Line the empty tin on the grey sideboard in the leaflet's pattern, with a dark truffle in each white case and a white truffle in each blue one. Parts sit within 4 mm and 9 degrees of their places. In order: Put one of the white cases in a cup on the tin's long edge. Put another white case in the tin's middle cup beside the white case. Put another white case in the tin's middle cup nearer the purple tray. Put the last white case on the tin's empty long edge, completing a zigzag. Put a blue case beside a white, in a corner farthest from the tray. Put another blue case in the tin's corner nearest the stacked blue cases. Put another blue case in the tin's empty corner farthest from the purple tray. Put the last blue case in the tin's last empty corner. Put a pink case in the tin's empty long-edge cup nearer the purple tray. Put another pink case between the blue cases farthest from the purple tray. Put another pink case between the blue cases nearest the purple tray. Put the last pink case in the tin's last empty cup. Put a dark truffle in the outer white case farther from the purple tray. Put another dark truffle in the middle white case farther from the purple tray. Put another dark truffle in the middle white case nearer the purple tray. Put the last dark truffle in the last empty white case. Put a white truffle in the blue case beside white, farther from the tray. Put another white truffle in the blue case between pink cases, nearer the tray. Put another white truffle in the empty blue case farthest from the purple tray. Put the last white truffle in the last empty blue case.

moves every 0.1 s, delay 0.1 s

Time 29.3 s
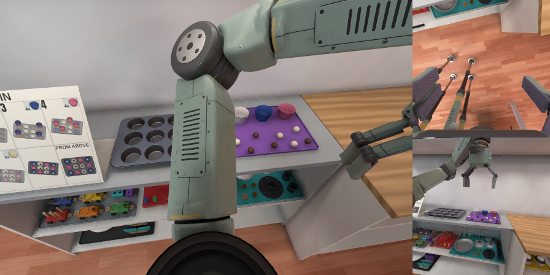C548 R573562289500600500600500492120e500537329

hold
B503497500
B512490500
B523481500
B532473500
B538467500
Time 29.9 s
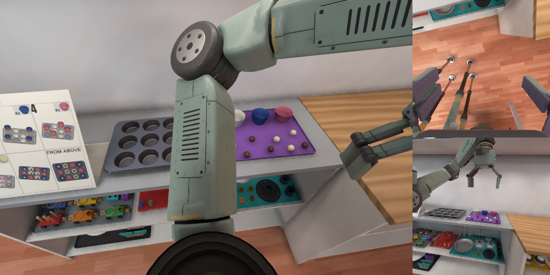C548 R573562289500600500600500492120e498537327

B540466500
B539467501
B532473501
B523480500
B513489500
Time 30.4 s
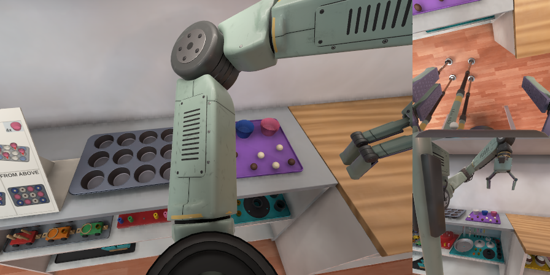C548 R572563289500600500600500492120e498537327

hold
hold
hold
hold
hold
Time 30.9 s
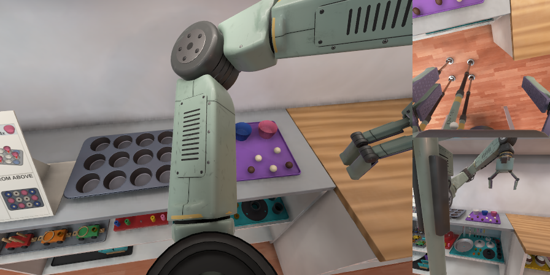C548 R573562289500600500600500492120e500537329

hold
hold
R496503505500497500460
R491506511500494500460
R484510521500491500460
R479514529500490500463e463507499
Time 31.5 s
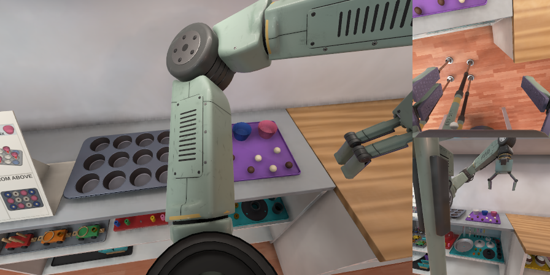C548 R571564292500600500600500497116e497538329

R474517535500489500500e453504494
R471518537500489500500e453508493
R470519538500489500500e453504488
R471519539500489500500e457505487
R470519540501488501500e462509488
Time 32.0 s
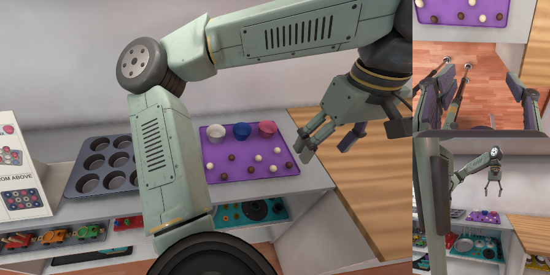C548 R557573310500600499599500517079e473542326

R470520539501489501500e464502483
R471519538500489500500e468502483
R471518539500488500500e473510488
R471519539501489500500
R471520539501489500500
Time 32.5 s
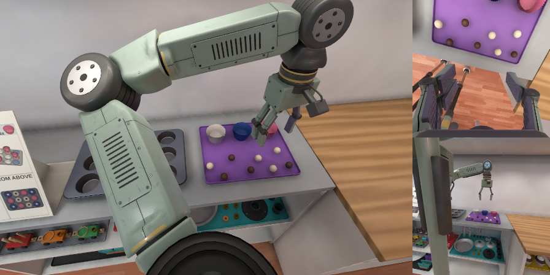C548 R540584332500600499592500539079e454547319

R471519539501489501500e482504489
R471519539501489501500e485494486
R471519538501489500500e488500490
R471520538501489500500e490509495
R471523539501488500500
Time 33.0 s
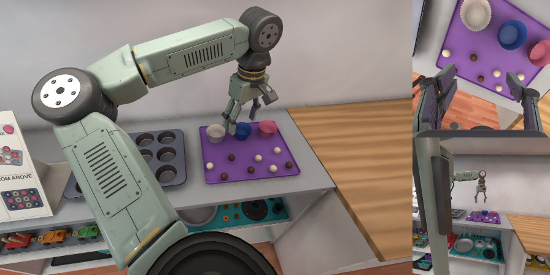C548 R524595353500600500582500557079e445550314

R473525536501488500500
R478528530501489500500
R483530524501489501500
R491525513501491501500
R497518505500493500500
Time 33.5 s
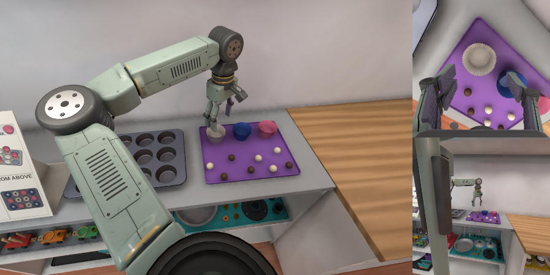C548 R511609371500600500568500573079e442557314

R500509501501496500500
R501502500
R501499500500500500500
hold
hold
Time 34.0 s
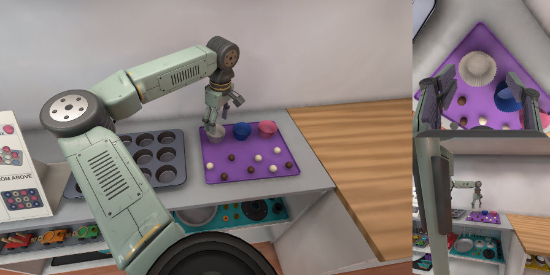C548 R510614373500600500563500578079e442559314

R499506498
R498511497
R497513497
R497512498
R498510499
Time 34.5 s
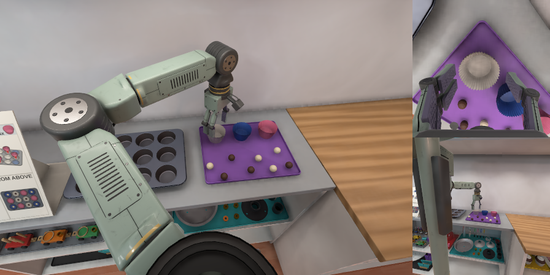C548 R509618371500600500563500578079e440562313

R500506500
hold
R500501500
R500500500500500500489
R500500500
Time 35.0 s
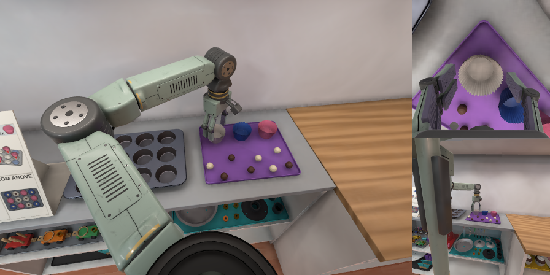C548 R509621371500600500563500577079e440563313

hold
hold
hold
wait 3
R500499500
hold
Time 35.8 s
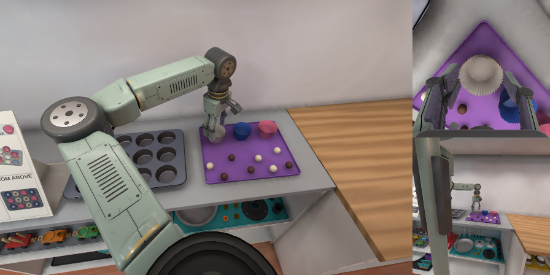C548 R509621371500600500563500578069e440563313

R500499500
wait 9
R500499500
hold
hold
hold
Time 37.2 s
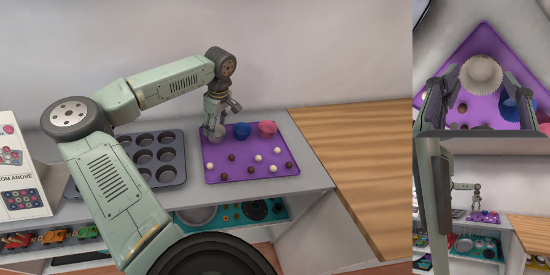C548 R509620371500600500563500578068e440562313

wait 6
R500499500
hold
R500499500
R500496500
R500492500
R499485500
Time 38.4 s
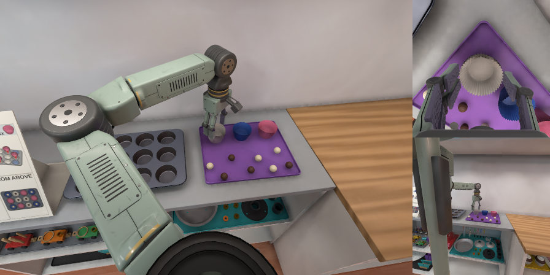C548 R509619371500600500563500578068e440562313

R496480499
R484479498
R471483497
R459490495500499500500
R452496494
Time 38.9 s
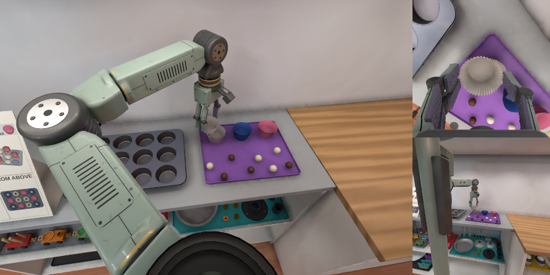C548 R500609370500600500563500578068e437558309

R449500494
R450501495
R450500495
R449500494
R449500494
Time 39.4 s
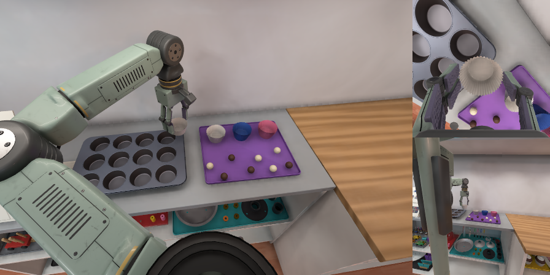C548 R472609367500600500563500578068e425559293

R449500494500499500500
R449500494
R450500494
R450500494
R450501494500499501500
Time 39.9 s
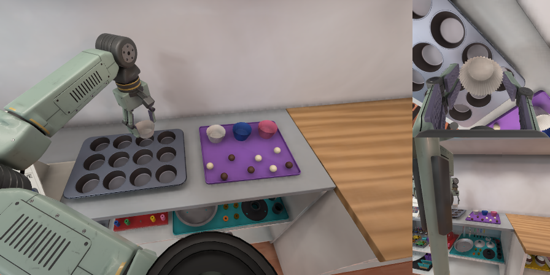C548 R444609364501600500562499578068e418561280

R454504495
R460506495
R474508497
R486509498
R495507500
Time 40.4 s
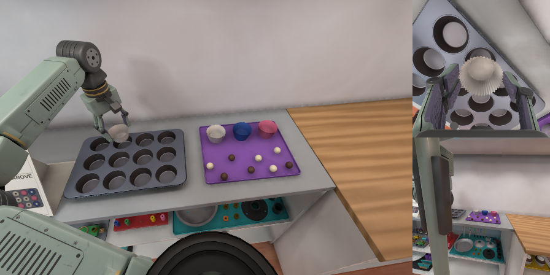C548 R424612362500600500561499579068e415563273

hold
hold
hold
R501509501
R501518501500499500500
R501522501
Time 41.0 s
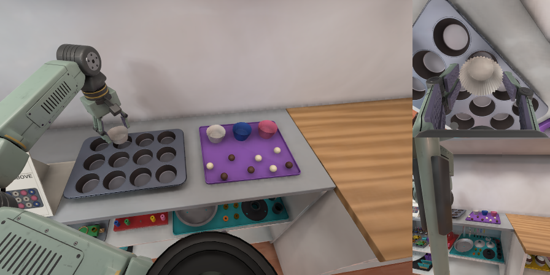C548 R423614362500600500561500579068e415565272

R501520500
R501515500
R500509500
R500504500
R500501500500500500505
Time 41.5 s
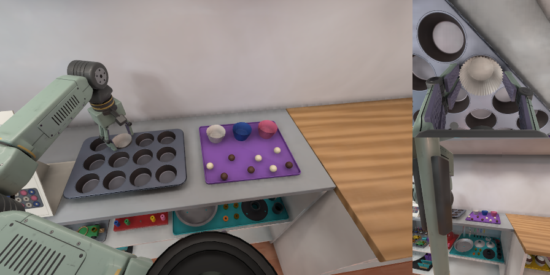C548 R423624362500600500561500579068e414570272

hold
hold
R500500500
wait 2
R500498500
R500492500
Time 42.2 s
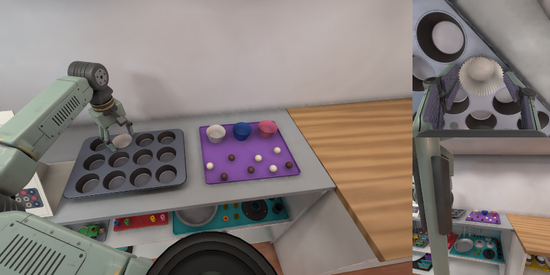C548 R423624362500600500561500579073e414570272

R501485500500500500506
R510477501
R521473502
R535478504
R546489506
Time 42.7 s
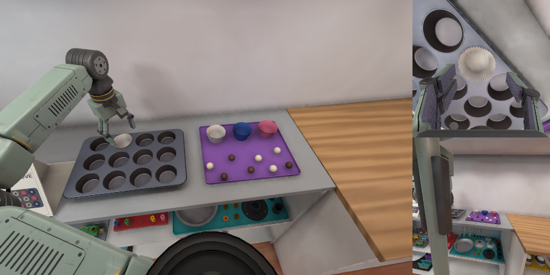C548 R428614362500600500561500579079e415565273

R552496507
R552499506500501500500
R553500506
R552500506
R553500506
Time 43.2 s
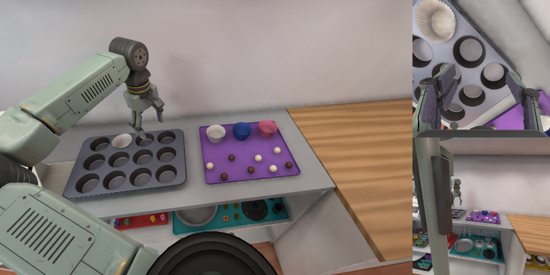C548 R458611366499600500561500579079e420561286

R552500506500501499500
R551500506
R551500505
R551500505
R551500506500501500500
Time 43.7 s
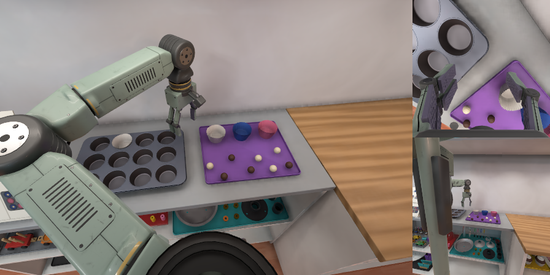C548 R484611369500600500562500578079e428559298

R547502506
R543505505
R528507503
R515507502
R506505501
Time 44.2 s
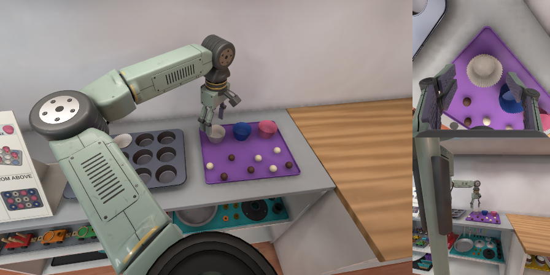C548 R507613371499600500563501578079e440558312

hold
hold
hold
hold
R500506500
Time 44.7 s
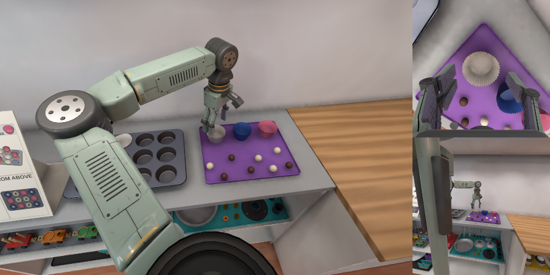C548 R509615371500600500563500578079e441559313

R500512500
R499514500e498511501
R499513500500501500500
R500509500
R500506500
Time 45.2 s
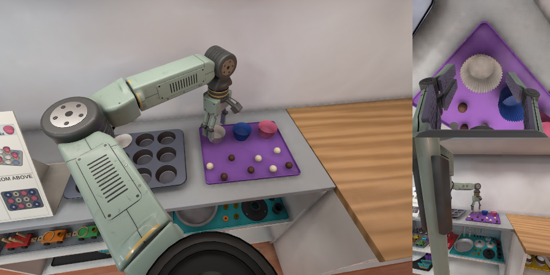C548 R509620371500600500563500578079e440563313

hold
R500501500
R500500500500500500489
hold
hold
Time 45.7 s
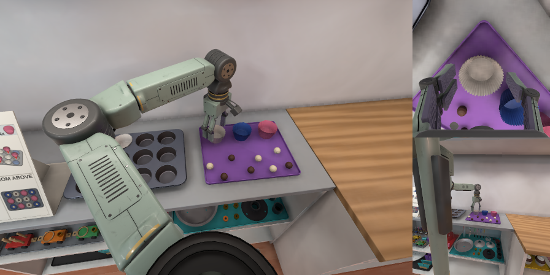C548 R509622371500600500563500577079e440564313

hold
hold
hold
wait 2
R500499500
hold
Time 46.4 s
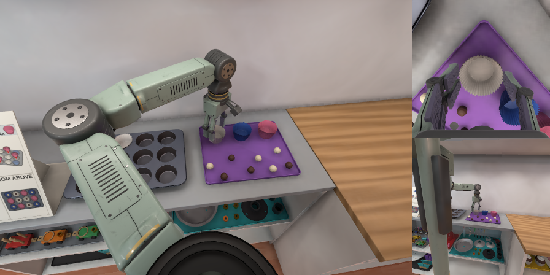C548 R509622371500600500563500577069e440564313

hold
hold
R500496500
R500491500
R500484500
R498478499
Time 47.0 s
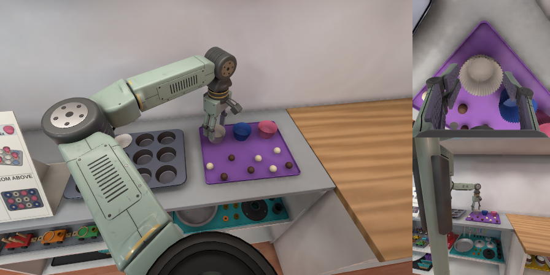C548 R509620371500600500563500577068e440563313

R487477495
R473479491
R462488487500499499500
R455495484
R452499483
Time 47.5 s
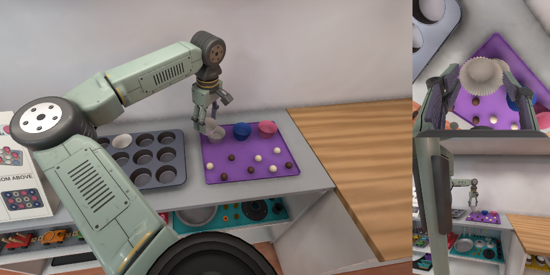C548 R496609367501600501563499578068e430559301

R451500483499500501500
R449501483499499501500
R450501483
R450500482
R452500483
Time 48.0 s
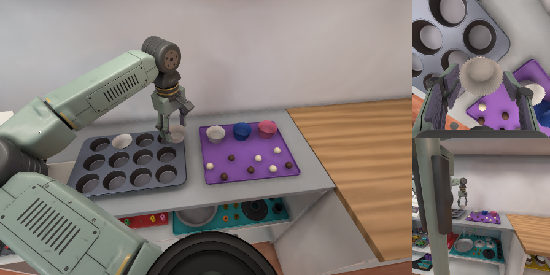C548 R471609358500600500562500578068e420561285

R451500483
R450500483499499500500
R451500483
R452501483e494497467
R456503484500499501500e497490469
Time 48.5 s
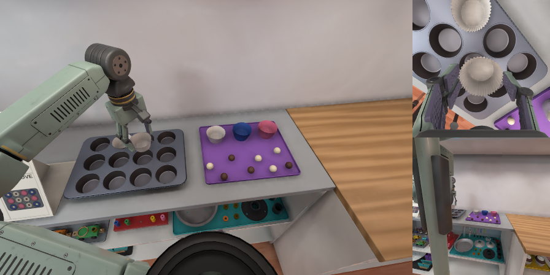C548 R444609349501600500561500579068e413563265

R461506486e498494475
R474508491e498502484
R486509495e499503494
R495506498
R499502500
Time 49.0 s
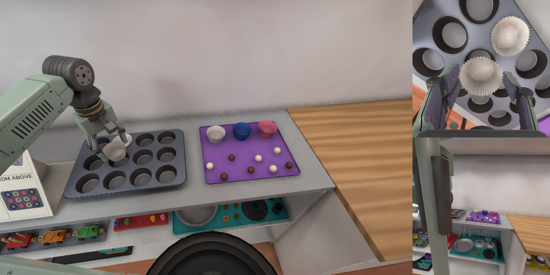C548 R426612343500600500561500579068e412562254

hold
hold
R500509500
R500518500
R500522501
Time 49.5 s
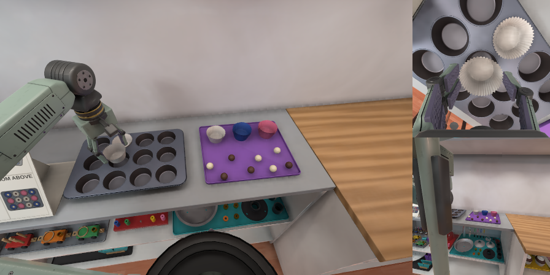C548 R426616343500600500561500579069e412563254

R500521501
R500516500
R499509500
hold
R501501500500500500505
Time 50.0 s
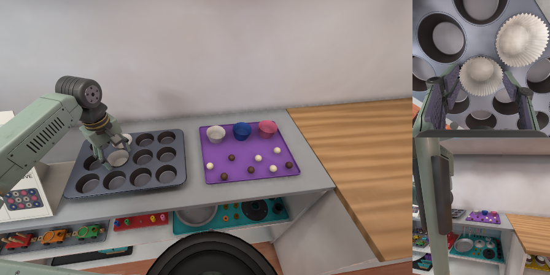C548 R426624343500600500561500579068e411567254

hold
R500500500
hold
hold
hold
R500498500
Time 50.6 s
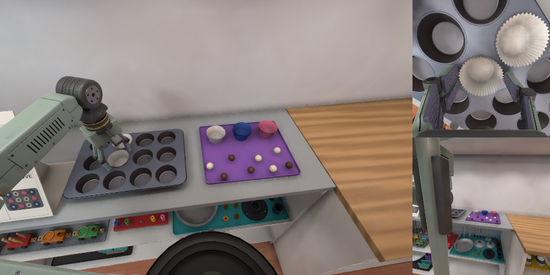C548 R426624343500600500561500579074e411567254

R500492500
R502485500500500500506
R510477503
R521472507
R534479512
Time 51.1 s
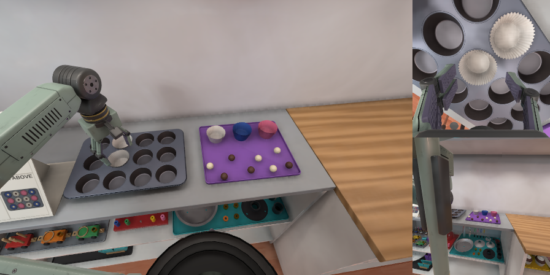C548 R429616344500600500561500580080e411564255

R545489516
R549497518
R550499518500501499500
R551500517
R550500517
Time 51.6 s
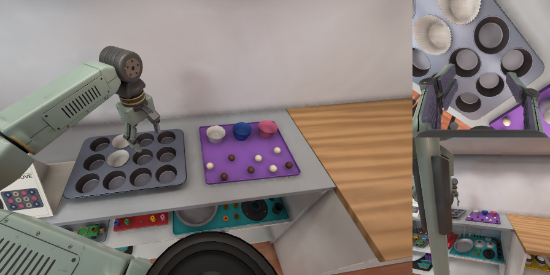C548 R454611353500600500561500579080e415559270

R551500518
R550500518500501500500
R550500517
R551500518
R550500518
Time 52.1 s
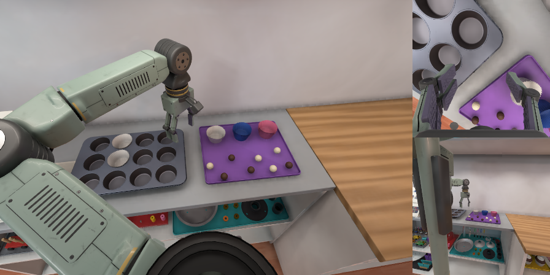C548 R485611363500600499562501579080e427556295

R550501518501501499500
R547503516
R540506514
R528509510
R513510505
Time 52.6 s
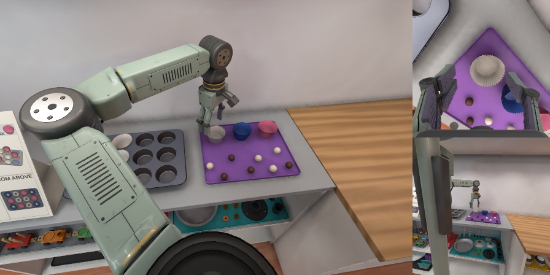C548 R507613371500600500563500578080e438556310

R505506501
hold
R500500500
hold
R500501500
R500506500
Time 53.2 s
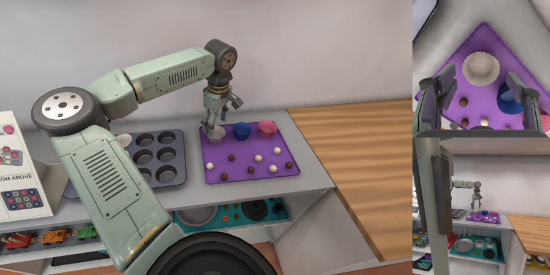C548 R509616371500600500563500578080e441557312

R500511500
R500514500
R500513500500501500500
R500510500
R500506500
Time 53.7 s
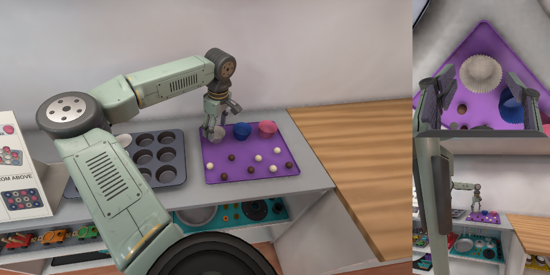C548 R509622371500600500563500577080e440560313

R500503500
hold
hold
R500500500500500500489
hold
hold
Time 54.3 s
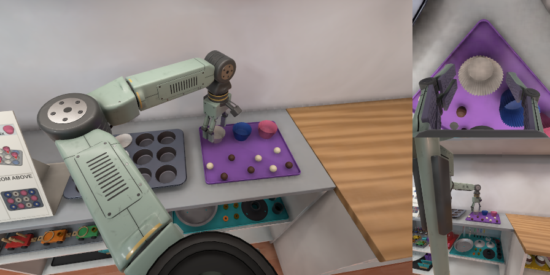C548 R509623371500600500563500577079e440561313

hold
hold
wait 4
R500499500
hold
hold
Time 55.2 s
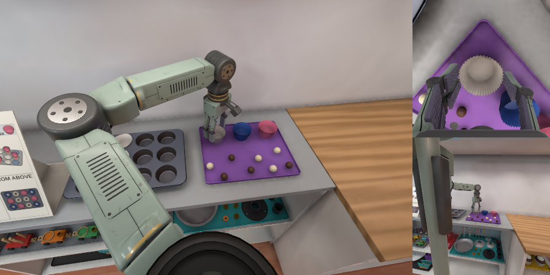C548 R509623371500600500563500577069e440560313

hold
R500495500
R500490500
R499482500
R497476499
R486475494
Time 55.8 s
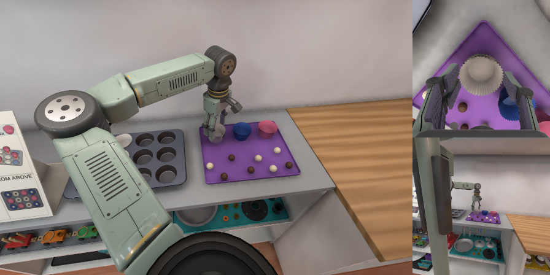C548 R509618371500600500563500577069e440558312

R473479488
R460487483500499500500
R452494481
R449499479
R449500479499499500500
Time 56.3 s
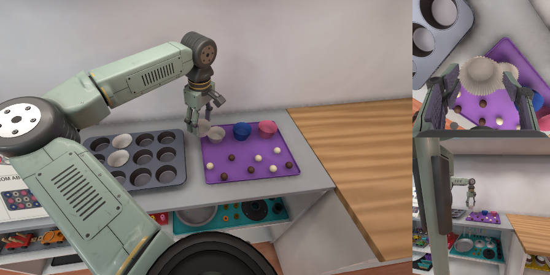C548 R492609365500600501563499578069e430554299

R449500479
R449501479
R450501479
R450501479500499501500
R454502481
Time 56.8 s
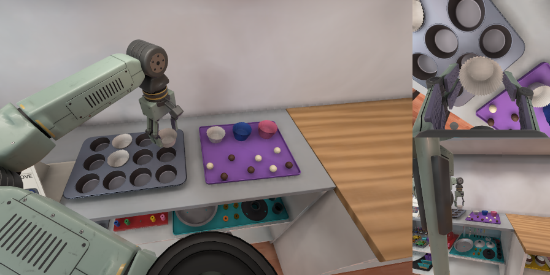C548 R464609353501600500562499579069e417557276

R459505483499499501500
R472509489
R486510494
R495507498
R499502500500500500500
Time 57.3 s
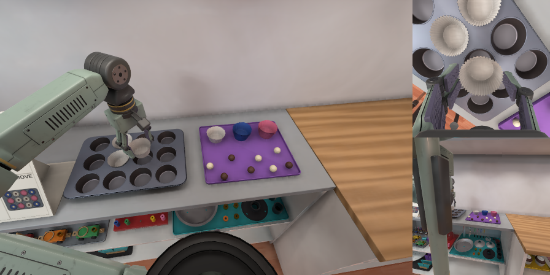C548 R446612345500600500561500579069e413561262

hold
hold
R500509500
R500518500
R500522500
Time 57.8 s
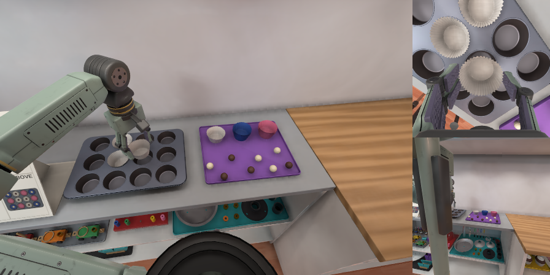C548 R446614345500600500561500579069e413562262

R500521500
R500515500
R500508500
R501504500
R500502500500500500505
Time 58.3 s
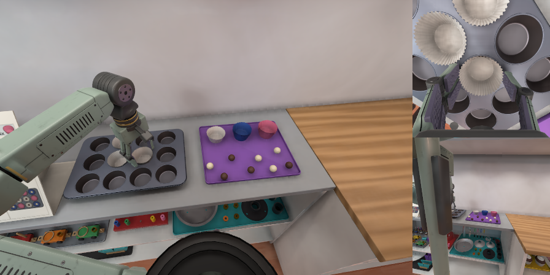C548 R446624345500600500561500579069e412566262

hold
hold
hold
hold
R500499500
R500498500
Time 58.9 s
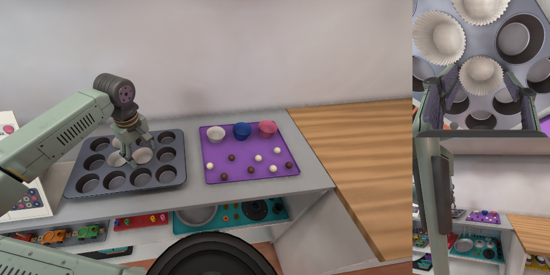C548 R446624345500600500561500579074e412567262

R500493500
R501487500500500500506
R508478503
R516472507
R528479512
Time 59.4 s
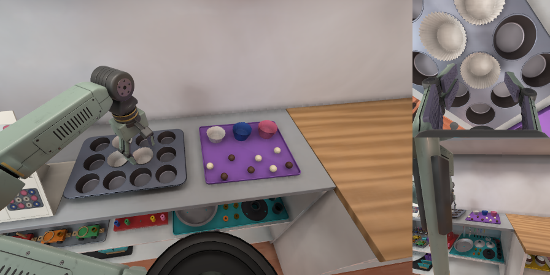C548 R447618346500600500561500579077e413563263

R539488516
R545495519
R545498519500501500500
R546500519
R546500519
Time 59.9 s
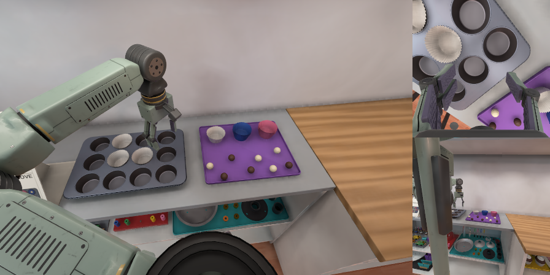C548 R468611354500600500561500579080e418558280

R546500519
R545500519501501500500
R546501519
R546502519
R541505517500501499500
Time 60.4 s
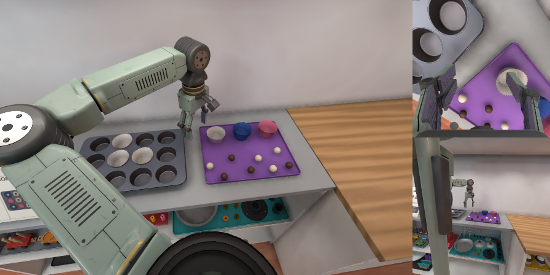C548 R493611365499600500562500578080e431556301

R534508514
R522511509
R511511504
R503507501
hold
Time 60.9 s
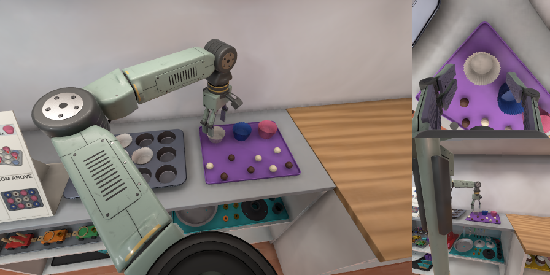C548 R509616371500600499563501578080e441558312

hold
hold
R500506500
R500512500
R500514500
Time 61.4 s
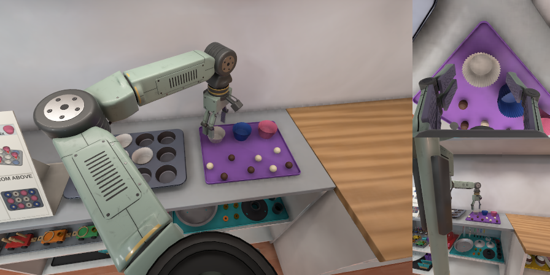C548 R509618371500600500563500578080e440558312

R500513500
R500510500
R500506500
R500503500
hold
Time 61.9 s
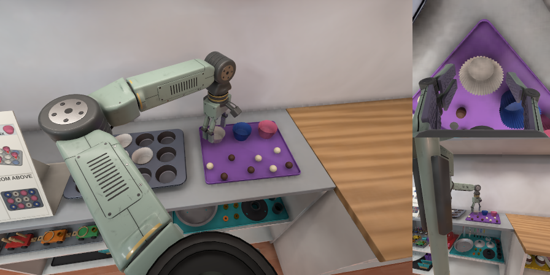C548 R509624371500600500563500578080e440561313

hold
R500500500500500500489
hold
hold
hold
hold
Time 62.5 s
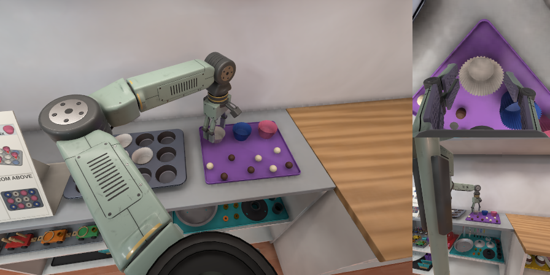C548 R509624371500600500563500578069e440561313

hold
hold
R500499500
R500498500
hold
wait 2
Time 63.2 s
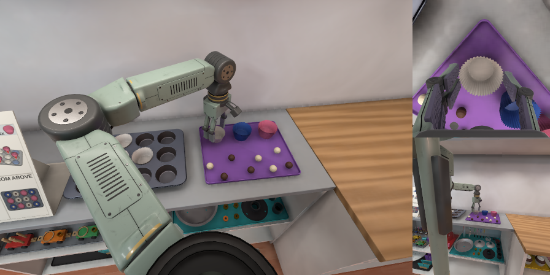C548 R509623371500600500563500578069e440561313

R500496500
R500491500
R500483500
R498477499
R491474493
R482475486
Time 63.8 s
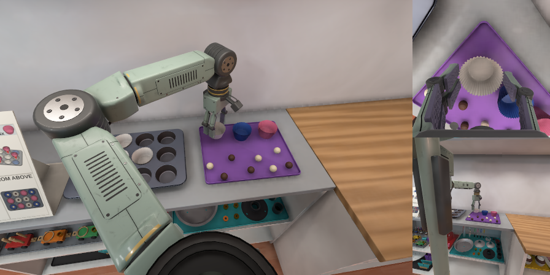C548 R508615371500600500563500578069e439556311

R470483478
R462493472
R458498469500499500500
R457500467
R457501467
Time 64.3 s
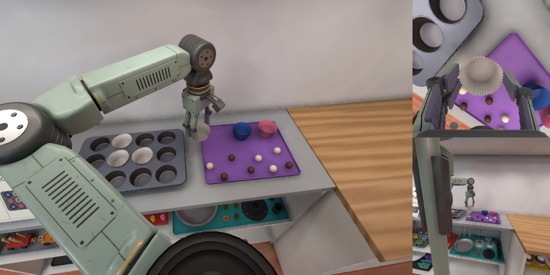C548 R492609359500600501562499578069e427555295

R457501468
R457500468499499500500
R457500468
R458501468
R459501469
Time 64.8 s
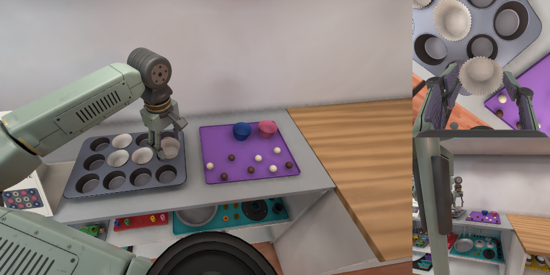C548 R468609341501600501561499579069e415558268

R461503471499499501500
R467506475
R478509483
R488510492
R495507497
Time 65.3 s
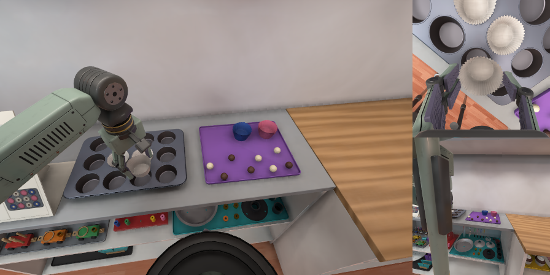C548 R450611327500600501561499579069e411563245

hold
hold
hold
R500509500
R500518500
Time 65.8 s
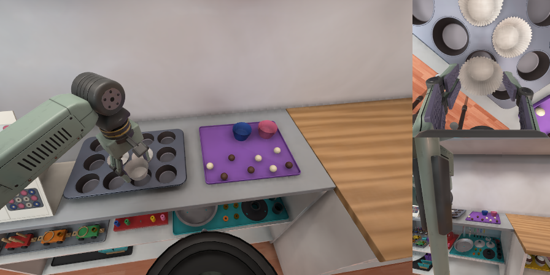C548 R448614326500600500561500579069e411564244

R500521501
R500520500
R500515500
R500509500
R500504500
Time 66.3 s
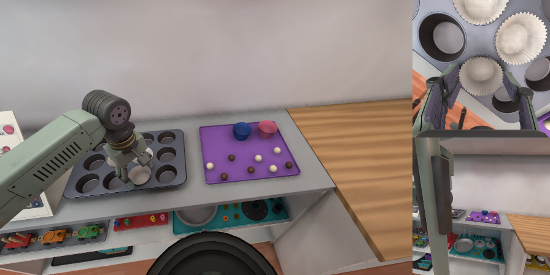C548 R448623326500600500561500579069e411569244

R500502500500500500504
hold
hold
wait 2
R500499500
R500498500
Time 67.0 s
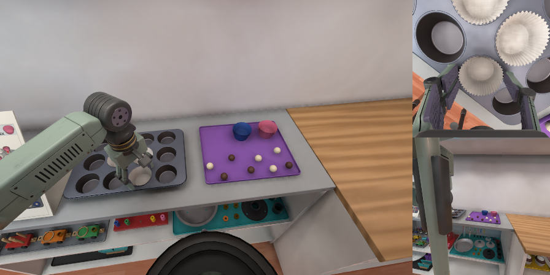C548 R448624326500600500561500579073e411569244

R500492500
R501486501500500500506
R508478504
R517472510
R530478517
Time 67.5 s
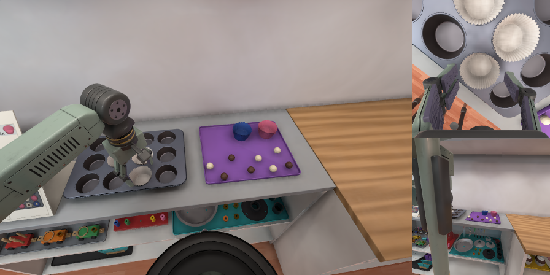C548 R450618327500600500561500579076e411566246

R540489523
R545496525
R545499525
R546500526500501499500
R545500526
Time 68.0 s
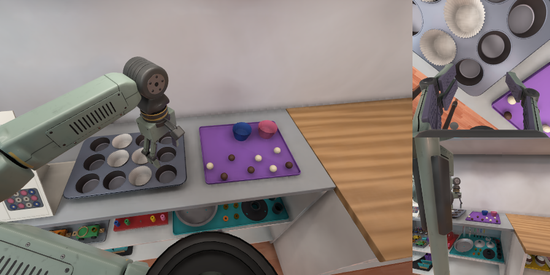C548 R471611339499600500561500579079e415559269

R545500525
R545500525
R545500525501501500500
R544500525
R545500526
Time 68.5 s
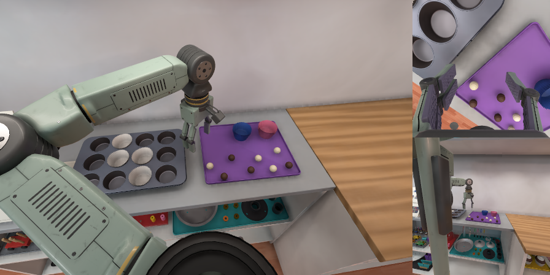C548 R496611353500600499562501579079e427555295

R545501526
R546500526
R543500524
R541501523501501500500
R536503520
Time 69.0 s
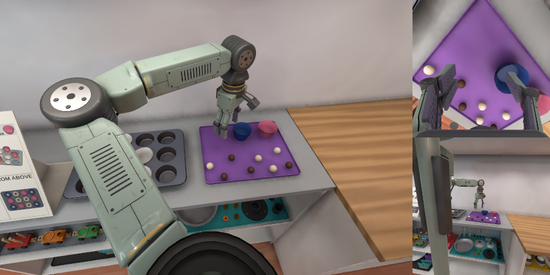C548 R521611367500600499562501578079e447554316

R525505515
R514506509
hold
R501501501
hold
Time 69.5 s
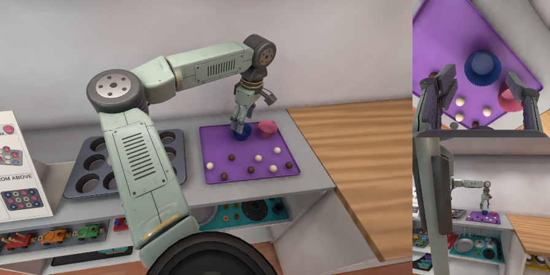C548 R533614373499600500563501578079e458555324

hold
R500506500
R501512501
R502514501
R502513501
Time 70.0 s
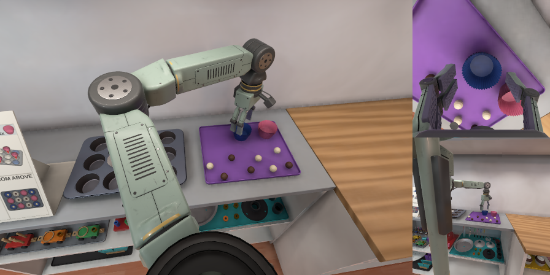C548 R534617374500600500563500578079e458557325

R501510500
R500506500
hold
R500501500
R500500500500501499490
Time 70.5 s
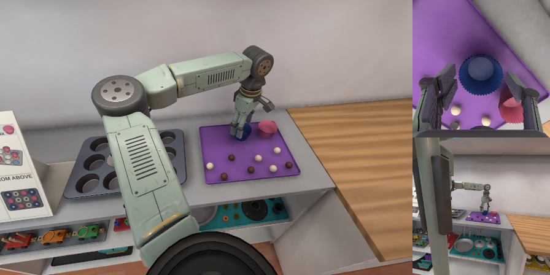C548 R534621374500600500563500578079e458559325

hold
R500500500500500500500
hold
hold
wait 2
R500499500
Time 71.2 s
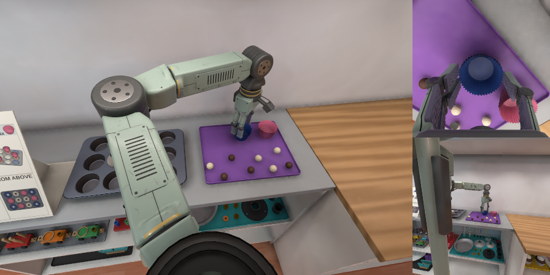C548 R534621374500600500563500578069e458559325

hold
R500499500
hold
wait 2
R500496500
R500490500
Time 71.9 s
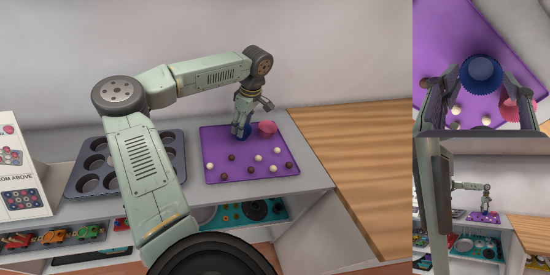C548 R534620374500600500563500578069e458559325

R498482500
R494478499
R480479498
R465483496
R454491495
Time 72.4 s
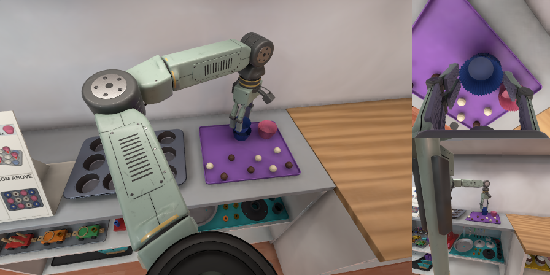C548 R530611374500600500563500578069e455554322

R448497494
R446501494499499500500
R446501494
R446500494
R446500494
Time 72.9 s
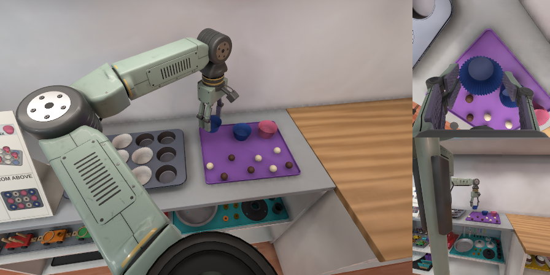C548 R502609370501600500562499578069e437555308

R446500493
R445500493
R447500494
R445500494500499501500
R445500494
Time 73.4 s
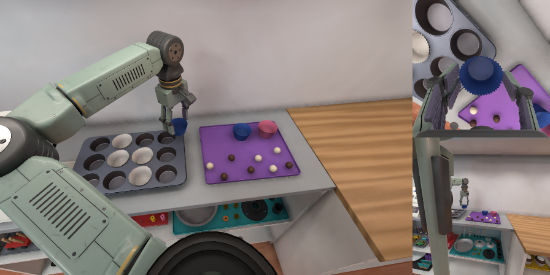C548 R469609367501600500562500578069e422557288

R445500494
R447500494
R445500494500499500500
R446500493
R447500493
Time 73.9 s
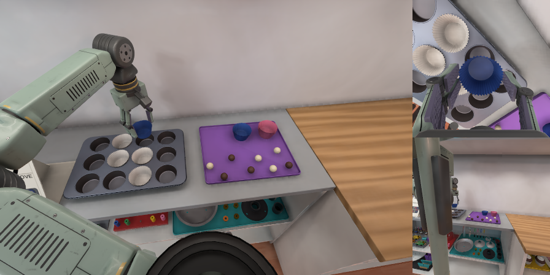C548 R442609364501600500562499579069e417559277

R445500494
R446501494
R449503494
R457506495500499501500
R471509497
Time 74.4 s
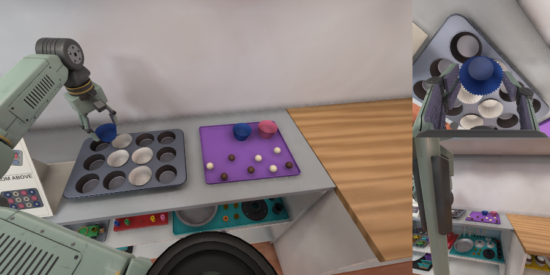C548 R412609360501600500561499579069e415561271

R484510499
R495506500
R499502500
hold
hold
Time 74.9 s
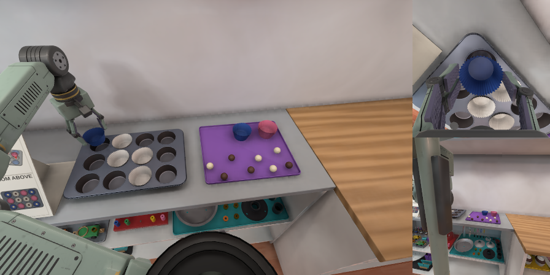C548 R404613359500600500561500579069e414563270

R500509500
R500518500
R500522500
R501521501
R501515500
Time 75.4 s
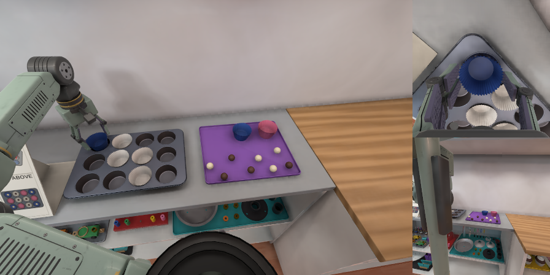C548 R404620359500600500561500579069e414566270

R500509500
R500504500
R500502500500500500504
hold
hold
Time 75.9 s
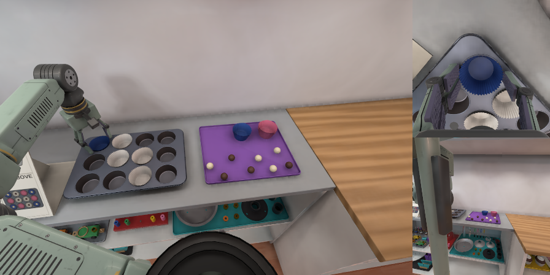C548 R404624359500600500561500579073e413568270

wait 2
R500499500
R500498500
R500493500
R501486500500500500506
R509477501
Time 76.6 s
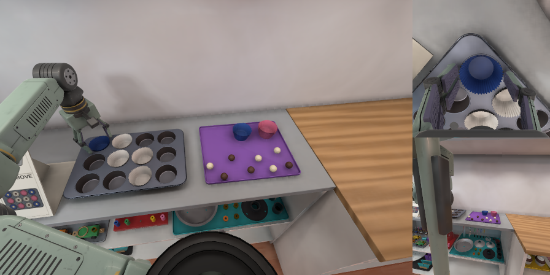C548 R404623359500600500561500579073e414568270

R520472503
R534478504
R545489505
R552495506
R551499506
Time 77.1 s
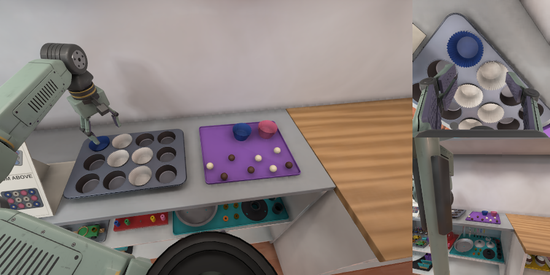C548 R418612361500600500561500580079e415562271

R552500507500501499500
R552500507
R552500506
R551500505
R551500506
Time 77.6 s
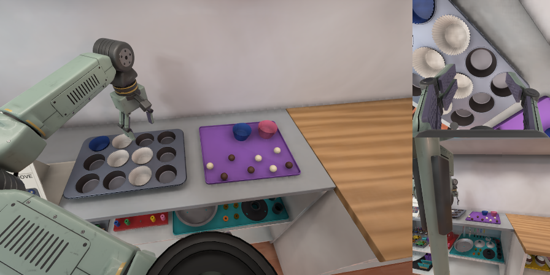C548 R450611365500600500561500579079e419559281

R551500506500501500500
R552501506
R552501506
R551500506
R551499506
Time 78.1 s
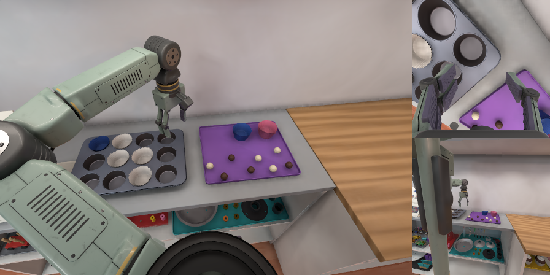C548 R478611368499600500562500579079e427557296

R550500506
R552500506500501499500
R552500506
R552500506
R551500506
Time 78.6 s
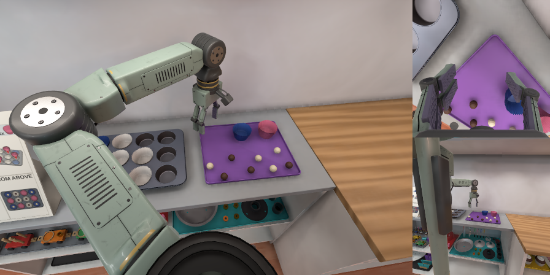C548 R506611371500600500562500578079e441555312

R551500506
R548502506
R541504505
R528507503
R515508501500501500500
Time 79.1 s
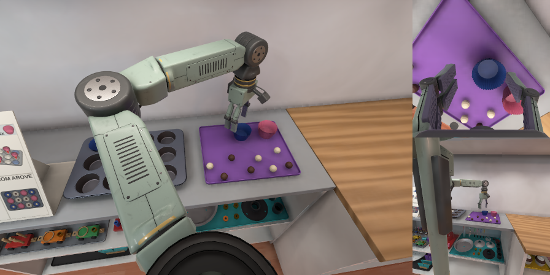C548 R530612374500600500562500578079e456555323

R505505501
hold
R500500500
hold
R500501500
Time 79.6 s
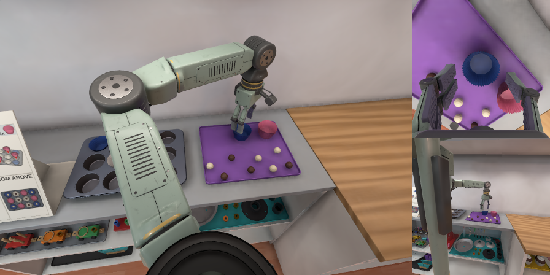C548 R534615374500600500563501578079e459556325

R500506500
R500511500
R500514500
R500514500
R499510500
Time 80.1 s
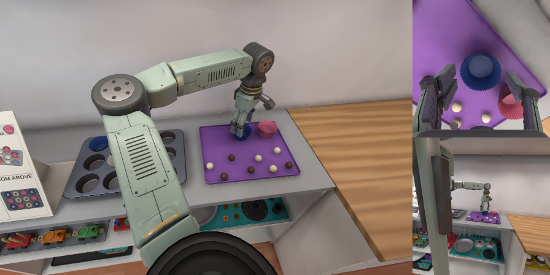C548 R534620374500600500563500578079e458558325

R500505500
R500502500
hold
R500501500500500500490
hold
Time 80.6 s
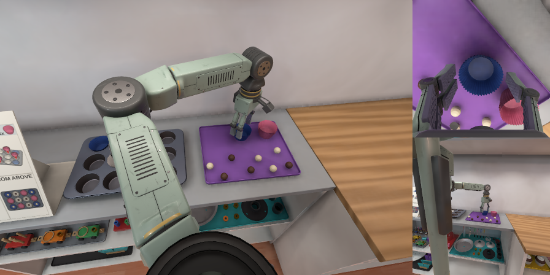C548 R534622374500600500563500578078e458560325

hold
hold
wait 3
R500499500
hold
R500499500
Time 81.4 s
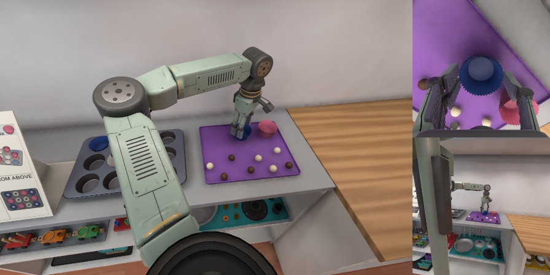C548 R534622374500600500563500578069e458560325

hold
hold
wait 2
R500501500500500500510
hold
hold
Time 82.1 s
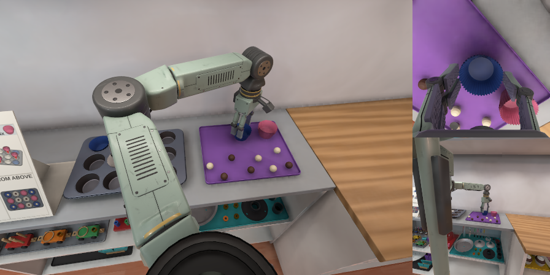C548 R534622374500600500563500578070e458560325

hold
hold
hold
R500500500500500500489
hold
hold
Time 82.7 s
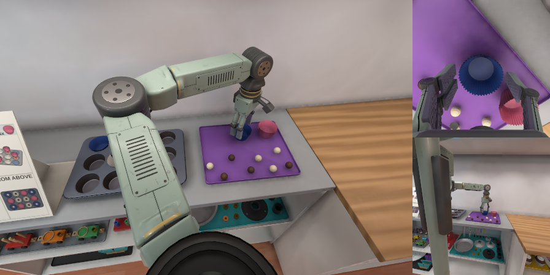C548 R534622374500600500563500578073e458560325

hold
hold
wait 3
R500499500
hold
hold
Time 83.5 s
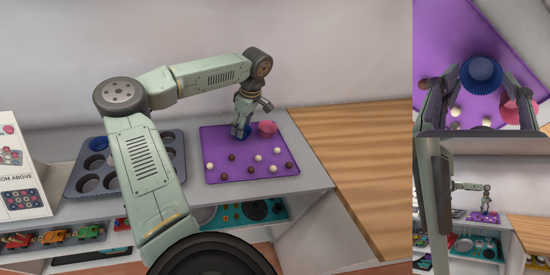C548 R534622374500600500563500578068e458560325

hold
R500495500
R500490500
R499482499
R495476499
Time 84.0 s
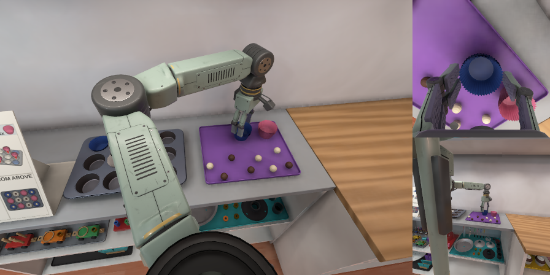C548 R534617374500600500563500578068e458557325

R481476498
R466481497
R453489496500499500500
R448497495
R444500495
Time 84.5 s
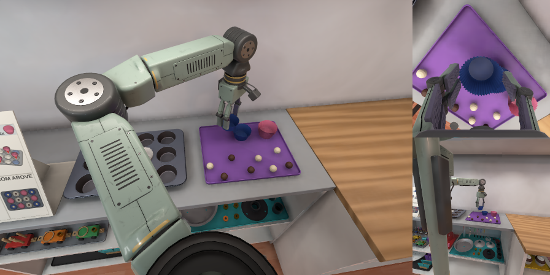C548 R515609372500600500562500578068e445554315

R443500495
R445500494500499500500
R444501494
R444500495
R445501495
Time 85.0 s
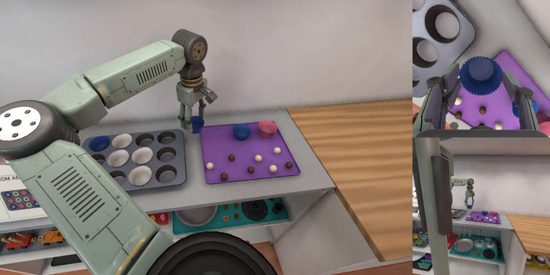C548 R487609369500600501562499579068e431556301

R450503495499499500500
R456505496
R470508498500499501500
R484510498
R494507499
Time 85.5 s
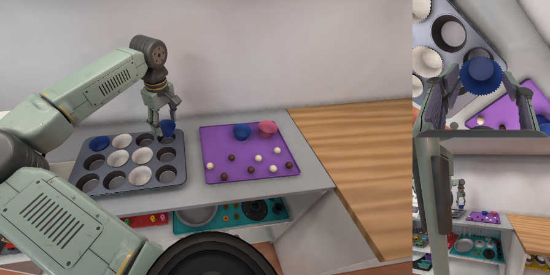C548 R463612367500600500561500579068e421559287

hold
R500500500
hold
R500502500
R500509500
R500517500
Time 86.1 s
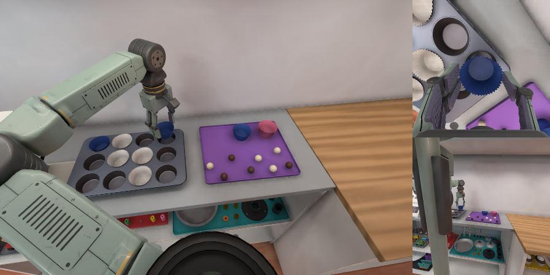C548 R463614367500600500561500579068e421560287

R500521500
R500521500
R500515500
R500509500
R500504500
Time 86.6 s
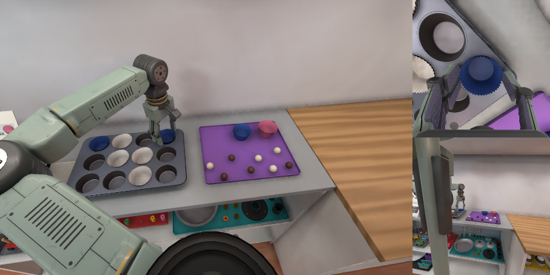C548 R463624367500600500561500580068e420565287

R500501500500500500505
R500500500
hold
hold
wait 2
R500498500
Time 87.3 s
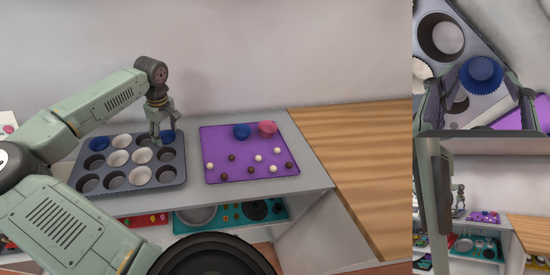C548 R463624367500600500561500579073e420565287

R500493500
R502486500500500500506
R509477501
R518472502
R533479503
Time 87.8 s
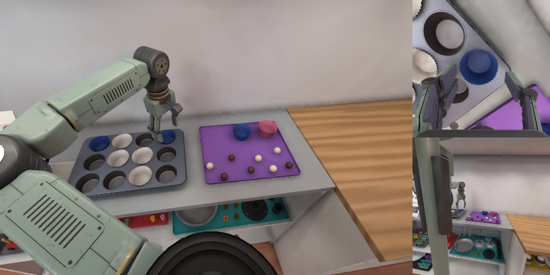C548 R466616368500600500561500580079e421562288

R544488505500501500500
R551495505
R551499505
R551500505
R551500505
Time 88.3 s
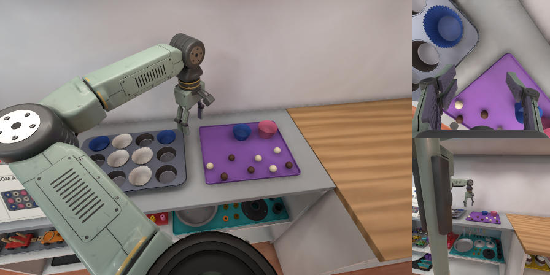C548 R493611370500600500561500579079e433556304

R552500505500501499500
R550500505
R551500505500501500500
R550501505
R546504504
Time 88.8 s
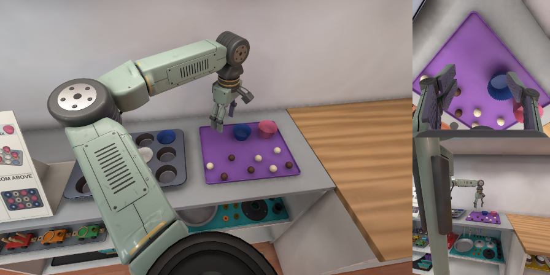C548 R519611373499600499562501578079e446555316

R540506503501501499500
R526509503
R513510501
hold
R501502500
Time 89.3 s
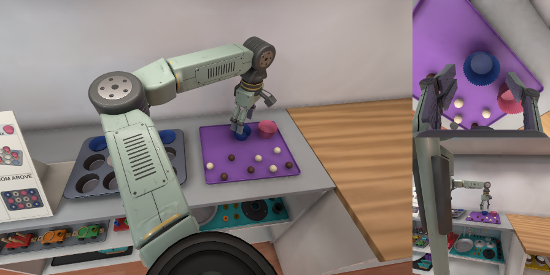C548 R534615374500600500563500578079e458557325

hold
hold
R500506500
R500511500
R500514500
R500514500
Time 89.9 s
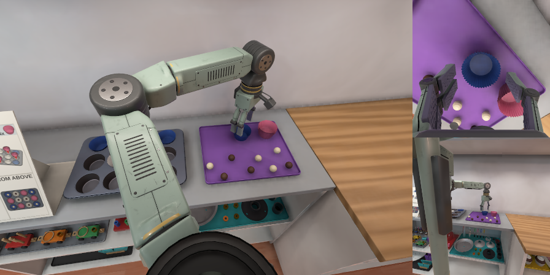C548 R534618374500600500563500578079e458558325

R500510500
R500506500
hold
R500501500
R500500500500500500489
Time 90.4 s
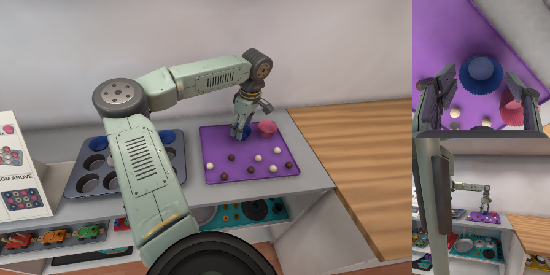C548 R534623374500600500563500578079e458560325

hold
R500500500
hold
hold
hold
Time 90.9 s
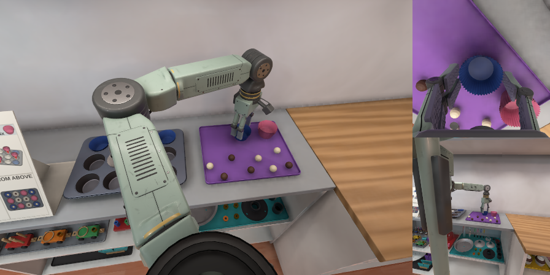C548 R534623374500600500563500578068e458560325

hold
R500499500
hold
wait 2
R500496500
R500490500
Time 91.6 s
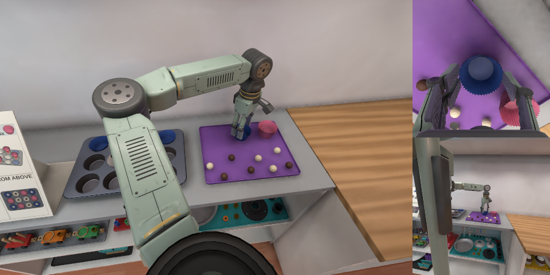C548 R534622374500600500563500578068e458560325

R500483500
R498477499
R488475495
R475478490
R463486484
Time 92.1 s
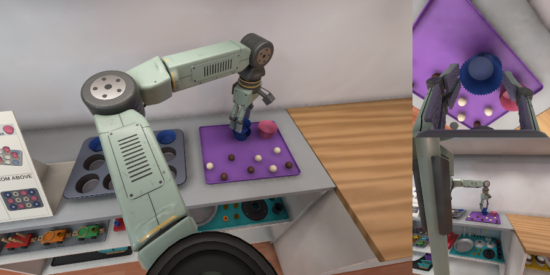C548 R530611372500600501563499578068e456555323

R455494481
R452499480
R451500479499499500500
R450501478
R452501479
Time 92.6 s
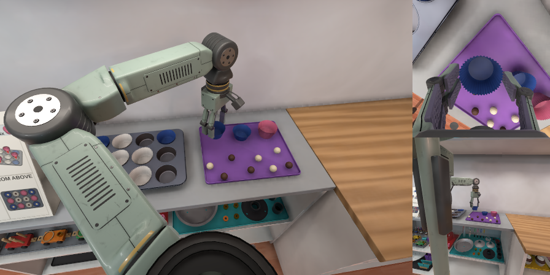C548 R505609362501600501562499578068e436554307

R451501479e471507461
R450500479e473508459
R451500479e476507458
R451500479e479507457
R452500479499499501500
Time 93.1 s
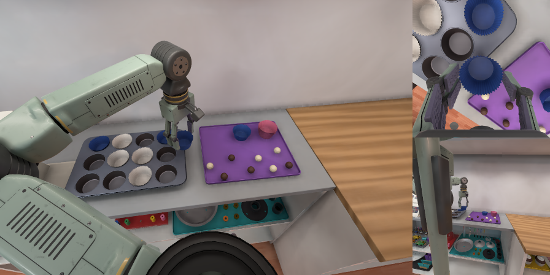C548 R478609350501600501562499578068e420558284

R452500479
R451500480
R450500479
R452500479
R451500479
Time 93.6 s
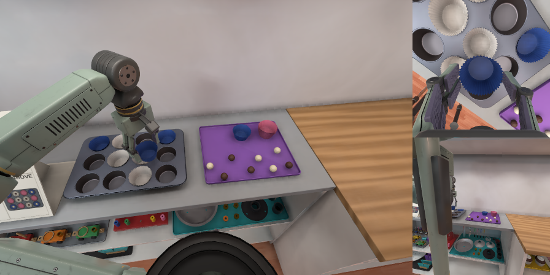C548 R448609337500600500562500579068e412563256

R452500479500499500500e500491460
R452501479e503486463
R450500479
R453501480
R456503481
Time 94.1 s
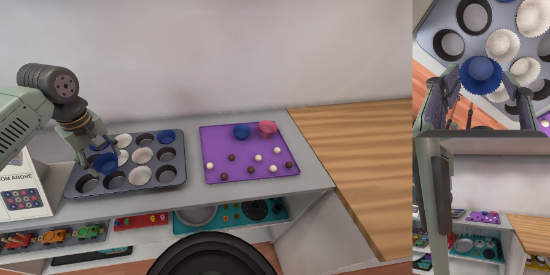C548 R424609327501600501561499579068e412560240

R461506483
R474508489499499501500
R486510494
R495506498
R499502500
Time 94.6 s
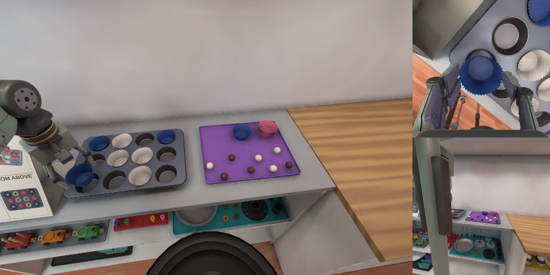C548 R409613320500600500561500579068e413564231

hold
hold
R500509500
R500518500
R500522500
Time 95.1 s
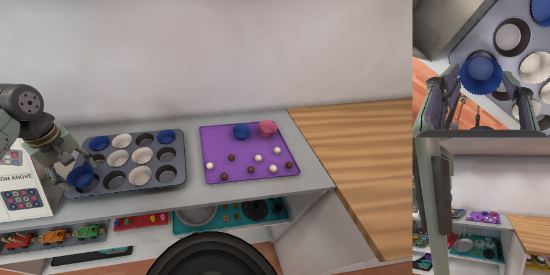C548 R409615321500600500561500580068e412565231

R500521500
R501515500
R500509500
R500504500
R500502500501500500505
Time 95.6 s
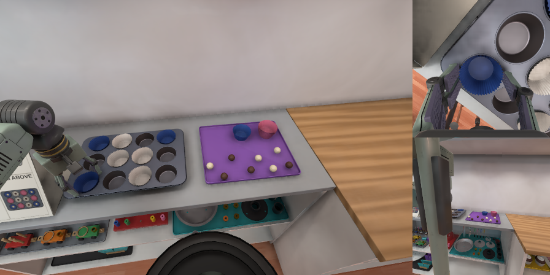C548 R409624321500600500561500580068e412569231

hold
hold
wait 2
R500499500
R500498500
R500492500
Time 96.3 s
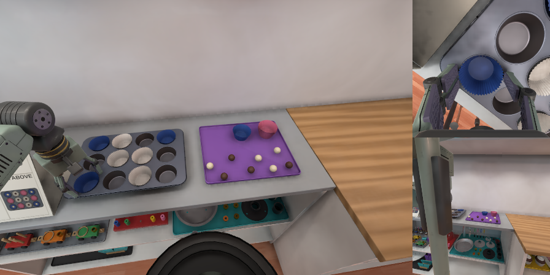C548 R409624321500600500561500580073e412570230

R501485501500500500506
R510476504
R521472509
R534479515
R544489519
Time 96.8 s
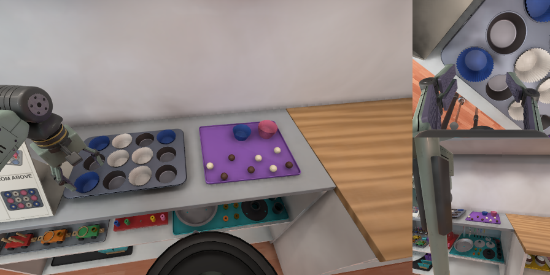C548 R414614323500600501561500580079e412564233

R548497521
R550499522500501500500
R549500521
R550500521
R550500522
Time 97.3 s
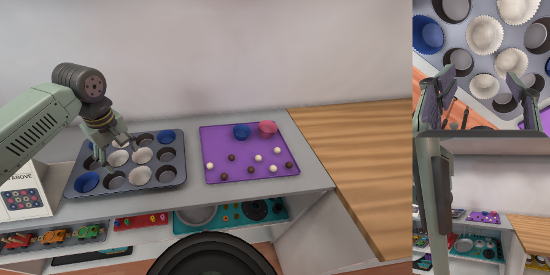C548 R439611334499600500561500579079e412560248

R549500522
R550500522500501499500
R550500521
R549500521
R549500521
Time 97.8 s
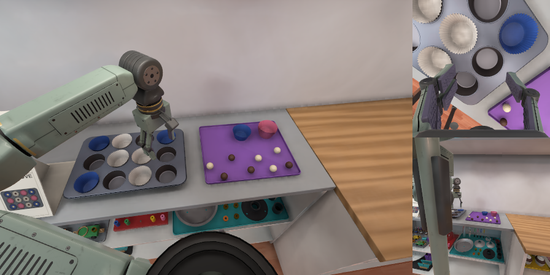C548 R467611345499600500562501579079e416556272

R549500521
R550500522
R549500521
R549500521
R548500521501501499500
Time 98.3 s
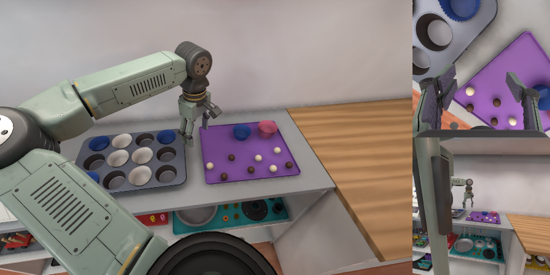C548 R495611357500600499562501579079e428553296

R549500521
R550500521
R548501521
R545504520501501500500
R539508517
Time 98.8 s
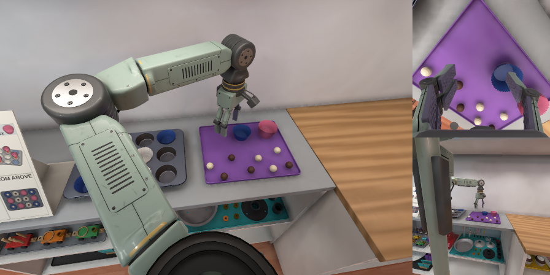C548 R522611369500600499563500578079e448553317

R525511511
R512512506
R504508502
hold
hold
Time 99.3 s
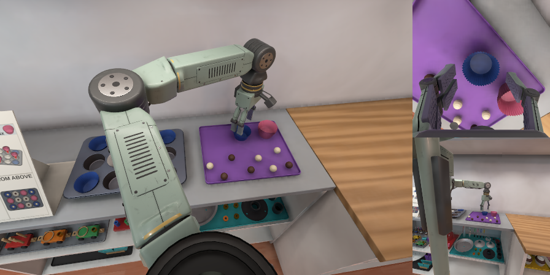C548 R534616374500600500563500578079e459555325

hold
R499506500
R499512500
R499514500
R499514500
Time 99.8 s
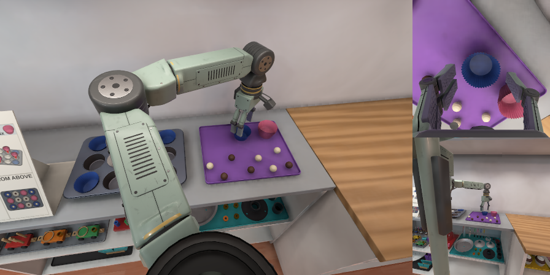C548 R534619374500600500563500578079e458556325

R499510500
R500506500
hold
hold
R500500500500500500489
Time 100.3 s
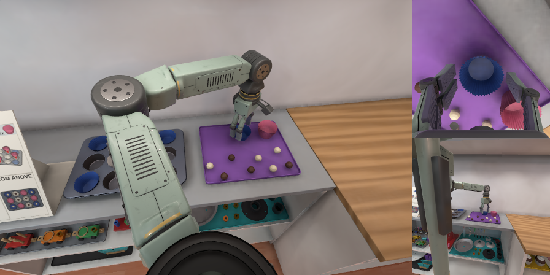C548 R534624374500600500563500578079e458559325

hold
hold
hold
hold
hold
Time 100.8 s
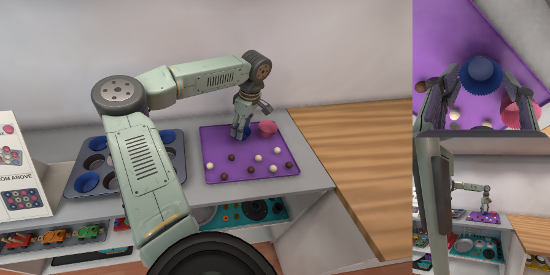C548 R534624374500600500563500578069e458559325

hold
R500499500
hold
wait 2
R500495500
R500490500
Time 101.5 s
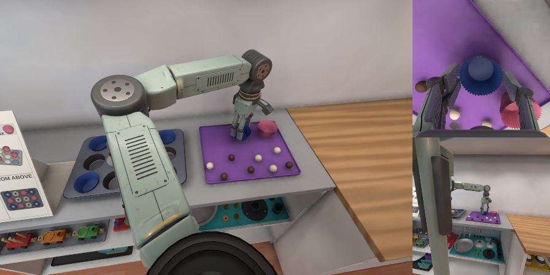C548 R534623374500600500563500578068e458558325

R500482500
R498476499
R489474493
R478475485
R466484476
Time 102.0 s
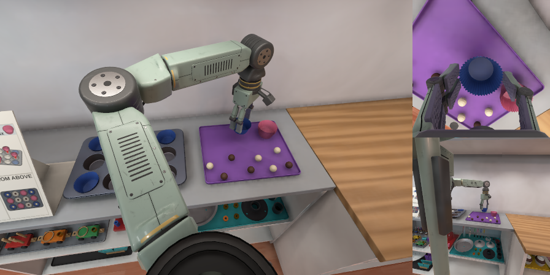C548 R530612372500600501563500578068e456553323

R459494471499499500500
R455499469
R453500468
R454501468
R455501469499499500500
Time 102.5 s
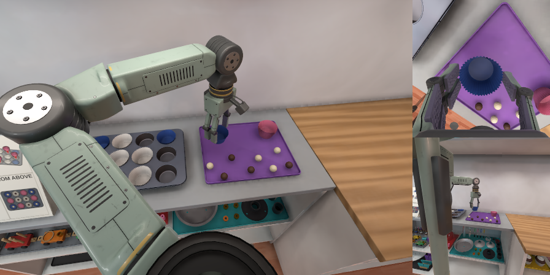C548 R505609354500600501562499578068e432551300

R454501468
R454500468
R454500468
R455501469
R458504471499499501500
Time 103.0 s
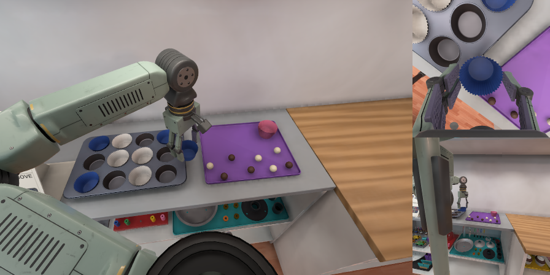C548 R482609338501600501562499579068e419554278

R463507474
R475509483
R486510491
R495507496
hold
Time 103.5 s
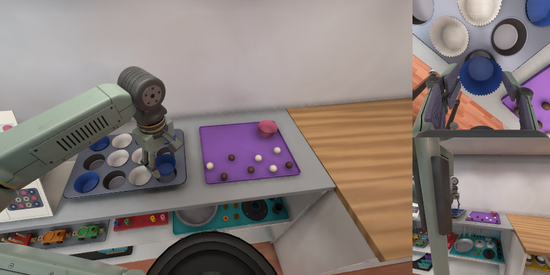C548 R468613328500600500561500579068e413559258

hold
R499509501
R499518501
R500521500
R501520500
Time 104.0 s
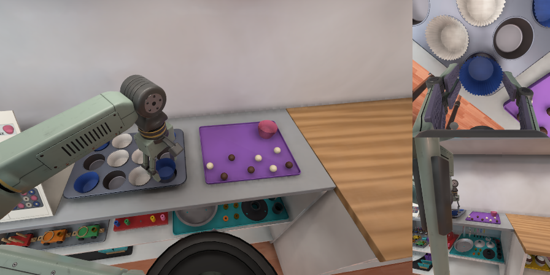C548 R468619329500600500561500579068e412562258

R501515500
R500509500
R500504500
R500502500500499500505
hold
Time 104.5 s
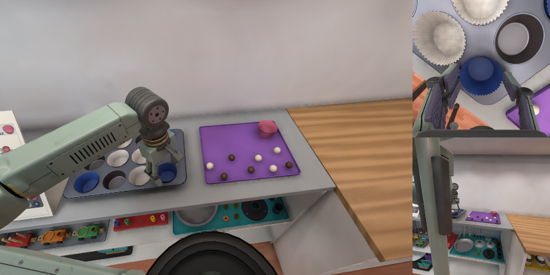C548 R468624329500600500561500579068e412564258

R500500500
hold
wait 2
R500498500
R500492500
R501485501500500500506
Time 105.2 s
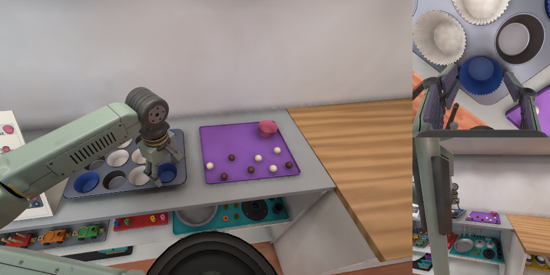C548 R468624329500600500560500580073e412564258

R509476505
R520471510500501500500
R534478518
R543491523
R547497525
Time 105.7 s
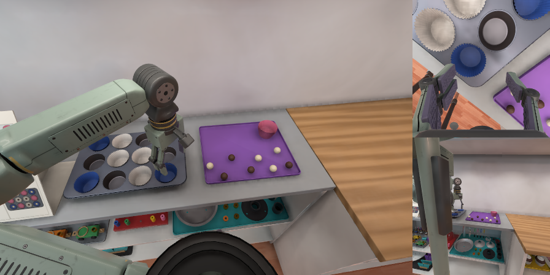C548 R479612335500600500561500579079e417556274

R548499526
R549500526
R548500526501501499500
R547500525
R547500525
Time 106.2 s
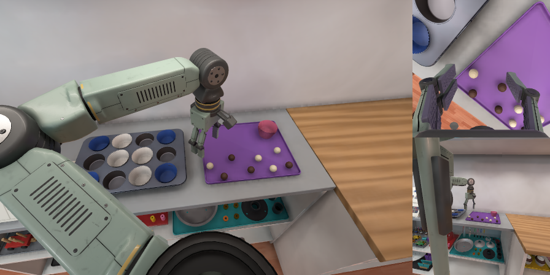C548 R503611347500600499561501579079e429553297

R547500526
R548500526
R547501525501501500500
R548500526
R547500526
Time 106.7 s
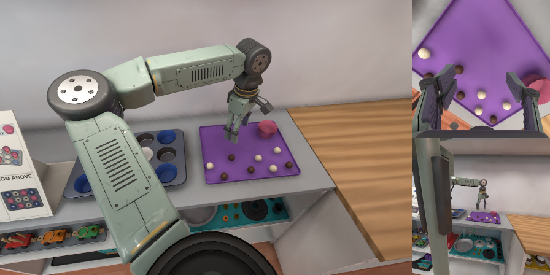C548 R530611361500600499562501578079e450551318

R546501525
R542502523
R539503522501501499500
R528505516
R515506509
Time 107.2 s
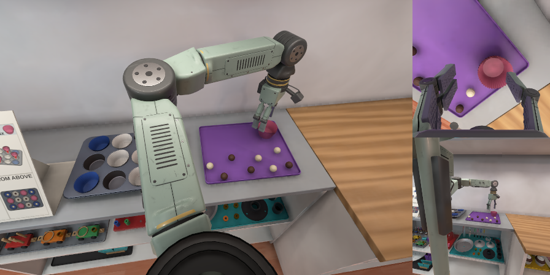C548 R554612374500600499563501578079e475553331

R505504504
R501502502
hold
hold
R500506500
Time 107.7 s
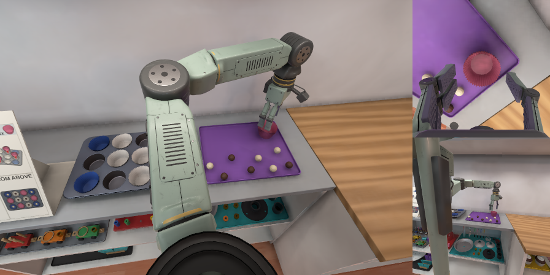C548 R558613376500600500563500578079e479555333

R501512501
R501515501
R501513501
R501509500
R500506500
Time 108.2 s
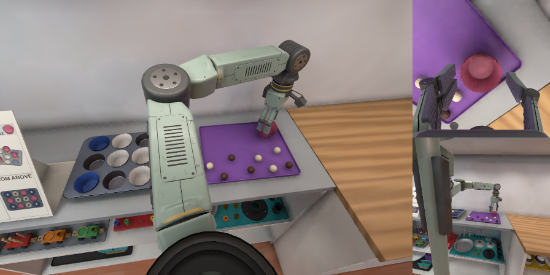C548 R559619377500600500563500578079e479557333

hold
R500501500
R500500500500500500489
hold
hold
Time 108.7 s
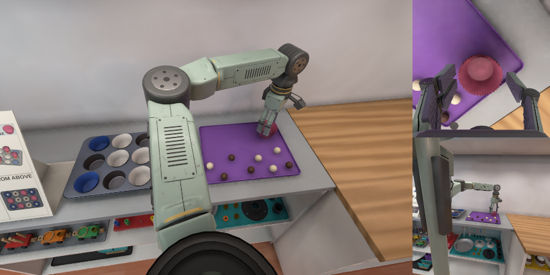C548 R559621377500600500563500578079e479558333

hold
hold
hold
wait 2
R500499500
hold
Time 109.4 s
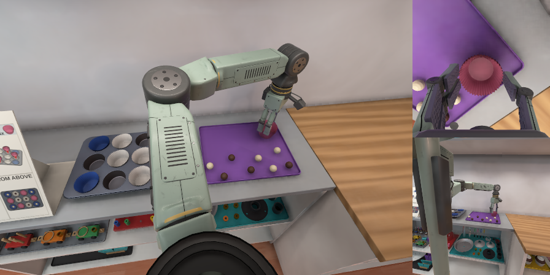C548 R559621377500600500563500578068e479558333

hold
hold
R500496500
R500490500
R499483500
R495478499
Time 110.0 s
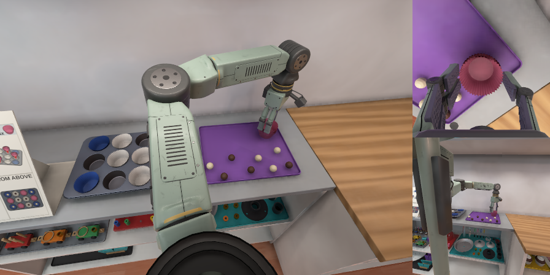C548 R559617377500600500563500578068e479557333

R482478498
R467483497
R455490496
R449497494
R448500494
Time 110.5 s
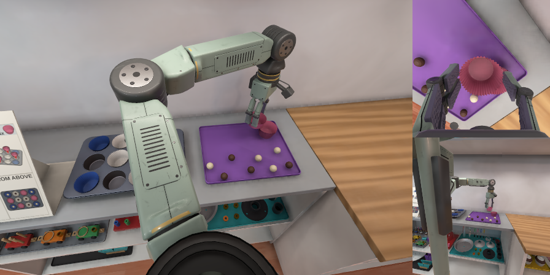C548 R540609375500600501563499578068e463552326

R447500494
R445500494499499501500
R447500494
R447500494
R447501495
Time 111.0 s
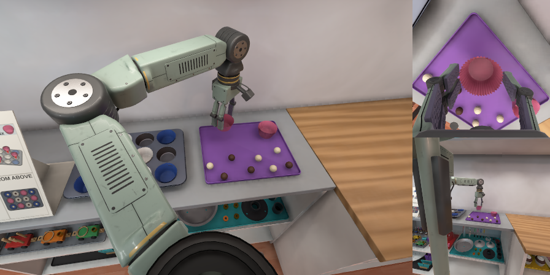C548 R513609372500600500562500578068e446552315

R446501495
R447500494500499500500
R448500494
R447500494
R447500494
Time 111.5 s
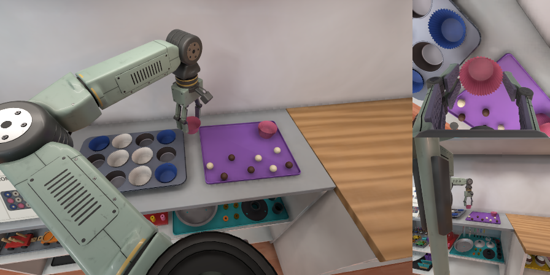C548 R481609369501600501562499579068e427555296

R446500494
R446500494499499500500
R448501495
R451503495
R458506495
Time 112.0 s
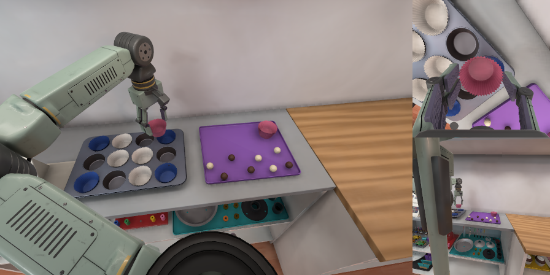C548 R454609366501600500561499579068e420557284

R470509497500499501500
R484510498
R494506499
hold
R501500501
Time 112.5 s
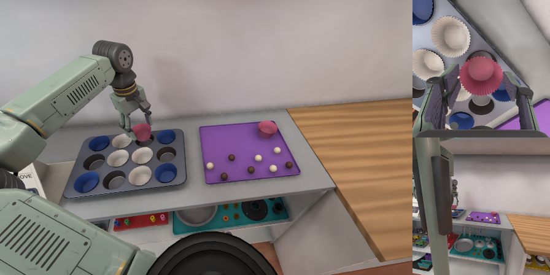C548 R443613365500600500560500580068e417560278

hold
hold
hold
R500509500
R500518500
R500522500
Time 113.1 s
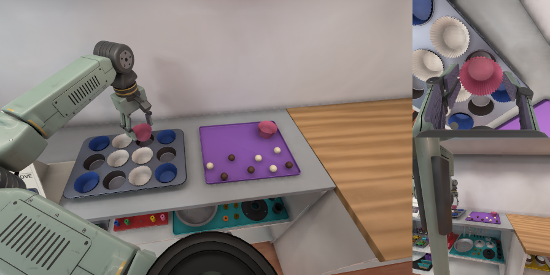C548 R443614365500600500561500580068e417560279

R500521500
R500515500
R500509500
R500504500
R500501500500500500505
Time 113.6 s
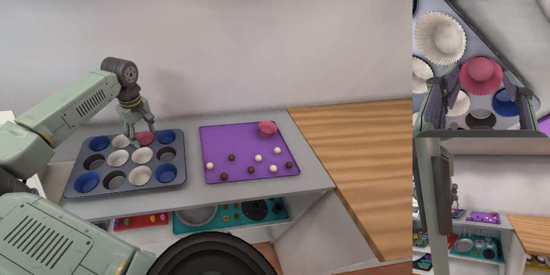C548 R443624365500600500560500580068e417565279

hold
R500500500
hold
hold
hold
R500498500
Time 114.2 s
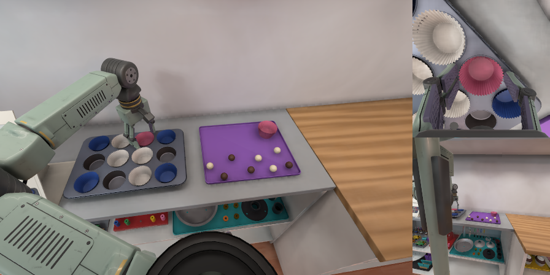C548 R443624365500600500561500580073e417565279

R500492500
R502484500500500500506
R512475501
R524471502
R539479504500501500500
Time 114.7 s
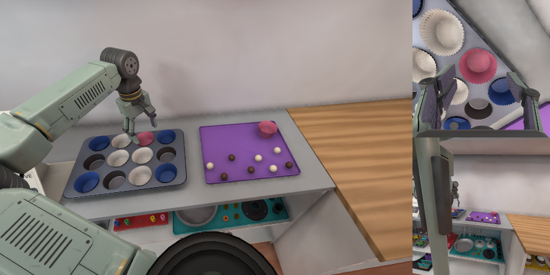C548 R447615365500600500560500580079e417562279

R550490506
R555497507
R553499506
R555500506
R554501506500501500500
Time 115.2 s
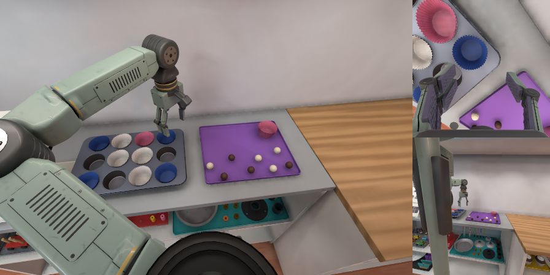C548 R477611368500600500561500579079e426556294

R555500506
R555500506
R555500506
R555500506
R554500506
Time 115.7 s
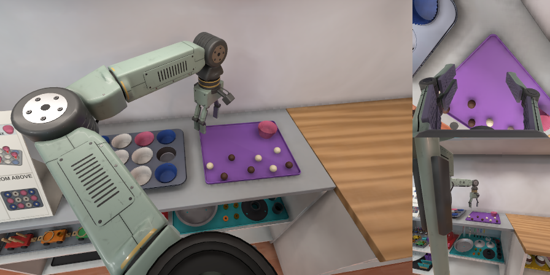C548 R505611371499600500562501579079e437555308

R554500506
R554500506501501499500
R556500506
R554500506500501500500
R553500506
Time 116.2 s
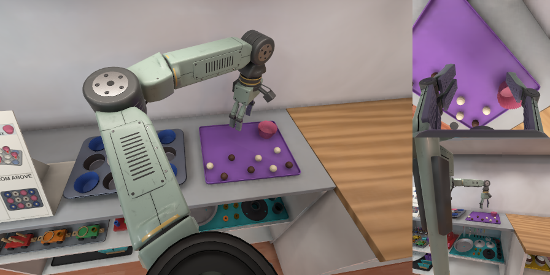C548 R538611375500600499563501578079e462554326

R550502505
R544504504
R531507503
R518508502
R507506501
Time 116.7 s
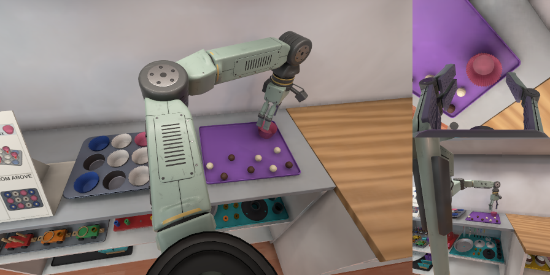C548 R558614377499600499563501578079e479555332

hold
hold
hold
hold
R500505501
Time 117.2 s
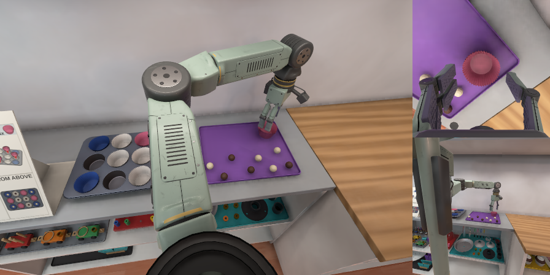C548 R559615377500600500563500578079e480556333

R500511501
R500514500
R500514500
R499510500
R500506500
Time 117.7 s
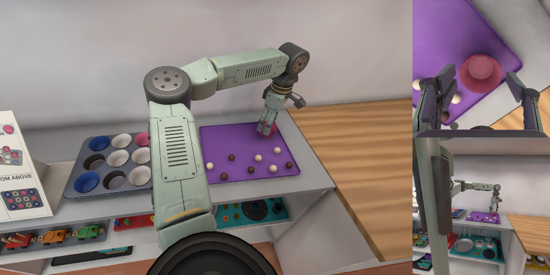C548 R559621377500600500563500578079e480558334

hold
hold
R500500500500500500489
hold
hold
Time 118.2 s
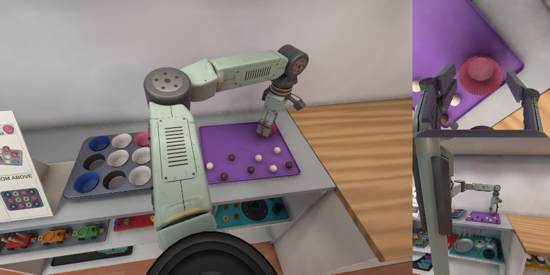C548 R559622377500600500563500578076e480559334

hold
hold
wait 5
R500499500
hold
hold
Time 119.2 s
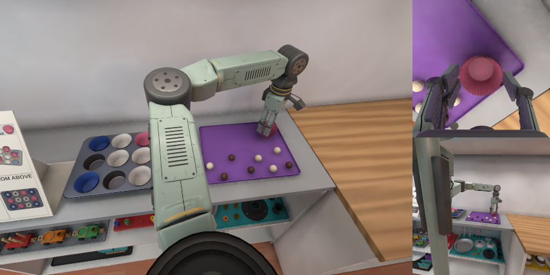C548 R559621377500600500563500578068e480559334

hold
R500495500
R500490500
R499482499
R496476499
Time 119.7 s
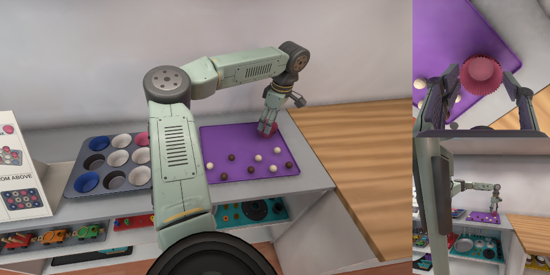C548 R559618377500600500563500578068e480558333

R482476496
R467482492
R454489489
R449496487
R446500487
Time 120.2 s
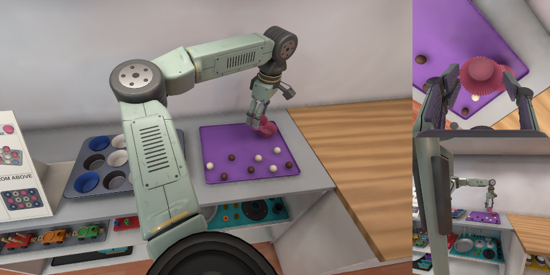C548 R540609372500600500563500578068e462552326

R446501487
R445500487
R445500486e460498468
R446501486
R447500487
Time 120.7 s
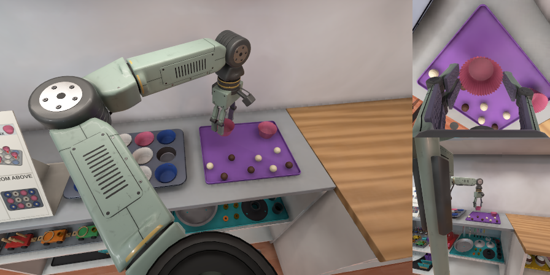C548 R510609365500600500563499578068e439552309

R445500487499499500500
R445500487
R446501487
R446501487500500501500
R445500487
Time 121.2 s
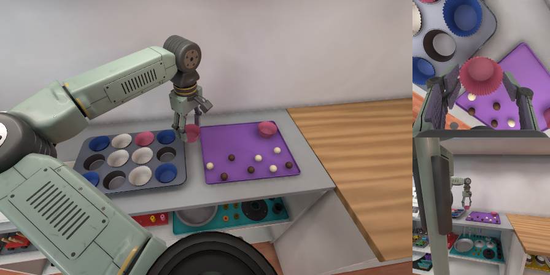C548 R483609359501600500562499578068e425554292

R446500486
R447500487
R447500487499499500500
R446500487
R447500487
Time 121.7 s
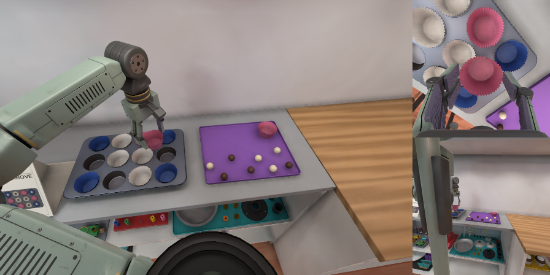C548 R453609351501600500562499579068e416558272

R446500487
R447500487
R446500486500499501500
R447501487
R449503488
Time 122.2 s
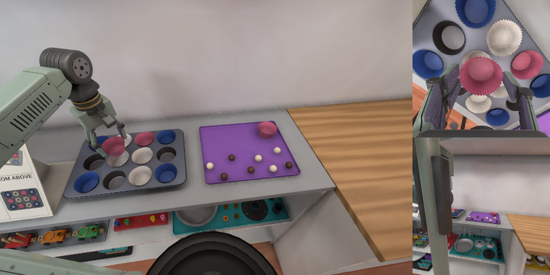C548 R424609344501600500561500579068e412561257

R456506489
R471509493
R484510496
R494506499
hold
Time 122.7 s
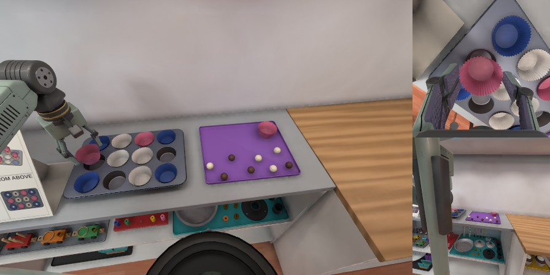C548 R406613340500600500561500579069e411564250

hold
R500509501
R500519500
R501522500
R500520500
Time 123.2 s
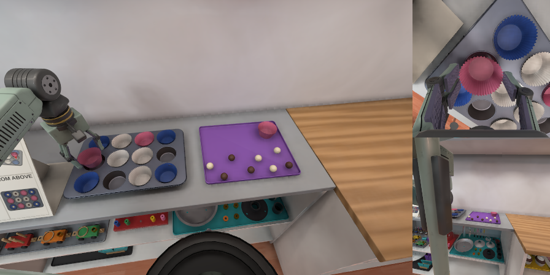C548 R406618340500600500561500579069e411566250

R500515500
R500510500
R500504500
R500501500500500500505
hold
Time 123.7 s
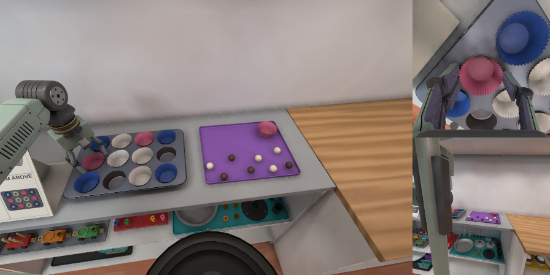C548 R406624340500600500561500579069e411569250

hold
hold
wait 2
R500498500
R500492500
R501485500500500500506
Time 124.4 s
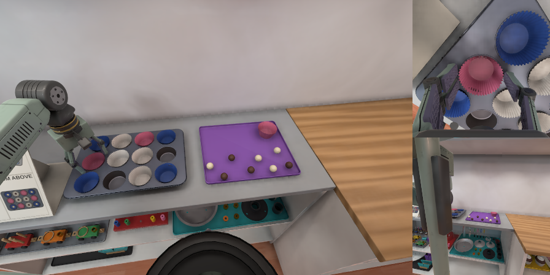C548 R406624340500600500561500579074e411569250

R510477502
R521472505
R535478509
R546489512500500500500
R551496513
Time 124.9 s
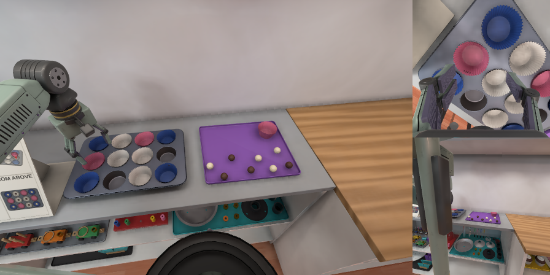C548 R415612342500600500561500579080e411563253

R552499513
R552500513
R552500513
R550500512
R550500512500501499500
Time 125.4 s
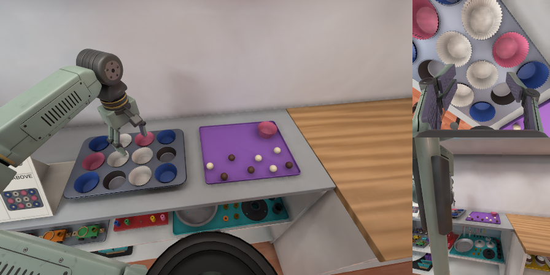C548 R444611349499600500561500579080e413560265

R552500513
R552501513
R551500513
R551500513
R550500512
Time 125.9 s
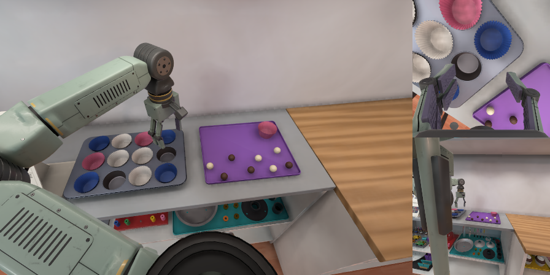C548 R472611356500600500562500579080e420557283

R550500512501501500500
R551500513
R551500513
R552500513
R551500513
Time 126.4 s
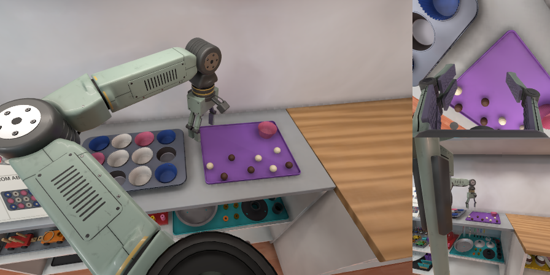C548 R500611363499600500562500578079e433555303

R551500513
R550500512
R551500512
R551500512500501499500
R551500513
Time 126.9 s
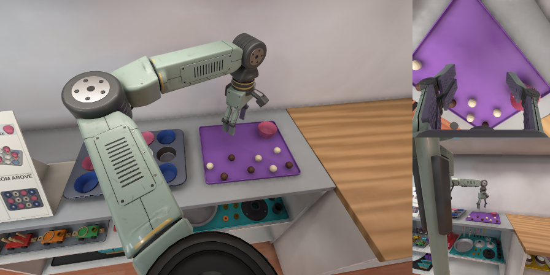C548 R531611370499600500562501578080e458554324

R551501513
R546503511
R540506509
R527509507
R514510504
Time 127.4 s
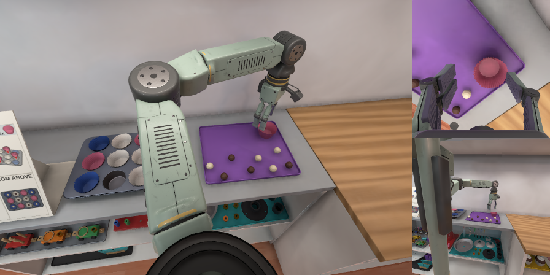C548 R555613376500600499563501578080e476555332

R505506502
hold
hold
hold
hold
R500506500
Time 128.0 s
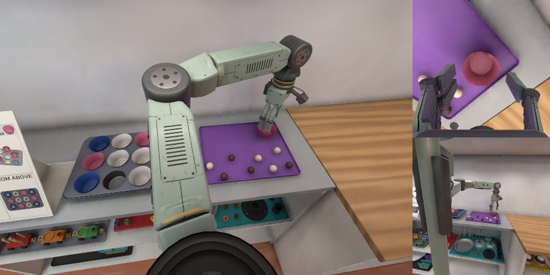C548 R559615377500600500563500578079e480557333

R500512500
R500515500
R500514500
R500510500
R500506500
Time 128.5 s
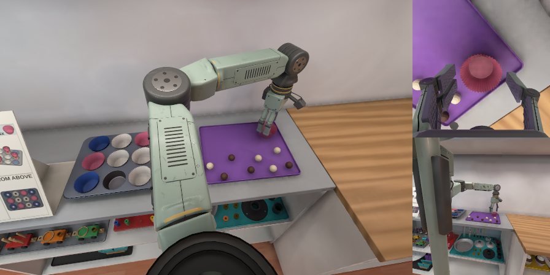C548 R559621377500600500563500578080e479559334

hold
R500501500
R500500500500501500489
hold
R500500500
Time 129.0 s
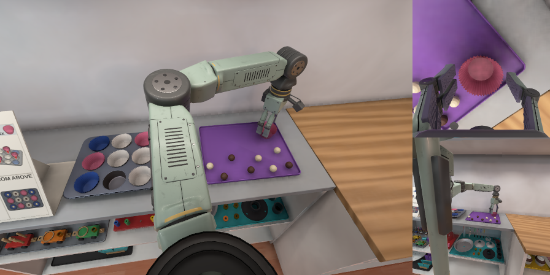C548 R559623377500600500563500577079e479560334

hold
hold
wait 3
R500499500
hold
hold
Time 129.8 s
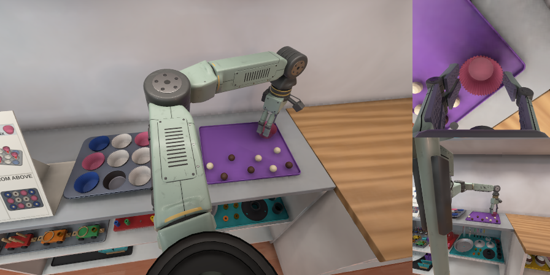C548 R559622377500600500563500577069e479560334

hold
R500496500
R500491500
R500484500
R498478499
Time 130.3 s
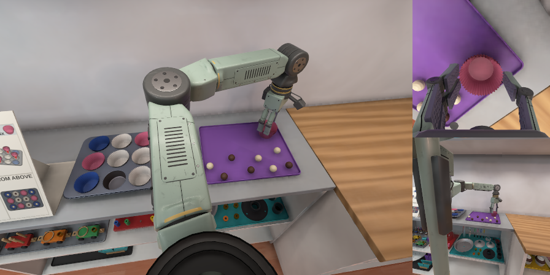C548 R559619377500600500563500577069e479558333

R489474496
R477477493
R463484489500499500500
R455494486
R451499485
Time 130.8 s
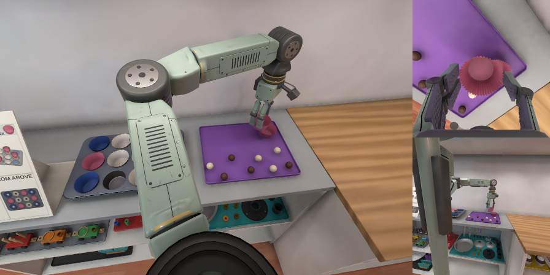C548 R546609373500600501563499578069e470553329

R450500484
R450500484
R451501485499499501500
R449501484
R449500484
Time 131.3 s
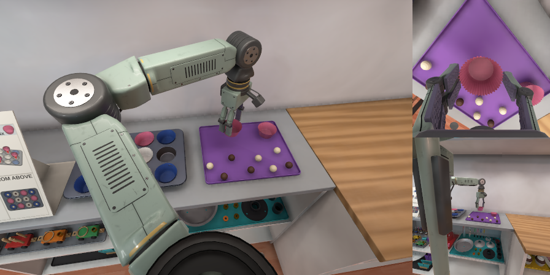C548 R519609365500600501562499578069e446553316

R450500484
R451500485499499500500
R451500485
R451501485
R449500484
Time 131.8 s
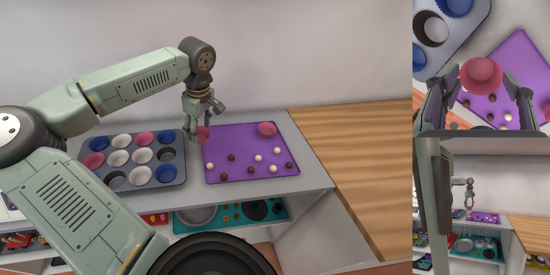C548 R492609356500600500562500579069e428554296

R450501484
R455504486500499501500
R460506488
R473508492
R486510495
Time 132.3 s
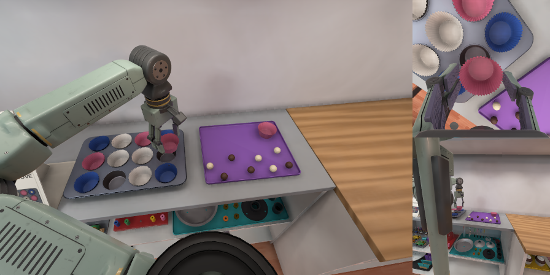C548 R467611349500600501561499579069e417558276

R495507498
hold
hold
R501509501
R500518501
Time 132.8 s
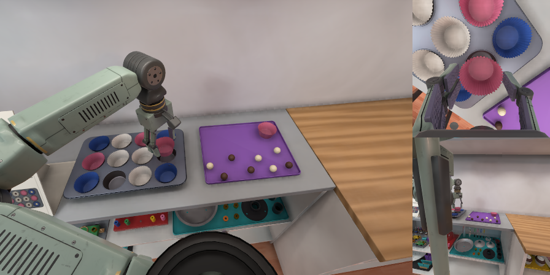C548 R465613348500600500561500579069e415560273

R500521500
R500521499
R500515500
R500508500
R500504500
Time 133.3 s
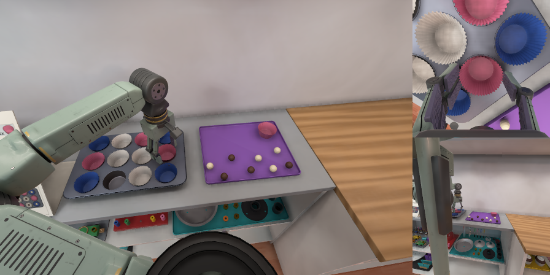C548 R465623348500600500561500579069e415564273

R500502500500500500505
hold
hold
hold
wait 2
R500498500
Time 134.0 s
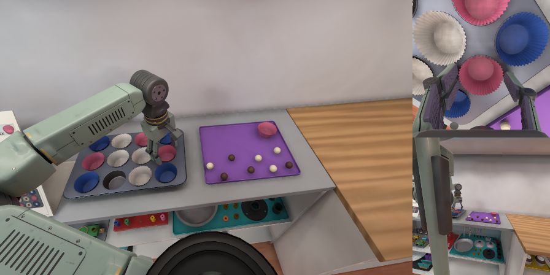C548 R465624348500600500561500579074e415565273

R500493500
R502486500500500500506
R510476503
R520471507
R534478511
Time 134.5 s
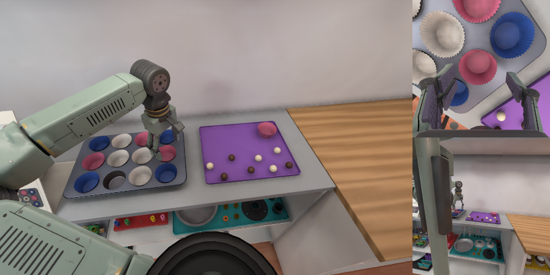C548 R468616349500600501561500579080e416562274

R545489514
R550496516
R550499516
R550500515500501499500
R550501516
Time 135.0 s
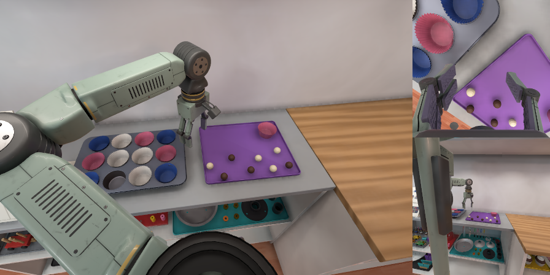C548 R494611357499600500561501579080e426556294

R550501516
R549500516501501500500
R551499516
R550500515
R550500516
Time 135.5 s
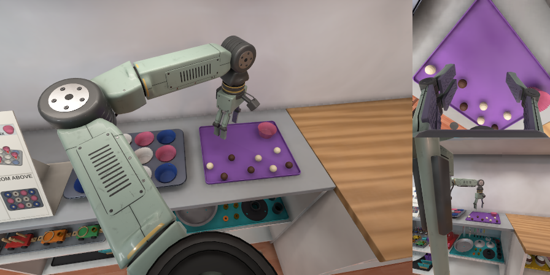C548 R521611365499600500562501578080e444554314

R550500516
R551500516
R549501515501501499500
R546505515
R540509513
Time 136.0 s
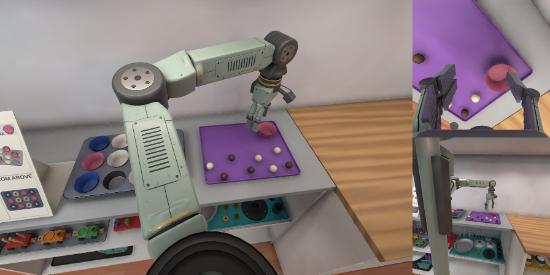C548 R549612374500600500563500578080e468554329

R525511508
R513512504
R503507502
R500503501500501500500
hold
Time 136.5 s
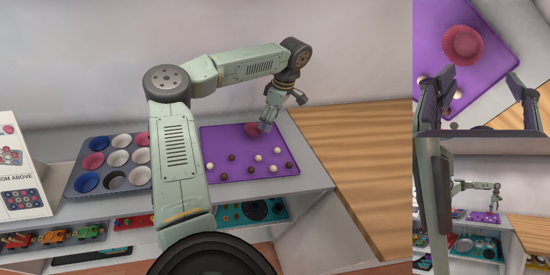C548 R559616377500600500563500578080e480557333

R500500500
R499500500
R493500501
R486500501
R476500502
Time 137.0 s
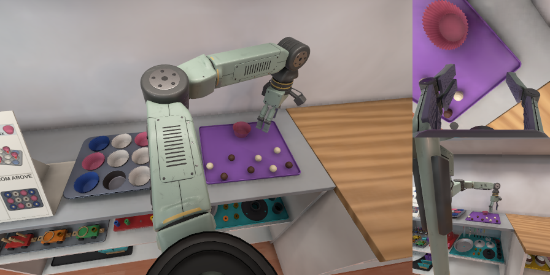C548 R556617377500600500563500577080e477557333

R469500502
R472500502
R481500501
R491500501
hold
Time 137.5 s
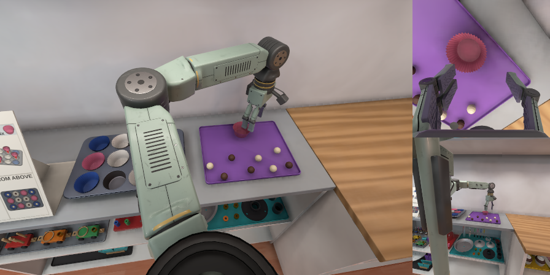C548 R544617378500600500563500577080e468557329

hold
hold
R496500500
R491500500
R484500500
R481500500
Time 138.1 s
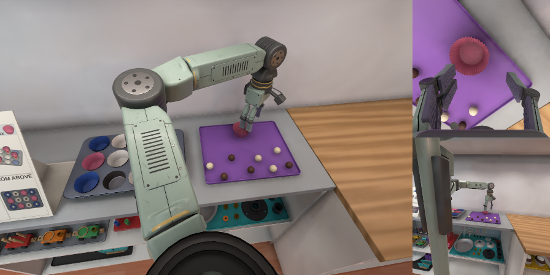C548 R541617378500600500563500577080e465557328

R483500500
R488500500
R494500500
hold
hold
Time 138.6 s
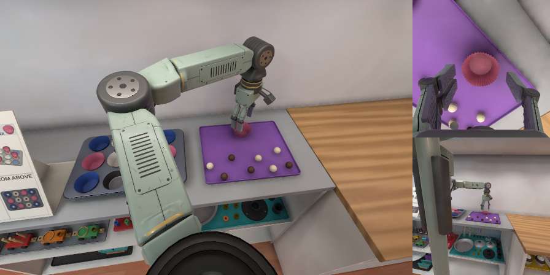C548 R535617378500600500563500577080e461557326

R500506500
R500512500
R500514500
R500513499
R500510499
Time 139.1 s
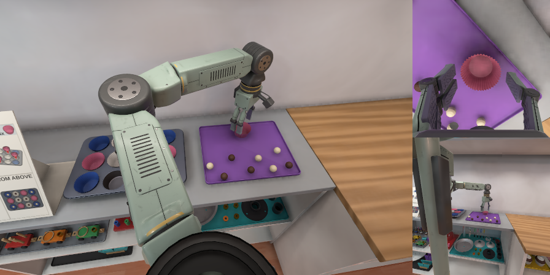C548 R535621378500600500563500577080e461559327

R500506500
hold
R500501500
R500500500500500500489
hold
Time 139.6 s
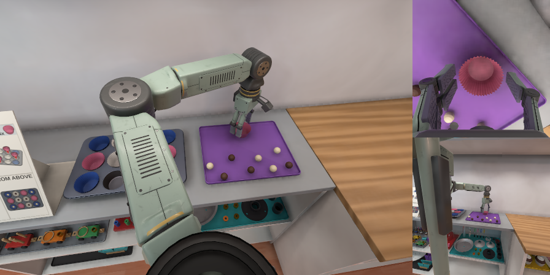C548 R534624378500600500563500577079e460561327

hold
hold
hold
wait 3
R500499500
hold
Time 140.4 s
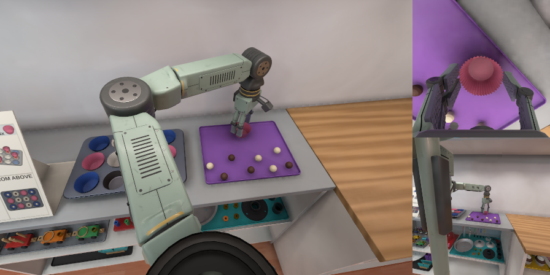C548 R535624378500600500563500577069e460561327

hold
hold
R500496500
R500491500
R500484500
R498478499
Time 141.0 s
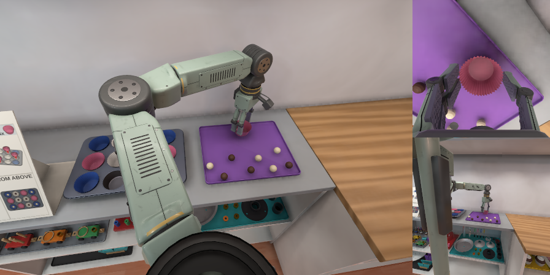C548 R535621378500600500563500577069e460560327

R491474496
R481474491500499500500
R469482484
R460492479
R454498476
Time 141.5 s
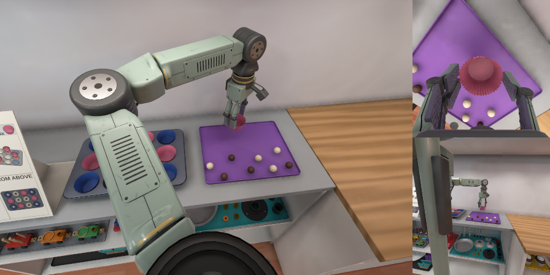C548 R524609373500600501563500578069e453553321

R453500475
R454500476
R455500477
R453501476499499500500
R454501476
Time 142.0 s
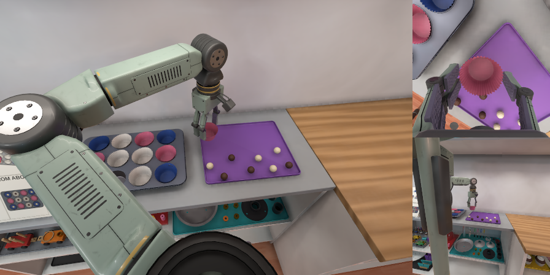C548 R499609360500600501563499578069e432554302

R454500476
R455500476
R454501475
R454500476
R455500477499499500500
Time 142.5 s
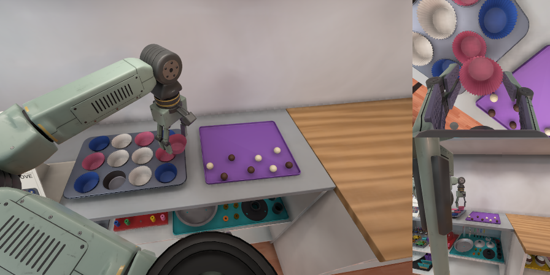C548 R473609346500600501562499578069e418557278

R453500476
R454500476
R455500476
R454500476
R454501477500499501500
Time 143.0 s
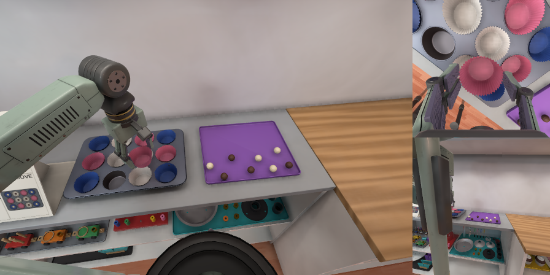C548 R448609333501600500561499579069e412561253

R457504478
R464506481
R476508487
R488509494
R496506498
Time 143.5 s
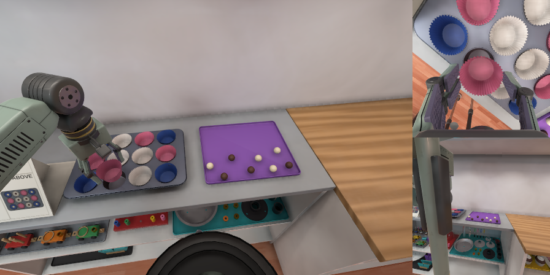C548 R429612323500600501561499579069e412566236

R499502500
hold
R500500500
R500502500
R500509500
R500517500
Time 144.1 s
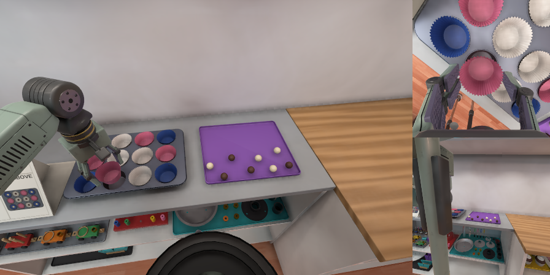C548 R429614323500600500561500579069e412566235

R500521500
R500520501
R500516500
R500509500
R500504500
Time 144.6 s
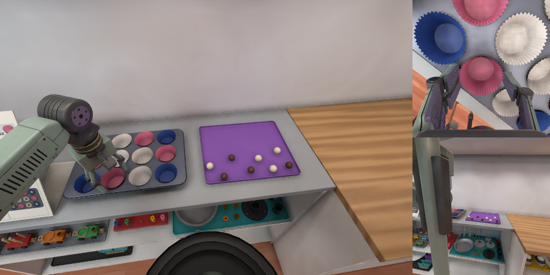C548 R428623323500600500561500579069e411571235

R500501500500500500504
hold
hold
hold
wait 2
R500498500
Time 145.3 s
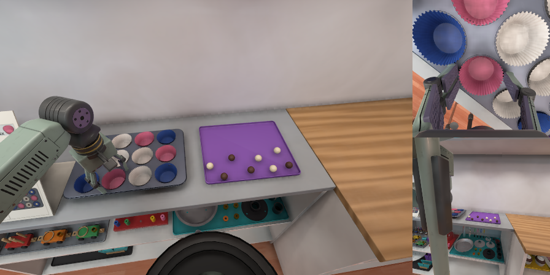C548 R429624323500600500561500579073e411572235

R500492500
R502485500500500500460
R512476501499501501460
R524471502498502501460
R538479502497503502464
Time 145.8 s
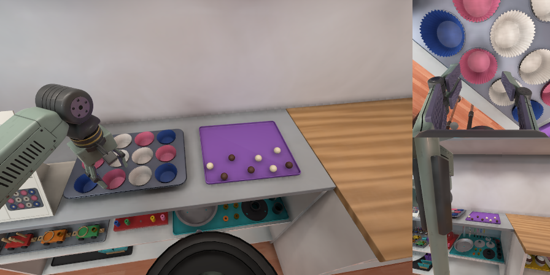C548 R432616324499600499562501579062e411568236

R549490503497504502500
R553497503497504502500
R554499503497504502500
R554500503497504503500
R554501503497504502500
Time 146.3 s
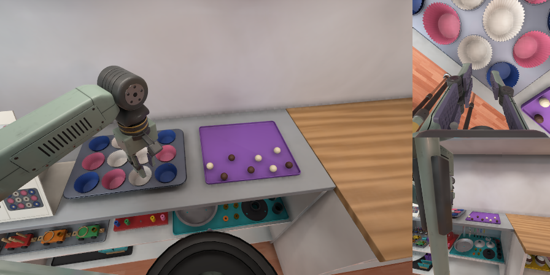C548 R459611325494600494567508574030e412559252

R555501503498504502500
R555500503498504502500
R555500503497505502500
R554501503497504502500
R555501503497504502500
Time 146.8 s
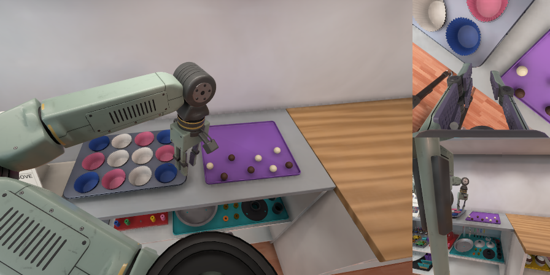C548 R489611326487599490572516568030e420551279

R553503503497504502500e536488551
R546510503497504502500
R538516502498504501500
R521518501498503501500
R506517501499503501500
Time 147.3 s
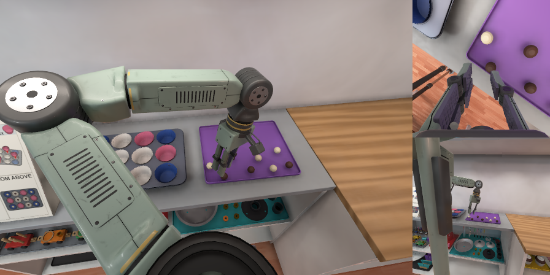C548 R514616327482597486576523561030e439546306

R500510500
R500503500
hold
hold
R501506501
R502512502499500500500
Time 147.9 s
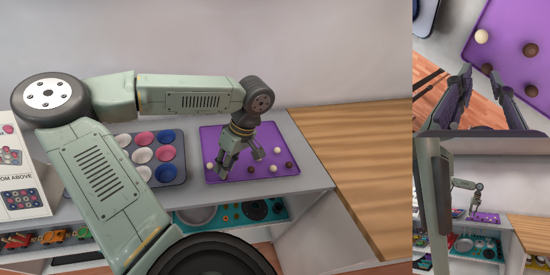C548 R514620328481597486577524559030e441549309

R502514502
R502514502
R501510501
R501506500
R500503500
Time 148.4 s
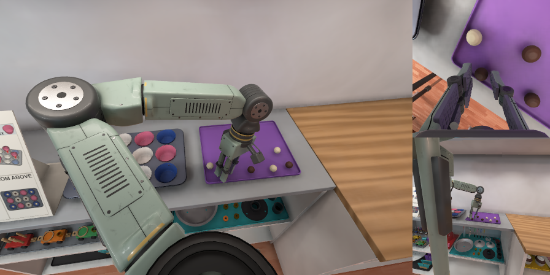C548 R515626329481597485577525559030e442552312

hold
hold
R500500500500500500489
hold
hold
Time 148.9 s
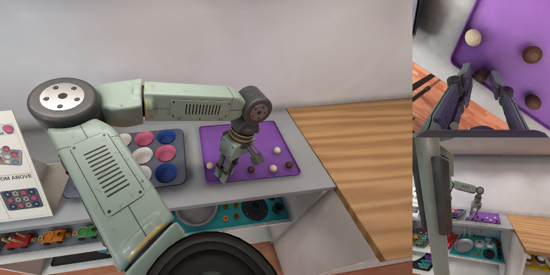C548 R515627329481597485577525559027e442552312

hold
hold
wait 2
R500499500
R500498500
R500493500
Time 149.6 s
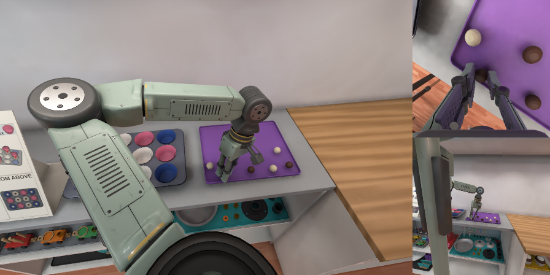C548 R515627329481597485577525559020e442552312

R499486501
R492476503
R483469506
R468475511
R457487516500500500500
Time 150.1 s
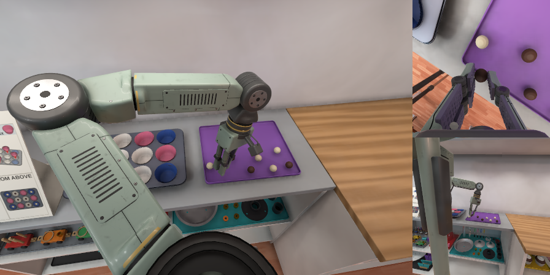C548 R512617330481597485577524559020e439548307

R452495518
R450498518
R451500518
R451501518
R450501518
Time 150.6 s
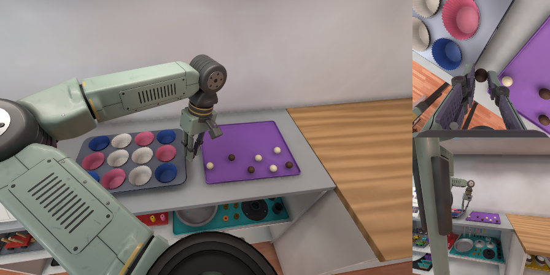C548 R486613340481597485577524559020e427550293

R451500518
R451500518
R450501518
R451501519
R450500519
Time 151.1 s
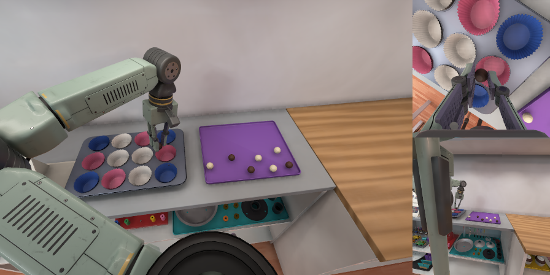C548 R459613349482597485577524559020e421553283

R451500518
R451501518
R455502517
R461504515
R474506511
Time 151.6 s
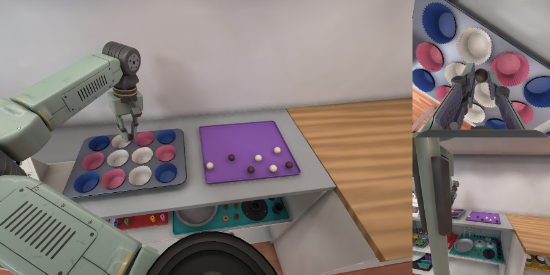C548 R432614359482597485577524559020e420555282

R485507507
R494505503
hold
hold
hold
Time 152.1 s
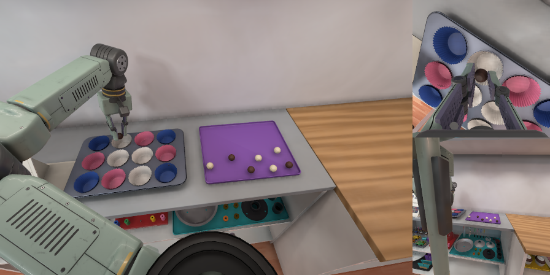C548 R424616363481597485577524559020e420557283

R500508500
R500516500
R500520500
R500518500
R500513500
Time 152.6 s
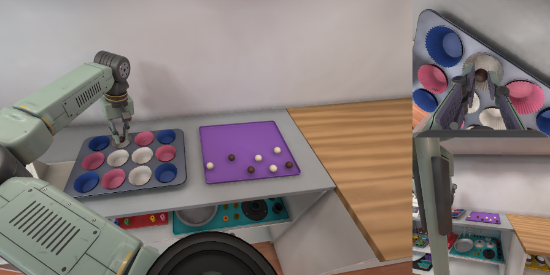C548 R424622362481597485577524559020e419560283

R500508501
R500504501
R500502500500500500503
hold
hold
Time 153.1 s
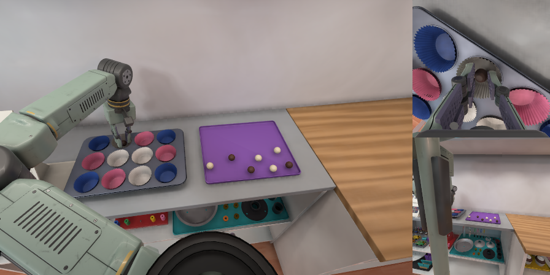C548 R424626363481597485577524559021e419562283

hold
R500498500
R500492500
R501485500
R510476498
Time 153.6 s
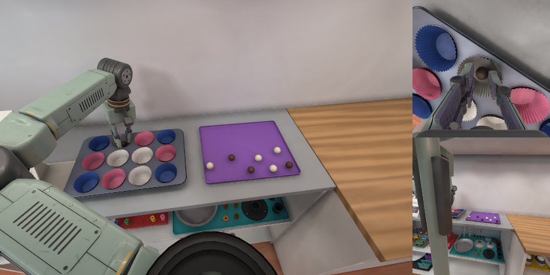C548 R424625363481597485577524559023e419561283

R523471496
R537478495
R548489493500500500506
R553496492
R553499492
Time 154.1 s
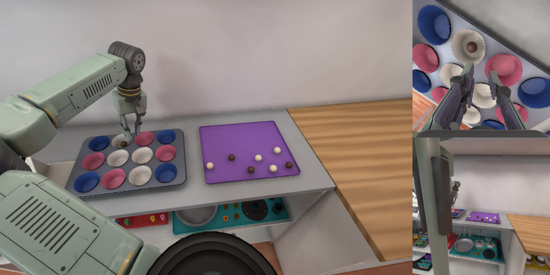C548 R443613360480597486577524559027e422554285

R554501492
R553501493
R555500492
R554500492
R553500492
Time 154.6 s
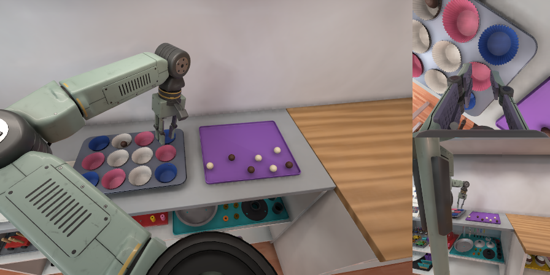C548 R469613356480597486577525559029e426552293

R555500492
R553500493
R553500492
R554501492
R553502492
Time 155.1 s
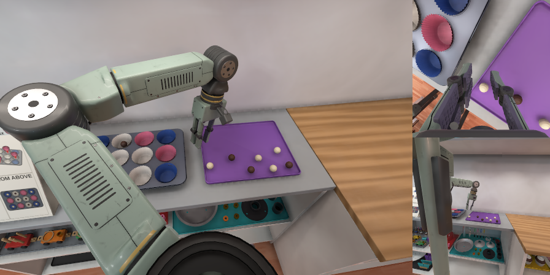C548 R502613351480597485577525559029e441551310

R549506493
R543510494
R526513496
R511514498
R502509500
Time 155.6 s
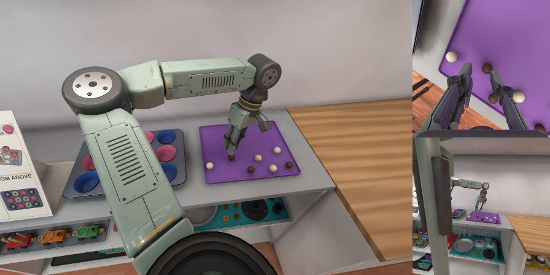C548 R523618347480597485577525559029e452553320

hold
hold
hold
hold
R500506500
R500512499
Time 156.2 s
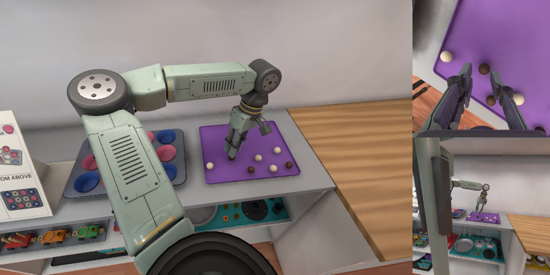C548 R523620347481597485577524559029e452553320

R500515499
R500514500
R500510500
R500506500
R500503500
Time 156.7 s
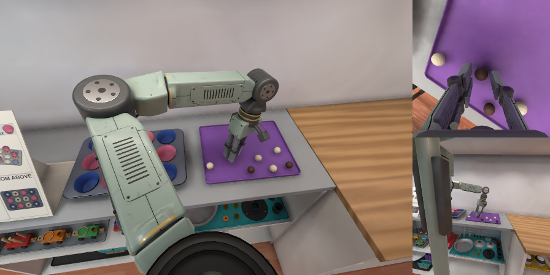C548 R523627347481597485577524559029e452557321

hold
hold
R500500500500500500489
hold
hold
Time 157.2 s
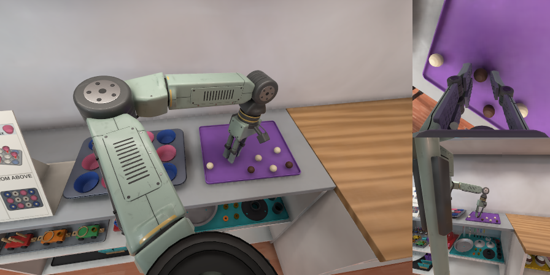C548 R523627347481597485577524559028e452557321

hold
hold
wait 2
R500499500
R500498500
R499493500
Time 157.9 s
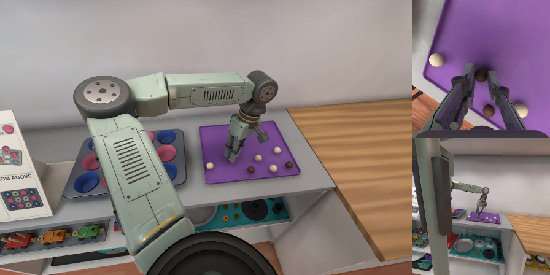C548 R523627347481597485577524559020e452557321

R498486500
R492476500
R483470499
R467475498
R455486498
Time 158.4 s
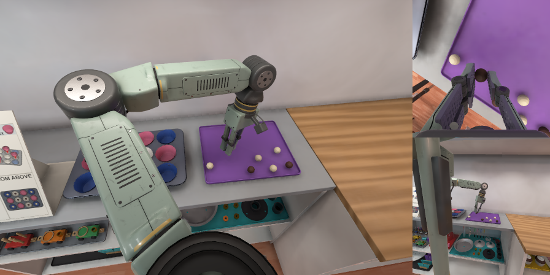C548 R518616347481597486577524559020e449552318

R449494498
R449499498
R447500498
R447500498
R448500498
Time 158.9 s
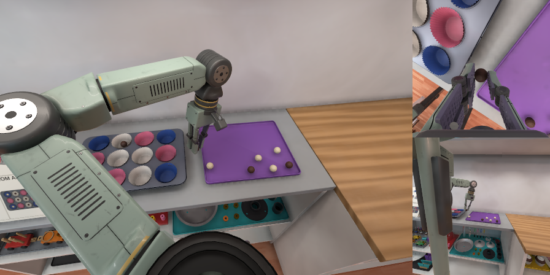C548 R487613346481597486577524559020e429552296

R448501497
R449500497
R449500498
R448500498
R447500498
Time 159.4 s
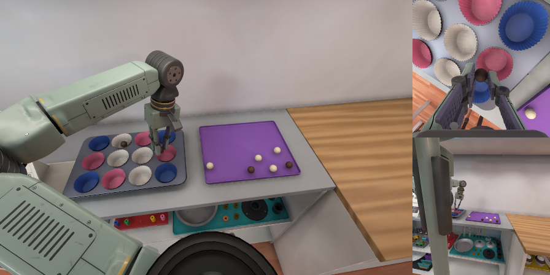C548 R461614345481597485577524559020e420554282

R448500498
R449500497e495492476
R454502497e499483479
R460503498e499490485
R472505499
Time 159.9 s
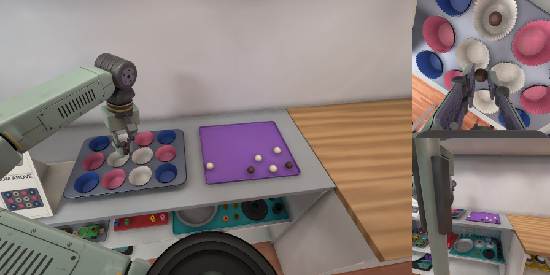C548 R433614343481597485577524559020e416552268

R484507500
R494505500
R499501500
hold
hold
R500508501
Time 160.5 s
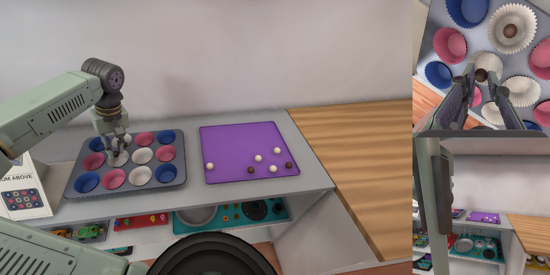C548 R427617343481597485577524559020e415552265

R500516501
R500520500
R500518499
R500513499
R500508500
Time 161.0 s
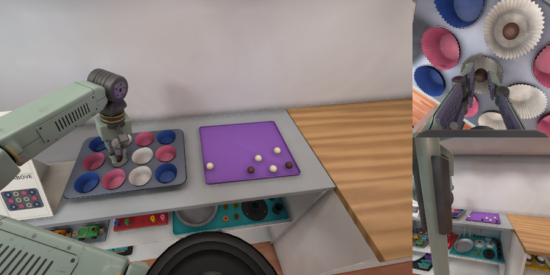C548 R427624343481597485577524559020e415556266

hold
R500501500500500500503
hold
hold
hold
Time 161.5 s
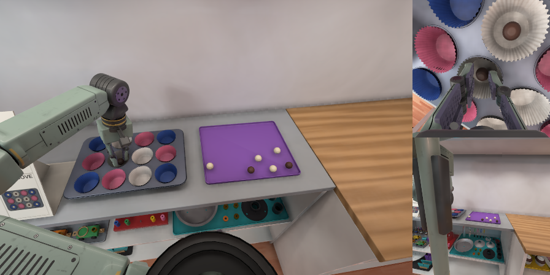C548 R427627343481597485577524559023e414557266

R500499500
R500493500
R502485500
R511476499
R522471498
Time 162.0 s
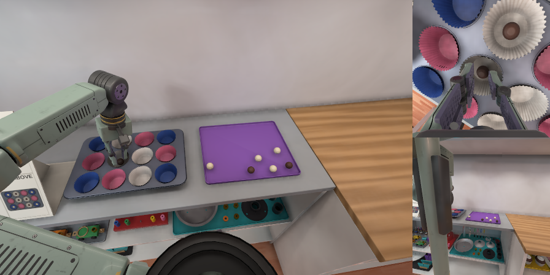C548 R427623343481597485577524559023e415555265

R536478497
R547489497499500500506
R553496497
R553499496
R553500495
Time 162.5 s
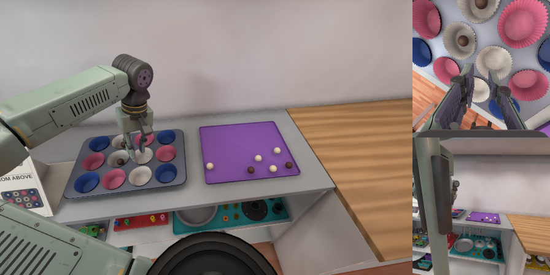C548 R448614342480597485577525559023e418549271

R554501496
R554501496
R553500496
R554500496
R554501496
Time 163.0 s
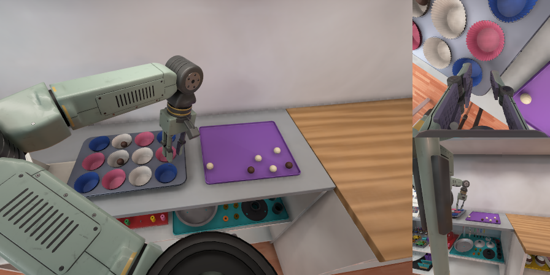C548 R477614339480597485577525559029e425546286

R555500496
R553500496
R553500496
R553500496
R553501496
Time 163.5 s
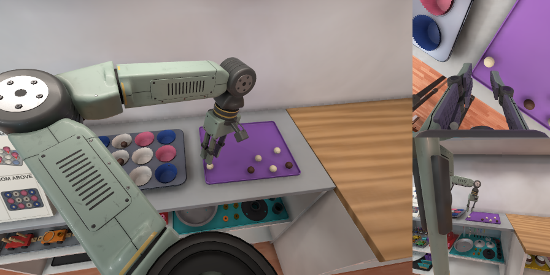C548 R510614336480597485577525559029e443544309

R553502496
R549505497501500499500e534514530
R542510497e530520527
R526514498
R511514499
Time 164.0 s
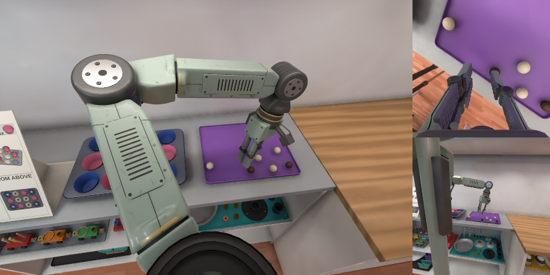C548 R534616334480597485577525559029e459548322

R502509500
hold
hold
hold
R501506501
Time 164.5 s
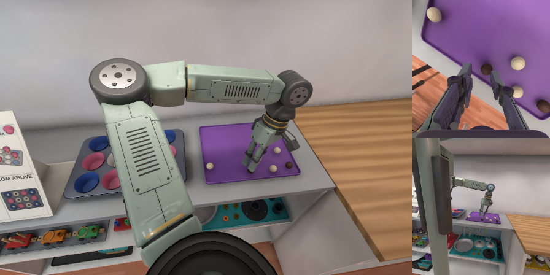C548 R537620334481597486577524559029e461550324

R502512501
R502515501
R502514501
R501510501
R501506501
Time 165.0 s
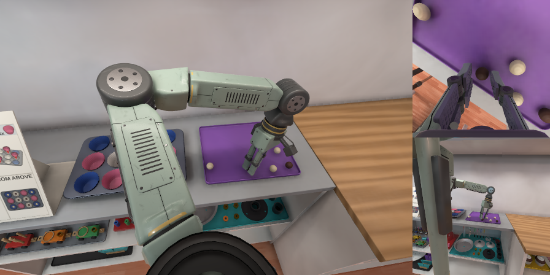C548 R538626335481597485577524559029e462553326

R500502500
R500501499
R500501500500500500489
R500500500
hold
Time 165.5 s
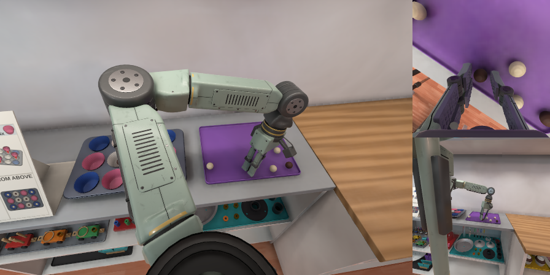C548 R538628335481597485577524559026e462554326

hold
hold
hold
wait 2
R500498500
R500492500
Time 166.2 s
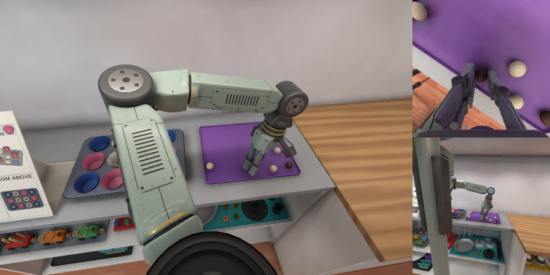C548 R538627335481597485577524559020e462554326

R498484500
R490474502
R478470503
R463477504
R451489505
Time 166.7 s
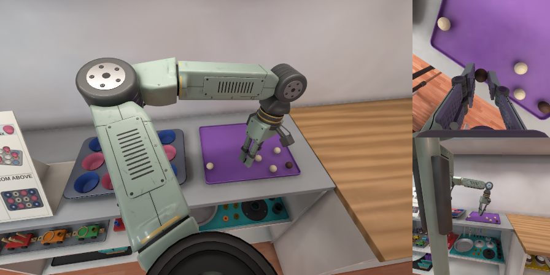C548 R531616336481597486577524559020e458549322

R446496507
R445499507
R445500506
R445501506
R446500507
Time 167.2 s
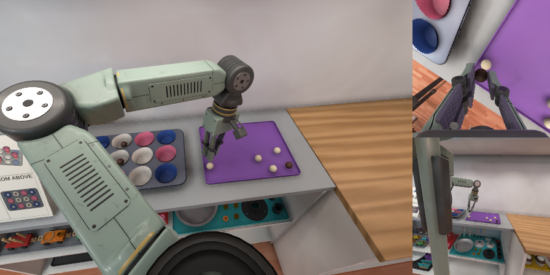C548 R501614339481597486577524559020e436550305

R446500507
R444500507
R445500506
R446500506
R447500507
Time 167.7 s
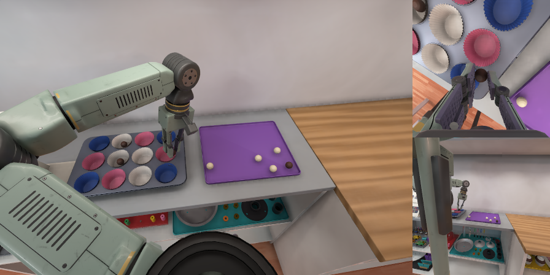C548 R471614343481597485577524559020e423553286

R450502507
R454504506
R469506503
R481507502
R493504502
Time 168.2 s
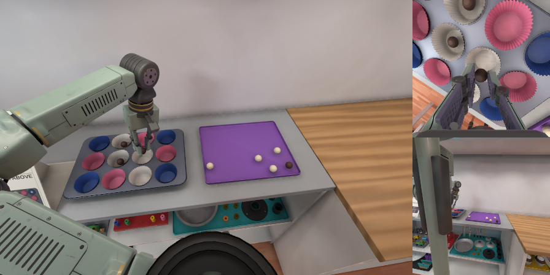C548 R448616346481597485577524559020e417556275

hold
R501500500
hold
R500502500
R500508500
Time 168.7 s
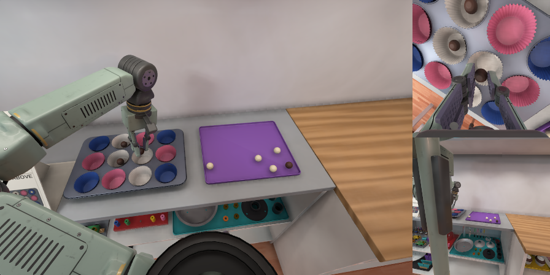C548 R447617346481597486577524559020e417556275

R500515500
R500519500
R500519500
R500513500
R500508500
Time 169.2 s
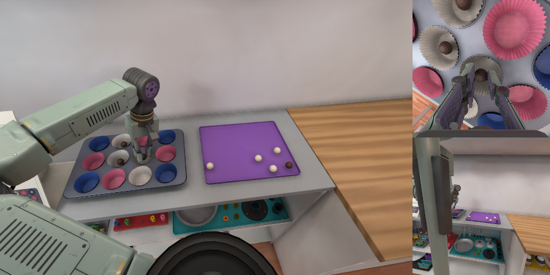C548 R447625346481597485577524559020e416560275

hold
R501501499499500500503
R500500500
R500500500
hold
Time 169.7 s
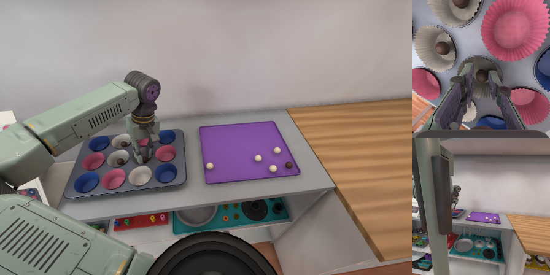C548 R447626346481597485577525559023e416561276

R500498500
R500493500
R502485500
R511476500
R522471499
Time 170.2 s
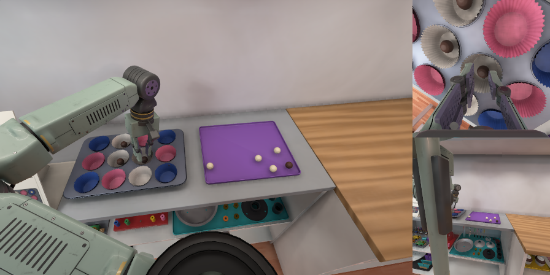C548 R449620346481597485577524559023e417557276

R537478498
R549489497500500500506
R554496498
R553500497
R555501497
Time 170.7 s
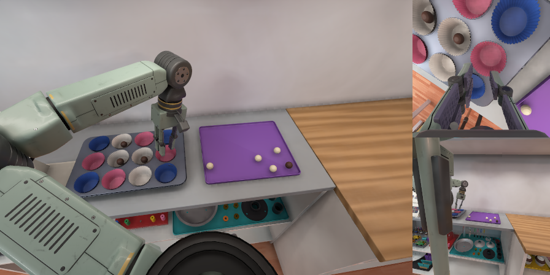C548 R474614344480597485577525559029e424552288

R555500497
R555500497
R553500498
R554501497
R554501497
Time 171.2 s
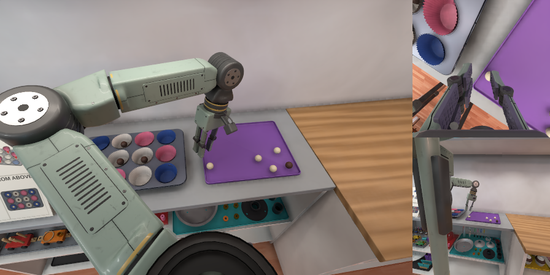C548 R501614343480597485577525559029e435551303

R554500498
R554499497
R554500497
R554500497e543496525
R554500497
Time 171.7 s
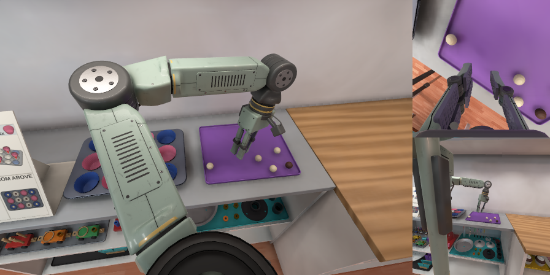C548 R531614341480597485577525559029e455550321

R554500497
R553501497
R554502497
R550505498
R543510498
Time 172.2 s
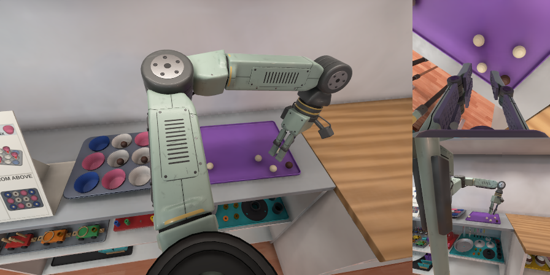C548 R561614339480597484577525559029e481550332

R526514499501500499500
R511514500
R502509500
hold
hold
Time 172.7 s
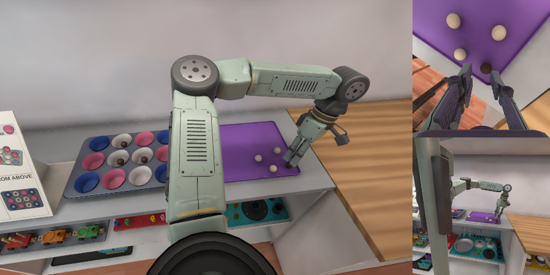C548 R571620338480597485577525559029e494553335

hold
hold
R501506501
R501512502
R501515502
R501514501
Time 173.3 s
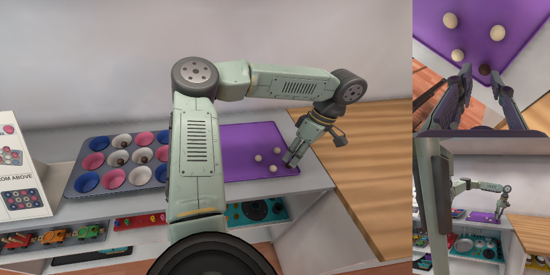C548 R571623339481597485577524559029e494555335

R500510500
R500506500
hold
R500501500
R500501500500500500489
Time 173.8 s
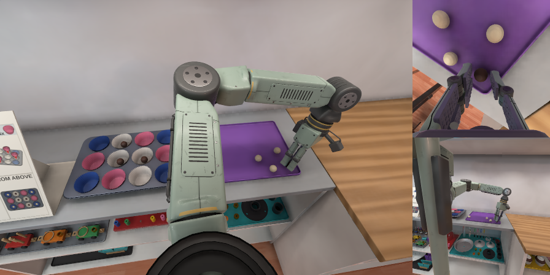C548 R571627339481597485577524559029e494557336

hold
hold
hold
hold
hold
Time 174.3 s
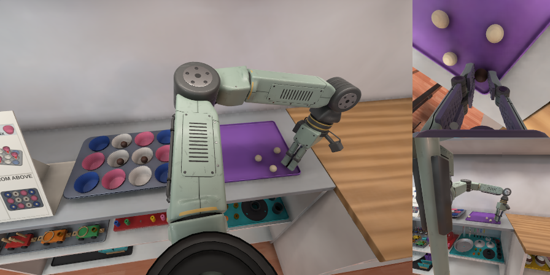C548 R571628339481597485577524559021e494557336

hold
R500499500
R500498500
R500492500
R498485500
R491476499
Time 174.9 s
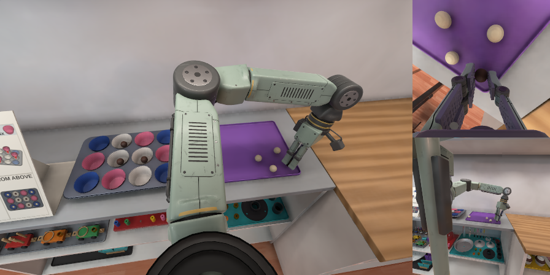C548 R571624339481597485577524559020e493555335

R481470498
R466476496
R454487495
R449495495
R448499495
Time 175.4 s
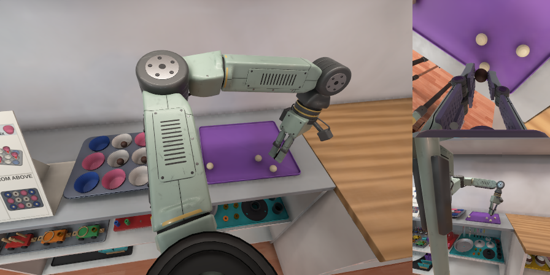C548 R554614337481597486577524559020e479550331

R446500494e451495478
R446500494
R448500494
R446501494
R447500494
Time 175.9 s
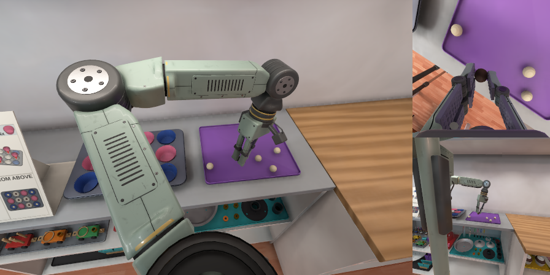C548 R525614334481597486577524559020e452548318

R446500494
R447500495
R448500495
R448500494
R447500494
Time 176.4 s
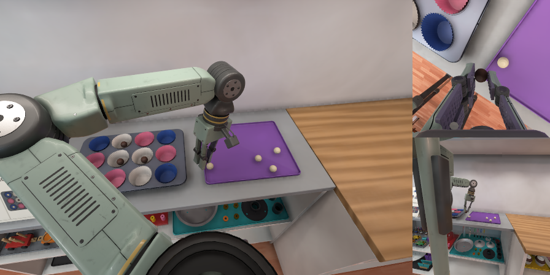C548 R492614331481597485577524559020e427551293

R448500495
R448501494e481501456
R447501494e487487453
R448500495e491487457
R451500495e492497463
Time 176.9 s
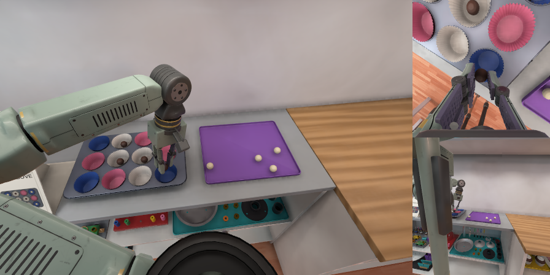C548 R463614328481597485577524559020e417550268

R458503496
R472506497
R484507498
R493505500
hold
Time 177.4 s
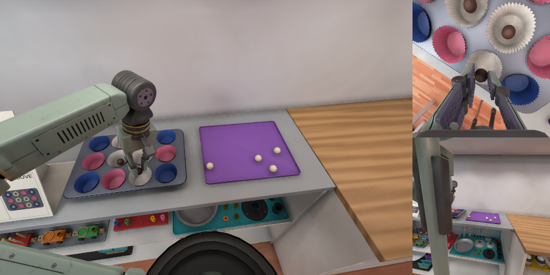C548 R449616326481597485577524559020e414552258

hold
hold
R500508500
R500516500
R500520500
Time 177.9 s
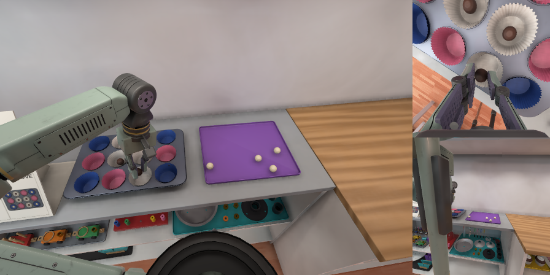C548 R449619327481597485577524559020e414553259

R501518500
R500514500
R500508499
R500504500
R500501500500500500503
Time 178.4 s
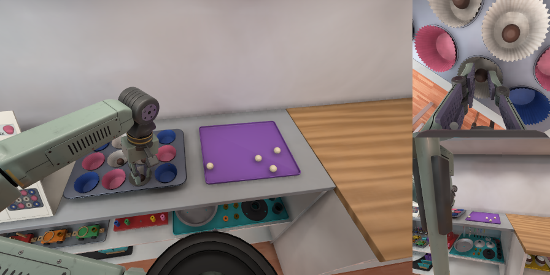C548 R449626326481597485577524559020e413556260

hold
hold
hold
R500499500
R500494500
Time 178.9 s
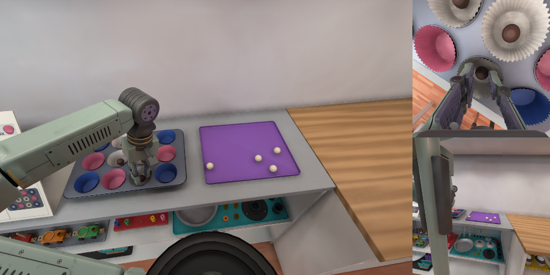C548 R449626326481597485577524559023e413557260

R501487501
R507478502
R516472503
R530477507
R541487510500500500506
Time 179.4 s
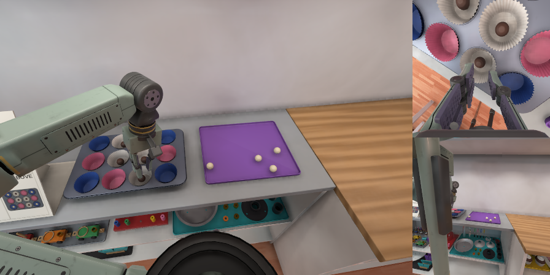C548 R454616328481597485577524559023e415552261

R547495511
R549498511
R549500511
R549501511
R548501511
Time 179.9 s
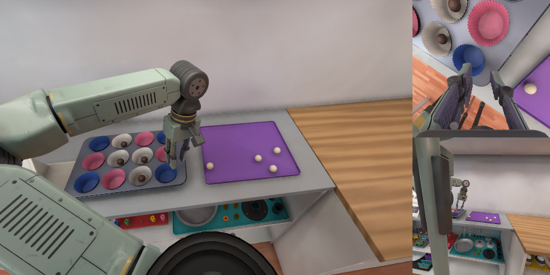C548 R481614334480597485577525559029e422548282

R547502510
R543506510
R536511508
R522513505
R508512502
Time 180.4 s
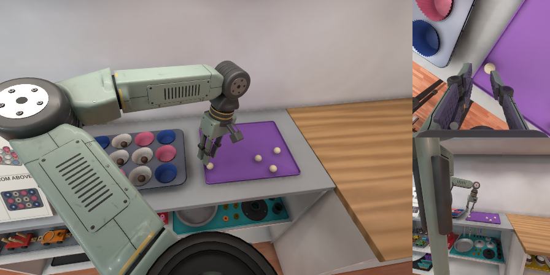C548 R503618338480597485577525559029e437548305

R502508501
R500503500
hold
hold
hold
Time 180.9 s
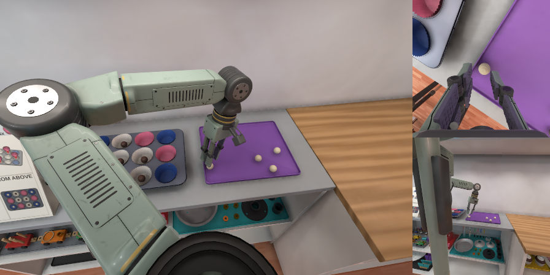C548 R504620339481597485577524559029e437549305

hold
hold
hold
R500500499
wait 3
R500506500
R500512500
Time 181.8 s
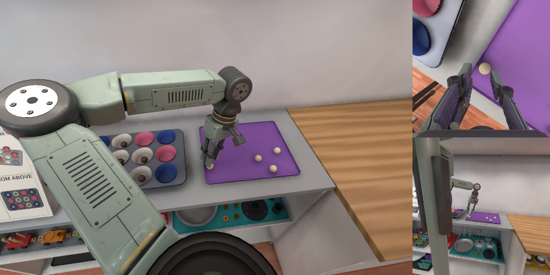C548 R504621338481597485577524559029e437550305

R500515500
R500514500
R500510500
R500506500
hold
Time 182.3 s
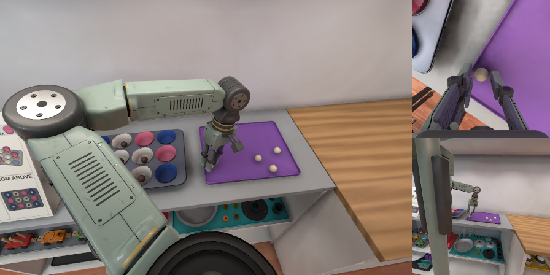C548 R504627338481597485577524559029e437552307

R500501500
R500500500500500500489
hold
hold
hold
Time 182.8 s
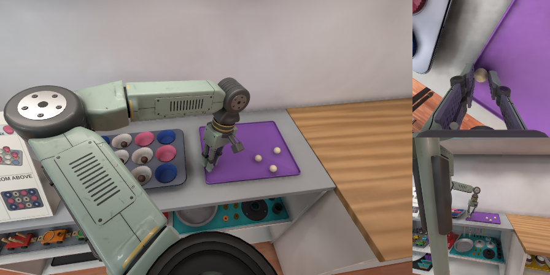C548 R504627338481597485577524559021e437553307

hold
hold
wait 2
R500498500
R500492500
R498485501
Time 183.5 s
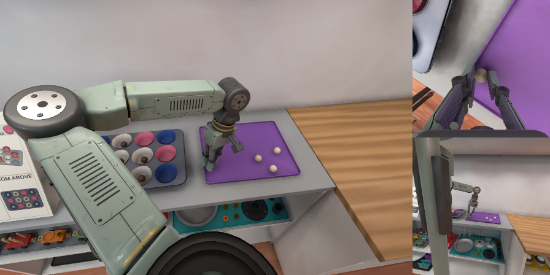C548 R504627338481597485577524559020e437553307

R490476502
R480469504
R465476507
R453487510
R448496511
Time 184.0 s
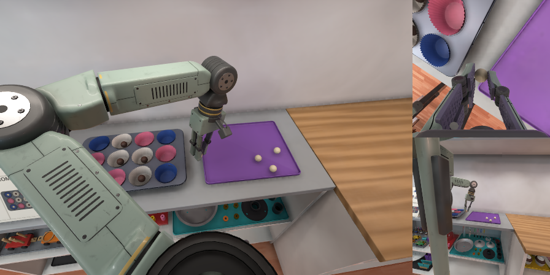C548 R492614341481597485577524559020e432548299

R448500512
R446501511
R447500511
R447500512
R447500512
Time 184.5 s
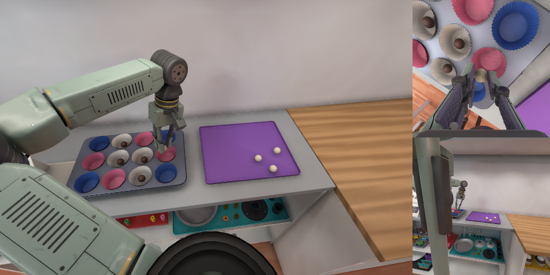C548 R463614347481597485577524559020e422550284

R447500511
R446500511
R447501511
R447501512
R447500512
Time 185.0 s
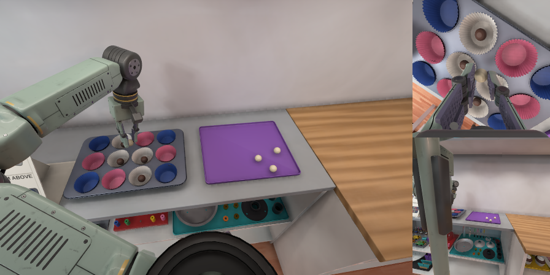C548 R434614354481597485577524559020e419553277

R447500512
R450502511
R457503510
R471505507
R485507504
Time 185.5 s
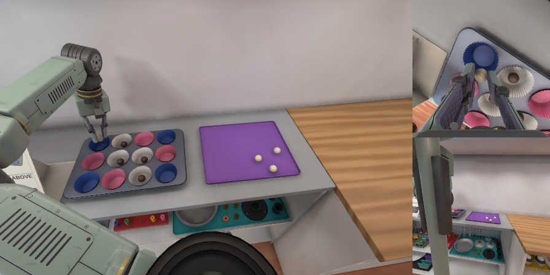C548 R407615359482597485577524559020e418556278

R494505503
R498502502
hold
hold
R500508500
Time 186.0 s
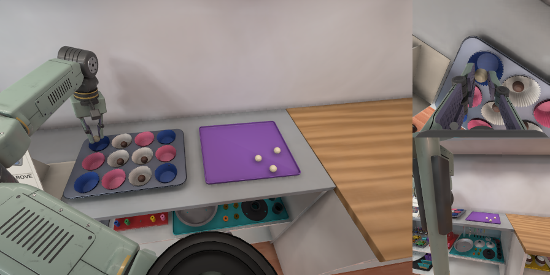C548 R405617360481597485577524559020e418557279

R500516500
R500520500
R500519500
R500513500
R501508500
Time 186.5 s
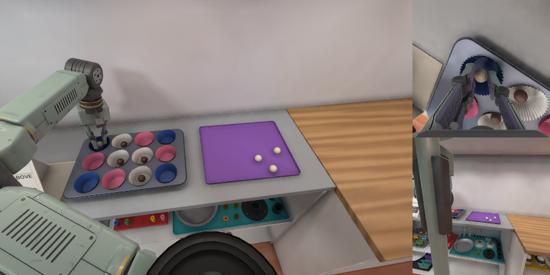C548 R405625360481597485577524559020e417561279

hold
R500501500500500500503
hold
hold
hold
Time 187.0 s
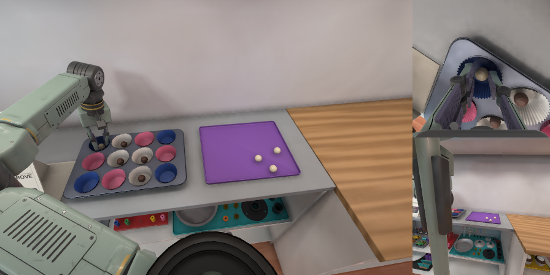C548 R405626360481597485577524559023e417562279

R500499500
R500493500
R502486500
R509477499
R520471498
R535477497
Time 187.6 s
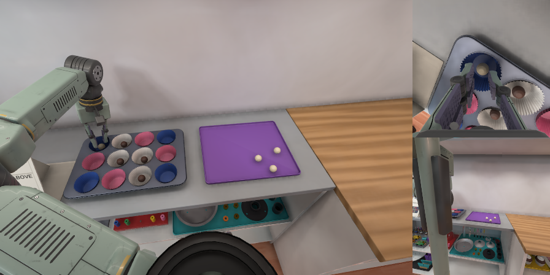C548 R406621360481597485577524559023e418559278

R546489496500499500506
R551496496
R551499496499500499500
R554500496
R553500495
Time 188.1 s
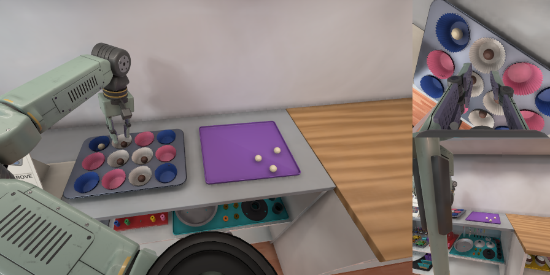C548 R431614358480597485577524559029e419553279

R552500495
R552500495
R553500496
R552500496
R552501495
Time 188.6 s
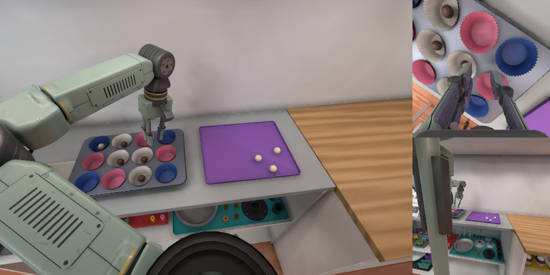C548 R462614355480597485577525559029e425551290

R552501495
R553500496
R553500496
R551500495
R553500495
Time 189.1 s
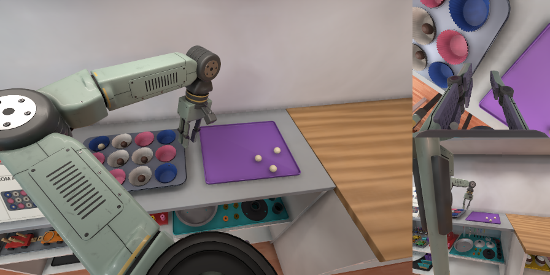C548 R488614352480597485577525559029e433550301

R552500496
R552500495
R553500495
R553500495
R552501496
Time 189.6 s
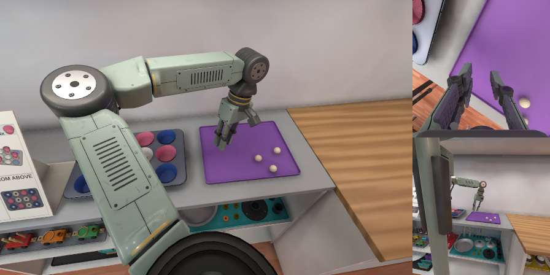C548 R520614349481597485577525559029e454549319

R551502496
R547506496
R540510496
R525513497
R511513499
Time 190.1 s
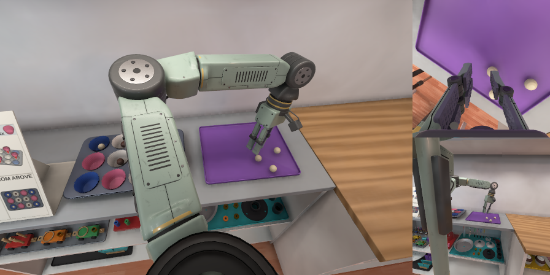C548 R545617347481597484577525559029e472551329

R502509500
R500503500
R500500500
hold
R500501500
R500506500
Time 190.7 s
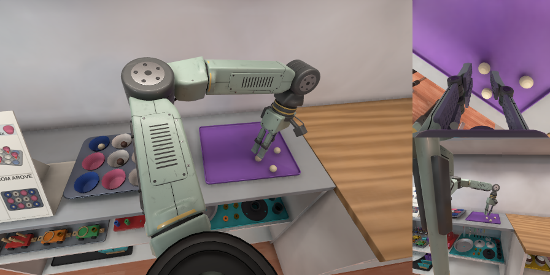C548 R546620347481597485577524559029e472552330

R500512500
R500514500
R499514500
R499510500
R500506500
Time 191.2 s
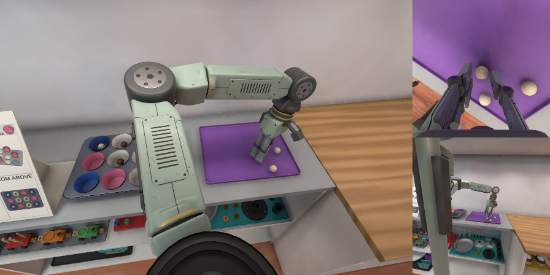C548 R546626346481597485577524559029e472555330

R501503500
hold
R500500500
R499500500501500500489
hold
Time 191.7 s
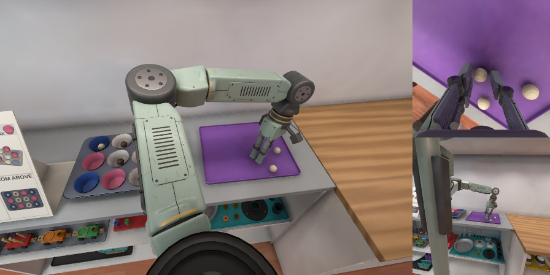C548 R546628346481597485577524559029e472556331

hold
hold
hold
hold
hold
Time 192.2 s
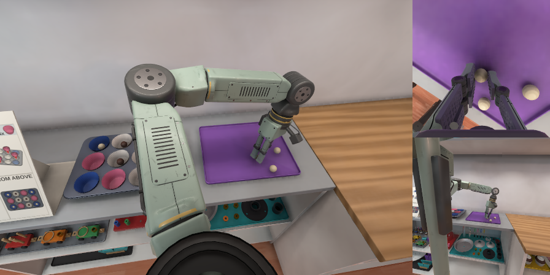C548 R546628346481597486577524560020e472556331

hold
R500498500
R500492500
R499485500
R492476502
R482470504
R468476508e477485485
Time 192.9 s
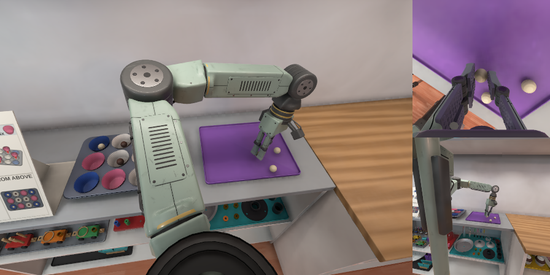C548 R545621347481597486577524560020e470553329

R456486511
R450494513
R449498513
R449500514
R449501514
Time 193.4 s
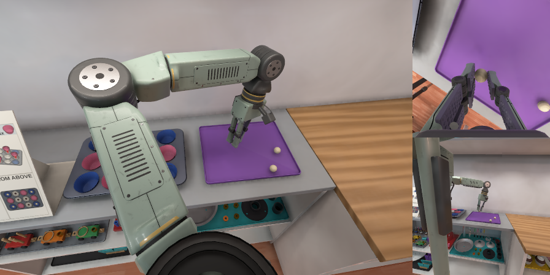C548 R522613353481597486577523560020e454548319

R449500513
R448500513
R449500513
R449500513
R450500513
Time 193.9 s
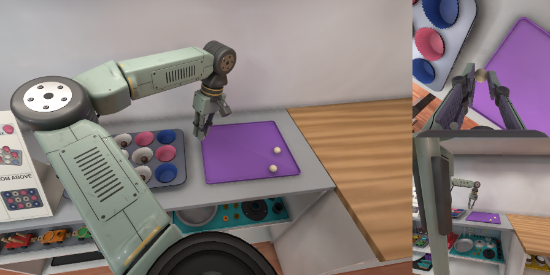C548 R494614360482597485577523560020e439550308

R449500513500500501500
R454502511
R460504510
R472506507
R484507504
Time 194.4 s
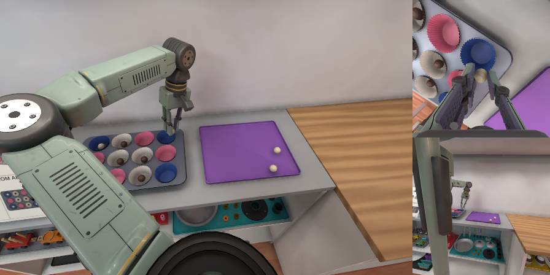C548 R468614367481597485577524559020e431552300

R494504502
hold
hold
hold
R500508500
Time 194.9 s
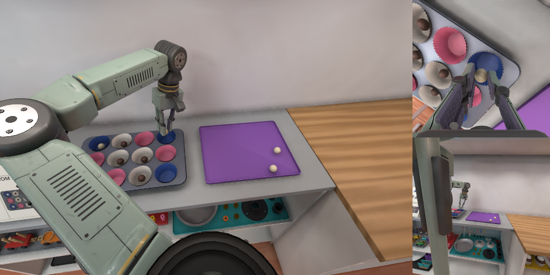C548 R464616368481597485577524559020e430553299

R500516500
R500520500
R501519500
R500514500
R500508500
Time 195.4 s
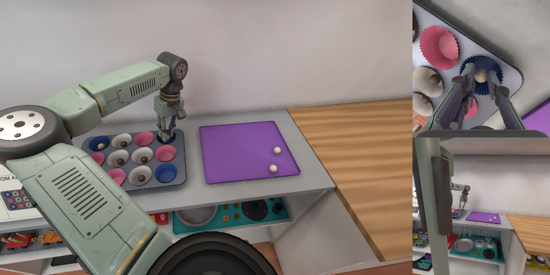C548 R464625368481597485577524559020e429558300

R500504500
R500502500500500500503
hold
hold
R500499500
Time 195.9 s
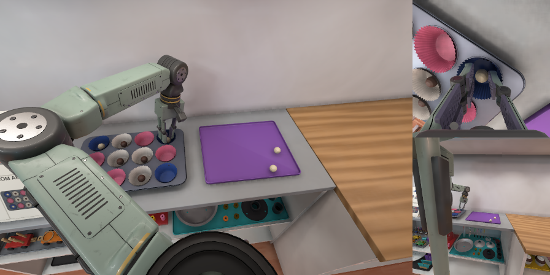C548 R464626368481597485577524559023e429558300

R500498500
R500493500
R502485500
R510476497
R521471493
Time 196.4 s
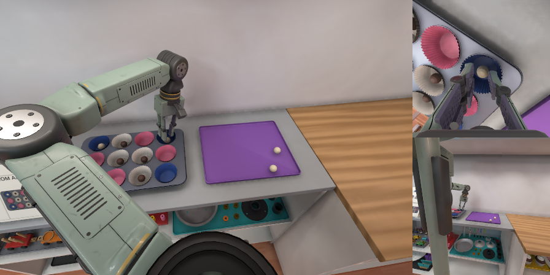C548 R464622368481597485577524560023e430556299

R535477488
R545489485500500500506
R550497483
R550499483
R552500482
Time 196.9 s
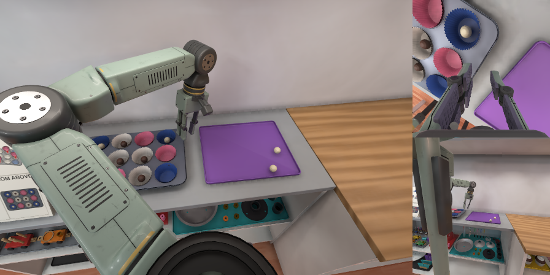C548 R486614360480597486577524560029e434550303

R552500482
R550500483
R551500483e526495521
R552501483e529496522
R551501483e530497521
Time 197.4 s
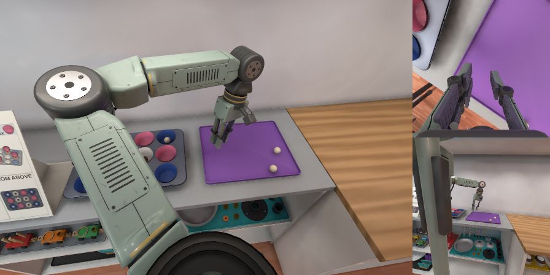C548 R515614350480597486577524560029e446548314

R550500483
R550500483
R551500482
R549501483
R546505484
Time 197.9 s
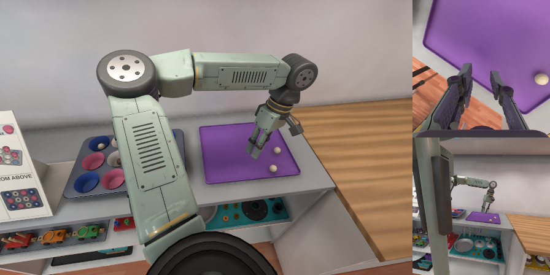C548 R542614341480597486577524560029e465547325

R540510486
R525514492
R511514497
R502509500
hold
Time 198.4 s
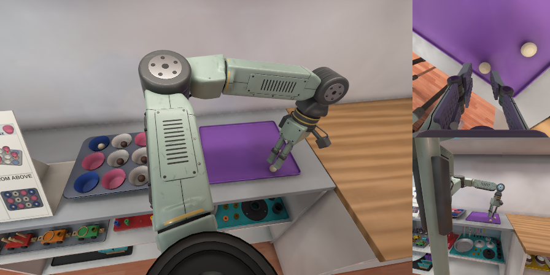C548 R557620336480597485577524560029e480550331

R500500500
hold
R500501500
R499506500
R499511500
R500514500
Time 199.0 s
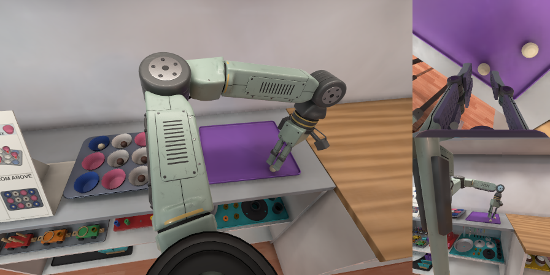C548 R557622336481597485577524560029e480551332

R500514500
R500510500
R500506500
hold
R500501500
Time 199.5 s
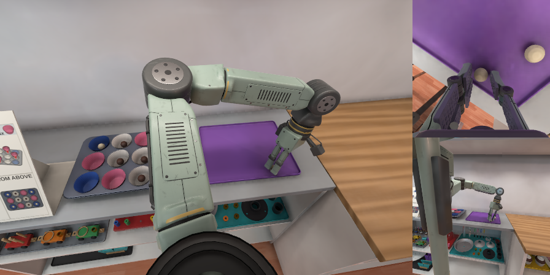C548 R557627336481597485577524559029e480554333

R500500500500500500489
hold
hold
hold
hold
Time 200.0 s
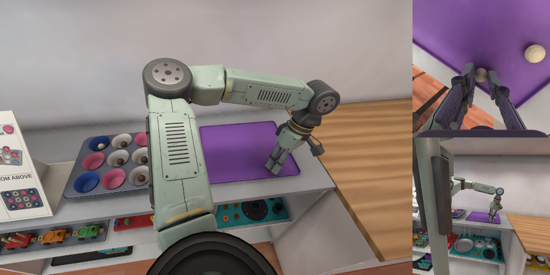C548 R557627336481597485577524559021e480554333

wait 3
R500498500
R500492500
R498485500
R491475499
R480470498
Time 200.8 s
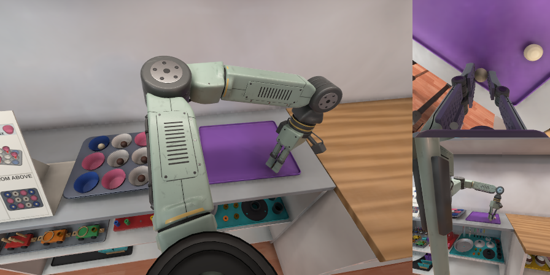C548 R556622336481597486577524559020e478550331

R465476497
R453488495499500500500
R448495495e453494476
R447499495e454495473
R447500494
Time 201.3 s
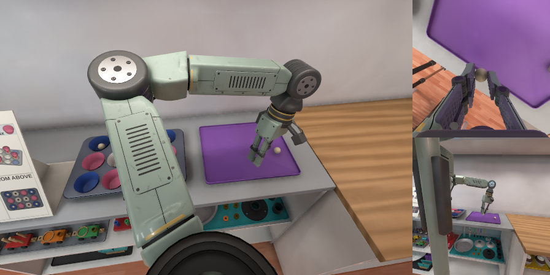C548 R536614334481597485577524559020e460546322

R446501494
R447500495
R447500495
R448500495
R446500494
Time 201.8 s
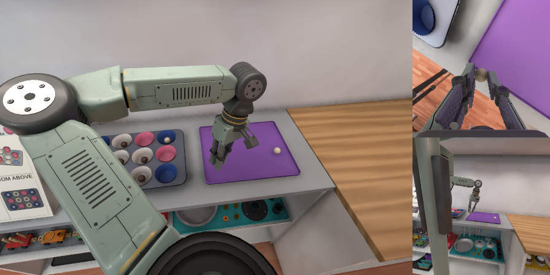C548 R507614331482597485577524559020e436547303

R447500494
R447500495
R446500495
R446501495
R447500495
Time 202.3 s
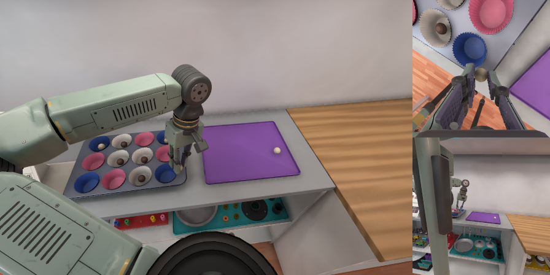C548 R477614328482597485577524559020e420551279

R446500494e490500458
R447500494e497487459
R447500495e499487462
R446499495
R447500495
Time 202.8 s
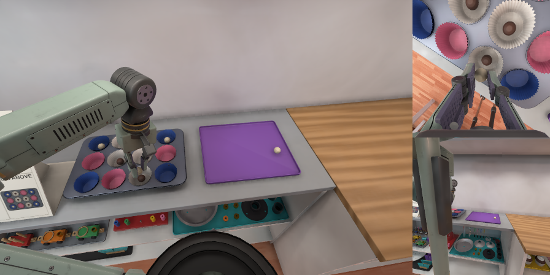C548 R445614325482597485577524559020e414550252

R446500495
R448500495
R452502495
R457503495
R470505497
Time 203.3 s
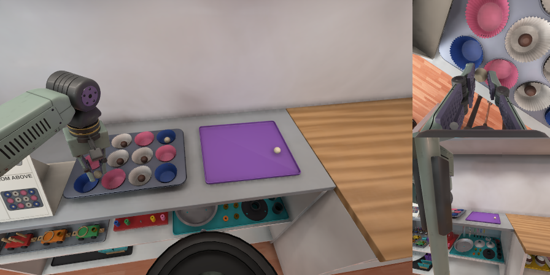C548 R416614322482597485577524559020e414553241

R484507499
R494506500
R499502501
hold
hold
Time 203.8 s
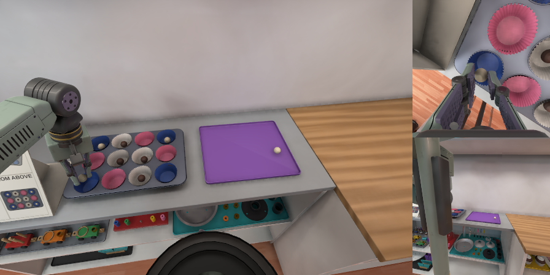C548 R410616321481597485577524559020e413555240

R500508500
R500516500
R500519501
R500518500
R501514500
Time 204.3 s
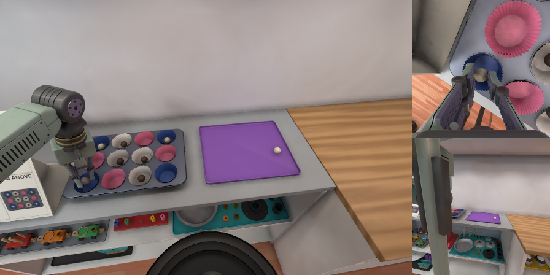C548 R410622321481597485577524559020e413557241

R500508500
R500503500
R500501500500500500503
hold
hold
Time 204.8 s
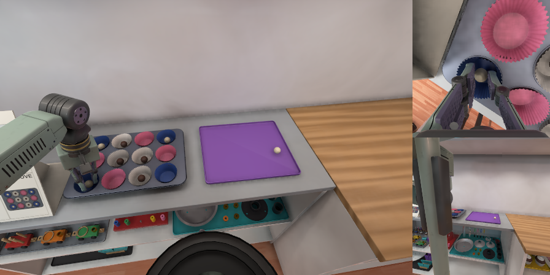C548 R410626321481597485577524559021e412559241

hold
R500499500
R500493500
R502485500
R510476502
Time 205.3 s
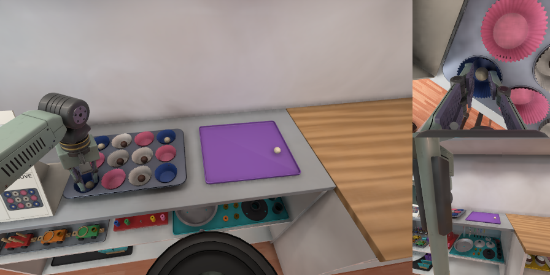C548 R410625321481597485577524559023e412558241

R522472505
R536478508
R547489511500500500506
R552496512
R553499512
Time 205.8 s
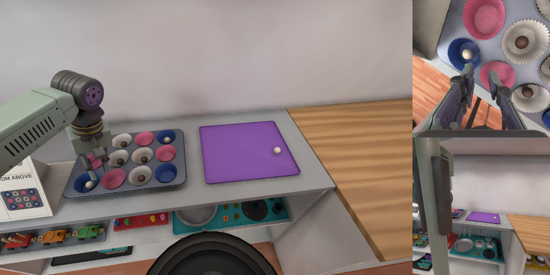C548 R425614325481597485577524559024e414552246

R552501512
R553501512
R553500512
R552500512
R553500512
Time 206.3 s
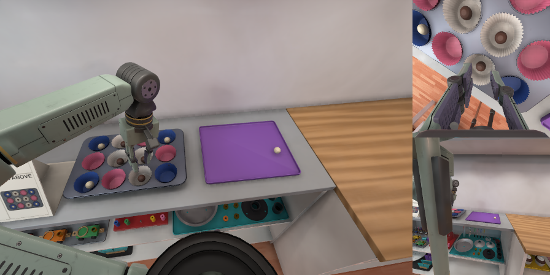C548 R457613332480597485577525559029e418548269

R553501512
R552501512
R552500511
R552500512
R552500512
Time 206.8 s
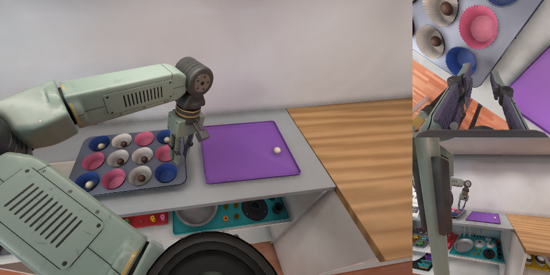C548 R486614338480597485577525559029e429546293

R553500512
R553500511
R552500512
R552500512
R553500512
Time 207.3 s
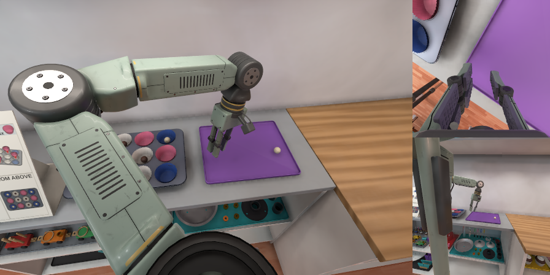C548 R512614344480597485577525559029e445545311

R552500512
R553500512
R553500511
R552501511
R550502512
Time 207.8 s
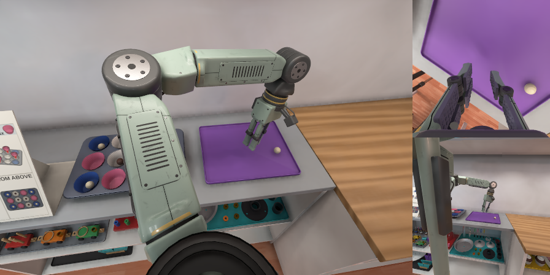C548 R542614350480597484577525559029e470547327

R548505511
R541510509
R526514506
R510514503
R501508502
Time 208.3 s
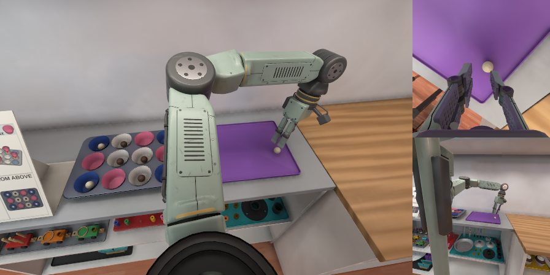C548 R565618355480597484577525559029e492552334

R499503501
hold
R500500500
R500501500
R500506500
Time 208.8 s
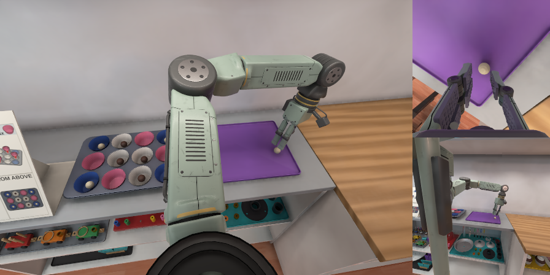C548 R565620355481597485577524559029e492553334

R499512500
R499514500
R500513499e500503501
R500510499e500500500
R500506500e500501500
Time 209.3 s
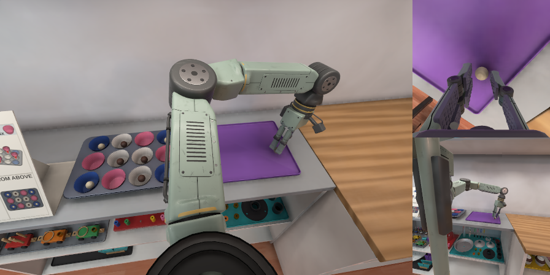C548 R565627355481597485577524559029e492556335

R500503500
hold
R500500500500500500489
hold
hold
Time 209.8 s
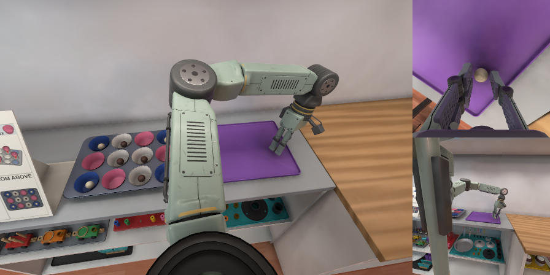C548 R565627355481597485577524559027e492556335

hold
hold
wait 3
R500499500
R500493500
R499485500
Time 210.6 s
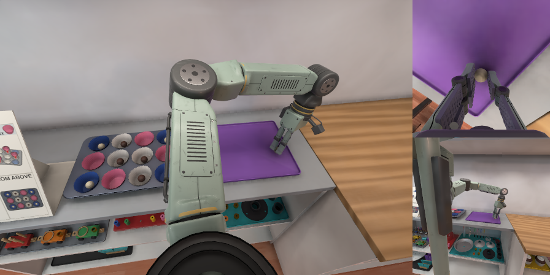C548 R565627355481597485577524559020e492556335

R491475497
R481469495
R467475491
R455487488
R448495486
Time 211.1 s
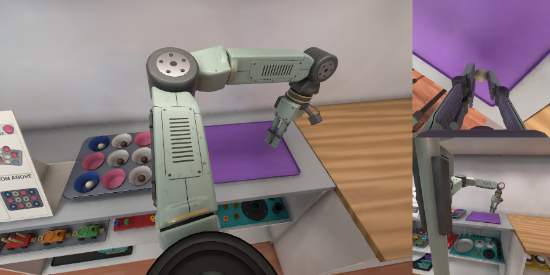C548 R554614352481597486577524559020e483549332

R447499486
R448500486
R449500486
R448501486
R449501486
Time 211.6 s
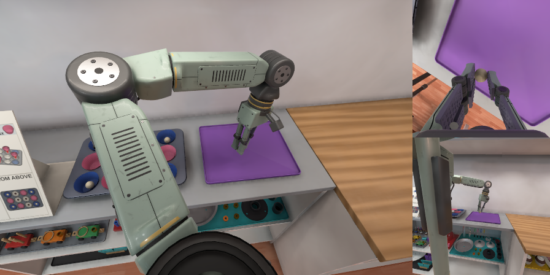C548 R523613344481597486577524559020e452545317

R447501486
R448500486e462497462
R448500486
R449500486
R449500486
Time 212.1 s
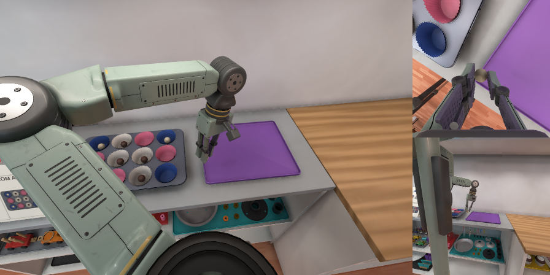C548 R494614336481597486577524559020e431545295

R449500487
R453502487
R458503488
R471505492
R484507496
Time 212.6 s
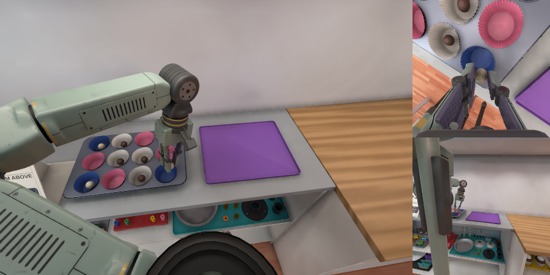C548 R472615330481597485577524559020e420548277

R494506499
hold
hold
hold
R500508500
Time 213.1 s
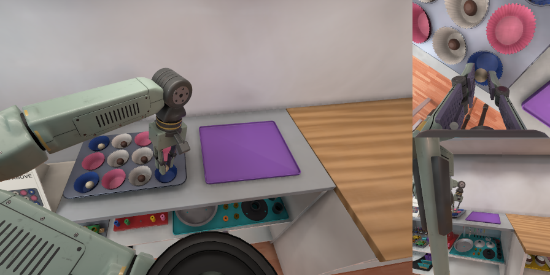C548 R469616329481597485577524559020e419549273

R500516500
R500520500
R500518500
R500513500
R500507500
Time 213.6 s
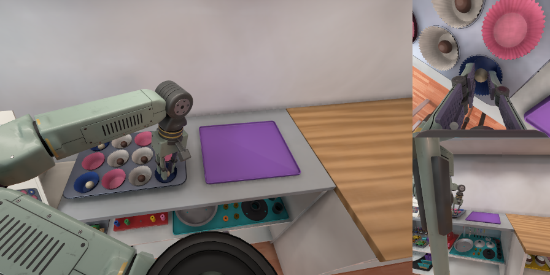C548 R469625329481597485577524559020e418553275

R500503500
R500501500500500500503
hold
hold
hold
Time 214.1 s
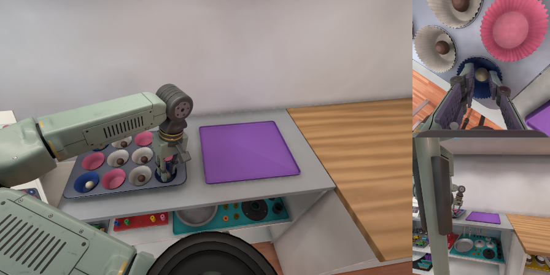C548 R469626329481597485577524559023e418554275

R500499500
R500495500
R500489500
R500480500
R499472499
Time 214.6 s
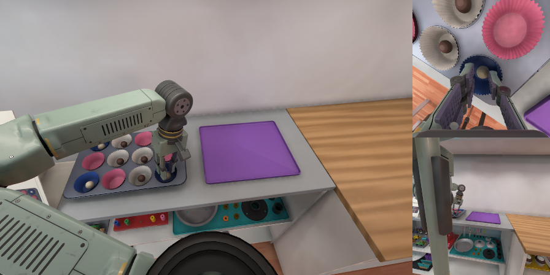C548 R469623329481597485577524559023e418553275

R494465497
R488462495500501500540
R482463492501503498540
R476466490501506496540
R471469488502510495540
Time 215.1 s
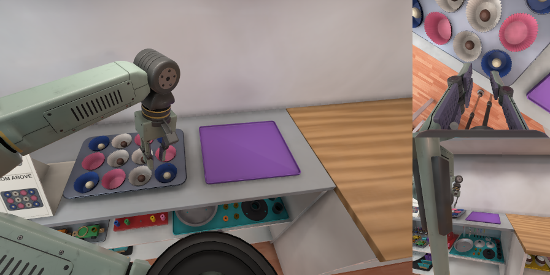C548 R463603327482598487579522557033e418545266

R469472487503512494540e494505458
R468474486503513493540e499496454
R469477486502513493540e501498459
R472479488503513494540e501504467
R476483490503513494540e503500471
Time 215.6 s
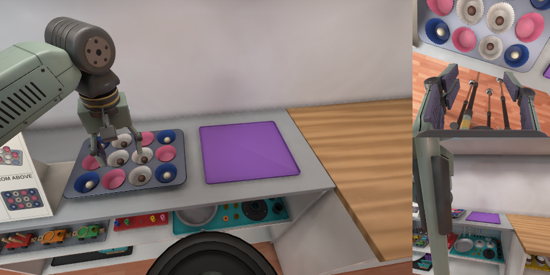C548 R446588320493600496592508538076e416546243

R482487492502511495540e503499479
R490492495502508496500e500504489
R495497499501504498500
hold
R500500500
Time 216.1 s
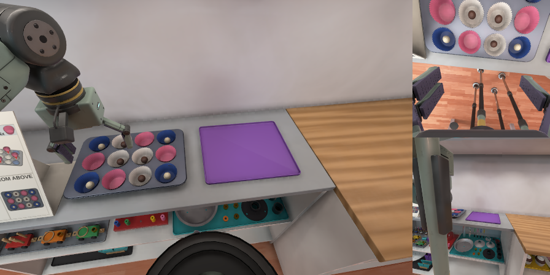C548 R439584317500600500597500523120e416548233

hold
R500500500500499500485
R501500501499496500500
R503500502499491501500
R505500503498486501500
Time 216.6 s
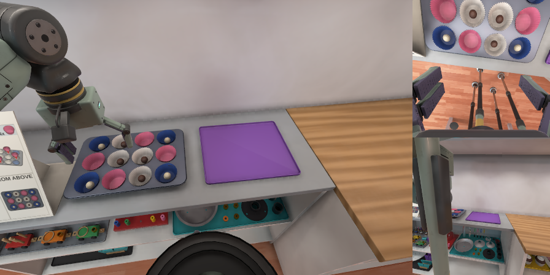C548 R440584317500600499596500528110e416548234

R506500504498484501500
R508500507498483501500
R510500508498482501500e502492514
R512500509497482500500e499498519
R514500511497482500500e500497520
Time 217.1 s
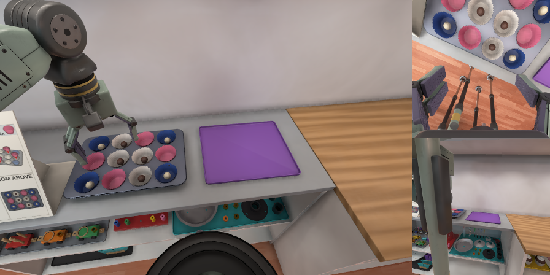C548 R444584320499600495582504557105e418542238

R516500513498482501500e500497522
R517501513498482501500e499501524
R517503513498482501500e501499523
R517506513498482501500e501500522
R514510511498483501500e501500518
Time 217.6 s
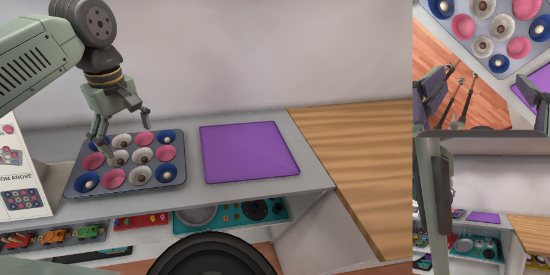C548 R453584327500599490558509581105e418540251

R510516508498483501500e499505515
R505519504498482500500e498507508
R502521501498482500500
R500522500498482501500
R500522500498483501500
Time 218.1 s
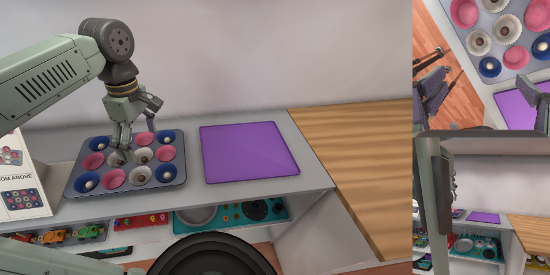C548 R457594330503599485527513595105e418542257

R500523500498483501500
R500522500498482501500
R500521500498482501500
R500521500498483501500
R500520499498482500500
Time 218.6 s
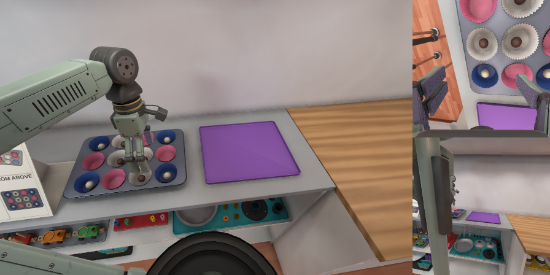C548 R457606330506598482494518598105e417544258

R500519499497482500500e496510501
R500517500497482501500e494517502
R500514501498483501500e496513501
R501510500498483501500e499504500
R501508499498482501500
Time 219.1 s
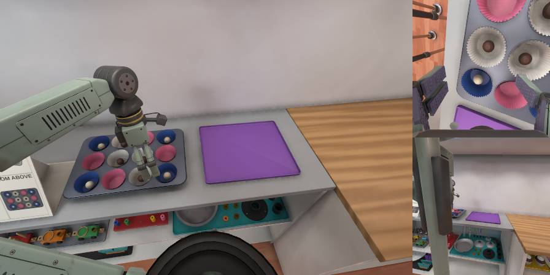C548 R457616330511597480461523589105e415549259

R500506500498485501500
R500504500499489501500
R500502500499494500500
hold
hold
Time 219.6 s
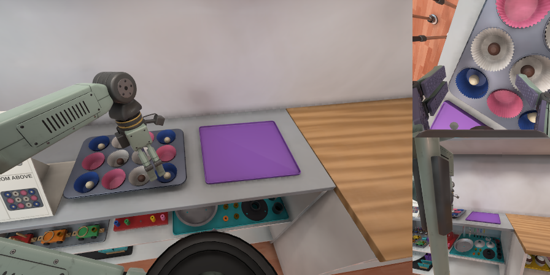C548 R457618330515597480443525578105e415549258

hold
R500506500
R499512500
R499514500
R500514500
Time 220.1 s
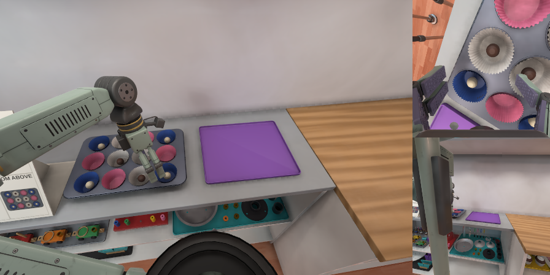C548 R457621330515597480443525578105e415550259

R500510500
R500506500
R500503500
hold
hold
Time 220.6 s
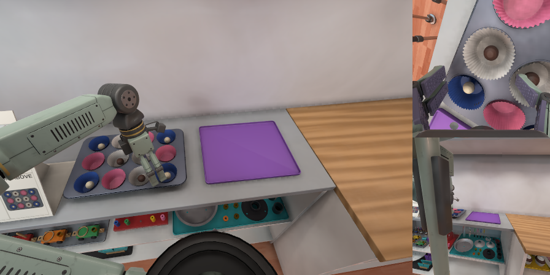C548 R457626330515597480443525578105e414552259

R499500501
R499500502
hold
R499500501
R499500502
R499500502
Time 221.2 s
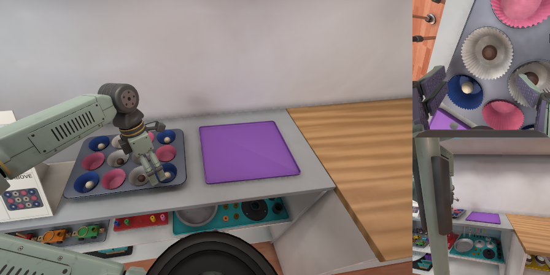C548 R456626330515597480443525578105e414553260

hold
hold
hold
R500499500
R501497499
R501493499
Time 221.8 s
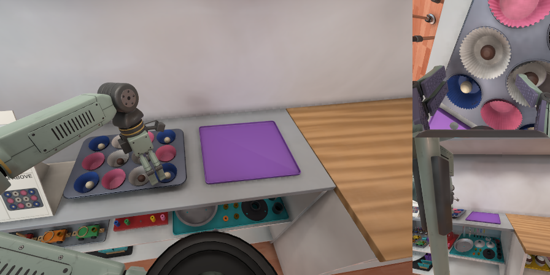C548 R456625331515597480443525578105e414552260

R500488499
R500480500
R500475500
R500478500
R500486500
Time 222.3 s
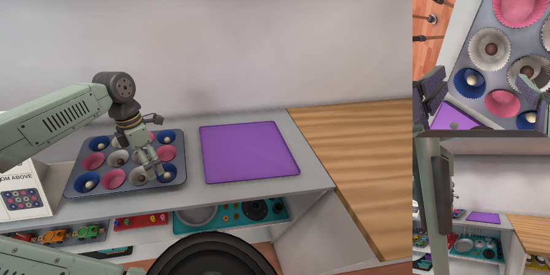C548 R456617331515597480443525578105e415549259

R500493500500500500500
hold
hold
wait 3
R500499500
R500498500
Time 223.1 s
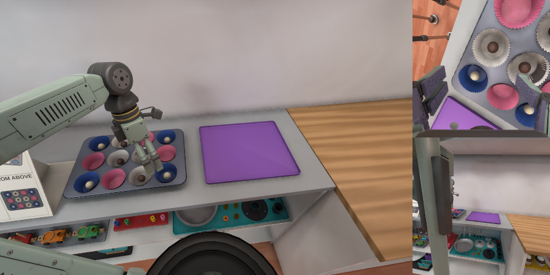C548 R456613331515597480443524578105e416547258

R500498500
R500498500
R499497500
R499496499
R499496499
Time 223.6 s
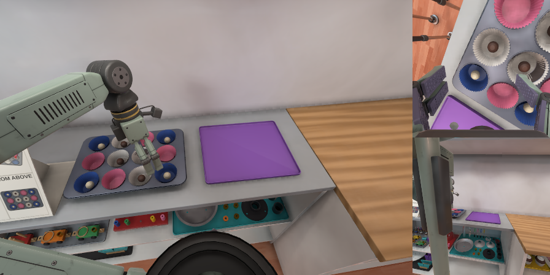C548 R456612331514597480443524578105e416546258

R499496499
R499495499
R499495499
R499495499
R498494498
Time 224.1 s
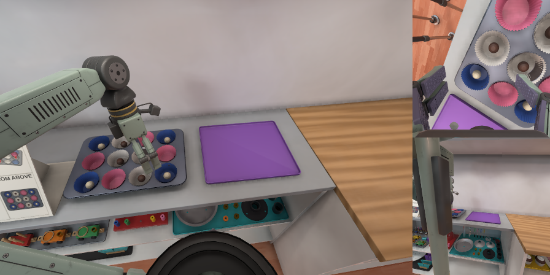C548 R456609330515597480443524578105e416545257

R498494498
R498494498
R497493498
R496493497
R496493496
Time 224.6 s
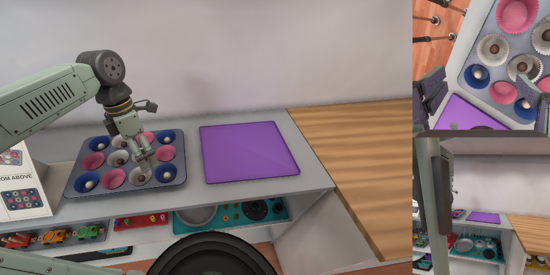C548 R454606329514597480443524578105e417544255

R497493497
R496492497
R496492496
R496492496
R495492496500501500515
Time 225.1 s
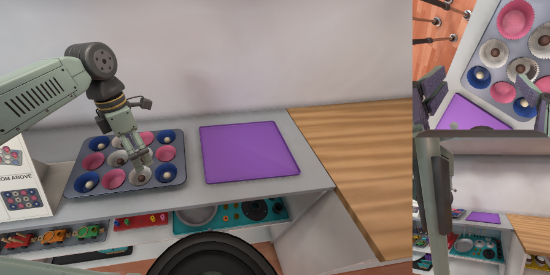C548 R452601327514597480443524578105e417542252

R495493496501505500500
R495493496501509500500
R496493496501513499500
R495493496502516499500
R495493496503518499500
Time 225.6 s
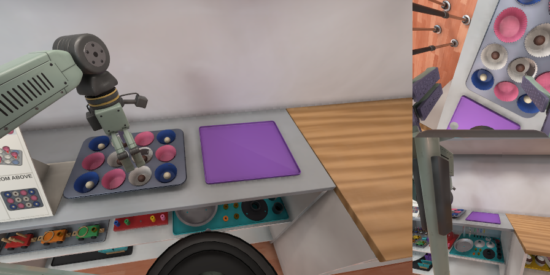C548 R449597325512597480456523587120e417543250

R495493496503518499500
R495493495502518499500e499502496
R495493496502518500500
R495493496502518500500
R495493496502517499500
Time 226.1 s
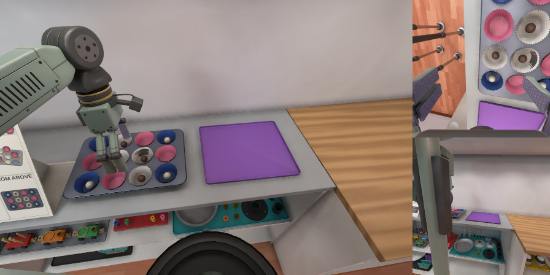C548 R447593322507598482490518598120e416546247

R495493496502517499500
R495494496502517499500e502495493
R495494496502518499500e504489490
R495493496502518499500e502495492
R496494497503518499500
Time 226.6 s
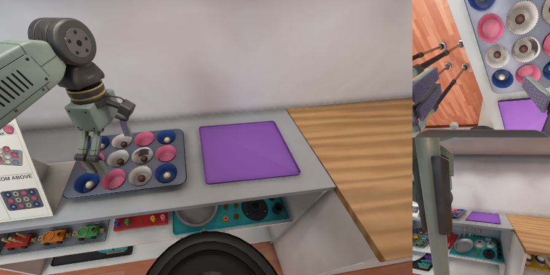C548 R444590320504599484520515597120e416545244

R496495497503518499500
R496495496502517500500e501498493
R496496497502517500500e504491491
R497496498502517499500e502496493
R497496498502518499500e499503494
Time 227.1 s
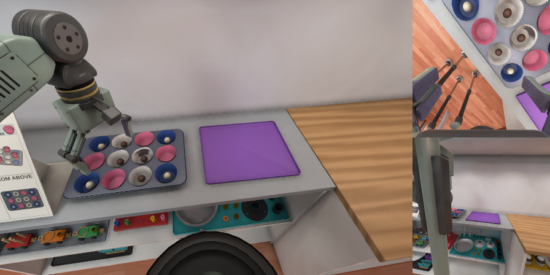C548 R442587318500599489552509585120e416545241

R497496498503518499500e501500493
R498497498503518499500e503496491
R498497498502517499500
R498497498502518499500
R498498499502518499500e498507496
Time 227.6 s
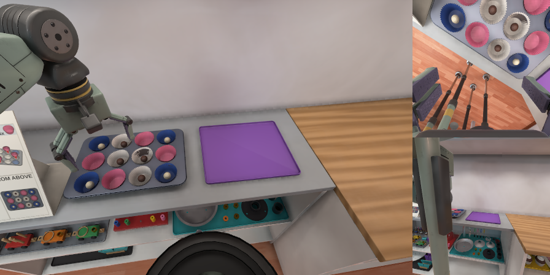C548 R440585317499600494578505563120e417545237

R499498499503518499500e501500493
R499498499503517499500e503495491
R499499499502516499500
R499499500502515500500
R500499500502511500500
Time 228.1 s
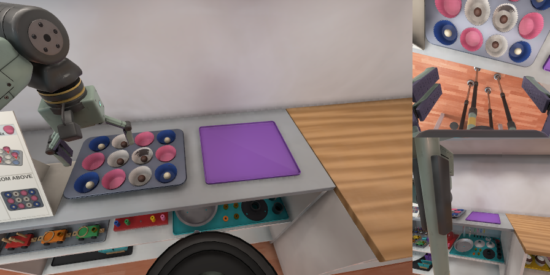C548 R439584317500600498594501534120e416547234

R500500500501506500500
hold
R500500500
hold
hold
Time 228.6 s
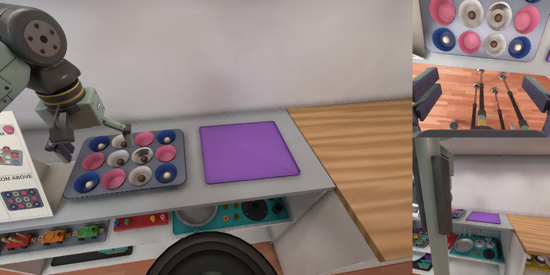C548 R439584317500600500597500523120e416549233

hold
hold
hold
hold
hold
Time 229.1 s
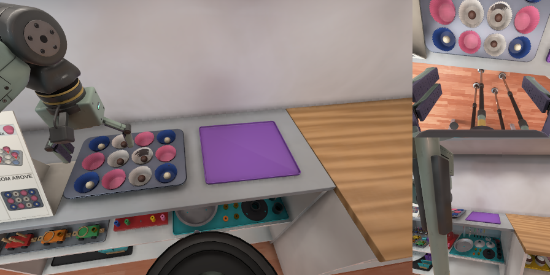C548 R440584317500600500597500523120e416549233

done
